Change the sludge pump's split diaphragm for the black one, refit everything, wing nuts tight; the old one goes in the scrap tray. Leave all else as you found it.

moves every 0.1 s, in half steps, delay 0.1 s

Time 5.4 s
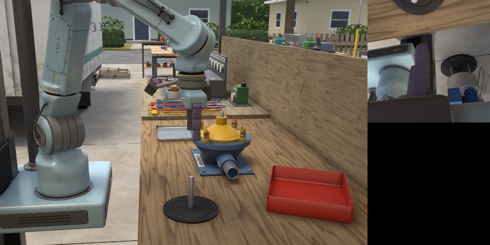C515 R503557457500600500514500401072e434474485

hold
R500500514500502500500
R499498537500506500500
R500496566500510500500
R501496588500510500500
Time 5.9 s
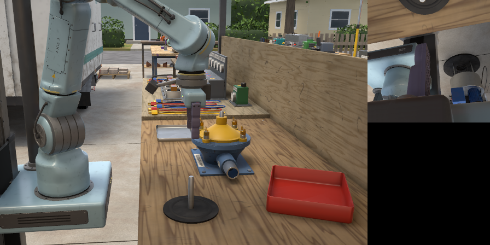C515 R503557460500600500511500401072e433473486

R502496599500512500500
R500496603500514500500
R501496605500514500500
R501496602500514500500
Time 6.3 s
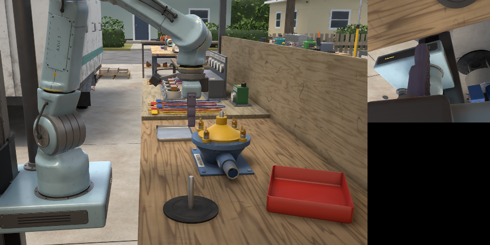C515 R503556483500600500501500400072e430472494

R501496605500514500500
R500494603503514500500
R501494602503516500500
R503496601500516500500
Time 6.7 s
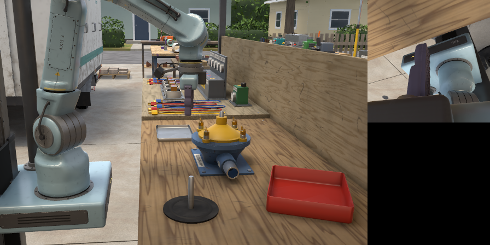C515 R503555506500600500490500401072e428471499

R501498602500514500500
R501496602500514500500
R500496603500516500500
R500496600501516502500
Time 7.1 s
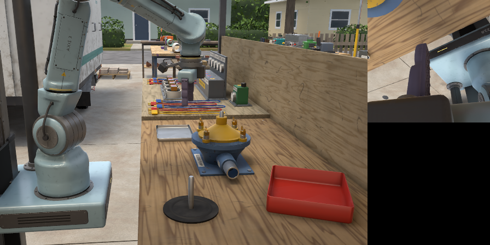C515 R503554529500600499478499402072e432472501

R501496602503514500500
R503496604502514499500e544512513
R501496602500512500500
R500496600500512500500
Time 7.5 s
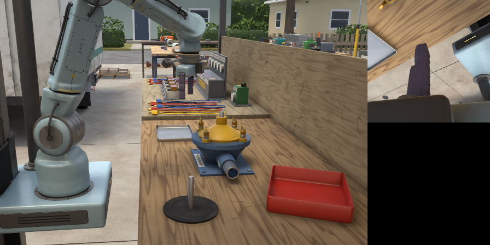C515 R503553551500600500468500405072e440474505

R499498589500512500500
R500496566502510499500
R502498540502506499500
hold
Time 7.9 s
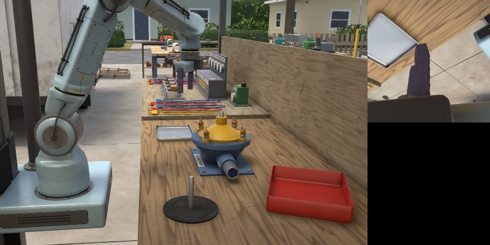C515 R503552568500600500460500408072e449477511

hold
hold
R500500500
R500504497500500500473
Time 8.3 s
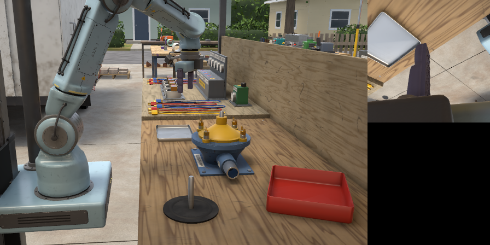C515 R503552569500600500460500408072e450478512

R506520481
R513540464501500502500
R520562449
R522578445
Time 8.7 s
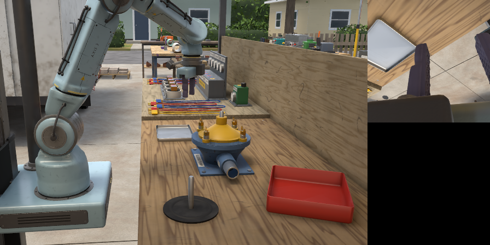C515 R505558564500600500460500408045e450478510

R516584457
R509580474
R505566489
R502548496e527514500
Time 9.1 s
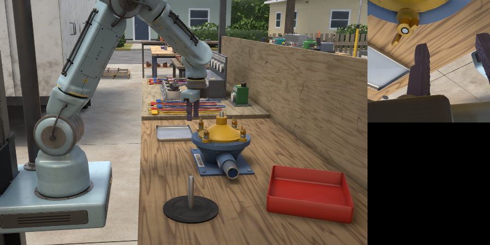C515 R508576556499600500460500408045e457481508

R500524500e516508498
Re504502499
hold
hold
R513498494
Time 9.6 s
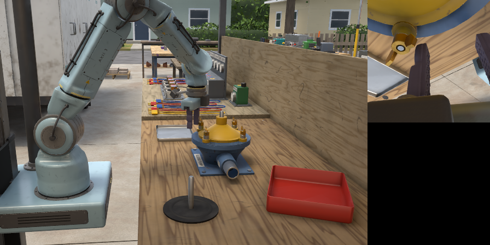C515 R508581555500600500460500408045e461483508

R524498488499502498500
R530500491
R531500502500500500500
R535500522
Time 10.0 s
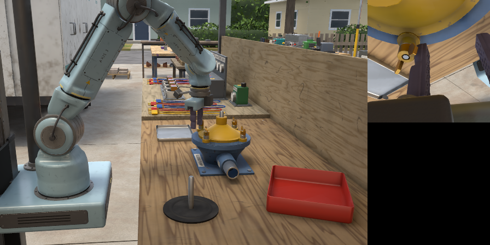C515 R512580554500600500459500409045e462483508

R531500540
R503500549
R471500545
R449498519
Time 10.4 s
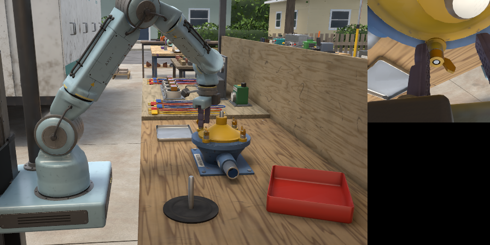C515 R517580561500600500459500409045e467487512

R446500489
R468500462
R495500447e485490469
R526500454e509504474
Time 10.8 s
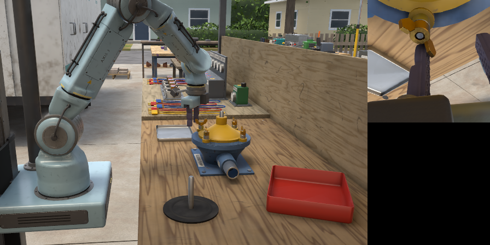C515 R508580560500600500460500408045e461483511

R549500475e528514488
R551500510
R538500539
R505500553
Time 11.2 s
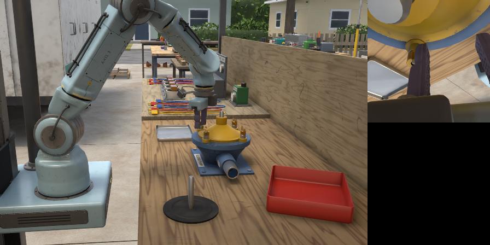C515 R516580555500600500459500409045e465485508

R475500547
R452500522
R445500492
R463500462
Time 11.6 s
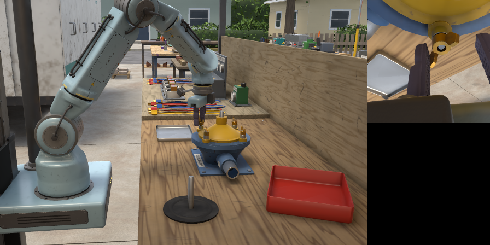C515 R512580563500600500460500409045e465486513

R492500447
R525500453
R547500474
R553502509
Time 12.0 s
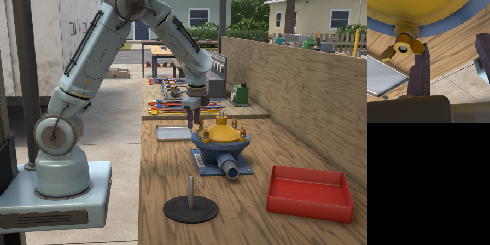C515 R510580555500600500460500409045e461483508

R538500537
R505500553e521516522
R476500549
R454500525
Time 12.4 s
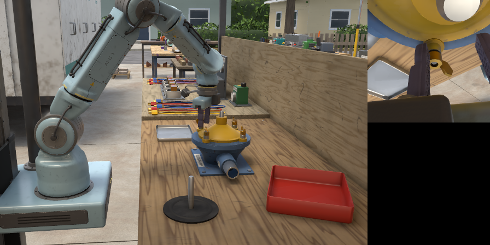C515 R517580560500600500459500409045e467487511

R446500497
R463498465
R489498446
R521500451
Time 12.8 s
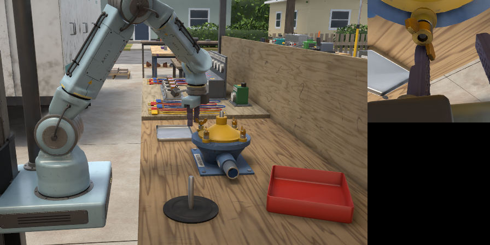C515 R509580562500600500460500409045e462483511

R546500472
R552502505
R542502534
R510500552
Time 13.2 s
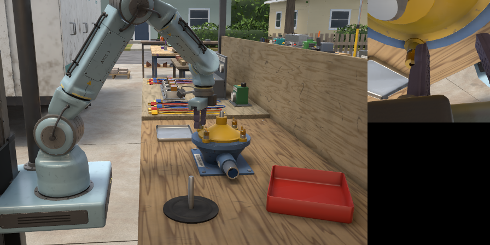C515 R515580555500600500460500409045e465485508

R480500551
R455500527
R444500498e470480492
R460498465
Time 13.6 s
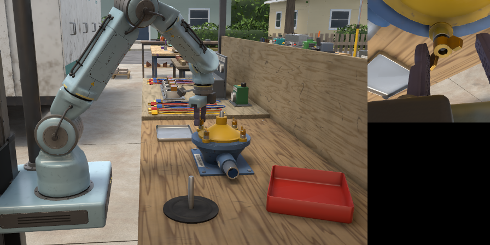C515 R514580563500600500460500409045e465486513

R486498446
R520500452
R545500470
R553502502
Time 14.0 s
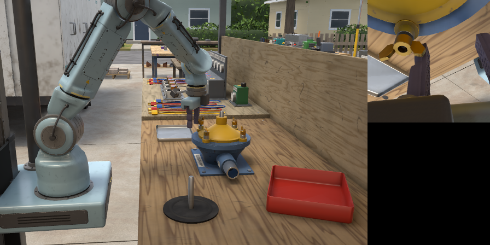C515 R509580555500600500460500409045e461483508

R542500531
R509500547
R482500547
R479500529
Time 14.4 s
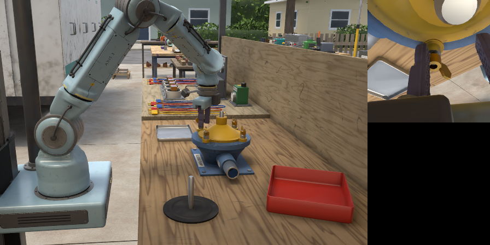C515 R517580560500600500460500409045e467487511

hold
hold
hold
R499508496500500500483
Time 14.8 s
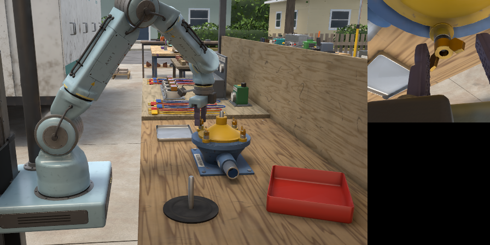C515 R515580563500600500459500409045e467486513

R497516492500500500477
R497516492
R498512494
hold
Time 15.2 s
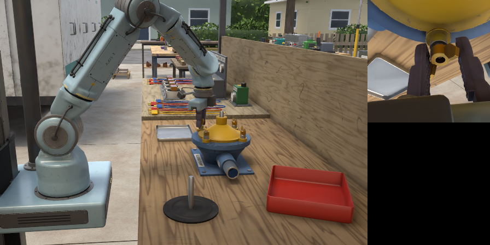C515 R514583562500600500460500409022e467487513

hold
R499500498500500500490
hold
hold
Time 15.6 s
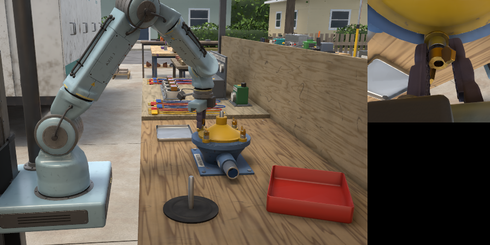C515 R514583562500600500460500409017e467487513

hold
R500496500498500501493
R500476500498500501504
R500454503
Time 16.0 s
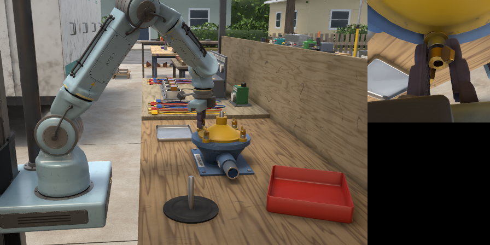C515 R514583562500600500459500409017e467487513

R498438514e478486493
R495440531
R491468553
R486504576
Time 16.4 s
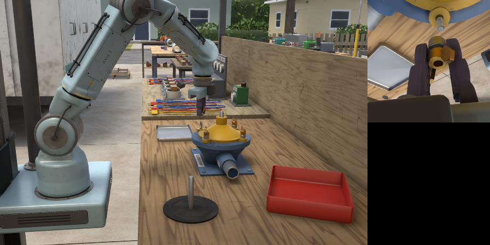C515 R514572565499600499459499409017e463484512

R487532588
R485544589
R483550590502500499500
R483552590
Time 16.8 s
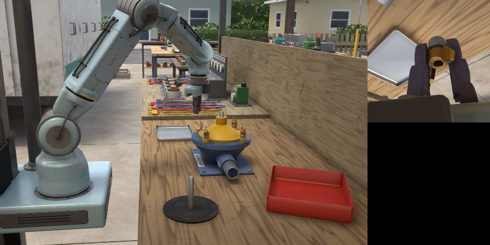C515 R510576583499600499460499409017e468489523

R483548590e528546564
R485548589
R485550589
R483550590
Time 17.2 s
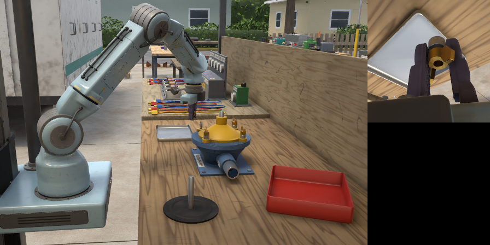C515 R507587602500600500459499409017e474499537

R484548588
R484546585
R487538571
R490528551
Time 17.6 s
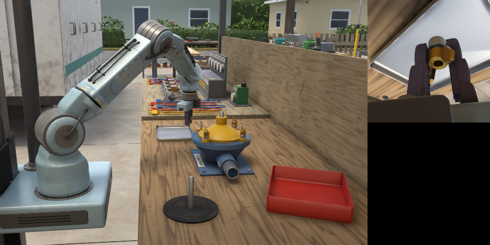C515 R503598622500600500460499409017e475511553

R496514525
hold
hold
R500498500
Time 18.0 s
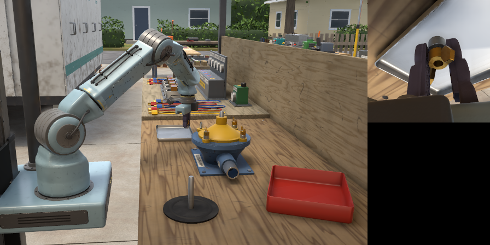C515 R502602628500600500459500409017e475516559

R497500502
R485506510
R474514519
R473522517e498512514
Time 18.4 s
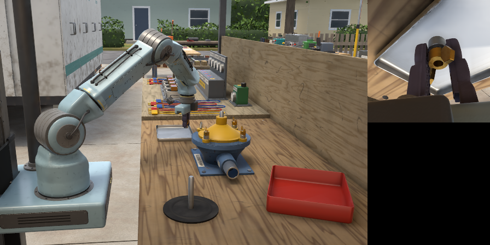C515 R500602629500600500459500409017e475516560

R479528512500500500509e501514512
R489530505500500500500e504514509
R495526503
R500514500
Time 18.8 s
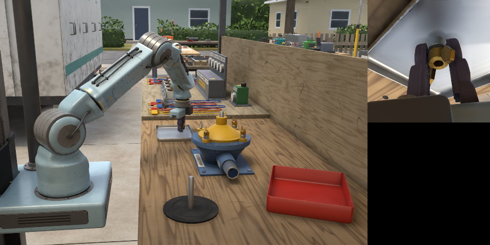C515 R496608632500600500459500409017e474519563

R500506500500500500510
hold
hold
hold
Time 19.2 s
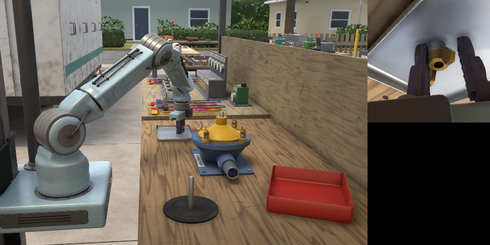C515 R496610632500600500460500409028e475520563

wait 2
R502494503
R503486505
R501468504
R500448500
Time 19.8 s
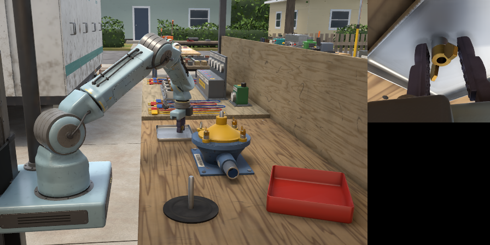C515 R496607633500600500460500409028e474520563

R502424486500496500500
R506412467500490500517
R509424440500488500500
R511446416500486500500
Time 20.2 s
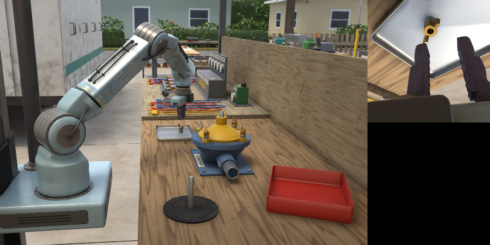C515 R497591628500600500464500407030e472511558

R515464401500484500500e503444417
R516470395498482501500e503450414
R516474395498482501500
R515476396500482500500
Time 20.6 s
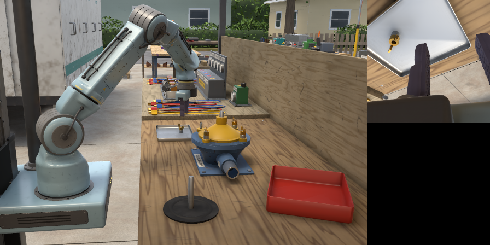C515 R500583607500600500476500403045e471499541

R513476398500480500500
R515476396500478500500
R516476398498480501500
R515474396498480501500e476470429
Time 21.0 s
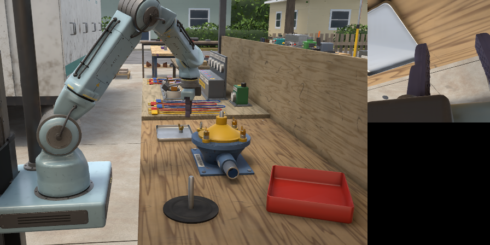C515 R503578584500600500491500400045e467489524

R515474396500480500500e472472429
R515476396500480500500
R516476395500480500500
R516476398500480500500
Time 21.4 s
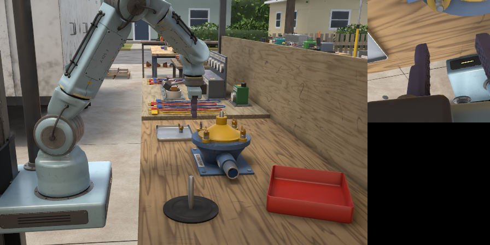C515 R507572561500600500506500400045e461483509

R515474396498480501500
R513478398498482501500
R514488402500484500500
R513504412499484498500
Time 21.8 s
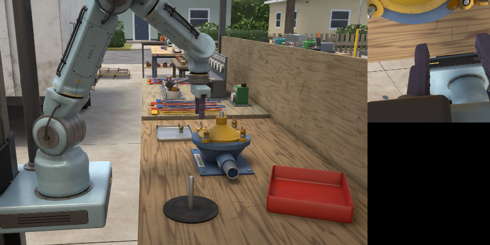C515 R510567539500600500520500402045e452478499

R511534436499486498500e508506467
R507556461500488500500e529514472
R503560480
R499546496
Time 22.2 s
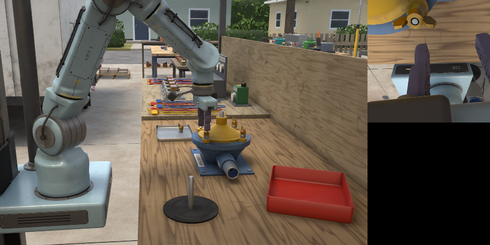C515 R512576527500600500530500405045e453479492

R500524500
hold
hold
hold
R513502494
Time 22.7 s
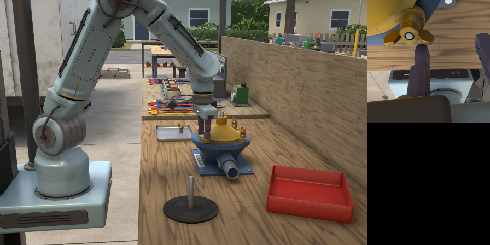C515 R512580526500600500530500405045e456481491

R526502489500498500500
R533502491
R533500501
R535500522
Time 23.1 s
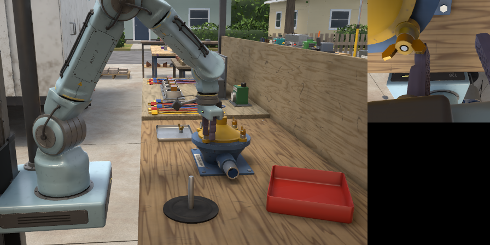C515 R517580525500600500531500405045e459482490

R530500542
R501502550
R470500544
R448500517
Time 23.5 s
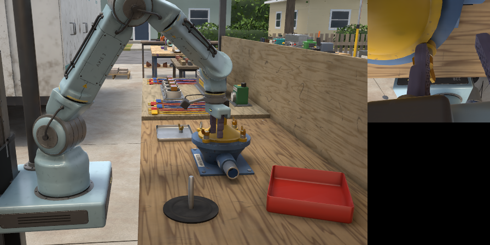C515 R521581532500600500531500405045e464485493

R447500484
R469500456
R499500447
R533500460
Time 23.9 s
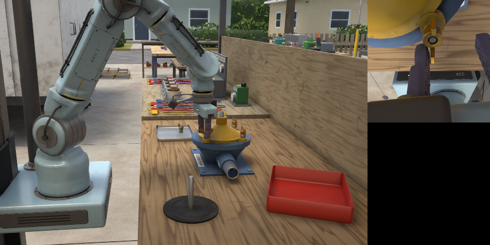C515 R512581530500600500531500405045e458481493

R553500482e534522483
R550500518e540524498
R530500545e533518516
R494500553
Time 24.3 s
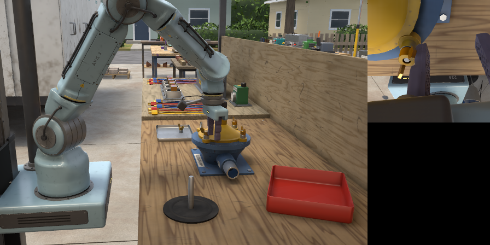C515 R521581527500600500531500405045e463484490

R465500540
R448500510
R449500480
R472500454
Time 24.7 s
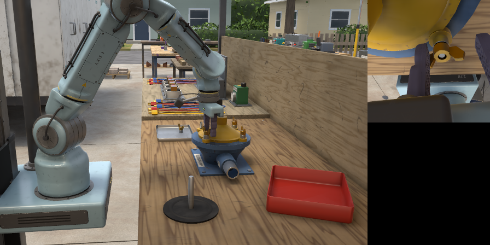C515 R516581534500600500531500405045e461483494

R507500444
R538500461
R554500489
R546500526
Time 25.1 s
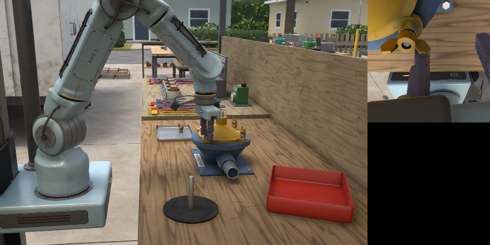C515 R516581525500600500531500405045e459482491

R525500549
R490500551
R461500538
R446500507
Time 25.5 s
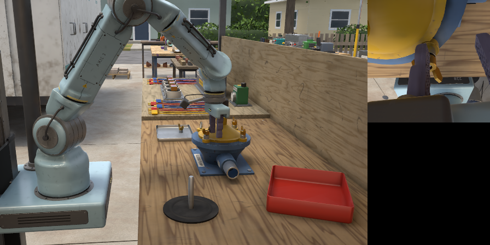C515 R521581532500600500531500405045e464485494

R451500473e461480486
R480500451e475488476
R511500446e496500473
R542500465
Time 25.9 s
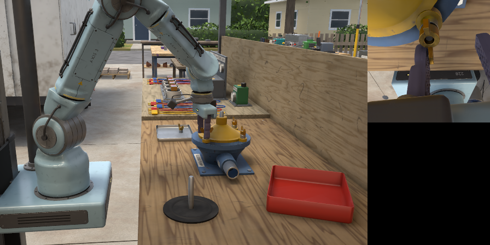C515 R512581531500600500531500405045e458481492

R554500493
R542502529
R519500551
R484500550
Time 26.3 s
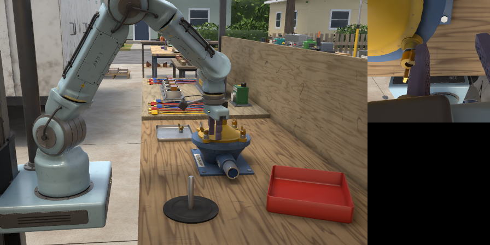C515 R521581528500600500531500405045e463485491

R457500533
R446500499
R455500468
R486500449
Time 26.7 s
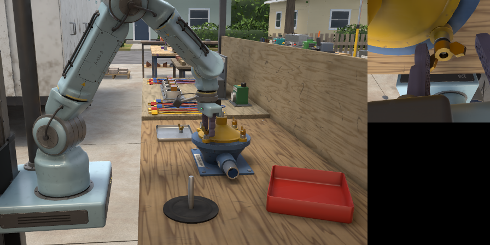C515 R515581534500600500531500405045e460482494

R517500448
R545500470
R554500501
R539502534
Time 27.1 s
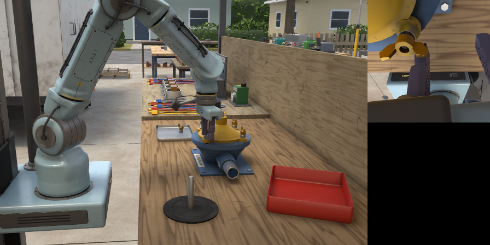C515 R517580525500600500531500405045e459482491

R513500552e524514517
R478498545
R457500523
R465500510
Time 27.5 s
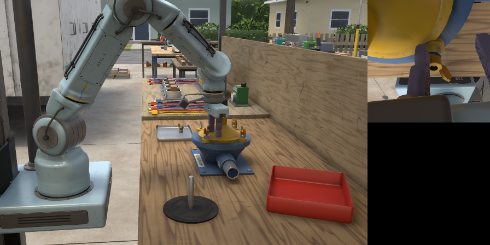C515 R520581533500600500531500405045e464485493

hold
hold
hold
R501508494500500500483
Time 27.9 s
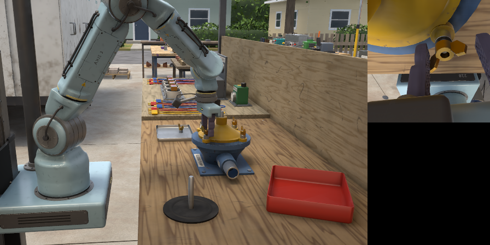C515 R515581535500600500531500405045e461483494

R501516492500502500477
R501516492
R501510494
R502506496
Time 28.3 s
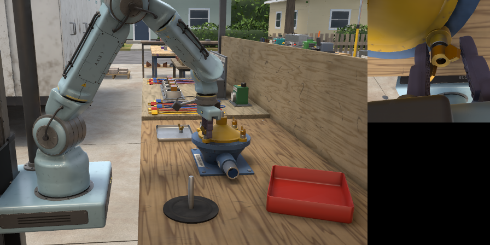C515 R516583533500600500530500405023e462484494

hold
hold
R500500500500500500490
hold
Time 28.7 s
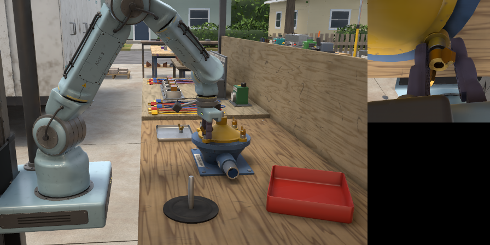C515 R516584533500600500530500405022e463484494

hold
hold
R500496500
R500474500500500500493
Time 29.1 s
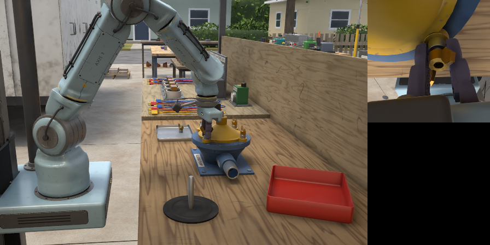C515 R516584533500600500530500405017e463484494

R500452503500500500504
R493438515
R487440534
R477466558
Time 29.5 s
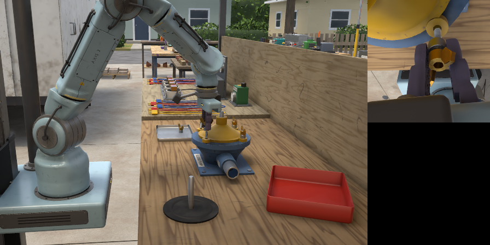C515 R515575534500600500530500405017e458481495

R470500578
R468524589
R466534593e532516538
R464538594e535520542
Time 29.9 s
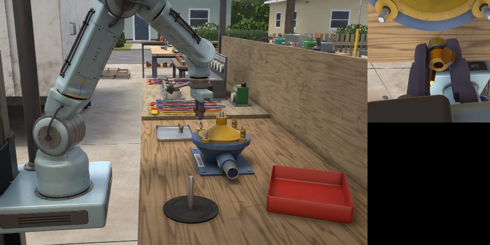C515 R509573549500600500530500405017e457481502

R464536594e533520550
R464536592e531522557
R466536593e528526561
R464536592e525530563
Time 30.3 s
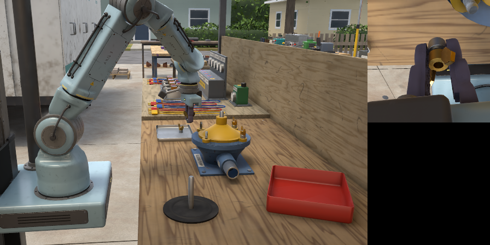C515 R501581570500600500530500405017e465485512

R464536592
R467536592
R466536593
R464536592
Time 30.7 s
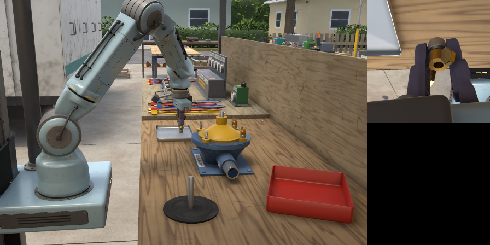C515 R494589590500600500530500405017e470492527

R464536592
R466538593
R467534588e505546573
R471528572
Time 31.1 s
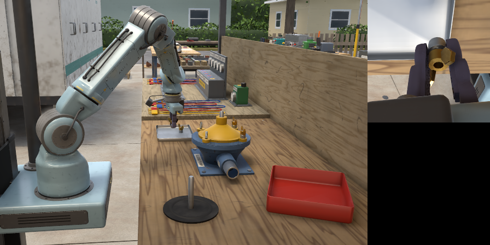C515 R486597610500600500530500405017e471500544

R480520551
R488510528
hold
hold
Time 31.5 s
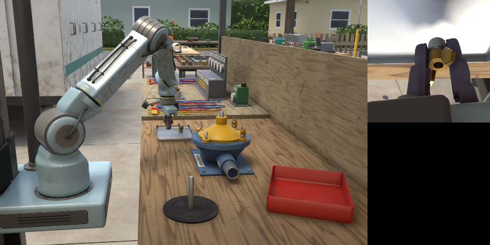C515 R481602622500600500530500405017e471507553

R502500499
R500502500
R502510499
R502518499
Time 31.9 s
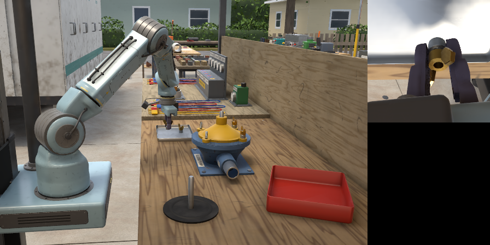C515 R481602622500600500530500405017e471507553

R500524500
R499526498498498501509
R500526500
R500522500500500500500
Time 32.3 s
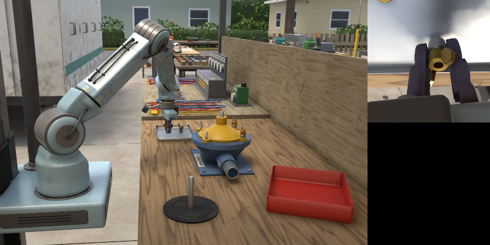C515 R481607622500600500530500405017e472509555

R500512500
R500504500500500500510
hold
hold
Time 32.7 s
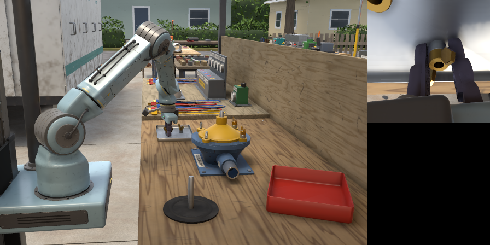C515 R481610622500600500530500405024e473511556

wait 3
R500498503
R499490506
R498468504
R500442500
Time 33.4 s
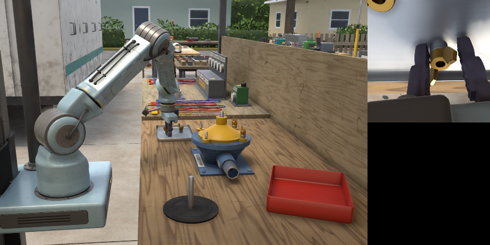C515 R481609622499600500530500405028e473511556

R509420489500496500500
R520408476500492500517e491456453
R540422452500488500500e503460439
R555446432500486500500e510466431
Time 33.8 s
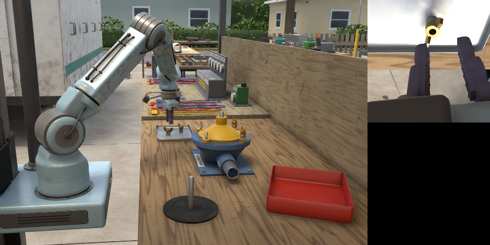C515 R483593620500600500533500406029e470503549

R564466420500484500500
R567472415500482500500
R569476414500480500500
R569476414500480500500
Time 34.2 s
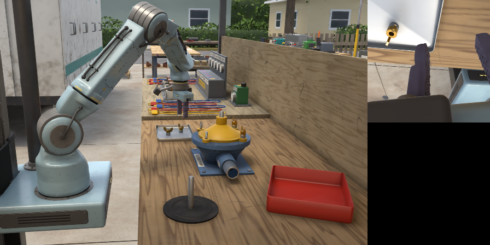C515 R496583604500600500544500410045e472496534

R567476415500480500500
R567476415500480500500
R569476417500480500500e513498442
R569476414500480500500e513500442
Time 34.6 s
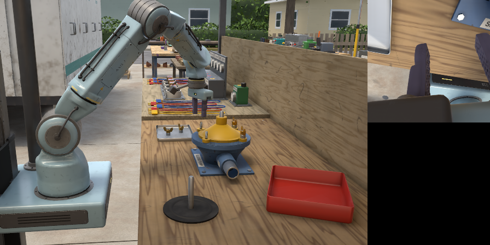C515 R511578586500600500557500418045e474493521

R567478415500480500500e512502447
R567476418499480498500e510502451
R567478415499480498500
R567478415500480500500
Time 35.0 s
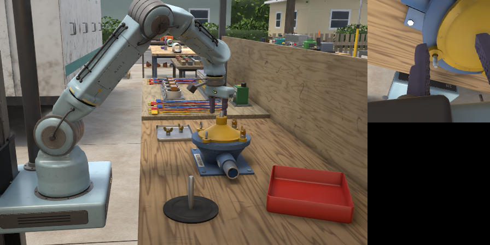C515 R526573567500600500569500428045e476493509

R569476414500480500500
R569480417500482500500
R565490419500484500500
R560504426500484500500
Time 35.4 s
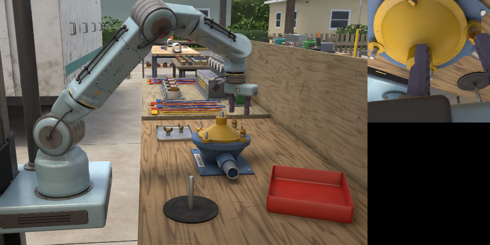C515 R541568549500600500579500439045e479496499

R544532444499486498500
R527556469499488498500e528530478
R512560486
R504548495500498500500
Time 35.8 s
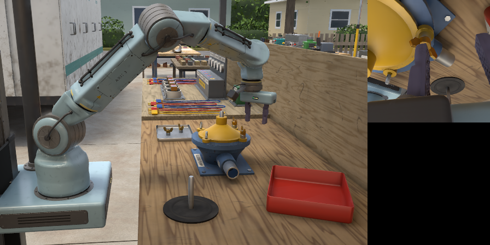C515 R551574537500600500585500448045e485501494

R498526501
hold
hold
R500500500
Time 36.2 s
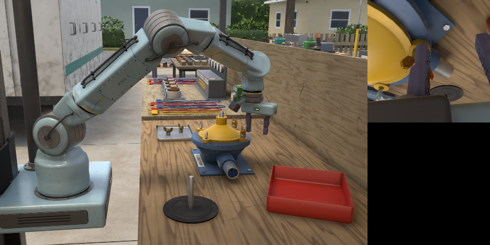C515 R552581536500600500586500448045e487504493

R498500501
R489500508
R476498515
R468498510
R467498499
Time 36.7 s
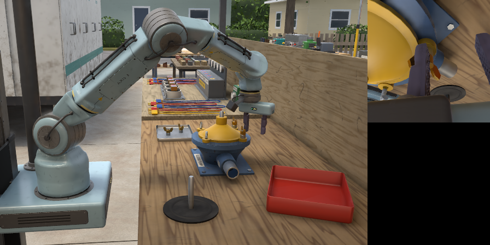C515 R550581537500600500586500448045e486502493

R464498481
R469500460
R496500449
R528500453
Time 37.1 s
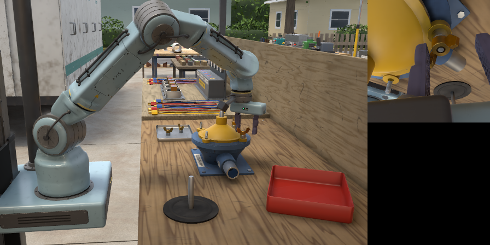C515 R543580536500600500586500448045e481498490

R552500483
R555500512
R531502544
R501500556e514510527
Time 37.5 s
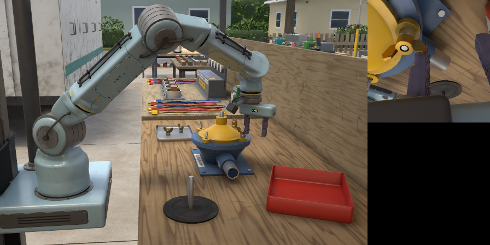C515 R550580530500600500586500448045e485502489

R467498543
R447500515
R449500480
R469500453
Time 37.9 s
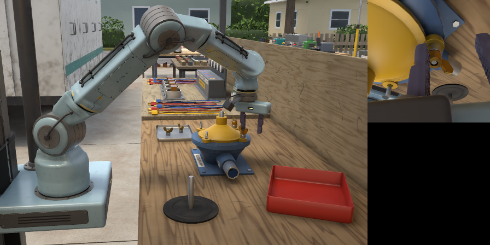C515 R546580538500600500586500448045e484500492

R505500445
R536500457
R552502490
R551502520
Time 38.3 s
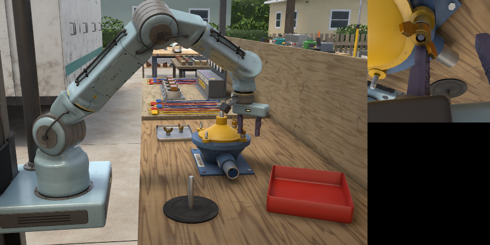C515 R545580529500600500586500448045e482499488

R524500547
R491500556
R459500536e486486508
R447500508e472474488
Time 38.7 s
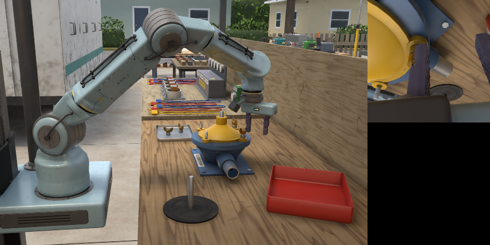C515 R551580535500600500586500448045e486503493

R454498474e469472473
R477498450
R512500447
R542500463
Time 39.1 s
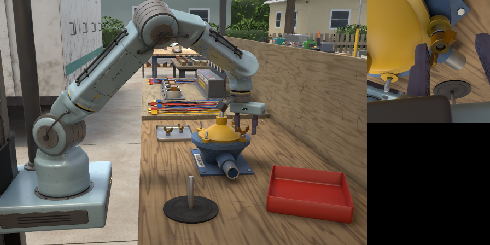C515 R542580533501600500586500448045e481498489

R555502498
R547502528
R514500551
R484500553
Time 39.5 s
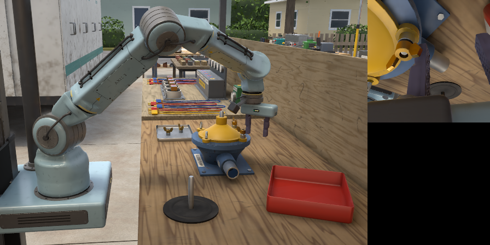C515 R551580531500600500586500448045e486503490

R456500531
R444500501
R458498466
R486500446e482488464
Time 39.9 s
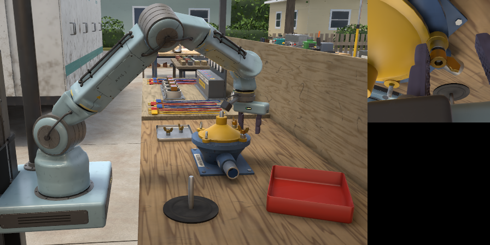C515 R544580538500600500586500449045e483499492

R523500449e504510470
R547500469
R553500506
R542500534
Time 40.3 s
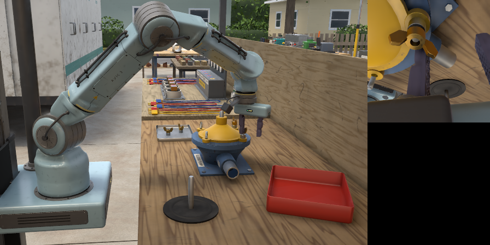C515 R547580529500600500586500448045e482500487

R508502553
R476500549
R453498521
R451500493
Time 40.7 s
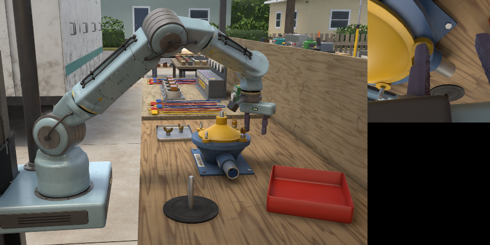C515 R549580537500600500586500448045e486503493

R468500483
hold
hold
R500500500
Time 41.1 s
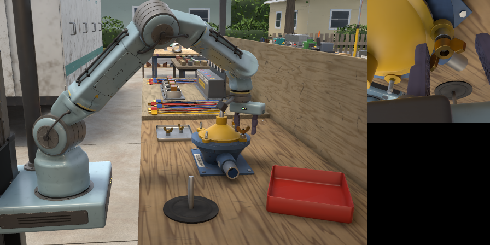C515 R542580536500600500586500448045e481498491

R500502500500500500483
R503508498
R507516495500500500480
R507516495
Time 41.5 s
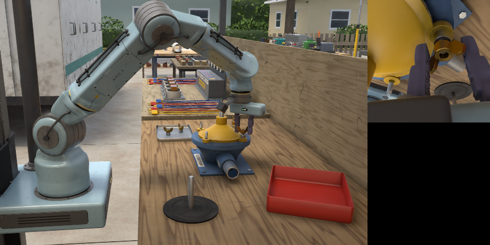C515 R543582536500600500586500448025e482499491

R505512497
hold
hold
R500500500500500500490
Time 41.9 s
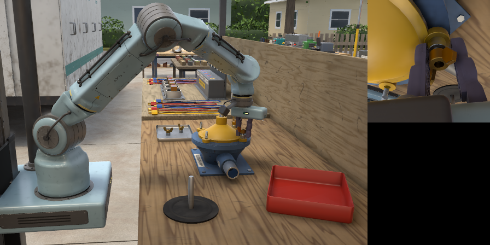C515 R544584535500600500586500448022e483500491

hold
hold
hold
R500496500500500500493
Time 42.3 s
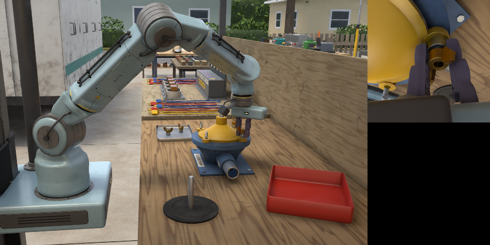C515 R544584535500600500586500448017e483500491

R500474500500500500504
R500448503e484484499
R490426514e477476506
R482416530e471470518
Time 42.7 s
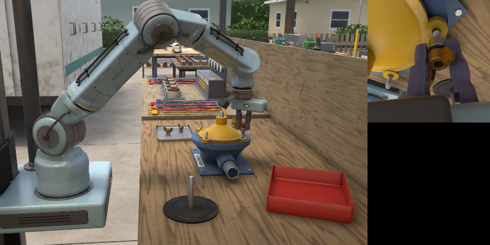C515 R544576536500600500586500448017e481498491

R466428556e470472531
R456456573e477478536
R450488585e486486539
R447512587e496494540
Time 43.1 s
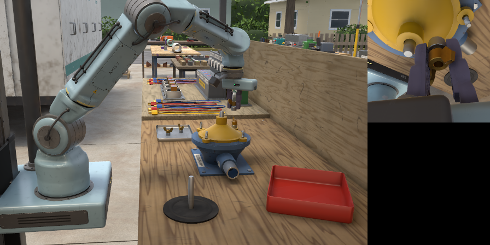C515 R536563549500600500586500448017e475492496

R447534584
R449546580
R451550579
R452552581
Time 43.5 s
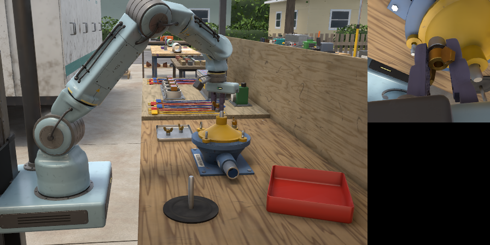C515 R526570564500600500586500448017e475492505

R451552579
R451552579
R451550579e518526553
R451550579
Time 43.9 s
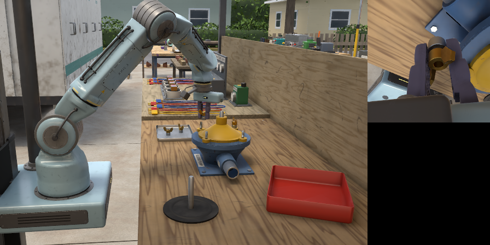C515 R513582584500600500586500448017e478496517

R452552578
R452550578
R452550578
R451550576
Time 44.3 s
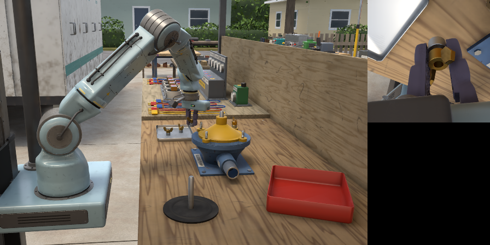C515 R503594601500600500586500448017e481503530

R461540562
R472528544
R486514522
hold
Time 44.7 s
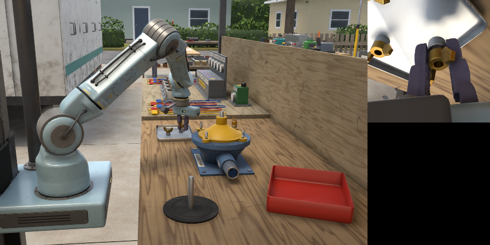C515 R495602613500600500586500448017e481509543

hold
hold
hold
R500510503
R501518504
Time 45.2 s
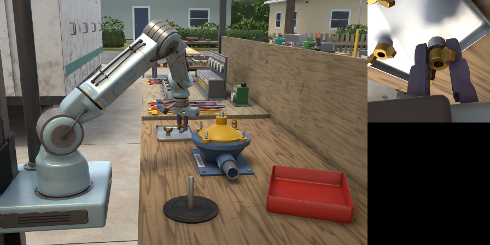C515 R495602613500600500586500448017e481509544

R501524504
R500526500500500500508e512518504
R500526500
R500522500
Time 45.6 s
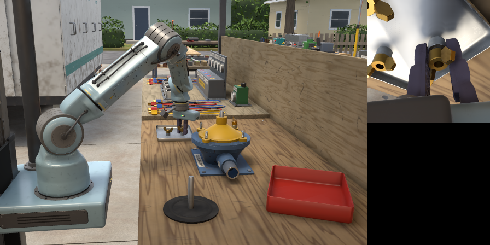C515 R495607614500600500586500448017e482512545

R498512501
R500510500498500501510
hold
hold
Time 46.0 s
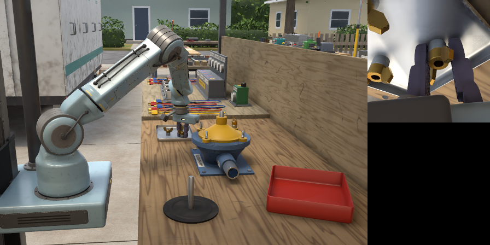C515 R495610614500600500586500448024e483514546

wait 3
R497496502
R495488503
R497466502
R502444499500498500500
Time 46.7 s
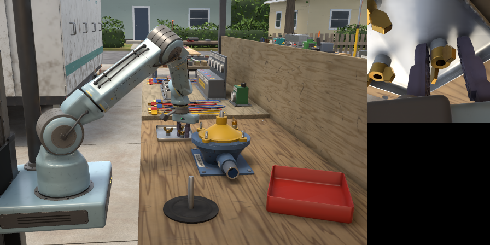C515 R494608614500600499586500448028e483514546

R509420491500494500500
R519408482500488500517
R541412464500482500500
R559430448500478500500
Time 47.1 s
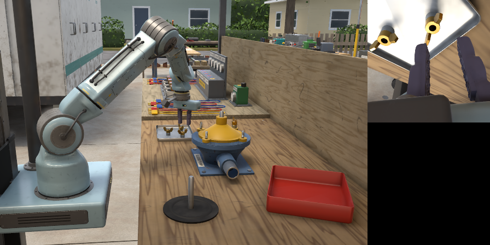C515 R496592612500600500588500452029e479506541

R572448436500476500500e516486440
R577460433501474502500
R581468430500472500500
R578468430500470500500
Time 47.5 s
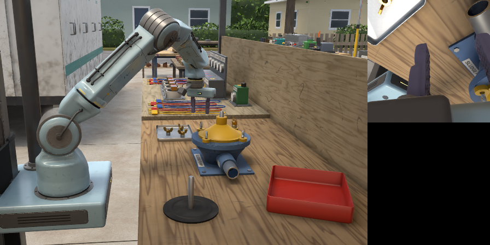C515 R511580600500600500595500469045e481502528

R576466431500470500500
R579466432500472500500
R579468432500472500500
R578470430500472500500
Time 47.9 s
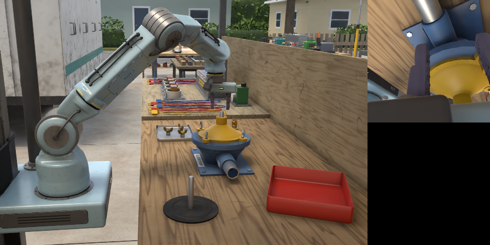C515 R528573585500600500599500490045e484502518

R575480432500474500500
R568496440499476498500
R552526456499478498500e528530478
R530552474500482500500
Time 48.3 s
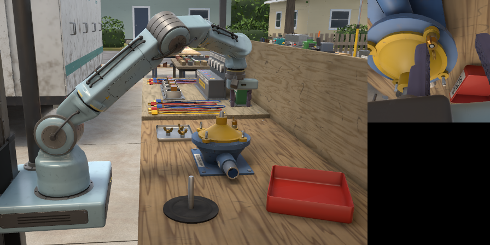C515 R544568571500600500600500510045e488505512

R514558488500490500500
R503548498
R498526501
hold
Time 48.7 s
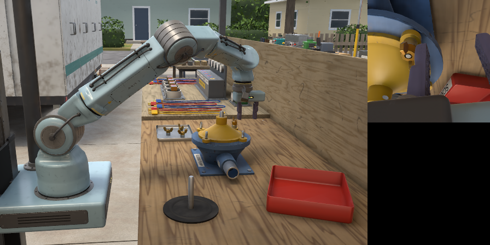C515 R548579567500600500598500518045e493511509

hold
hold
R487500506
R474498511
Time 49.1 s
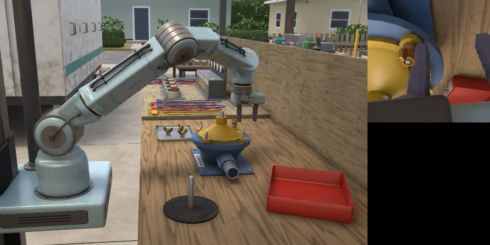C515 R548580567500600500598500518045e493511509

R469498508
R469500498
R465500478
R469500460
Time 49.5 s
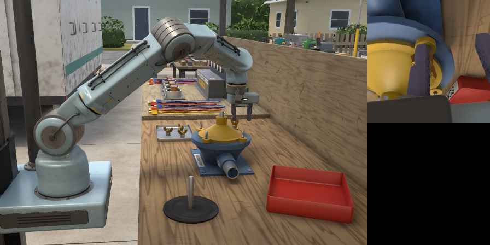C515 R543580568500600500598500518045e491508508

R499500450
R529500455
R549500480
R555500512
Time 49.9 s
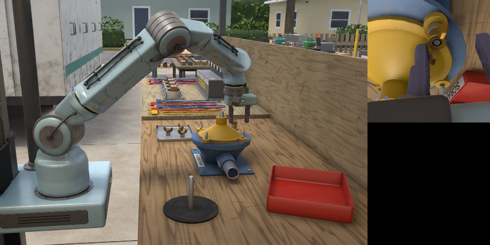C515 R541580560500600500598500518045e488505502

R533502543500500500500
R502500555e513520535
R471500542
R451500520
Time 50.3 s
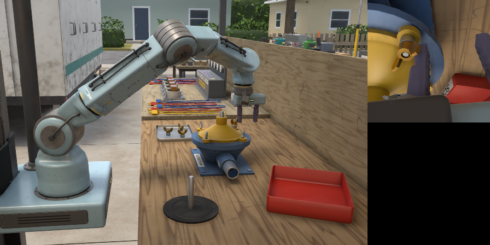C515 R548580566500600500598500518045e493510508

R451498486
R465498461
R499500447
R531500454
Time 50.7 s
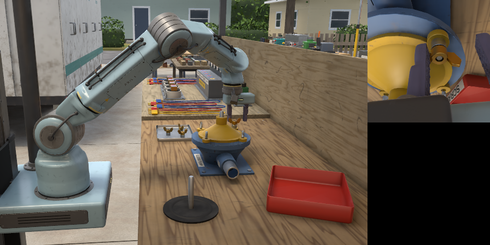C515 R539580565500600500598500518045e488505504

R551502481
R555502512
R532502541
R502500555
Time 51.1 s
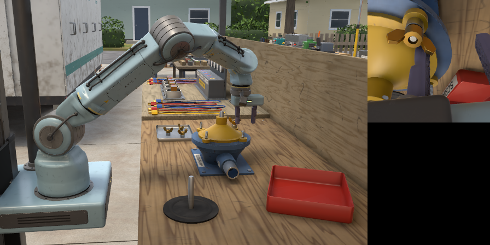C515 R547580560500600500598500518045e491508504

R470500544e497498517
R449500521
R451498483
R465498458
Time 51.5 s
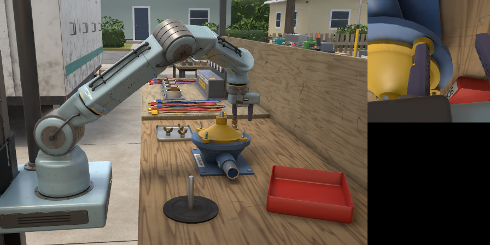C515 R543580568500600500598500518045e491508508

R499500447
R531500454
R552500483
R552500515
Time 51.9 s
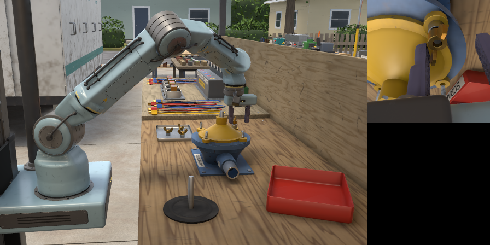C515 R542580559500600500598500518045e489505501

R532502541
R504502554
R470500544
R448500520
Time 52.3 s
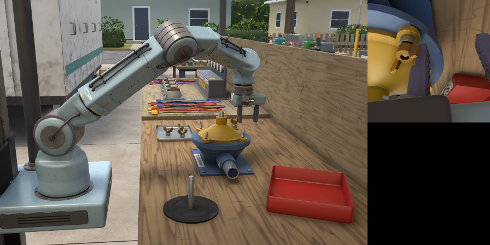C515 R548580566500600500598500518045e493510509

R450498482e480470468
R467498457
R502500447
R530500456
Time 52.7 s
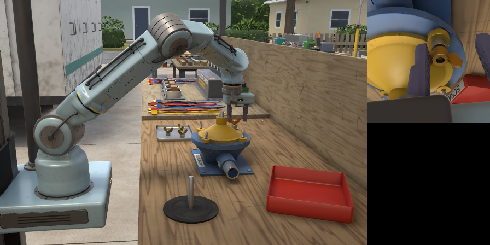C515 R539580564500600500598500518045e489505504

R552502483
R554500513
R532500541
R502500555
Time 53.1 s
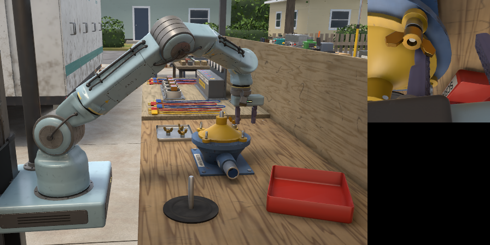C515 R547580561499600500598501518045e492508504

R470500544
R449502521
R452498485e481474469
R472498461
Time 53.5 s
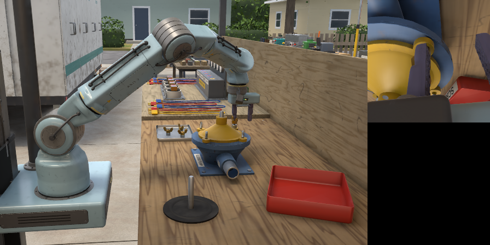C515 R543580568500600500598500518045e491508509

R488500466
R495500489
hold
hold
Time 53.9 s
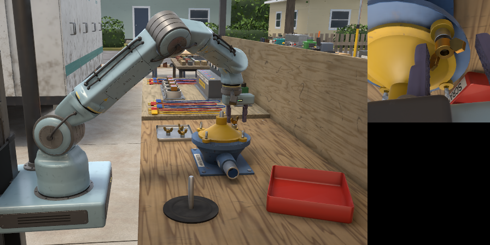C515 R539580563500600500598500518045e488505503

hold
hold
R504510499500500500483
R509518499500500500477
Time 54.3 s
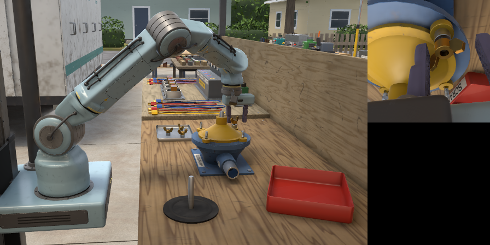C515 R539580563500600500598500518044e488505503

R509516499
R506510501
hold
hold
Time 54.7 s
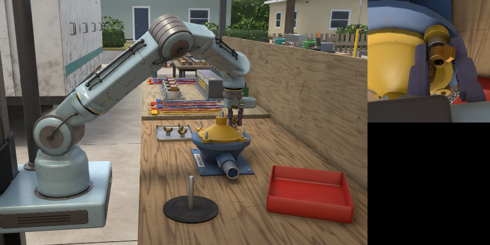C515 R540583563500600500598500518022e490507503

R500500500500500500490
hold
hold
hold
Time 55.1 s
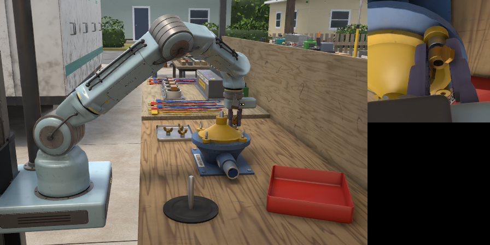C515 R540583563500600500598500518017e490507503

R500496500500500500493
R500476500500500500504
R497450502
R488434514
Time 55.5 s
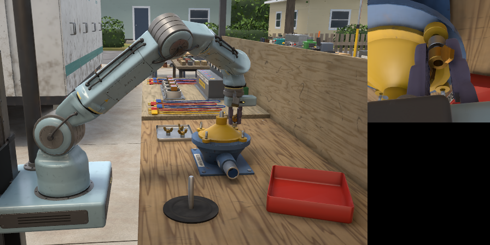C515 R540580563500600500598500518017e489506503

R476436529
R460466551
R445498568
R437522577e497502537
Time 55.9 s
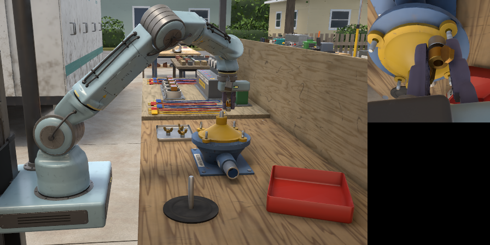C515 R534570571500600500598500518017e484500507

R435532578
R437536577
R436536580
R435534578
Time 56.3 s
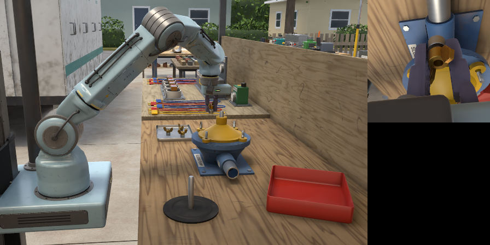C515 R519577588500600500598500518017e484501517

R435534578
R435536578
R437536577e500524559
R436534580
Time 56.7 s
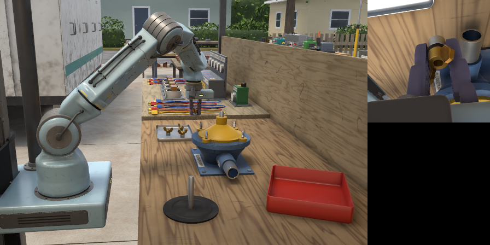C515 R505585605500600500598500518017e483504529

R436534580
R434536579
R435536578
R438538576
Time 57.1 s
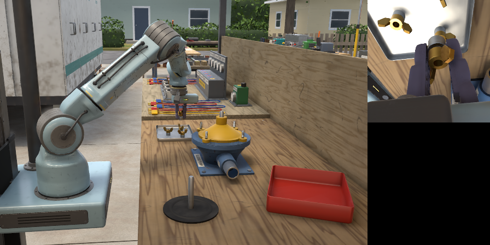C515 R491592622500600500598500518017e481510544

R442540573
R453536558e487536554
R466528542e492530537
R481514521
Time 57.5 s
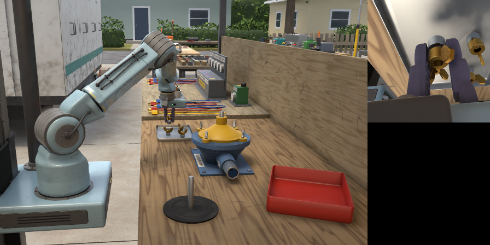C515 R480600635500600500598500518017e477518559

R493504507
hold
hold
R500508497
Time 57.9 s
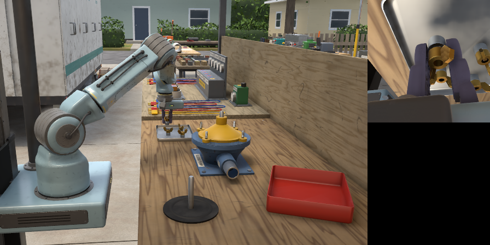C515 R478602638500600500598500518017e476520561

R502518496
R503524498
R502524499500500500508
R499524498
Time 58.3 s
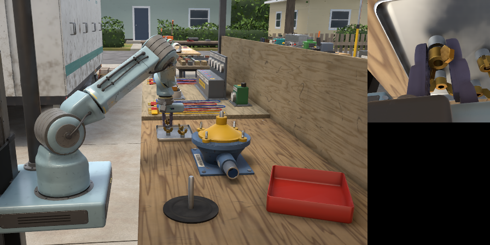C515 R478605637500600500598500518017e477522562

R499524498
R500514500
R500508500500500500510
hold
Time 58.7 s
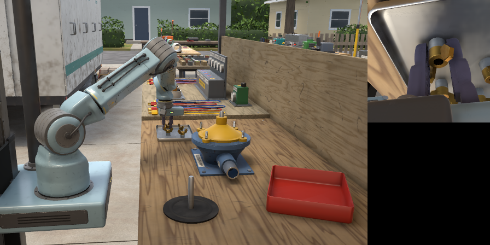C515 R478609637500600500598500518020e478523562

hold
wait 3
R497496500
R494488499
R494468499
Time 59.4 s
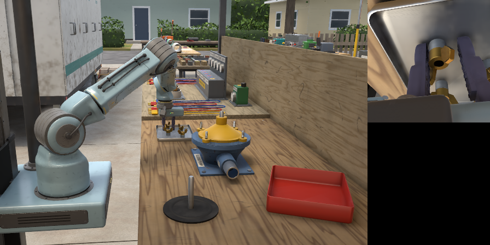C515 R478609637500600500598500518028e478523562

R499446498
R508424487
R515414470500500500520
R528422446500502500500e503448439
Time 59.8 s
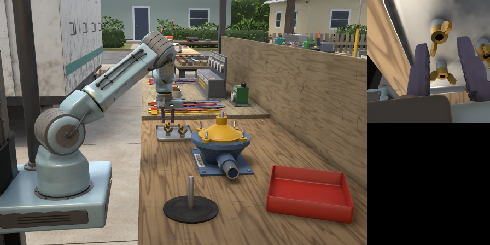C515 R478598636500600500598500518028e476517559

R538440426e511452426
R543456415e512454420
R545460412498502501500
R547464410
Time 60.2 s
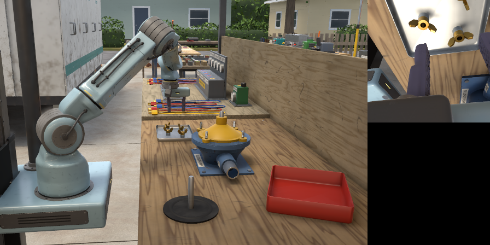C515 R485584621500600500599500517048e477506544

R547466410500502500500
R546466409500502500500
R545466412
R545466412500502500500e492474427
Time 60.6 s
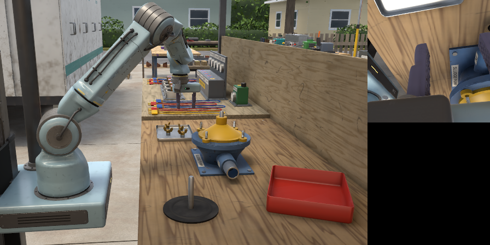C515 R495577602500600500599500515048e476497527

R546464409500502500500e489476427
R548464409500502500500e484476433
R545466412500502500500e482478440
R545466412498502501500e481482442
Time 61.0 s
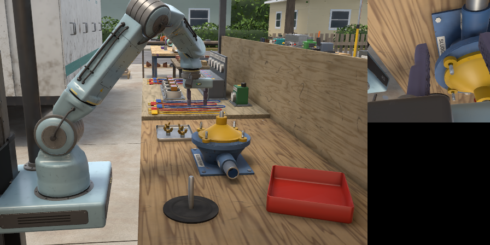C515 R506569582500600501599500514048e474491511

R547464410498502501500e481484445
R547464410500502500500e480486448
R546468409500502500500
R543486418500502500500
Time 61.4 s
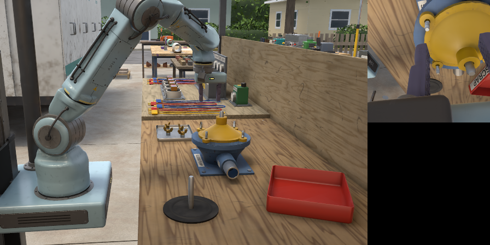C515 R516561563500600500599500512048e469488499

R536506430
R525538453
R515562472
R506568491
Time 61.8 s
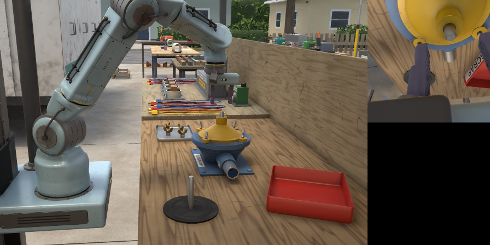C515 R523562548500600501599500511048e469488492

R500554497500502500494
R503538500
R506522501e515514497
R504510502e509508496
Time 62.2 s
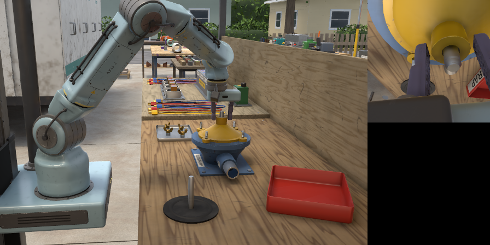C515 R524574547500600500599500511042e473491491

R502502499e503502498
hold
R500500500499500498460
R500500500499500498460
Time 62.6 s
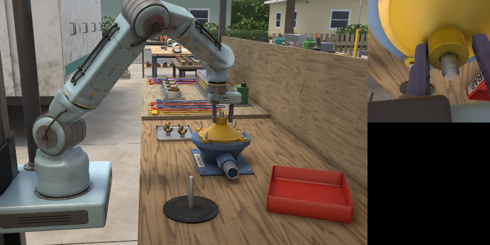C515 R525576547500600500599500511042e475493490

R500500500500500500460
R500500500501500502464
hold
hold
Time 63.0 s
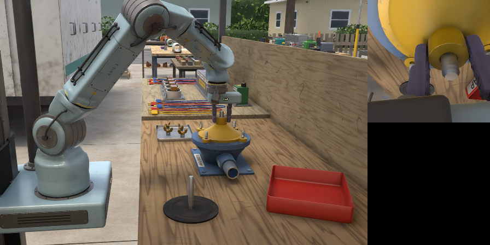C515 R525576547500600500599500511035e475492490

hold
hold
R500476500
R500450500
R500422500
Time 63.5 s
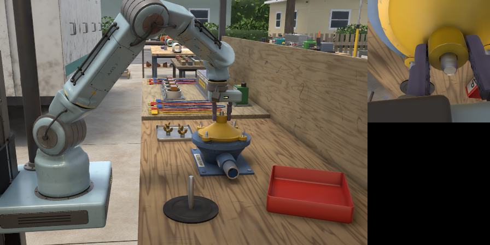C515 R525573547499600500599501511035e474492490

R500402500
R494394495
R485404489
R470432472e446470489
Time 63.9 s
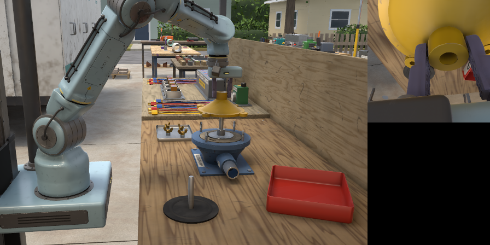C515 R524552546500600500599500511035e466486492

R453460458e433466479
R437492442
R430516437
R430528437
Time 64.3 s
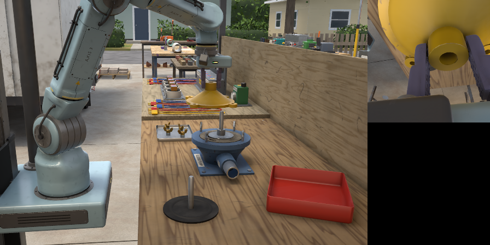C515 R513547536500600501599500511035e451479488

R432532438
R433536440
R437540442e413480567
R441552448
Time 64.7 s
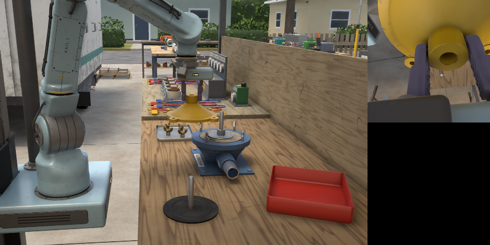C515 R500554524500600501599500511035e431472492

R449564455499500498500
R462578461
R473588472
R481594479
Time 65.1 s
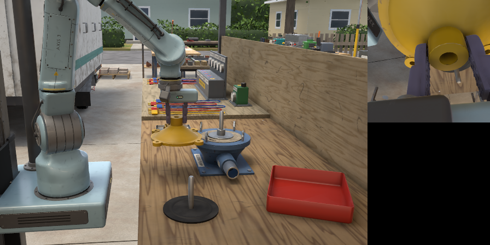C515 R488571513500600500599500511035e423471499

R482594486
R486578490
R491558494
R495532496
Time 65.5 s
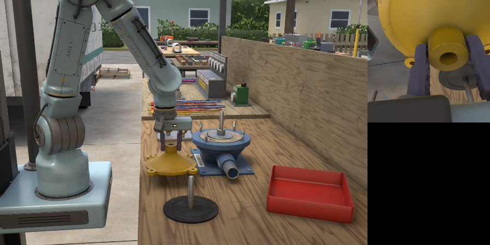C515 R485590510500600500599500511035e438475486

hold
hold
hold
R500506500
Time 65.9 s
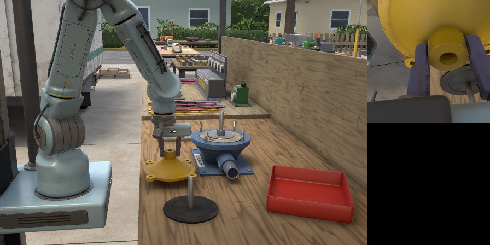C515 R484592509500600500599500511035e442476484

R500516500
R501520502
R500520500
R500518500
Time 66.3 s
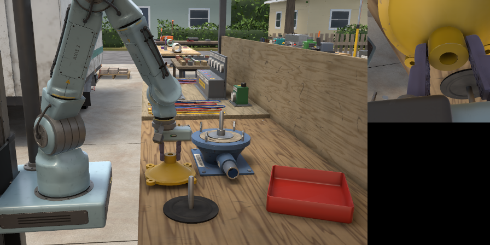C515 R484595509500600500599500511035e445477484

R500516500500500500512
R500510500
R500502500
hold
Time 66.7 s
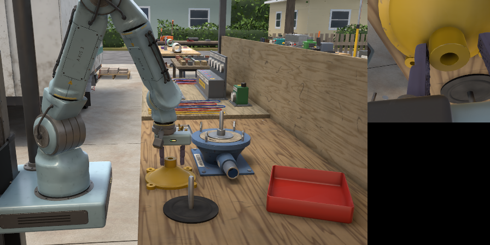C515 R484599509500600500599500511047e449479484

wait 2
R496496501
R493488500
R497468502500504500500
R506446505500510500490
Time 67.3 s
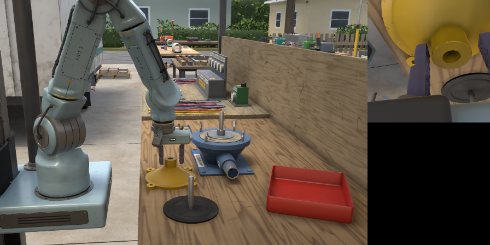C515 R484598509500600500599500511048e447478484

R522430521500528500500
R539426538500546500500
R557440555500560500500
R567460567500568500500
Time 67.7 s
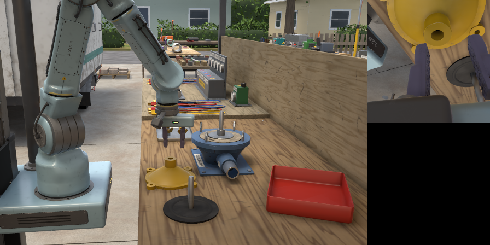C515 R488584514500600500600500490038e437474489

R577476573501574502500
R578484575501578502500e576526514
R578490575500580500500e578528523
R578494575500578500500e575530533
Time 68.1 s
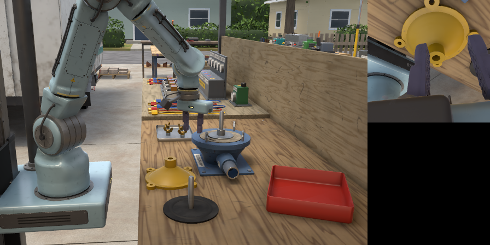C515 R504577529500600500580501440038e449477493

R578500575500576500500e573536541
R575506572500572500500e570538546
R559508559500562500500e553532543
R543506543499552498500e537524535
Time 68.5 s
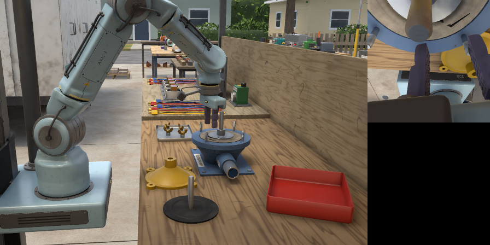C515 R520577546499600500535500406038e465485501

R523504523499530498500e518514519
R507502507500512500500
hold
hold
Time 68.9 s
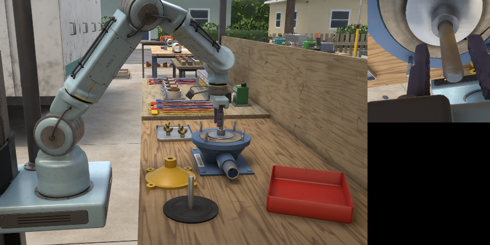C515 R526578552500600499511500401038e470488506

R509502499502498499500
R516506498
R516514498
R509520499500500500497
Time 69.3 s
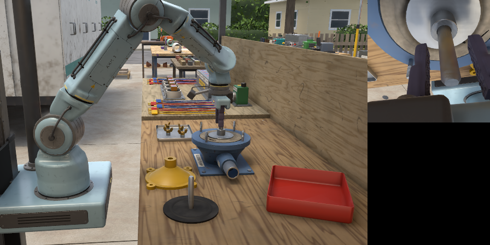C515 R527578551500600500511500401038e471489506

R505520497
R501516494
R499508496
hold
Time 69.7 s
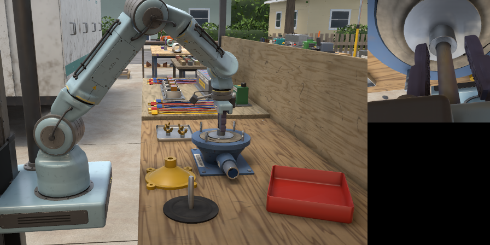C515 R529582551500600500511500401035e473491506

R499502498500500500465
hold
hold
hold
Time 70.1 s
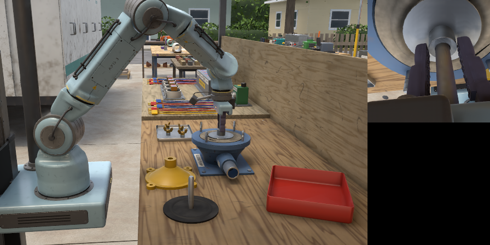C515 R529583551500600500511500401027e473491506

hold
hold
R500478500
R500450500
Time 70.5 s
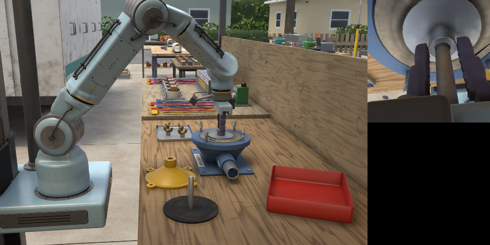C515 R529582550500600500511500401027e473491506

R500422500
R500404500
R499396498500504500500
R497402495500508500500
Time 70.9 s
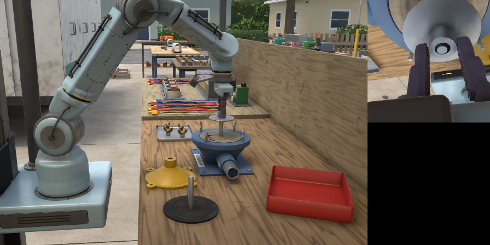C515 R529565550500600500511500401027e467486506

R491426480500516500500
R482454464500522500500
R472492444500526500500
R465524429498530501500
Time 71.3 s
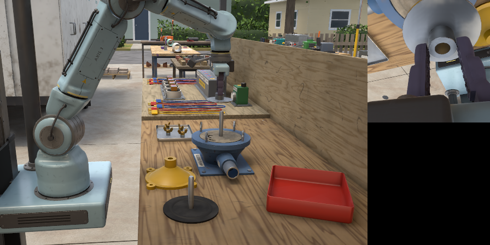C515 R526551545501600501497501400027e459481505

R460542423498532501500
R459546421500532500500
R458548420500534500500
R459548421500534500500
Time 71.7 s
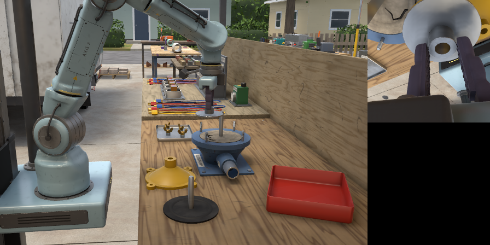C515 R518561528501600501473501404027e449477500

R460548423498532501500
R461546425498528501500
R470538440500524500500
R477526457500522500500
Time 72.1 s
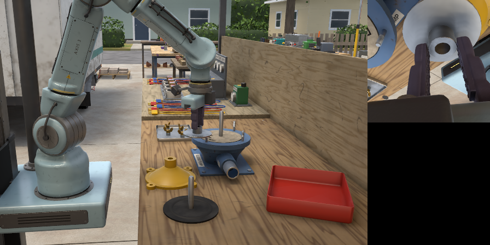C515 R509571511500600500452500412027e443475497

R488512476
R497502492498504501500
R500498500
hold
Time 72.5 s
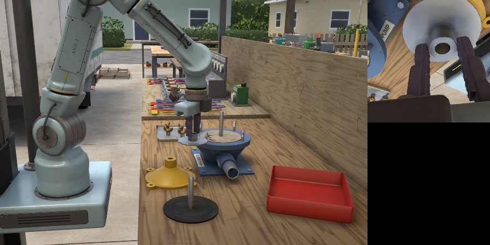C515 R507574507500600500445500417027e442475496

R499498496
R499498474
R497496448
R496494419e490500473
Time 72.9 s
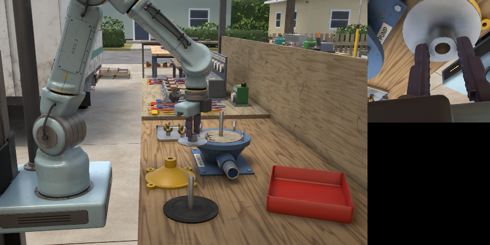C515 R507574503500600500445500416027e442474496

R495494400
R493494390
R494496394
R495512400
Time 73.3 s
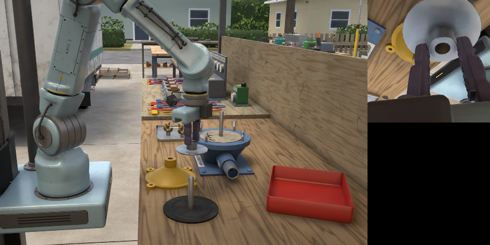C515 R506573482500600500445500416027e440474490

R496532415
R496542446
R499542474
R500536493
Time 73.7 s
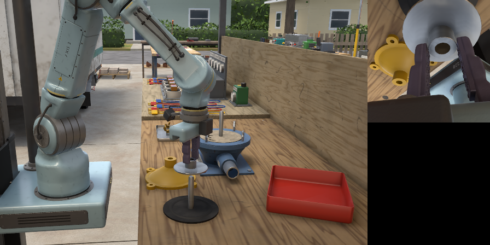C515 R505580466500600500445500416027e443477483

R500532497
R500542500
R498558501
R500574500
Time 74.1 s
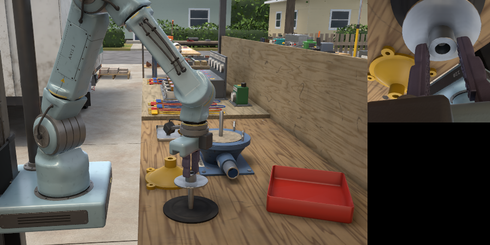C515 R506589466500600500445500416027e448479480

R498578501
R498562501
R498538501500500500511
R498516501
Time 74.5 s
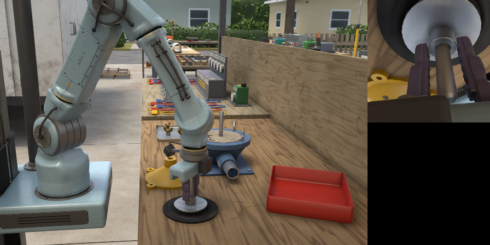C515 R505603466500600500445500416027e458485475

R500504500
hold
hold
hold
R502494503
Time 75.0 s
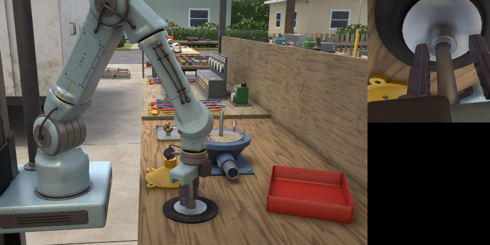C515 R505604466500600500445500416038e460486475

R503486505500500500489
R502466503499496498500
R501444502499492498500
R501416502498490497500
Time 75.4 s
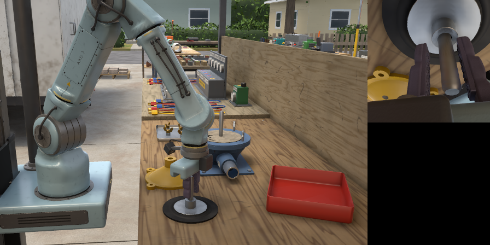C515 R506599467501600500447500415027e457484476

R503400508498490497500
R506400530499488496500
R514416554499488496500
R521442581498488497500
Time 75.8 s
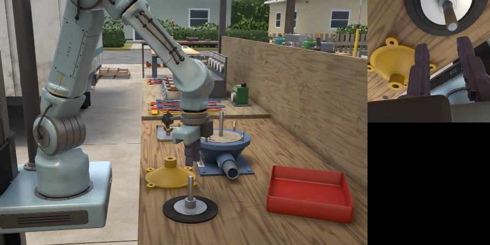C515 R507579471504600499454500411027e444477483

R523466599498486497500
R525478607498486494500e497496527
R525482607498486494500
R525482607499486496500
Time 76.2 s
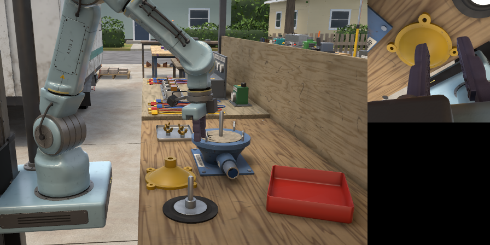C515 R512571492508600497463500407027e440474491

R526482609499486496500
R525482607498486494500
R523482609498486494500
R525482607499486496500
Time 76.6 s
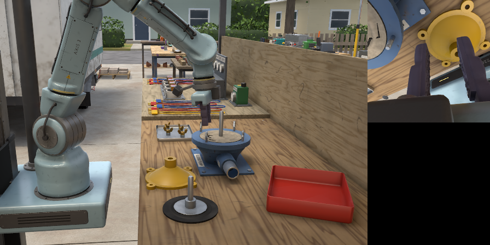C515 R517567516512599496473500404027e443475497

R525482607499486496500
R526482609499488496500
R524482603499490496500
R519484585500490497500
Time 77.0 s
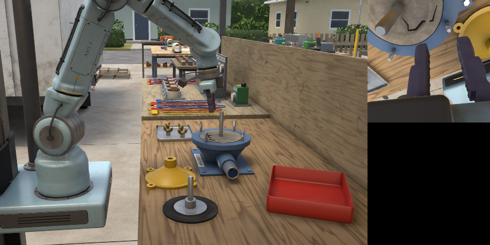C515 R522563539515599497482500402027e449477503

R512490562500492497500
R509494533500496497500
R503498510
hold
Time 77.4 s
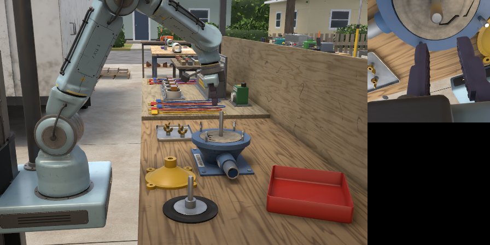C515 R525561551517598497487500401027e454479508

hold
R518500494
R533502491e527512490
R531522492
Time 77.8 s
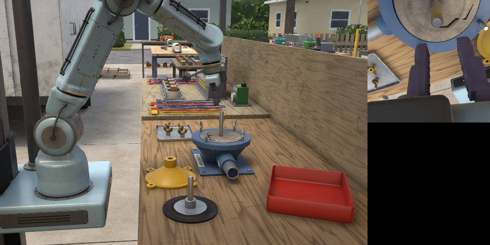C515 R527561550517598498487500401027e455480508

R518540494
R508550497
R502548499500500500493
R500536497
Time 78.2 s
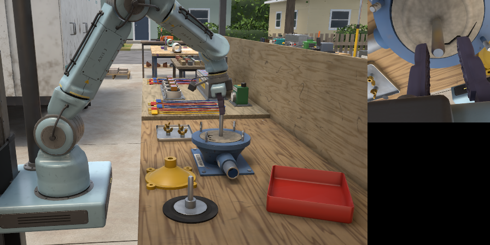C515 R531569549517599498487500401027e461483507

R499520496
R499508496
R499504498
R499502498
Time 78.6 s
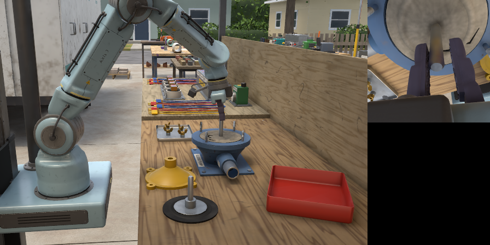C515 R530573549517598498487500401020e463484508

R499502498500500500479
hold
hold
hold
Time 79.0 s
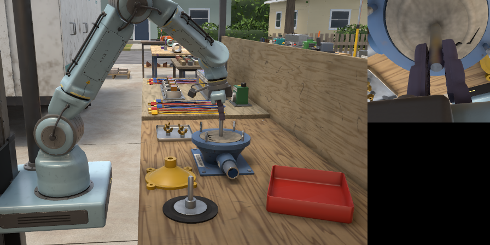C515 R530573548517598498487500401013e463484508

hold
hold
R500476500
R500450500
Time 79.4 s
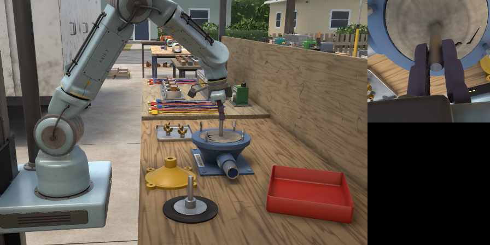C515 R530573548517598498487500401013e463484508

R500422497
R505408494
R517420478
R529444462
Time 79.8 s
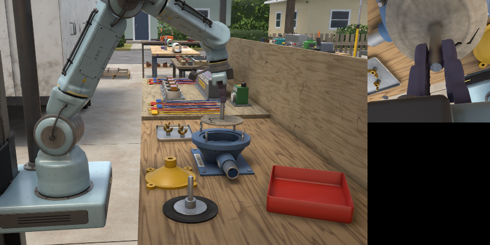C515 R531556547517598498487500401013e458481507

R545482443
R555508429
R561524420
R561528420
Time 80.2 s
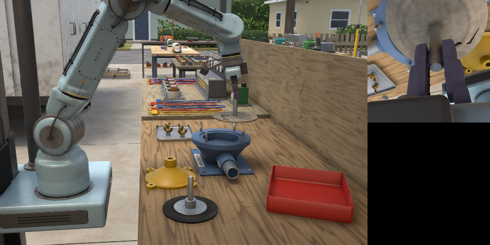C515 R541554534517599498487500401013e460482503

R559530421e544528462
R558532422
R558534422
R559536424
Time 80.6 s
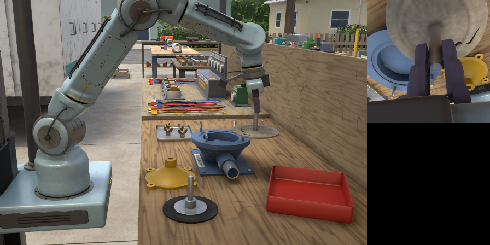C515 R555560517517599498487500401013e469488495

R557536425
R556538423
R556540423
R557540425
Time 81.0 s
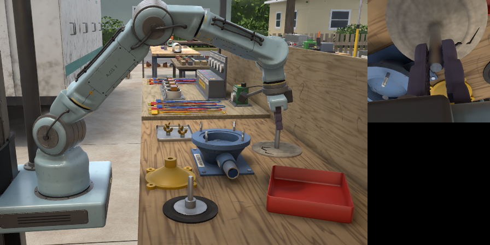C515 R567569500517599498487500401013e479497488

R557538425
R554536427
R544530442
R531520458
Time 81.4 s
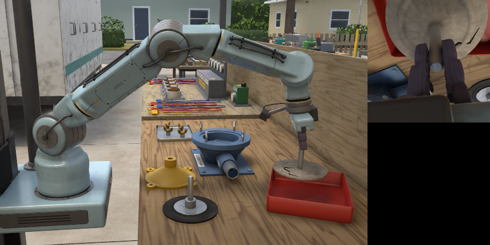C515 R580577485517599498487500401013e490509482

R517510478
hold
hold
hold
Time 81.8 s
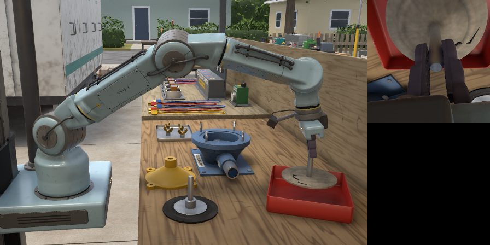C515 R583580481517598498487500401013e493515480

R501520502
R502544503
R502558503e509522489
R501554502
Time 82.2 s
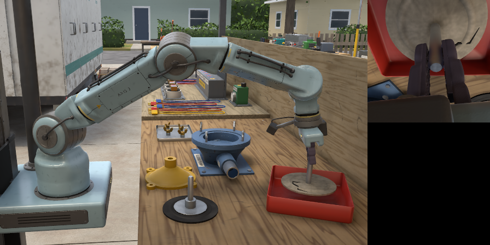C515 R583586481517599498487500401013e494517479

R500542500
R501528502500500500515
R498512501
hold
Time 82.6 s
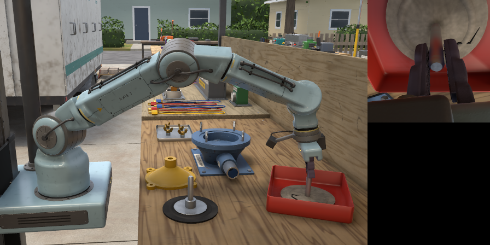C515 R583594481517598498487500401020e496520478

hold
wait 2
R500494503
R502486506
R501466504501498502500
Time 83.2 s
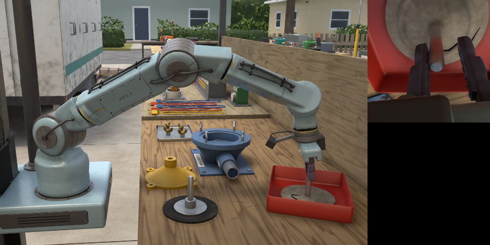C515 R583594482517599498487500401028e496520478

R494448502500496503500
R476432497500494503500
R455430492501492504500
R427454483502492506500
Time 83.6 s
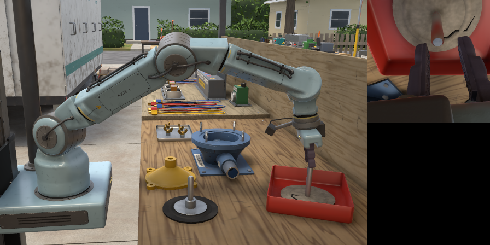C515 R581584482516599498490500401028e493515479

R402482479500494507500
R392500479500494507500
R390508480502492506500e424438473
R390512480502490506500e427446476
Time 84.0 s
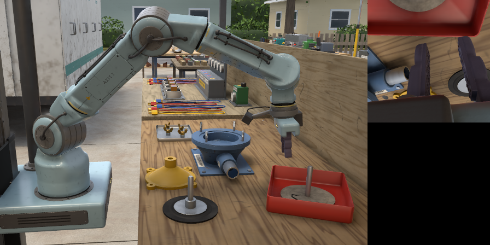C515 R562578478511599499495500400028e479500475

R392510479500492507500e431452485
R392510479500492507500e431456493
R391510477500492507500e430458495
R392510479499492506500e433462499
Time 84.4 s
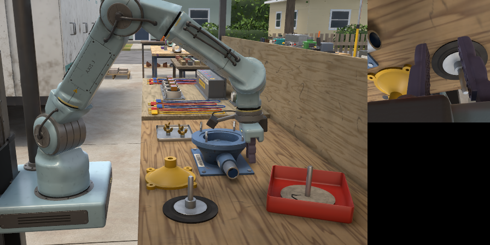C515 R538580473507600501502500400028e463489471

R393510480499492506500
R392510479500492507500
R395510479500494507500
R412508484499494506500
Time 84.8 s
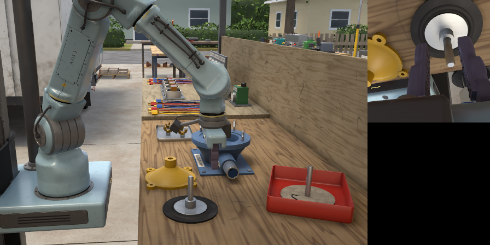C515 R515582468503600500507500400028e448481472

R437506488
R468504493500498503500
hold
R500500500
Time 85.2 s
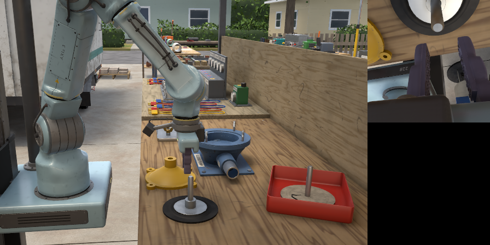C515 R501584466501600500510500401028e440478474

hold
hold
R510500500
R517504500
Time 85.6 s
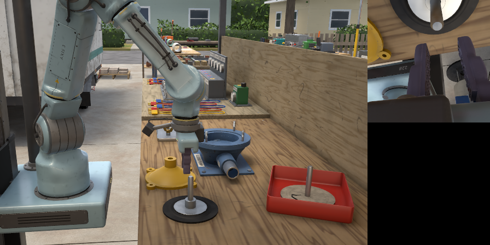C515 R500584466500600500510500401028e440478475

R514520500500498500500
R509538499
R504546499
R503546500500500500492
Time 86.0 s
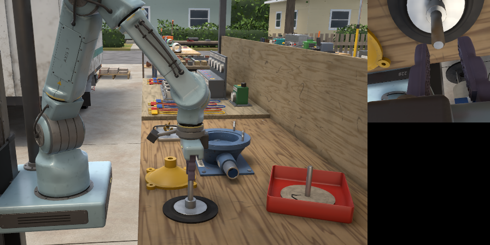C515 R503589465500600500511500401028e445480472

R500534497
R500522493
hold
hold
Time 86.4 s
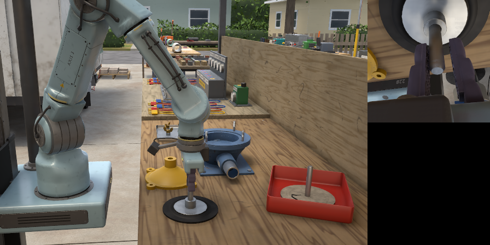C515 R503596465500600500511500401020e450483469

R500500500
R500500500500500500480
hold
hold
hold
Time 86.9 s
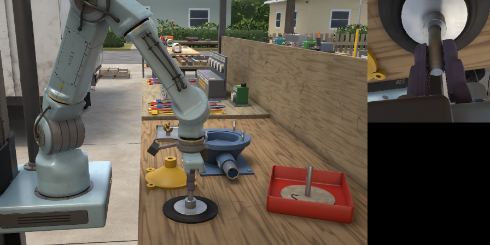C515 R503596465500600500511500401013e450483468

hold
hold
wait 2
R503476508
R507452520
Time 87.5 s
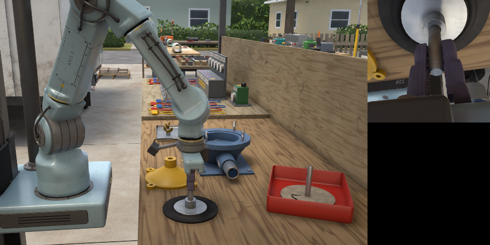C515 R503596465500600500511500401013e450483468

R513434542
R520426562
R526430577e480482541
R527440586
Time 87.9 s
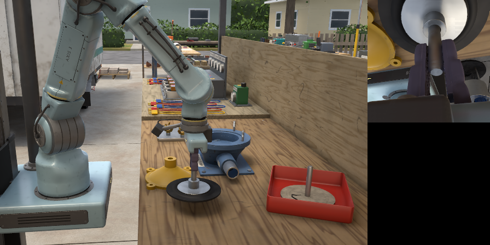C515 R506584473500600500511500401013e445479476

R528448588
R528446591
R528448588
R528448588
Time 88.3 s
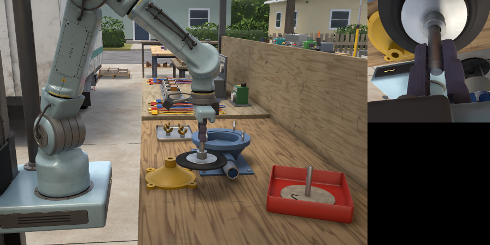C515 R512571492500600500511500401013e443476484

R529452590
R529456592
R530464594
R531468596
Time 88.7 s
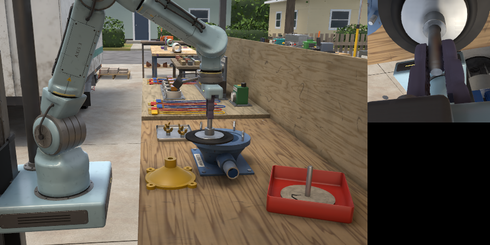C515 R518561512500600500511500401013e447477490

R531474598
R532478600
R531488596e555526525
R528502588
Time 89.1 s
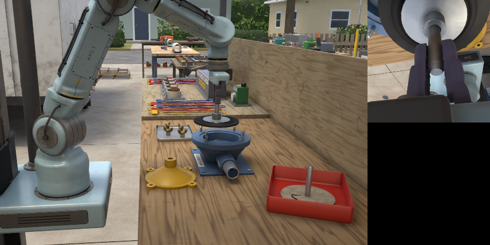C515 R524556533500600500511500401013e456480496

R521530564
R513554542
R506562518
R501556504
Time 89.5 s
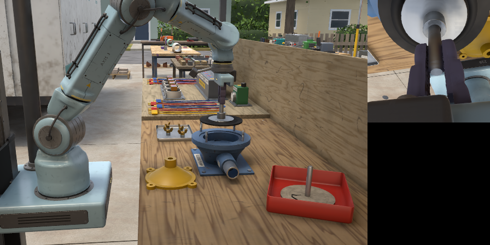C515 R529562548500600500511500401013e466486501

R499538498
R499522498
hold
R499500498
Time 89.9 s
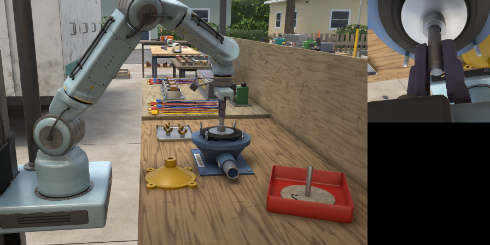C515 R529571549500600500511500401013e470488502

R500498500
hold
hold
R500502500
R500508500
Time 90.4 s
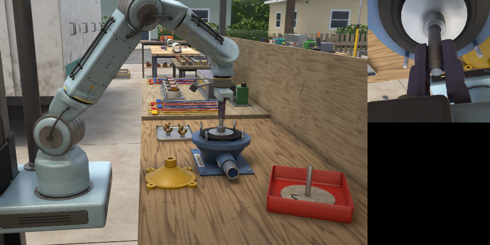C515 R529572549500600500511500401013e470488502

R500512500500502500500
R500510500
R500506500
R500506500500500500515
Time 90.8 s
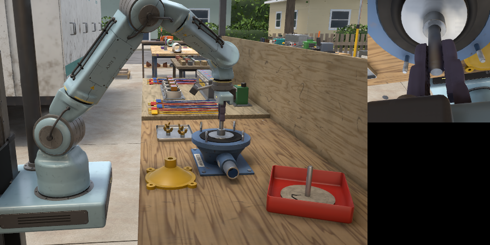C515 R529574549500600500510500401013e471489502

hold
hold
hold
hold
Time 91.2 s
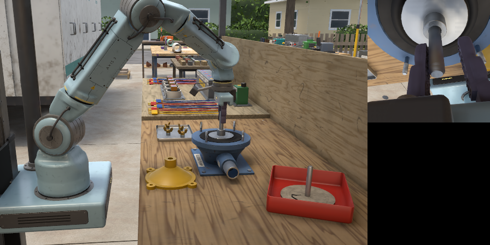C515 R529575549500600500510500401028e471489502

hold
R500494503
R499486506500500500520
R499468506
R496448501
R489430491
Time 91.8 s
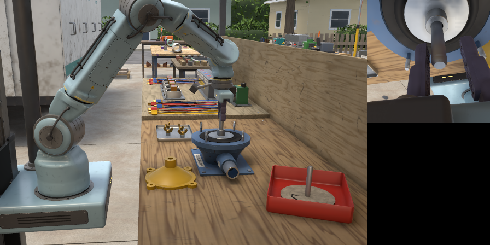C515 R529571550500600500510500401035e470488502

R478430483
R462462471e452472480
R444500456
R436532448
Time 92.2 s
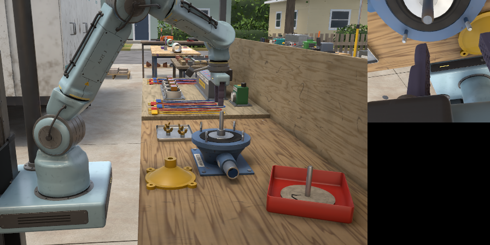C515 R524559546500600500510500401048e461483500

R430552447
R429560445
R429560445
R430560447
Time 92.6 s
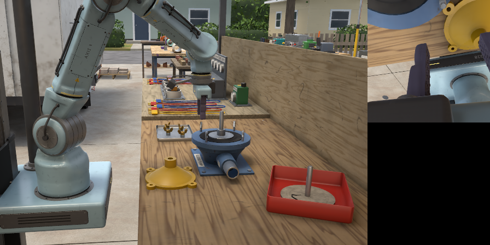C515 R509569534500600500510500401048e449477497

R429560445
R429558445
R434556449
R445546458
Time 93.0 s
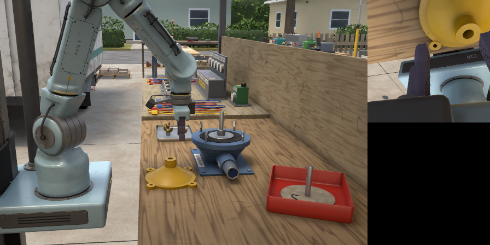C515 R494582522500600500510500401048e441474496

R460534467
R478518483
R492506496
hold
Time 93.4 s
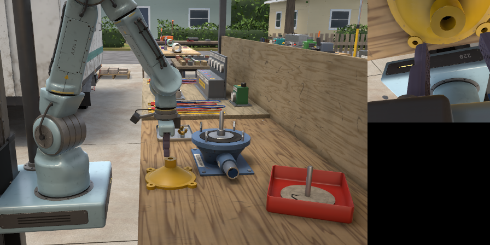C515 R485590515500600500510500401048e440474495

hold
R512506499
R522516499
R517532500
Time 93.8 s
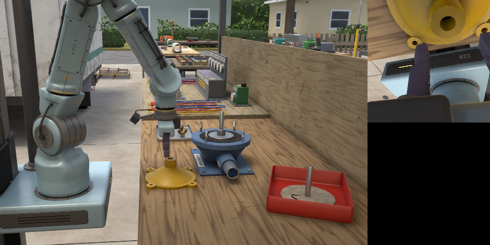C515 R486590515500600500510500401048e441474494

R507542500500498500494
R502534496
R501520494e523510491
R499508496
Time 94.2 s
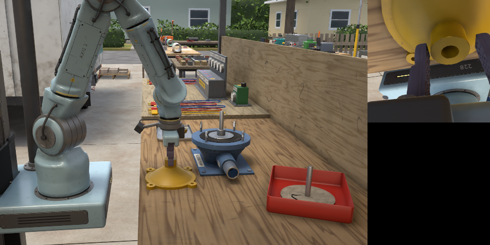C515 R488598515500600500511500401042e450478493

hold
R500502500
R500502500500500500460
R500500500500500500460
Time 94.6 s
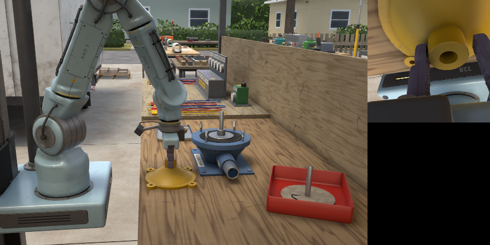C515 R488599514500600500511500401042e451478492

R500498500500500500460
R500500500500500500464
hold
hold
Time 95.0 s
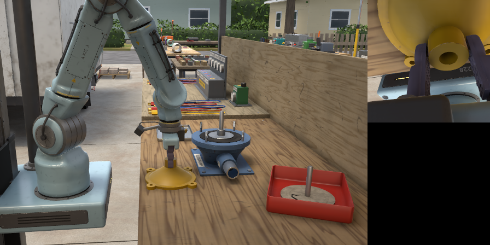C515 R488599514500600500511500401036e451478492

hold
hold
R502472503
R505442504
R506414505
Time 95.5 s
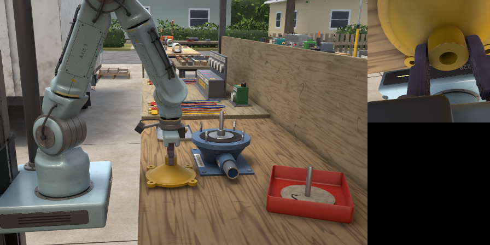C515 R489595515499600500511500401035e449478492

R511394509
R515386514
R521388519
R534398530
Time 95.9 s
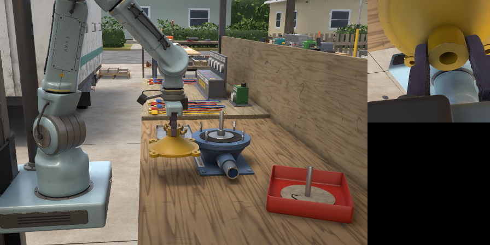C515 R491573517500600500511500401035e432472497

R546410541
R561426555
R571442562
R575450567
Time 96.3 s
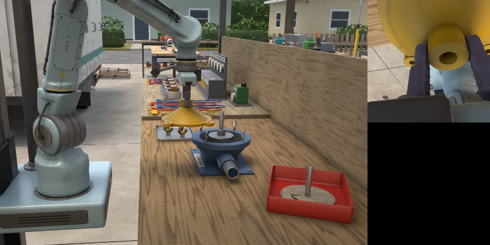C515 R502555527499600500511500401035e430471499

R575452567
R576454569
R575460567e589536508
R566480561e584538514
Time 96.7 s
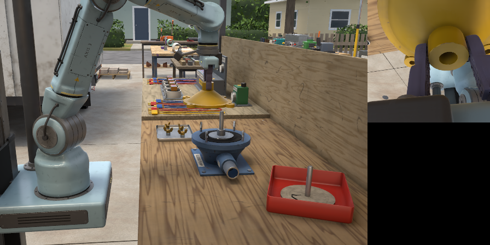C515 R518545542499600500511500401035e449477498

R556508551
R536548533
R518580514
R505582504
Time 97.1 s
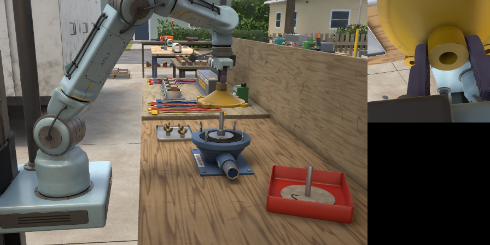C515 R528550552500600500511500401035e464485501

R500564500
R497532500
R498508497
hold
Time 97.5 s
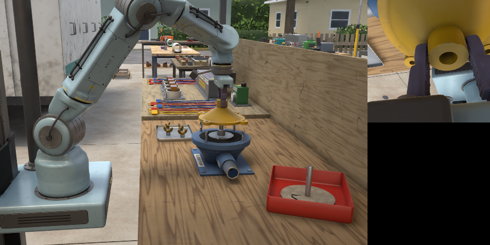C515 R529562552500600500511500401035e469487501

hold
R500504500
R498512501497502500500
R498520501
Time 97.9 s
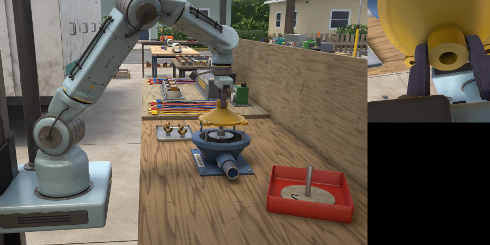C515 R529563552500600500511500401035e469487501

R498522501
R499524498
R499526498e514510492
R500532500e517512493
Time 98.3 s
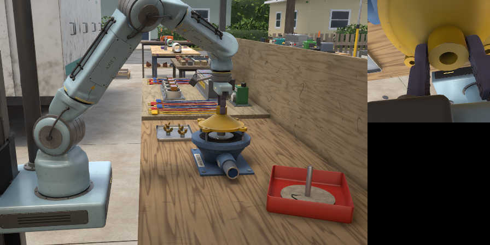C515 R529567552500600499510499401035e470488501

R500536500e515512497
R500530500e510508500
R500522500500500500512
R500510500
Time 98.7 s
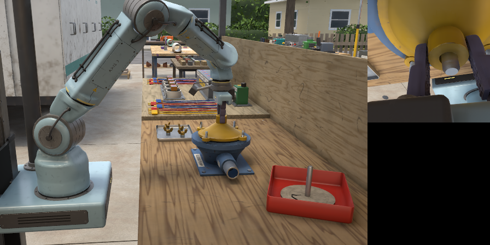C515 R529575552500600500510500401036e474491500

hold
hold
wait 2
R500496503
R499488506
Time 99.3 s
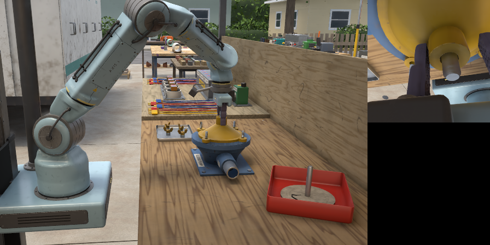C515 R529576552500600499510499401048e474491500

R499468506
R500448503
R496428508500504500500
R493422517500508500482
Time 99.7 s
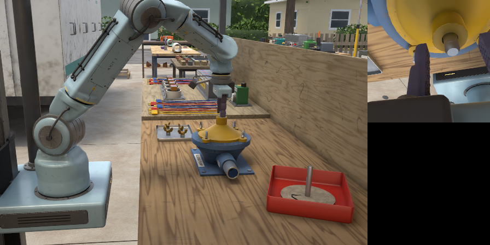C515 R528568553500600499510499400048e472489501

R485446540500512500500
R475482562500514500500
R469518581500516500500
R465538586500518500500e518516543
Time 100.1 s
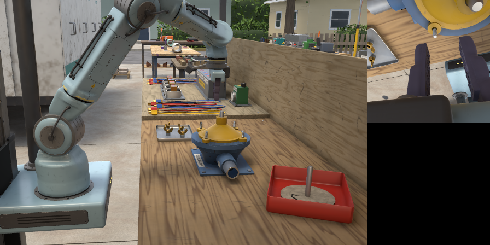C515 R524559563500600499500499400030e468487506

R467548588501520502500
R465548589500522500500
R463548590500522500500
R465546589500522500500
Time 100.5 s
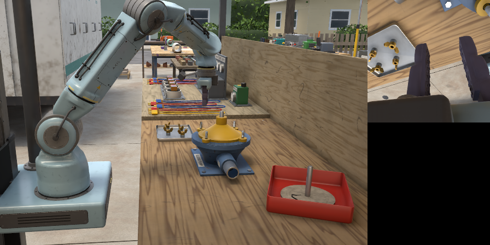C515 R516569582500600499485499401030e472491517

R465546586502522499500
R463548590502522499500e514534564
R465548589500522500500
R467546588500522500500
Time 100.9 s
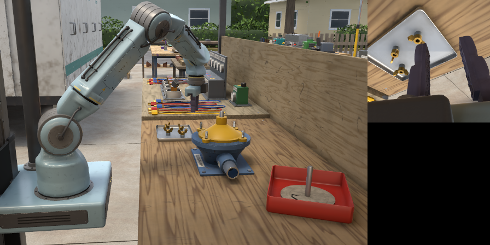C515 R508579601500600500468500405030e474497531

R464544587500520500500
R462546588500520500500
R465548586502518499500
R467546585502518499500
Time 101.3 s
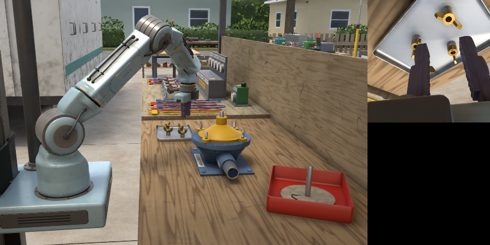C515 R500589620500600499454499411030e475506548

R473536569500516500500e496546557
R480526551500512500500
R490514524
R496506508502502499500
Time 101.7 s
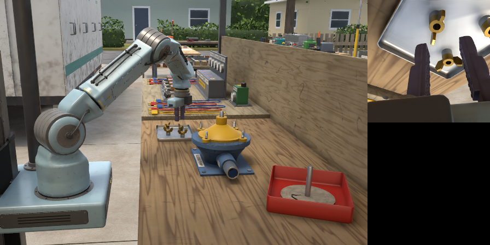C515 R495597634500600499445499417030e473515560

hold
hold
R505496497501500502500
R510498493
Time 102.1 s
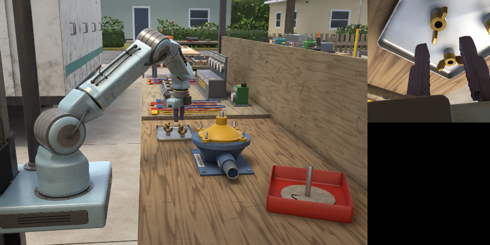C515 R495597634500600500444500417030e473516561

R510516490
R505538494
R503548498
R500546500498500501494
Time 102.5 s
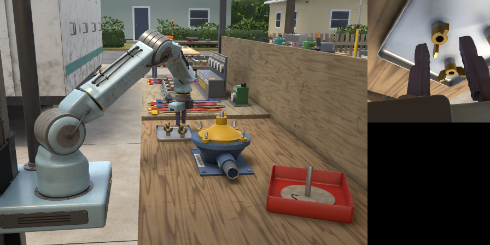C515 R497602632500600500444500417030e475517560

R496534498
R497520495
R497508495
hold
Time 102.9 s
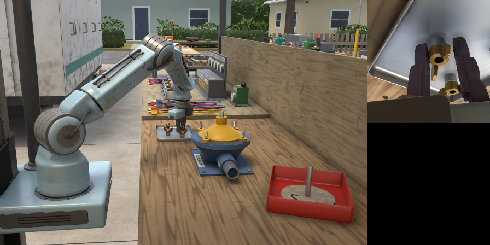C515 R496608632499600500444499417024e476520562

R500500500
R500500500500500500488
hold
hold
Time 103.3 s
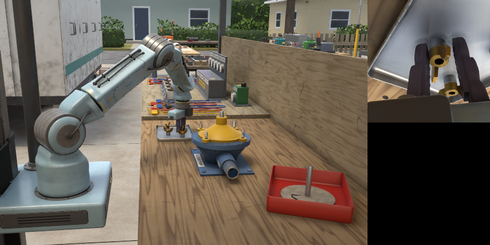C515 R496608632499600500444499417023e476520562

hold
hold
R500500500500500500493
R500500500500500500504
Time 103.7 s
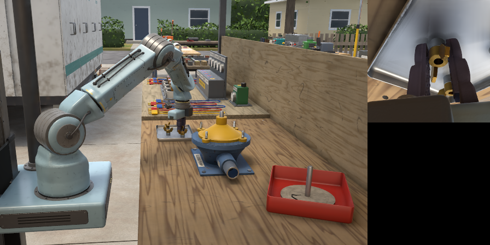C515 R496608632499600500444499417017e476520562

hold
hold
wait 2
R503478490
R507454475
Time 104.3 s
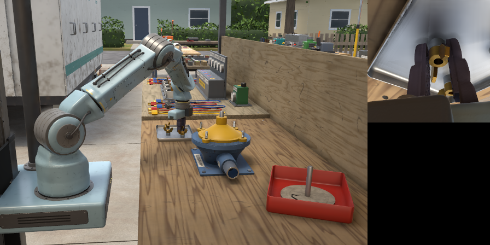C515 R496608632499600500444499417017e476520562

R512434452
R517428434
R521436419e500440424
R523452408500500500500
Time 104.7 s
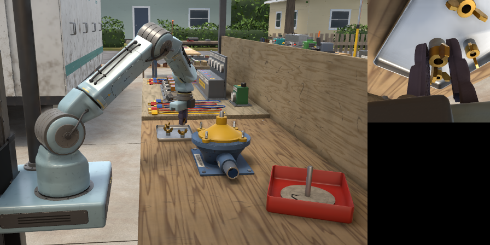C515 R499596622500600500444500417017e475510552

R525460401
R525462401
R527466403
R527468400e488462425
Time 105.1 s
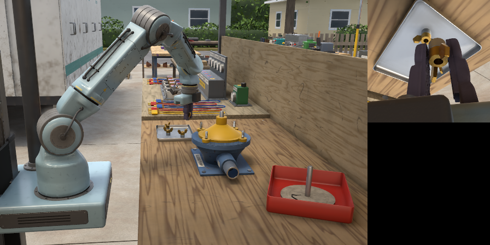C515 R504586602500600500444500417017e474498535

R524466399
R525466401
R525468401
R523470405
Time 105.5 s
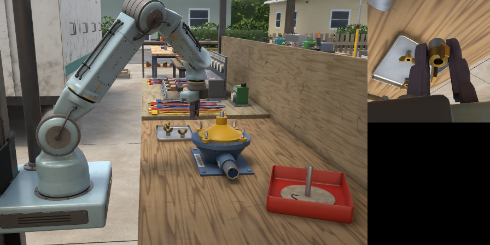C515 R510579580500600500444500417017e470490520

R520476422
R514482444
R508492470
hold
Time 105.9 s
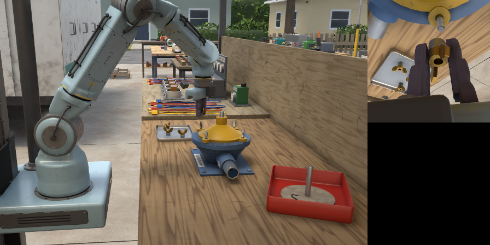C515 R514574564500600500444500417017e465485510

hold
hold
R501514502e511506495
R501528502
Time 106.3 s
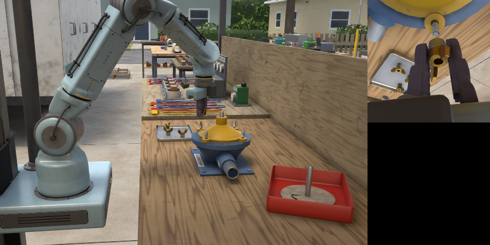C515 R515573562500600500444500417017e464485509

R503532500
R500526500
R500526500
R500528500
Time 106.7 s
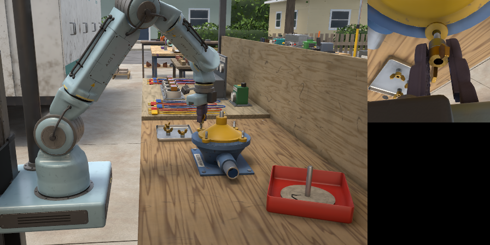C515 R515579562500600500444500417017e468487509

hold
R500500500
hold
hold
R501496502500500500528
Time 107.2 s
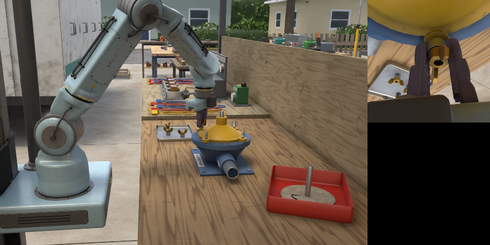C515 R515583562499600500444500417017e469488510

R501494502
R507492503
R510492497
R511492477
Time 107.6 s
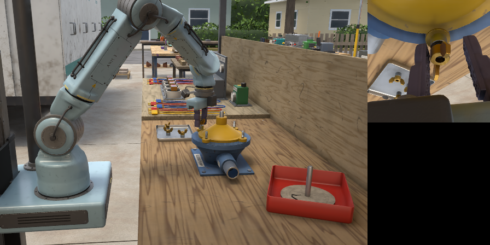C515 R515582562500600500444500417040e469488510

R506492457
R482496457
R455498471
R449500507
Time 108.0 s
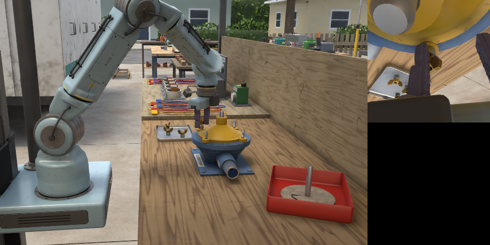C515 R516580555500600500444500417045e466486506

R459500536
R488500553
R521500551e531522520
R547500525e540526508
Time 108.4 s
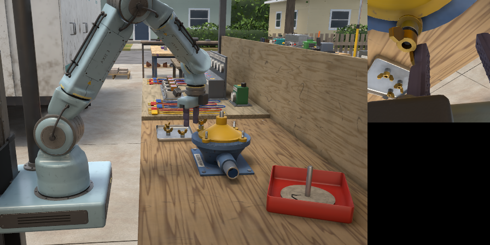C515 R508580560500600500444500417045e463484509

R555500495
R537500462
R511502446
R476500453
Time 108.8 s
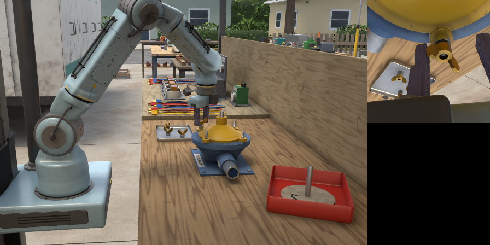C515 R517580561499600500444499417045e469488509

R451500473
R447498508
R462500539
R495502555
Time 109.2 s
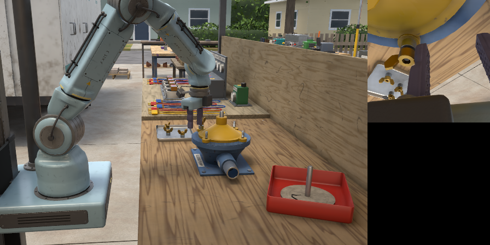C515 R510580555500600500444500417045e463484506

R525500549
R548500522e536524506
R554500489e532520490
R536500457e510504476
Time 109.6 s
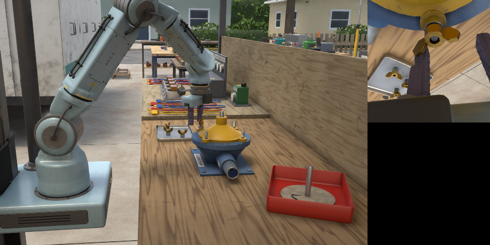C515 R513580564499600500444499417045e467487511

R508500445e488490469
R472498456
R449500480
R449500514
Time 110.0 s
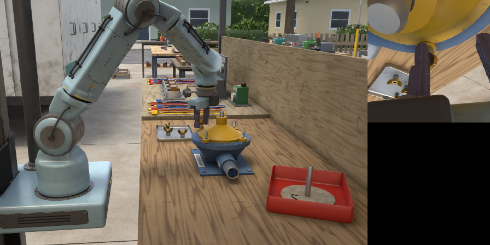C515 R515580555500600500444500417045e466486506

R466500542
R498500553
R528500546
R550500518
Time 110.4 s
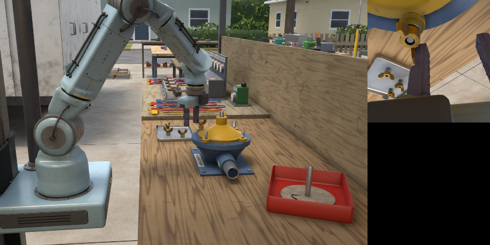C515 R508580561500600500444499417045e464485509

R553500485
R532500455
R502502444e487488465
R468500459e470480472
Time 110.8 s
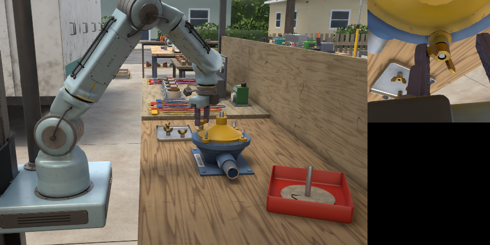C515 R517580560499600500444499417045e469488509

R448500483e463476489
R449498519e474484509
R468498545
R503500552
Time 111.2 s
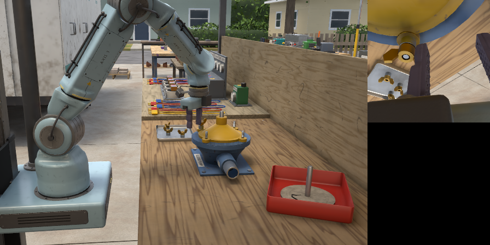C515 R509580556500600500444500417045e463484506

R533502543
R551502513
R551500481
R526498457
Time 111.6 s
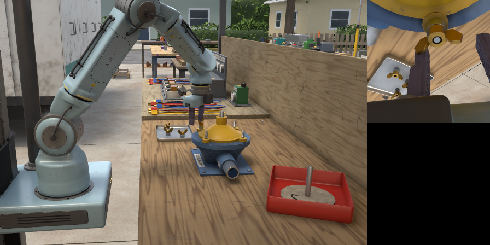C515 R513580564499600500444499417045e468487511

R500500448
R495500472
R503500493
R505500504
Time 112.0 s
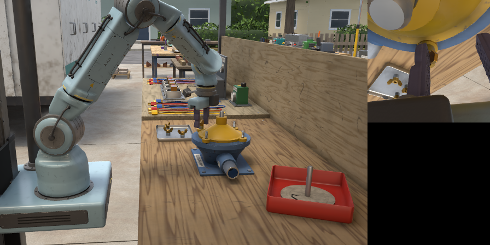C515 R516580556500600500444500417045e467486507

hold
hold
hold
R500476503
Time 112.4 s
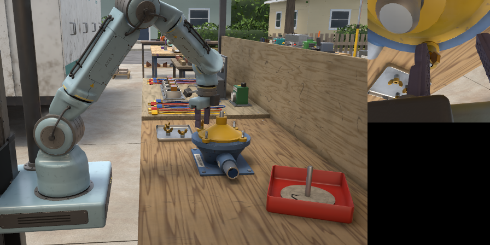C515 R517580556499600500444500417045e468487507

R497454510502498499485
R484448526502490499500
R474460546500484500500e485492510
R464488567500480500500e499502523
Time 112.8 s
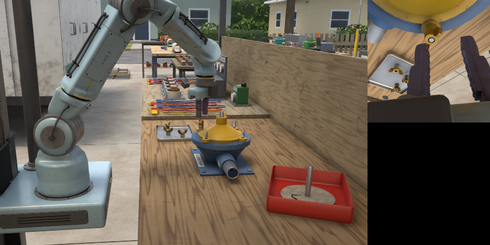C515 R515572560500600500448500414030e464484507

R456518580500478500500e511510536
R453534585500476500500e520516545
R451540586500474500500e522522548
R453540585500474500500e523526553
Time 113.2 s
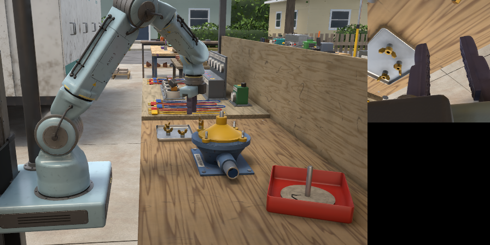C515 R505575577500600500464500407030e466486514

R453540585500472500500e522528555
R453540585500472500500e520530559
R453542585500472500500e518532563
R453540585500474500500e515536566
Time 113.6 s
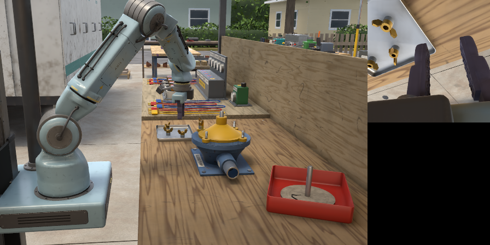C515 R496583594500600500481500402030e470492527

R451540584500474500500
R451540584502476499500
R455538581502478499500
R464532567500480500500
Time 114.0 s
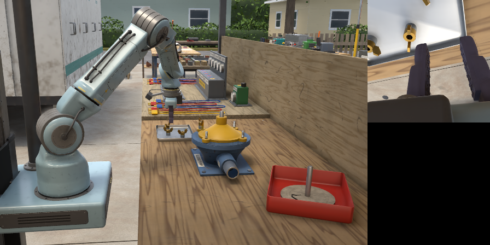C515 R484593614500600500503500400030e473500542

R473524549500482500500
R485512523500490500500
hold
hold
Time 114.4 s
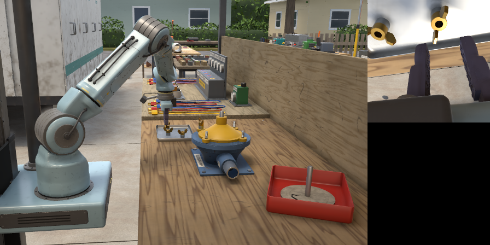C515 R479597623500600500513500401030e472506551

hold
R507498500
R514500500
R513518498
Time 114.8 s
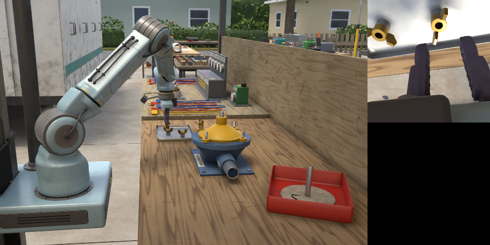C515 R480597623500600500513500401030e472506551

R509536499
R503546500e519526509
R500544500500500500494
R500534497
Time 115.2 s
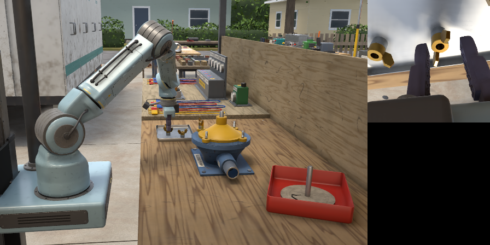C515 R482605623500600500513500401030e475510553

R501520494
R501508494
R500502497
hold
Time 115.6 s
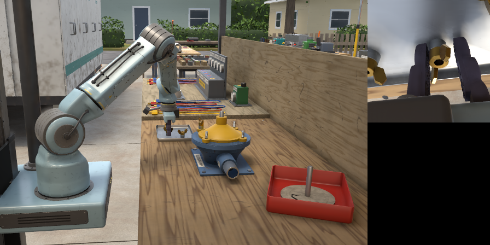C515 R482608622500600500513500401024e477512553

R498500501500500500488
hold
R500500500
hold
hold
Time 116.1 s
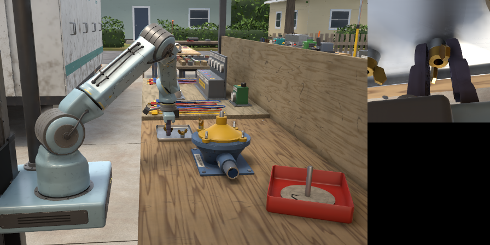C515 R482609622500600500513500401017e477512553

R500500500500500500493
R500500500500500500504
hold
hold
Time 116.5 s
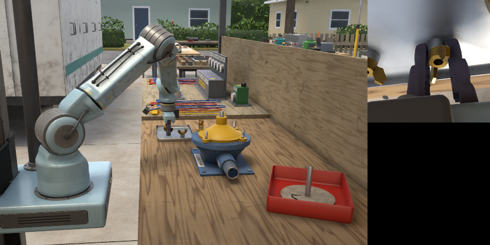C515 R482609622500600500513500401017e477512553

hold
hold
R505480487
R512458469
R519442447
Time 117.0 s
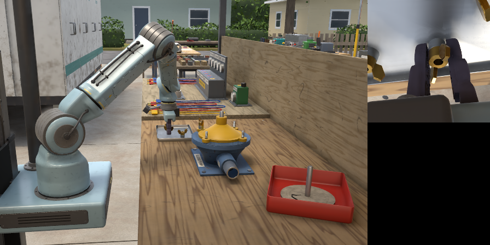C515 R483606620500600500513500401017e476511552

R527438431
R531440419
R532446414e495454417
R533452412e493458417
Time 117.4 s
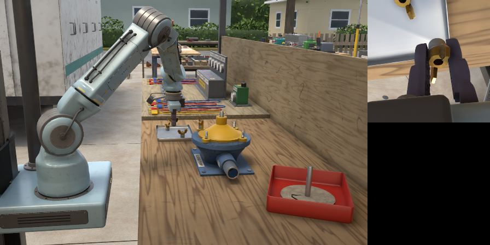C515 R488593604500600500513500401017e474500538

R535452411
R532452411
R534452410500500500500
R535452411
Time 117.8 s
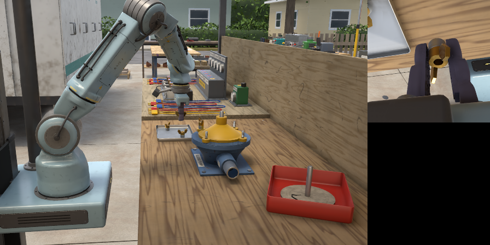C515 R496582585500600500513500401017e471491521

R535456411
R536464408e472478436
R537472403
R537486403
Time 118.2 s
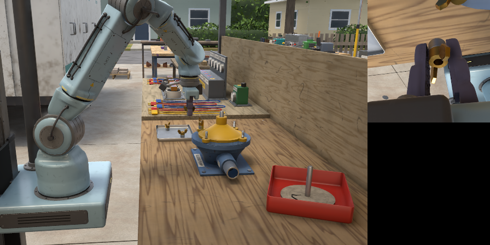C515 R503574568500600500513500401017e464484506

R537496403
R537504400
R537506403e495500452
R530506422500500500500
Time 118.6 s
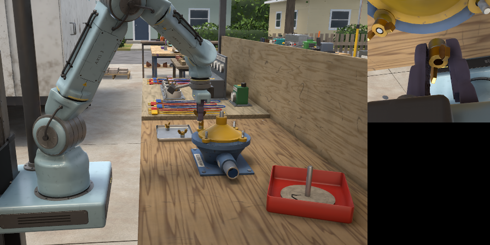C515 R512573543500600500513500401017e460482496

R523506442
R511502470
hold
hold
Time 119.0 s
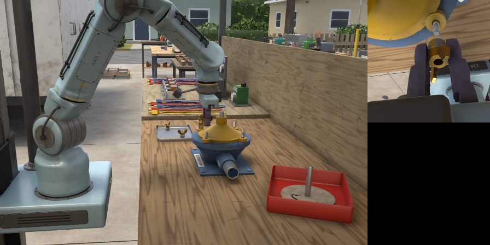C515 R516574533500600500513500401017e460483489

hold
R501514502
R501528502
R501534502
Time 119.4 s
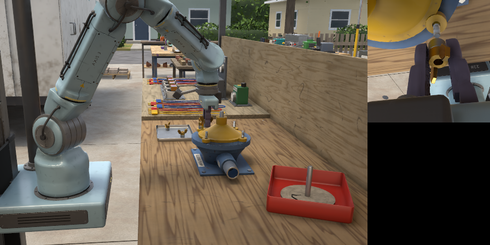C515 R516576533500600500513500401017e460483489

R500530500
R500528500
R500526500
R500514500
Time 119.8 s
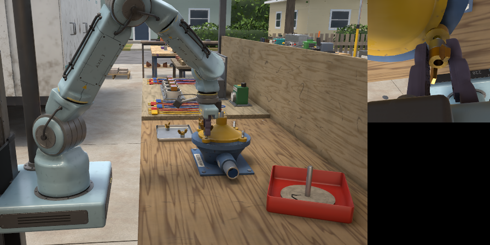C515 R516582533500600500513500401017e464485489

R500502500
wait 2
R501496502500500500528
R501494502
R505490507
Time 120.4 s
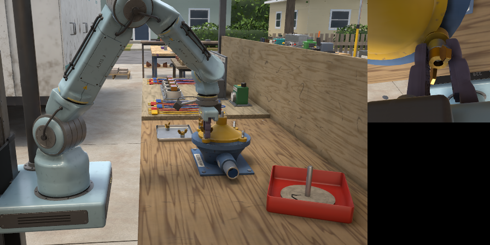C515 R516583533500600500513500401018e465486489

R509488506
R524490493
R534492471
R514498454
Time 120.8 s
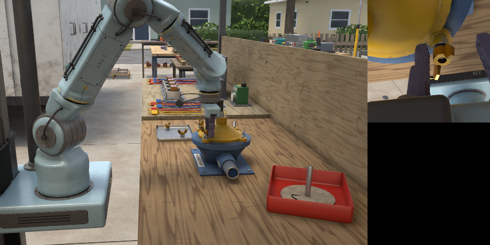C515 R519581534500600500513500401045e465486489

R484500450e476490473
R458500471e464482484
R447500498
R457500533
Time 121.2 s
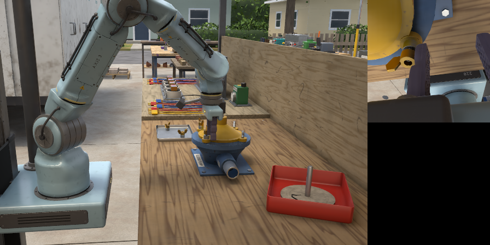C515 R518580525500600500513500401045e462484485

R484500553
R519500551
R543498533
R553500495
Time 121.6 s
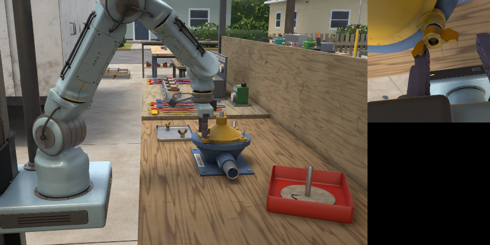C515 R514580533500600500513500401045e461484490

R543502464
R512500447
R481500449e473488472
R454500474
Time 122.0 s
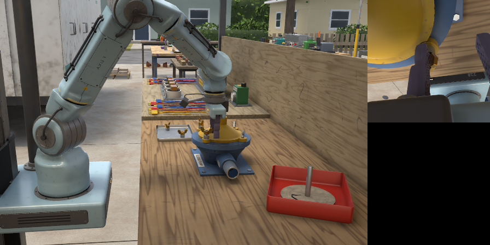C515 R521580529500600500513500401045e465486487

R446500504
R459500536
R488500553
R522500548
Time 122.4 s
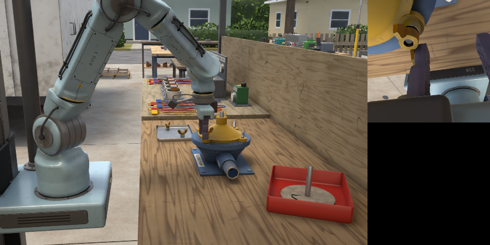C515 R512580528500600500513500401045e459483487

R547500528
R553500492
R541500464
R507500448
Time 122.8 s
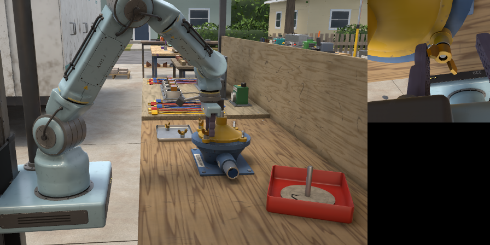C515 R520580534500600500513500401045e466486489

R476500449e471486474
R451500476e462480488
R447500508e466480507
R465500540e488490521
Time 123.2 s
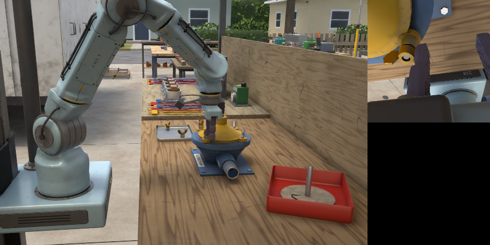C515 R516580525500600500513500401045e461484485

R492500555e515504524
R526500547
R549500524
R552500487
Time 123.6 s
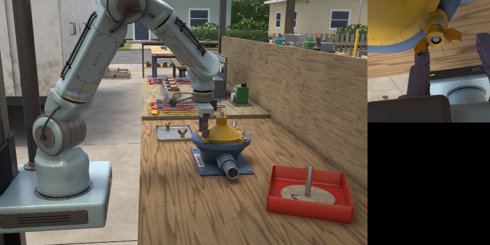C515 R514580534500600500513500401045e462484489

R537500459
R502500447
R471500452
R451500479
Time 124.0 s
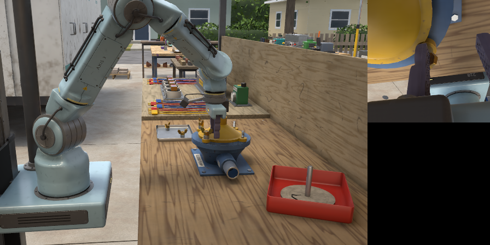C515 R521580528500600501513501401045e465486486

R448500513
R469500542
R497500554e518508519
R530500545e538520512
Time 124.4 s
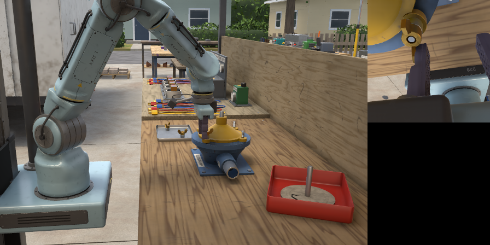C515 R512580529500600500513500401045e459482488

R552500522e544526503
R548502485
R531502461
R513500474
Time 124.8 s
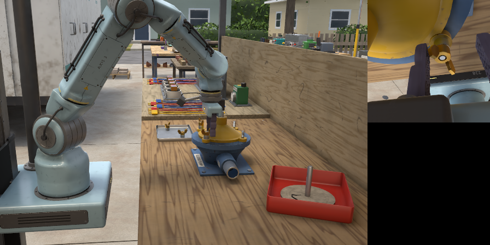C515 R520580533500600500513500401045e466487489

R506500498
hold
hold
hold
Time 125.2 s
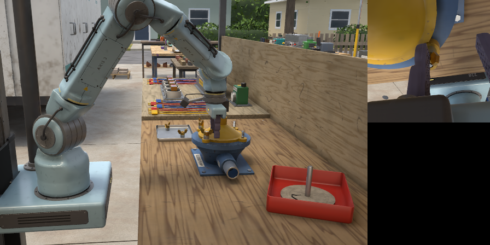C515 R522580531500600500513500401045e466487487

R498476504
R496450512500498500485
R489442533500492500500
R481450556500486500500
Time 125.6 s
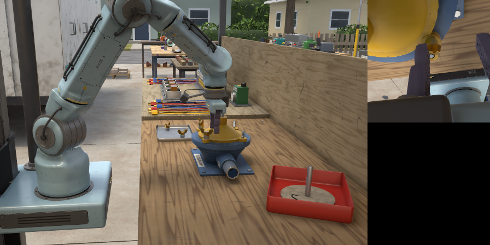C515 R521575532500600500514500401045e464485488

R472472579500482500500
R467494595500480500500e515506536
R469510601498480501500e527512538
R467510599500478500500e527514545
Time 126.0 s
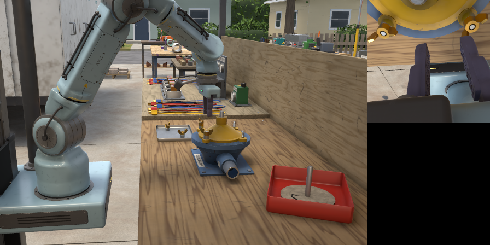C515 R516569548500600500526500403030e463484495

R464510602500476500500e526516547
R466512598500476500500
R466520598500476500500
R468528596500476500500
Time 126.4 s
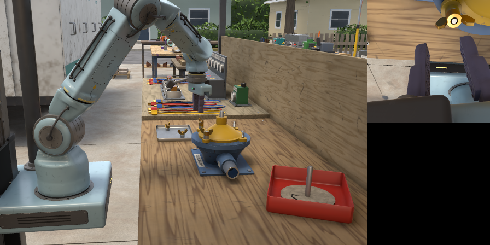C515 R508571569500600499542499409030e469487506

R470540592500476500500
R471550587503476500500
R470556585503476500500e537544562
R473560583500478500500e533550567
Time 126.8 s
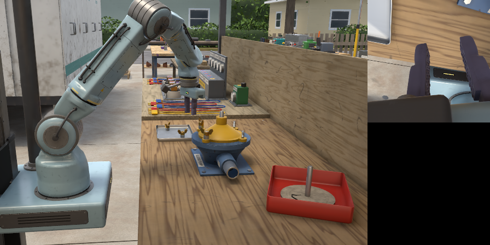C515 R501579589500600500558500419030e475494519

R472562581500480500500e527550572
R472558579500480500500e518550570
R478546565502482499500e513542560
R484534546502486499500e507532541
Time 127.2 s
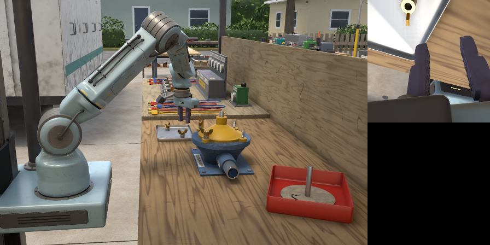C515 R495592607500600500571500429030e482505535

R492516523500492500500
R499506508
hold
R499500498
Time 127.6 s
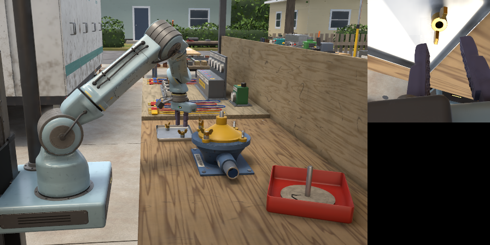C515 R493597614500600499575500434030e483510541

R500500500
R505500504502500499500
R510506507
R509522506
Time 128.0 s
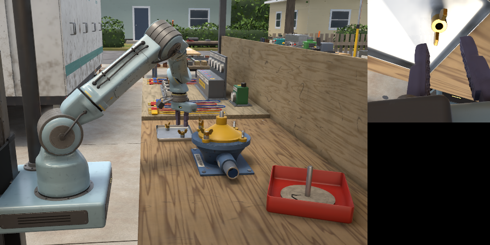C515 R493597614500600500575500434030e483510541

R505536504
R503542500
R503540500500500500494
R502530499
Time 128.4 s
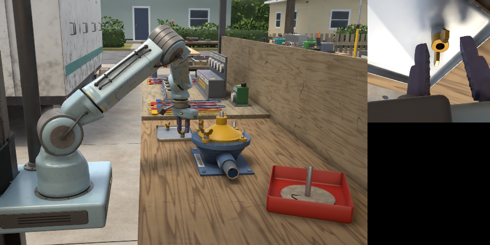C515 R495605615500600500575500434030e485514543

R503520498
R502510496
hold
hold
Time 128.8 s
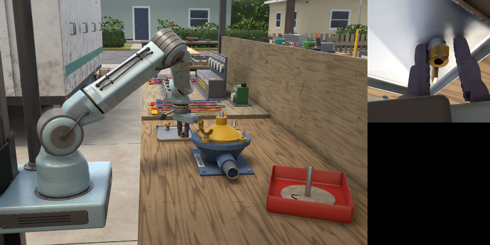C515 R495608614500600500575500434024e486516544

R500500500500500500488
hold
hold
hold
hold
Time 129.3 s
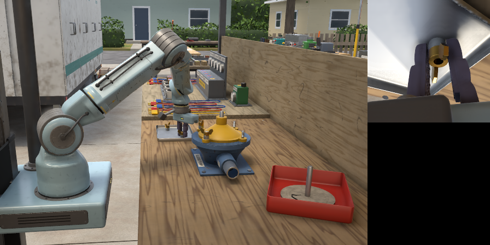C515 R495608614500600500575500434017e486516544

R500500500500500500493
R500500500500500500504
hold
hold
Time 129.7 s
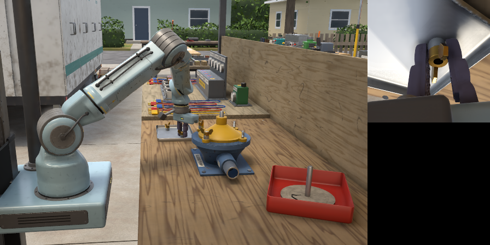C515 R495608614500600500575500434017e486516544

hold
hold
R510478486
R518456470
R530438452e498462445
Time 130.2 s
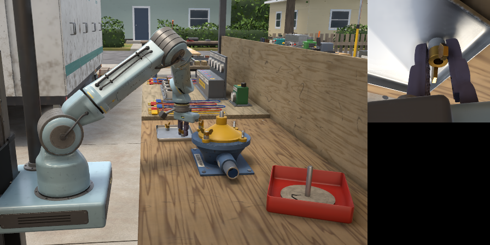C515 R496605612500600500575500434017e486515542

R538432439e497458433
R544430427e493456429
R546436423e491460428
R549444421e489466429
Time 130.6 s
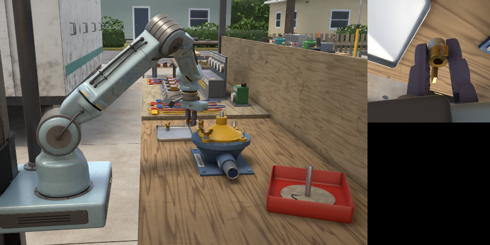C515 R505591599500600500575500434017e485506529

R550446418e489470432
R551446417
R551448417
R550450418
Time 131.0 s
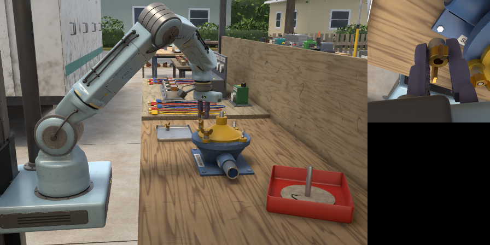C515 R516579581500600500575500434017e482499514

R550450418
R551450417
R553454416e490492451
R553468413e497498451
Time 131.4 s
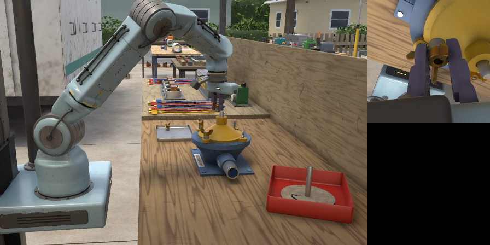C515 R527568563500600500575500434017e478494503

R554486410e502504454
R553514413e512514457
R550536418e520522459
R540542435
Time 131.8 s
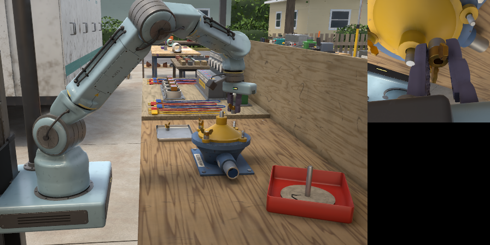C515 R539568544500600500575500434017e479495493

R528536453
R514520478
hold
hold
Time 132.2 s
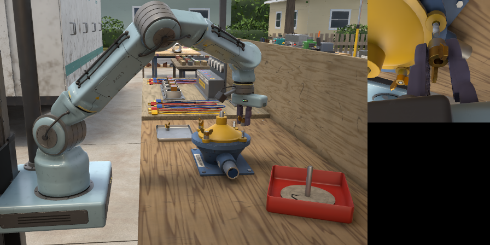C515 R544574536500600500575500434017e482499487

hold
R500514500
R500526500
R500530500
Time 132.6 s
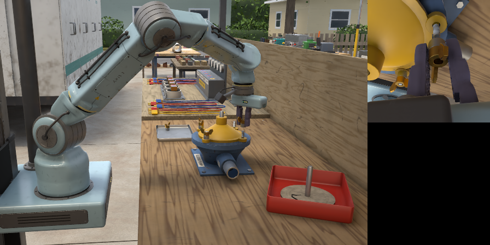C515 R544576536500600500576500434017e482500487

R498528501
R500528500
R500526500
hold
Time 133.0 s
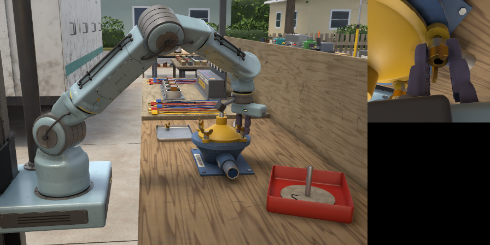C515 R544582536500600500575500434017e484502487

R498500501
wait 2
R498498501500500500528
R498496501
R499492506
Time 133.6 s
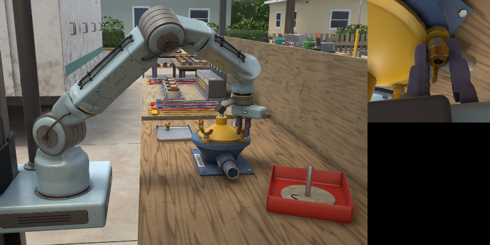C515 R544583536500600500575500434019e485502487

R504488512
R524488513
R543492502
R540498474
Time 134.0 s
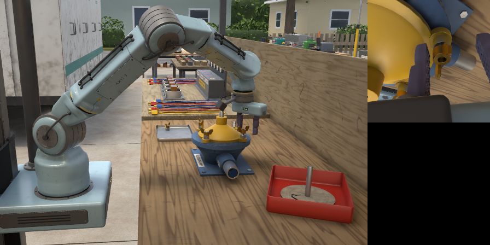C515 R546580538500600500576500434045e485503489

R521500451e503510473
R487500448
R461500462
R448498495
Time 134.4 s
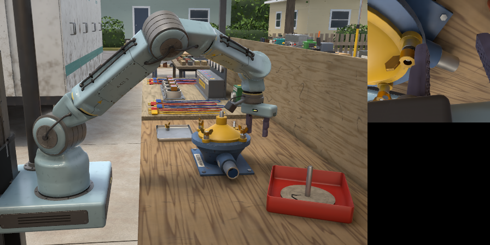C515 R550580530500600500575500434045e486504485

R454500528
R480500551
R511500556
R540500533
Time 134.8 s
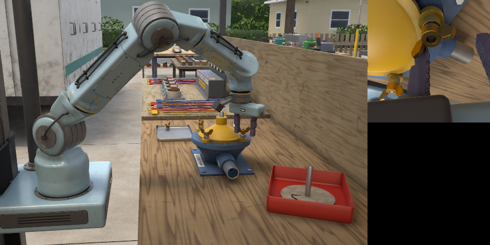C515 R542580534500600500575500434045e482500486

R554500503
R544500469e521524488
R520500449
R486500449
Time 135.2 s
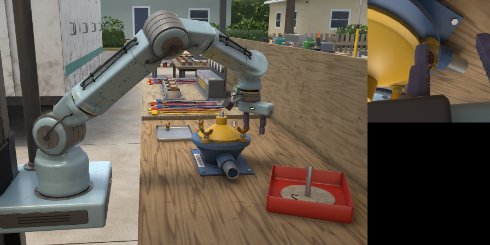C515 R550580536500600500576500435045e488505489

R457500467
R447500498
R455500530
R483500552
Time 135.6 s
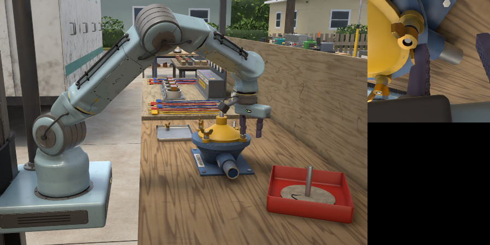C515 R544580529501600500575500434045e482501483

R515498553
R544500530
R554500501
R540500467e517522486
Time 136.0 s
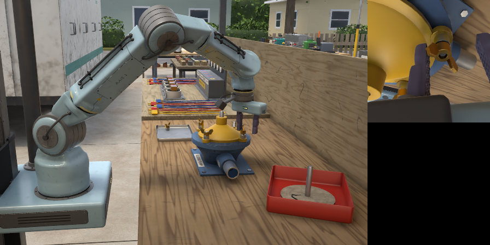C515 R546580538500600500576500434045e485503489

R516500447
R483500448
R454500466
R448500503
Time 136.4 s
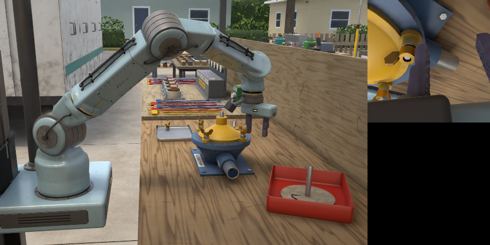C515 R550580530500600500575500434045e486504485

R457500533
R487500554
R518498553
R546500526
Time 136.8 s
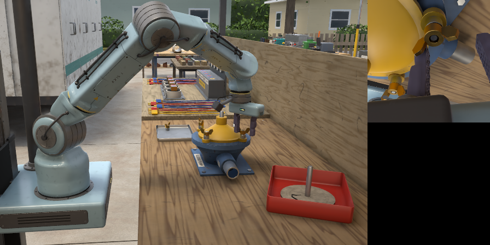C515 R542580534500600500575500434045e482500486

R554500496
R539500465e516522484
R513502446
R479500449
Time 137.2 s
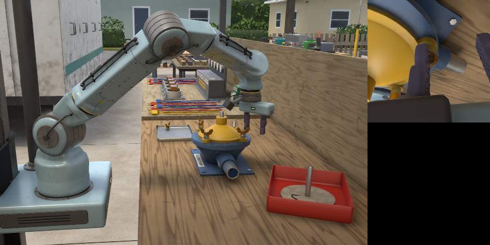C515 R551580536500600500576500434045e488505489

R453500472
R449500507
R461500538
R491500553
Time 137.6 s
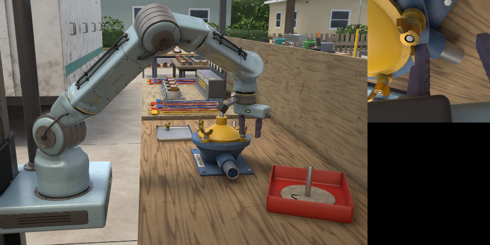C515 R544580529501600500575500434045e482501483

R521498551
R545500522
R548500495
R529500492
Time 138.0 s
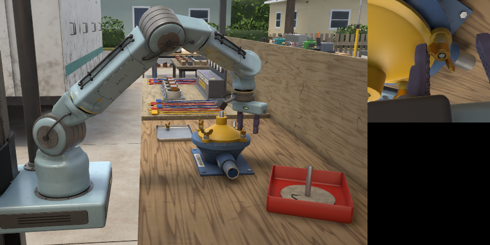C515 R546580538500600500576500434045e486503489

R507500500
R501500502
hold
hold
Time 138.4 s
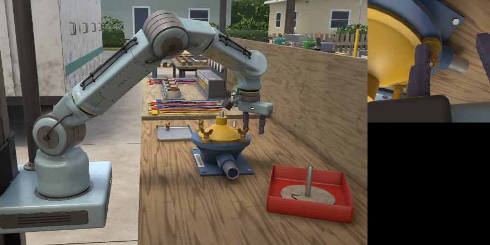C515 R549580538500600500575500434045e487505490

R497474502e495494496
R493452507500498500485
R480452527500492500500
R464470553500488500500
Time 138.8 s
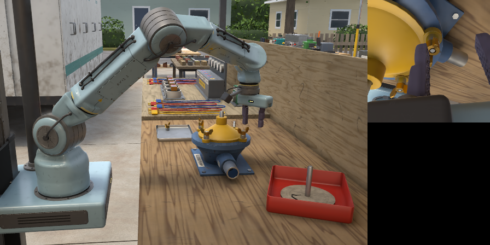C515 R548573539500600500576500435041e486503490

R449492573500486500500
R439510583500484500500
R435520588500484500500
R434520591500482500500e501498539
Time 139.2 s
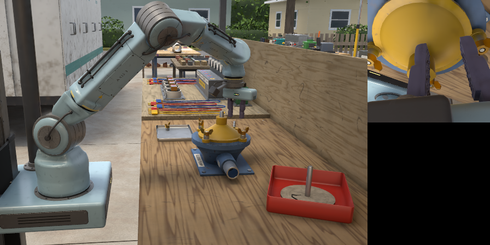C515 R537573555500600500583500444030e483499496

R436520590500480500500e505504541
R435524588501480502500e505506545
R433524589500480500500e504508551
R435524588500480500500
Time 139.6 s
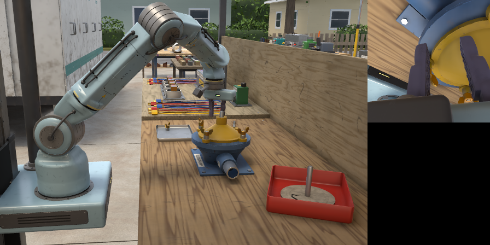C515 R522578574500600500590500457030e483499506

R438526588500478500500
R438528588500478500500
R435528588500480500500
R437526587500480500500e505524565
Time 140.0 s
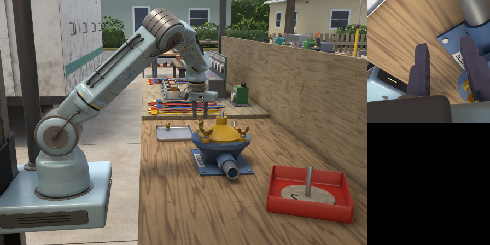C515 R508583593500600500596500472030e484502519

R437528587501480502500
R437528587501480502500
R437526587500480500500
R437528587500482500500
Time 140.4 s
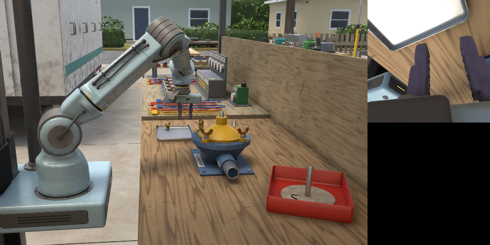C515 R494589612500600500599500487030e484508534

R436528590500484500500e485538579
R439526583502484499500e482538574
R449522570502486499500e481532563
R463516551500488500500e485526548
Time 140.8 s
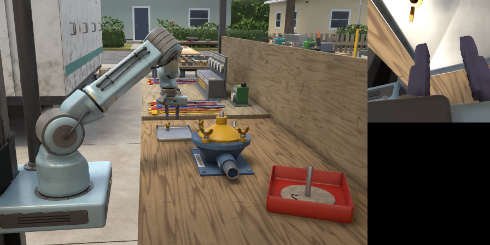C515 R480595631500600500600500500030e480515551

R481508526
R494504509
hold
hold
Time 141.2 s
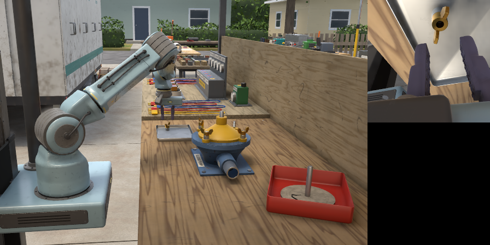C515 R477597636500600500600500504030e478519558

R502500506
R503504510
R503522510500498500500
R502536506
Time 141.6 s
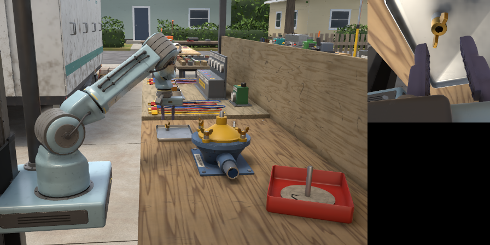C515 R477598637500600500600500504030e478520559

R501542502
R500540500502500499494
R503530500
R507520500
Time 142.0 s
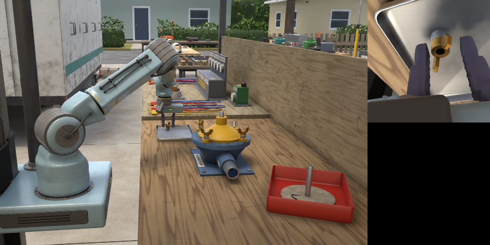C515 R477606638500600500600500504028e479524561

hold
R502502499
R500500500500500500488
hold
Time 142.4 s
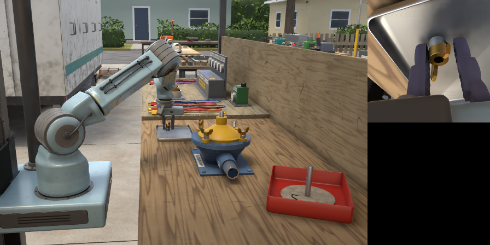C515 R478608638500600501600500504022e480525561

hold
hold
R500500500500500500493
R500500500500500500504
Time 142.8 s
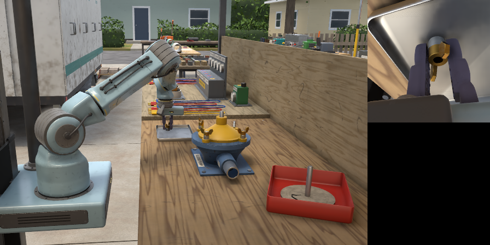C515 R478608638500600501600500504017e480525561

hold
hold
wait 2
R509480489
R520460473
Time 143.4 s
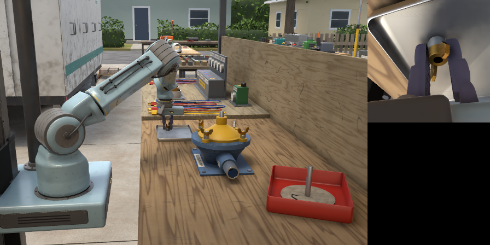C515 R478608637500600500600500505017e480525561

R538450453500498500500
R552452439e522466435
R560458426498496501500
R564464420
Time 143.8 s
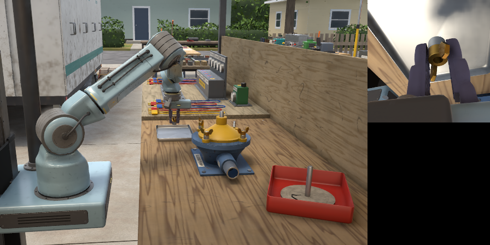C515 R487597626500600501600500506017e483518551

R565470422500496500500
R565470422500494500500
R564468420
R564470420500496500500e513482429
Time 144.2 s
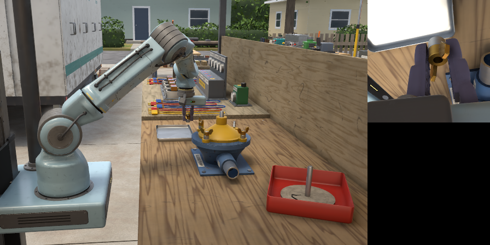C515 R501591609500600500600500509017e486512535

R565470422500496500500
R565470422500496500500
R563468423500496500500
R565470422500494500500
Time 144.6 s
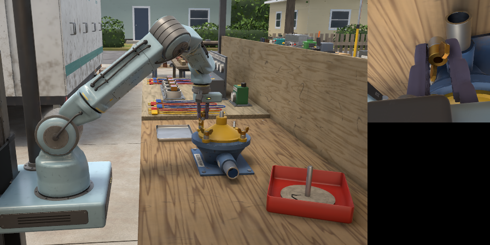C515 R516584592500600501599500512017e488507521

R566470421
R564470420500496500500e505496448
R564470420e504500450
R562474424500496500500e504502458
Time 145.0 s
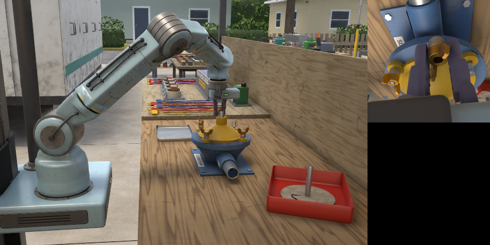C515 R530577575500600501599500516017e488505509

R550480440
R536486455
R520492476500498500500
hold
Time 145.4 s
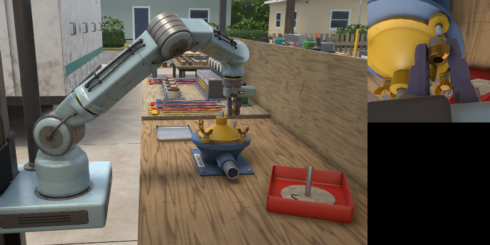C515 R540573563500600501598500517017e489505501

hold
hold
R502514499497500500500
R502528499
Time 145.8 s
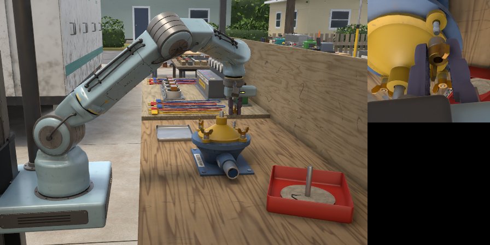C515 R540573563500600501598500518017e489505501

R501532502
R498528501
R498528501
R500528500
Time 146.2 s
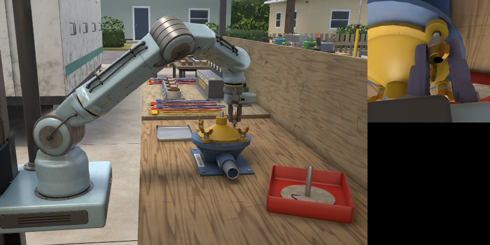C515 R540580563500600499598500518017e491508501

hold
R500500500
hold
hold
R500498500500500500528
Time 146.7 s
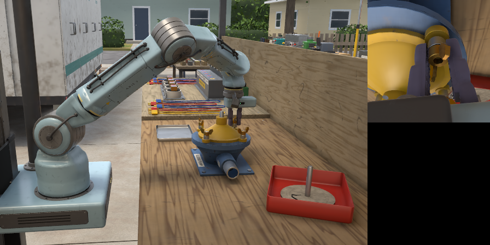C515 R540583563500600500598500518017e492509501

R500496500
R495494503
R493490510
R505490528
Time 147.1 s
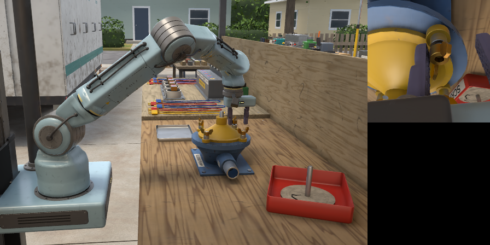C515 R540582563500600500598500518045e491508501

R527494538
R546498516
R551500486
R531500458e509510474
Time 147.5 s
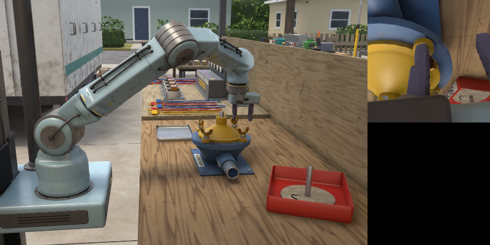C515 R546580568500600500598500518045e493511507

R503500446
R470500455
R449500480
R449500519500500500500
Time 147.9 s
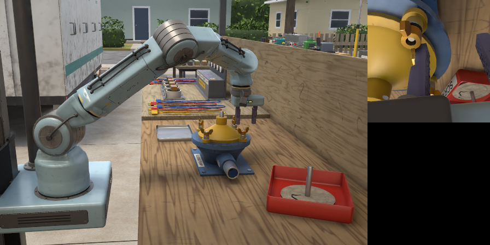C515 R545580559500600500598500518045e493510500

R467500543
R499500554
R531500547
R549500514
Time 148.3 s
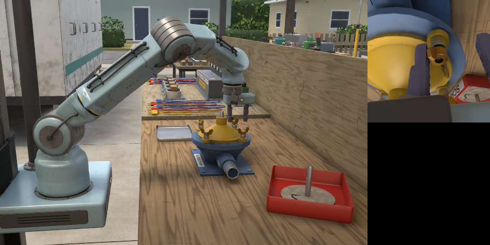C515 R541580567500600500598500518045e491508503

R551500481
R529500455e508508473
R499500447
R467500457
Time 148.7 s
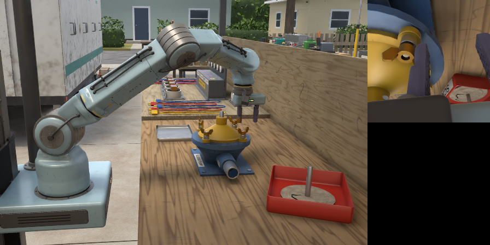C515 R548580563500600500598500518045e494512505

R448500485
R451500520
R471500545
R504500554
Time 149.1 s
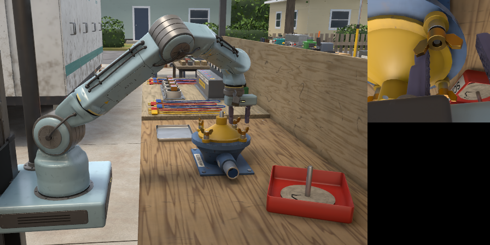C515 R540580562500600500598500518045e490507499

R534500544
R553500512
R551500479
R525500453e505506469
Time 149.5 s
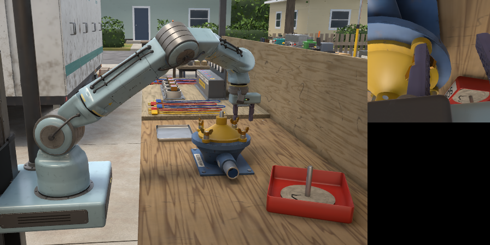C515 R546580568500600500598500518045e494511507

R493500446
R465500461
R447500491
R454500525
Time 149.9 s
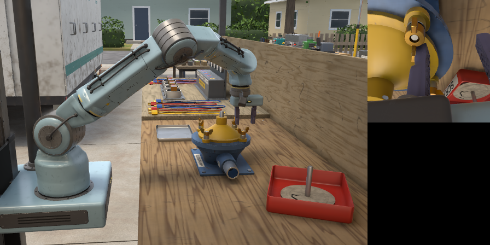C515 R544580559500600500598500518045e492510499

R473498549
R508500553
R536500541
R552502505
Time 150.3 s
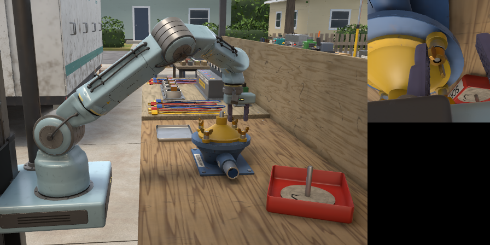C515 R541580568500600500598500518045e492509504

R549500475
R521500451e503504466
R491500445
R462500463
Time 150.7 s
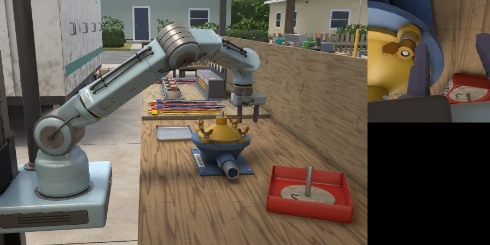C515 R548580562500600500598500518045e494512504

R445500495
R455500530
R479498549
R513500550
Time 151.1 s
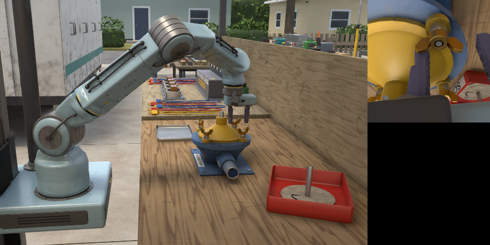C515 R540580562500600500598500518045e490507499

R534500534
R526502516
R503502505
R496500501
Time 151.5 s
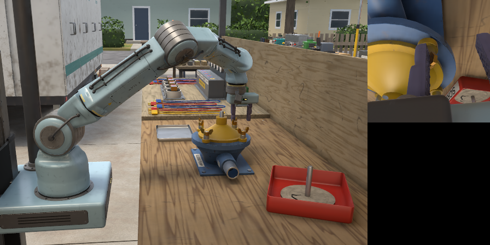C515 R543580569500600500598500518045e493511507

hold
hold
hold
R499492498
R499482498
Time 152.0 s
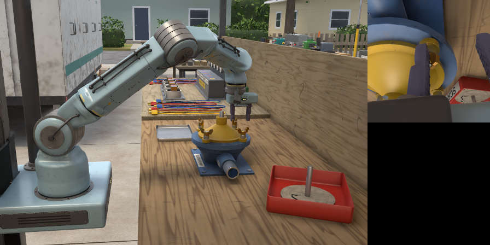C515 R543580569500600500598500518045e493510506

R498460501500504500500
R494440499500506500485e484478499
R475432496500512500500
R453438489500518500500
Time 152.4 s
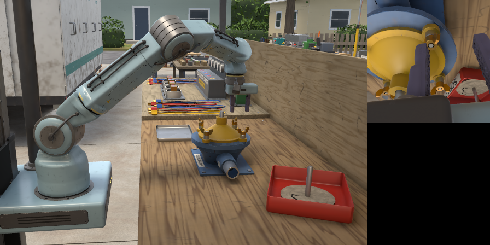C515 R541570568500600500599500515038e490507506

R427458483500522500500
R409484479500524500500
R404506475500524500500
R406522478501522502500e447460467
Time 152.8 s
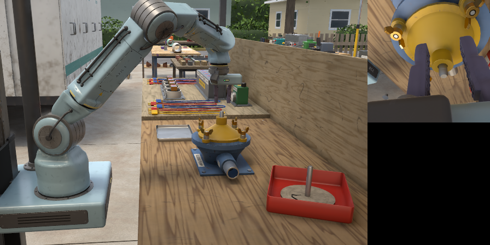C515 R525563564501600500600499498030e479495501

R426544482501520502500e471480476
R449566487498518501500e495496489
R475564496500512500500
R492554499501506502495
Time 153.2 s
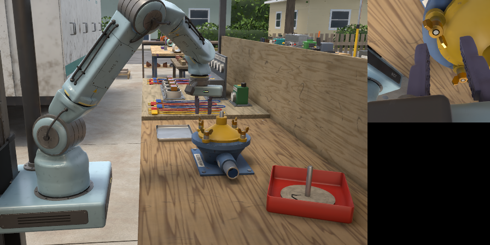C515 R510574561500600500599500483030e472490496

R502538499
R507522500
R507510500
hold
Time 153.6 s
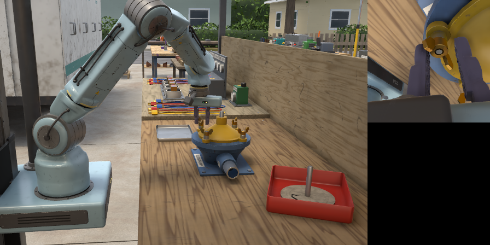C515 R511581561500600500598501482025e475492497

R500500500
R500500500499500498475
hold
R500500500500500500500
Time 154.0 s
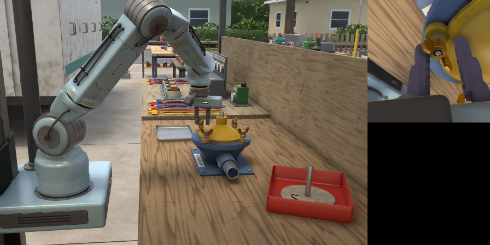C515 R511581561500600500598500482025e476493497

hold
hold
hold
hold
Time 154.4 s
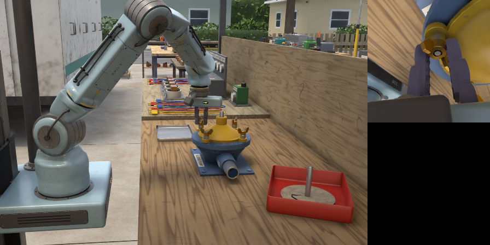C515 R511581561500600500598500482017e476493497

hold
hold
hold
R501498502500530500500
R501498504500558500500
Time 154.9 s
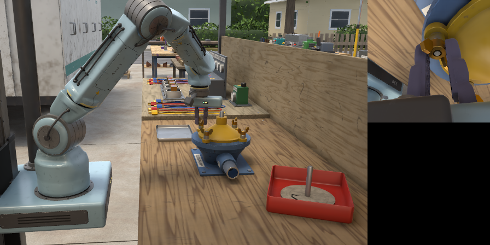C515 R511581561500600500598500479016e476493497

R502498503500570500500
R502498503500570500500
R503498505500570500500e493494515
R503498505500568500500
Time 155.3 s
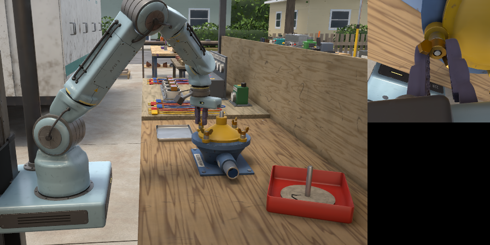C515 R512581562500600500576500435017e473490501

R504498502500552500500
R501498502500536500500
R501498502500528500500
R501498502500526500500
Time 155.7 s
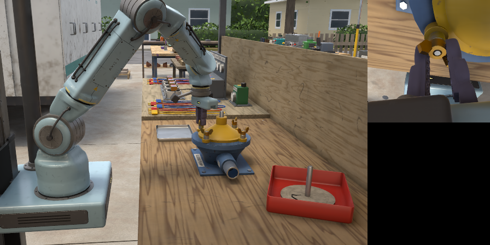C515 R512581562500600500550500413017e472489503

R503498500500526500500
R500500500500494500500
hold
hold
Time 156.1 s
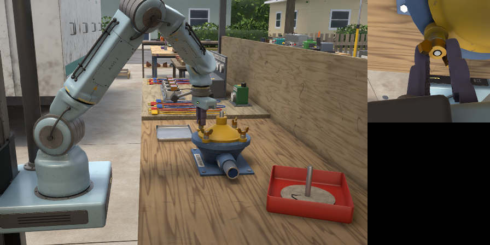C515 R512581562500600500546500411017e471489504

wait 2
R500500500500500500511
R498500501500498500500
R497496502500492500500
R498486504500486500500
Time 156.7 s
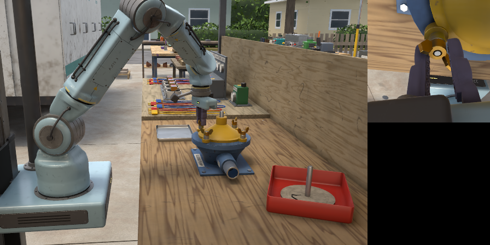C515 R512581562500600500547500412023e471489504

R501466502
R505446497500500500500
R518430484500512500500
R538426473500520500500
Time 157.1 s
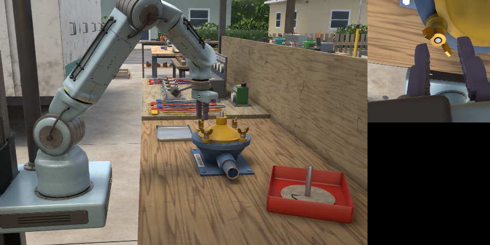C515 R512574562500600500552500414028e468487503

R556444458501526502503
R569466446501530502500e517512478
R576488441498532501500e529520479
R579504442498532501500
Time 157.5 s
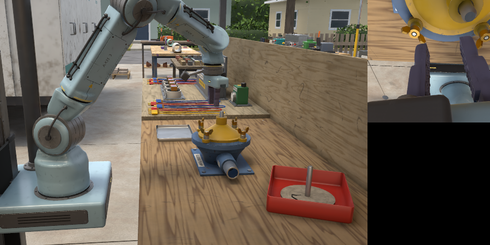C515 R524562554500600501535501406031e467486500

R577518443500532500500
R573532443500530500500
R556552455499528498500
R538568471499524498500
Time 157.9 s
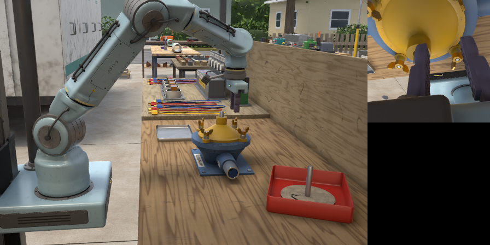C515 R540565541499600500512500401031e475492497

R520564486500514500500
R508552494500506500494
R501536494
R498520494
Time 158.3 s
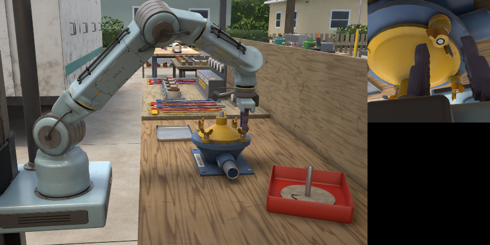C515 R546578537499600500500500400029e482498496

R499508496
hold
hold
R500500500500500500475
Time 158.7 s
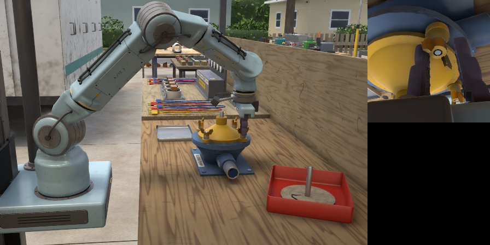C515 R546581537500600500500500400025e482499495

hold
hold
hold
hold
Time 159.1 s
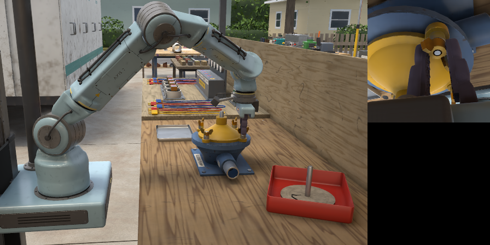C515 R546581536500600500500500400017e482499495

hold
R502500499500530500500e500500500
R504500499500558500500
R506500498500570500500
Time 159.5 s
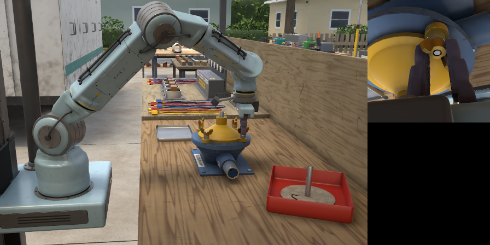C515 R546581536500600500491500400017e482499495

R505500497500570500500
R505500497500572500500
R505500497500568500500
R503500498500554500500
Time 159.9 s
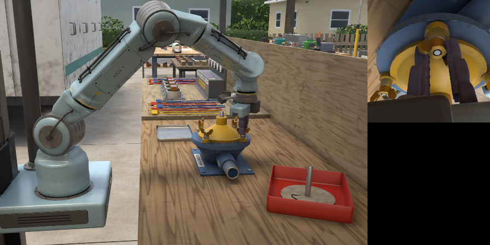C515 R547581536500600500444500417017e482498499

R502500496500536500500e500498503
R500500497500528500500
R500500500500494500500
hold
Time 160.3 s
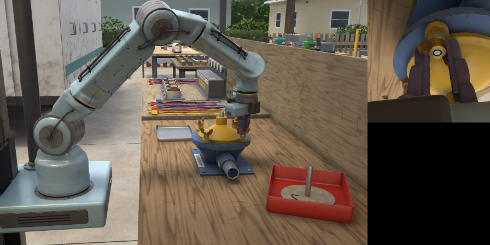C515 R547581536500600500422500437017e481497500

hold
hold
hold
R500500500500498500511
hold
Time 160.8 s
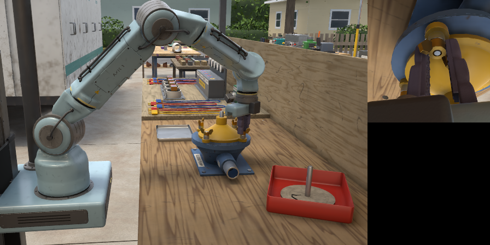C515 R547581536500600500427500432016e481497500

R501496502499492498500
R502486503499486498500
R502462506500482500500
R500440510500480500500
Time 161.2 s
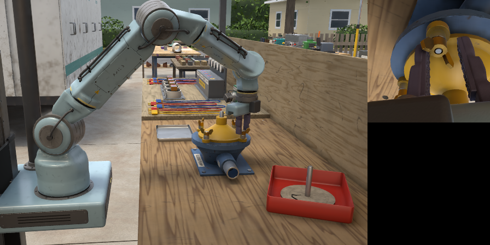C515 R548580536500600500431500428028e481497500

R494430529500460500500
R487436551500436500503
R484456570500420500500
R480478583500412500500
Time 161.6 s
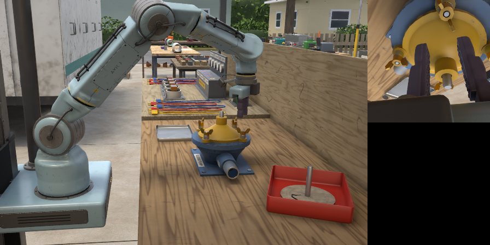C515 R546566542500600500456500410028e478494502

R480496590500408500500
R481514584500410500500
R485542565500416500500e529530516
R488564543500428500500
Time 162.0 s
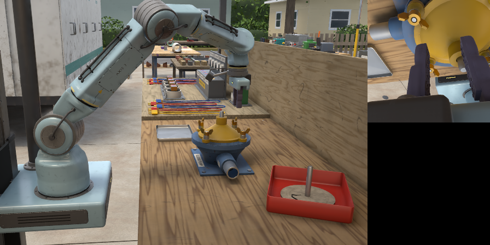C515 R542565560500600500522500402031e481497509

R497568520500452500500
R499558506500476500494
R502538496500492500500
R503522493500498500473
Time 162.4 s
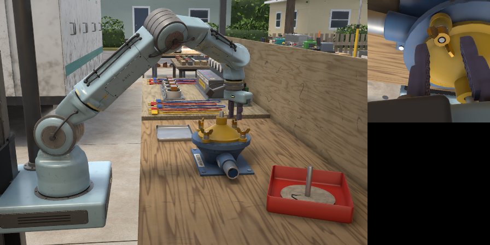C515 R540578566500600500557500418027e486503510

R502510496
hold
hold
hold
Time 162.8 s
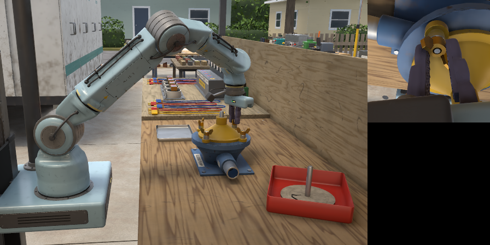C515 R541581565500600500558500418016e487504509

hold
R501502504500530500500
R502502503500560500500
R505502504500570500500e497498510
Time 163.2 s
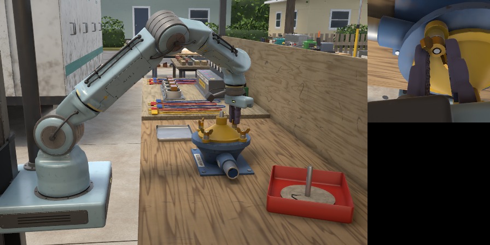C515 R541581565500600500551500414016e487504510

R505502504500570500500
R504502502500572500500
R504502502500572500500
R506502501500570500500
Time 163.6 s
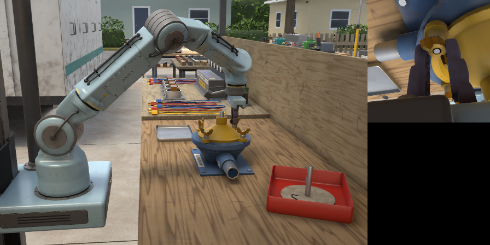C515 R542581565500600500501500400016e486503512

R504502499500572500500
R504502499500574500500
R504502499500574500500e496498508
R503502498500572500500
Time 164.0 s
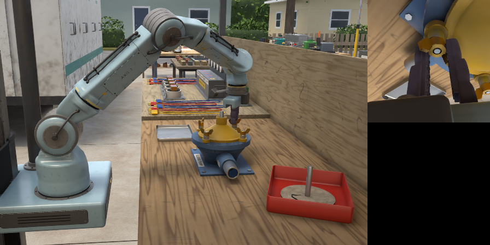C515 R543581565500600500452500412017e484502516

R503502498500570500500
R502502499500556500500
R502502499500538500500
R500500500500486500500
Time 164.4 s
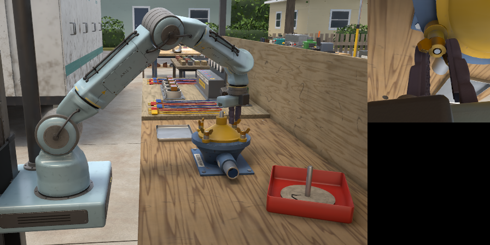C515 R544581565500600500418500442017e484501518

hold
R500500500
hold
hold
R502500499500500500511
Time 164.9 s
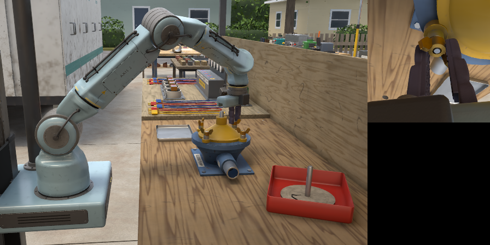C515 R544581565500600500422500438016e484501518

hold
R503496500500492500500
R503486505500486500500
R501466502
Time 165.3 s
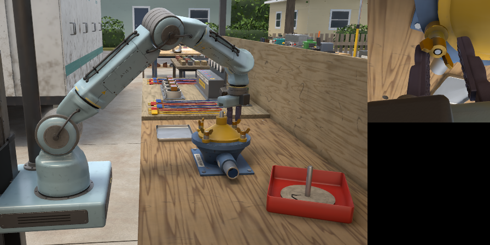C515 R544581565500600500423500436028e484501517

R495446496
R484430482500502500500
R472430464500504500503
R456446445500506500500
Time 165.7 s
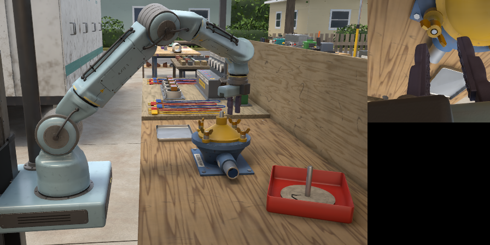C515 R543570564500600500426500433028e480497516

R447468432500508500500e441448451
R442488426500508500500
R441502424500508500500
R441516427500508500500
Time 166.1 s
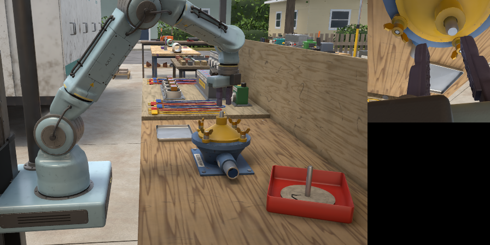C515 R533562550501600500422500437031e467486507

R446530431498508501500
R459552446498508501500
R472566464501506502500
R487564482
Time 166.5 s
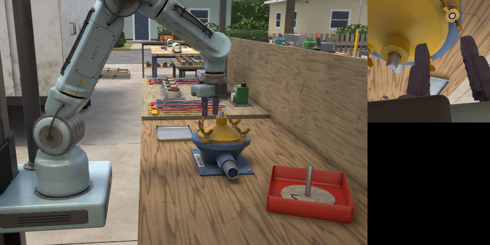C515 R521569535501600500419500442031e457480501

R495550493500502500494
R496536498
R495520496
R495508496
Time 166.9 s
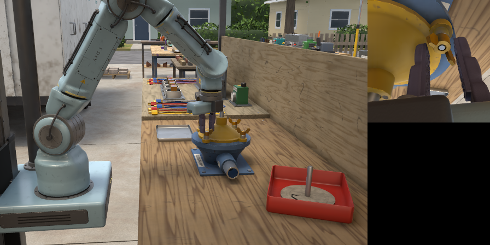C515 R519580533500600500418500443025e460482501

hold
hold
R501500502500500500475
hold
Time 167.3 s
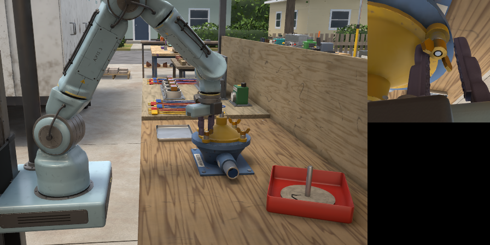C515 R518581532500600500418500443025e460482501

hold
hold
R503500500
hold
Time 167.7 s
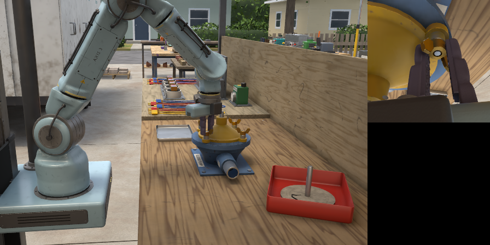C515 R518581532500600500417500443016e460482501

hold
hold
R504500499500528500500
R505500497500558500500e497500507
R502500496500570500500
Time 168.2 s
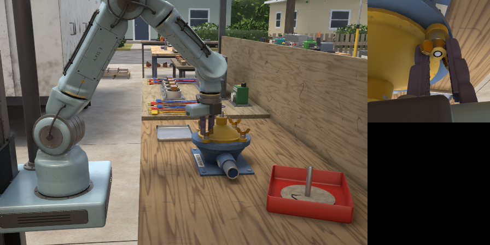C515 R519581532500600500411500455017e460482501

R502500496500568500500
R503500498500554500500
R502500499499536498500
R502500499500528497500
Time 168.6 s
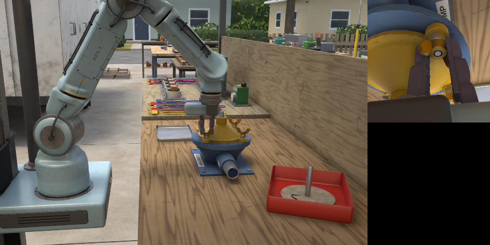C515 R519581531499600499400499495017e460482504

R502500499502526499500
R502500499500526500500
R502500499500526500500
R502500499502526499500
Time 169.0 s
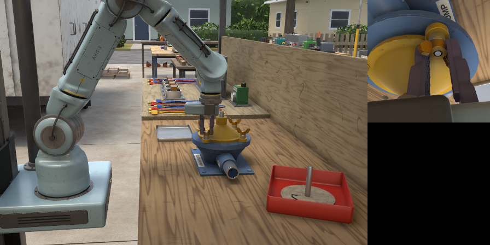C515 R519581531499600499401499513017e459481505

R500500500500494500500
hold
hold
hold
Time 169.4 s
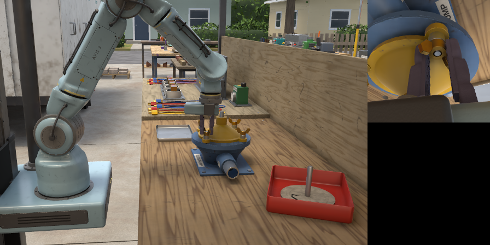C515 R519581531499600500401499512017e459481505

hold
R502500499500498500511
R503500500502498499500
R503496500502492499500
R503488500500486500500
R503468500500488500500
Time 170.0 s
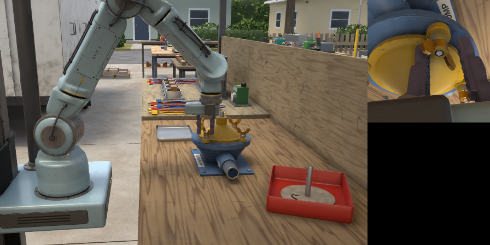C515 R519581530500600500400500509028e459481505

R499450506500488500540
R492430523499472498540
R484420543500452500538
R476426563500436500500
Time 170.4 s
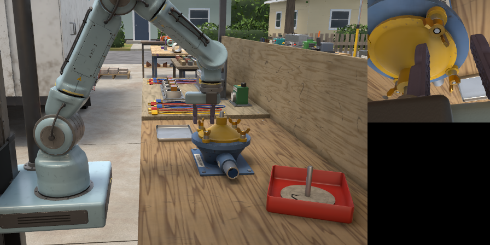C515 R519571532500600500400500495046e454479505

R471442577500428500500
R468452586500426500500
R465456589500422500500
R465456589500424500500
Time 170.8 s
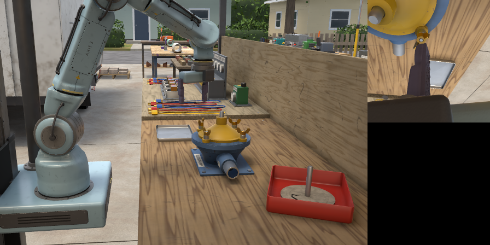C515 R513557548500600500415500447072e448477507

R467458585500428500500e505504514
R473466569500436500500e510504510
R482476550500446500500
R490488527500468500500
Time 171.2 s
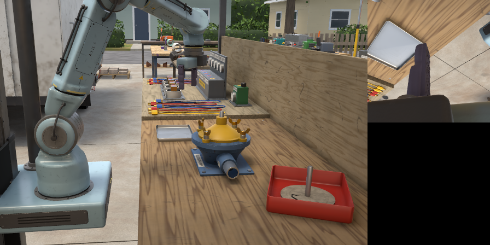C515 R505548566500600500455500411072e448477511

hold
hold
hold
hold
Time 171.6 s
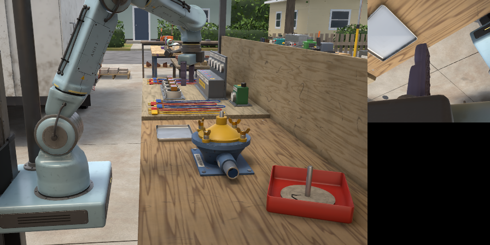C515 R504546569500600500469500405072e449477511

hold
hold
hold
hold
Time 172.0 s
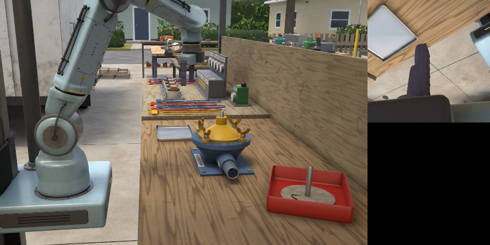C515 R504547569500600500468500405072e449477511

hold
hold
hold
hold
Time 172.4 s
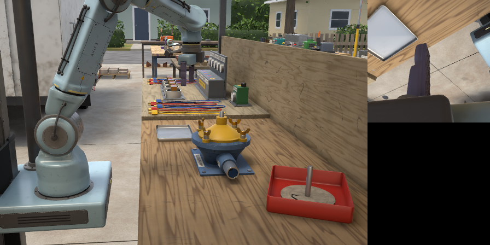C515 R504547569500600500468500405072e449477511

done
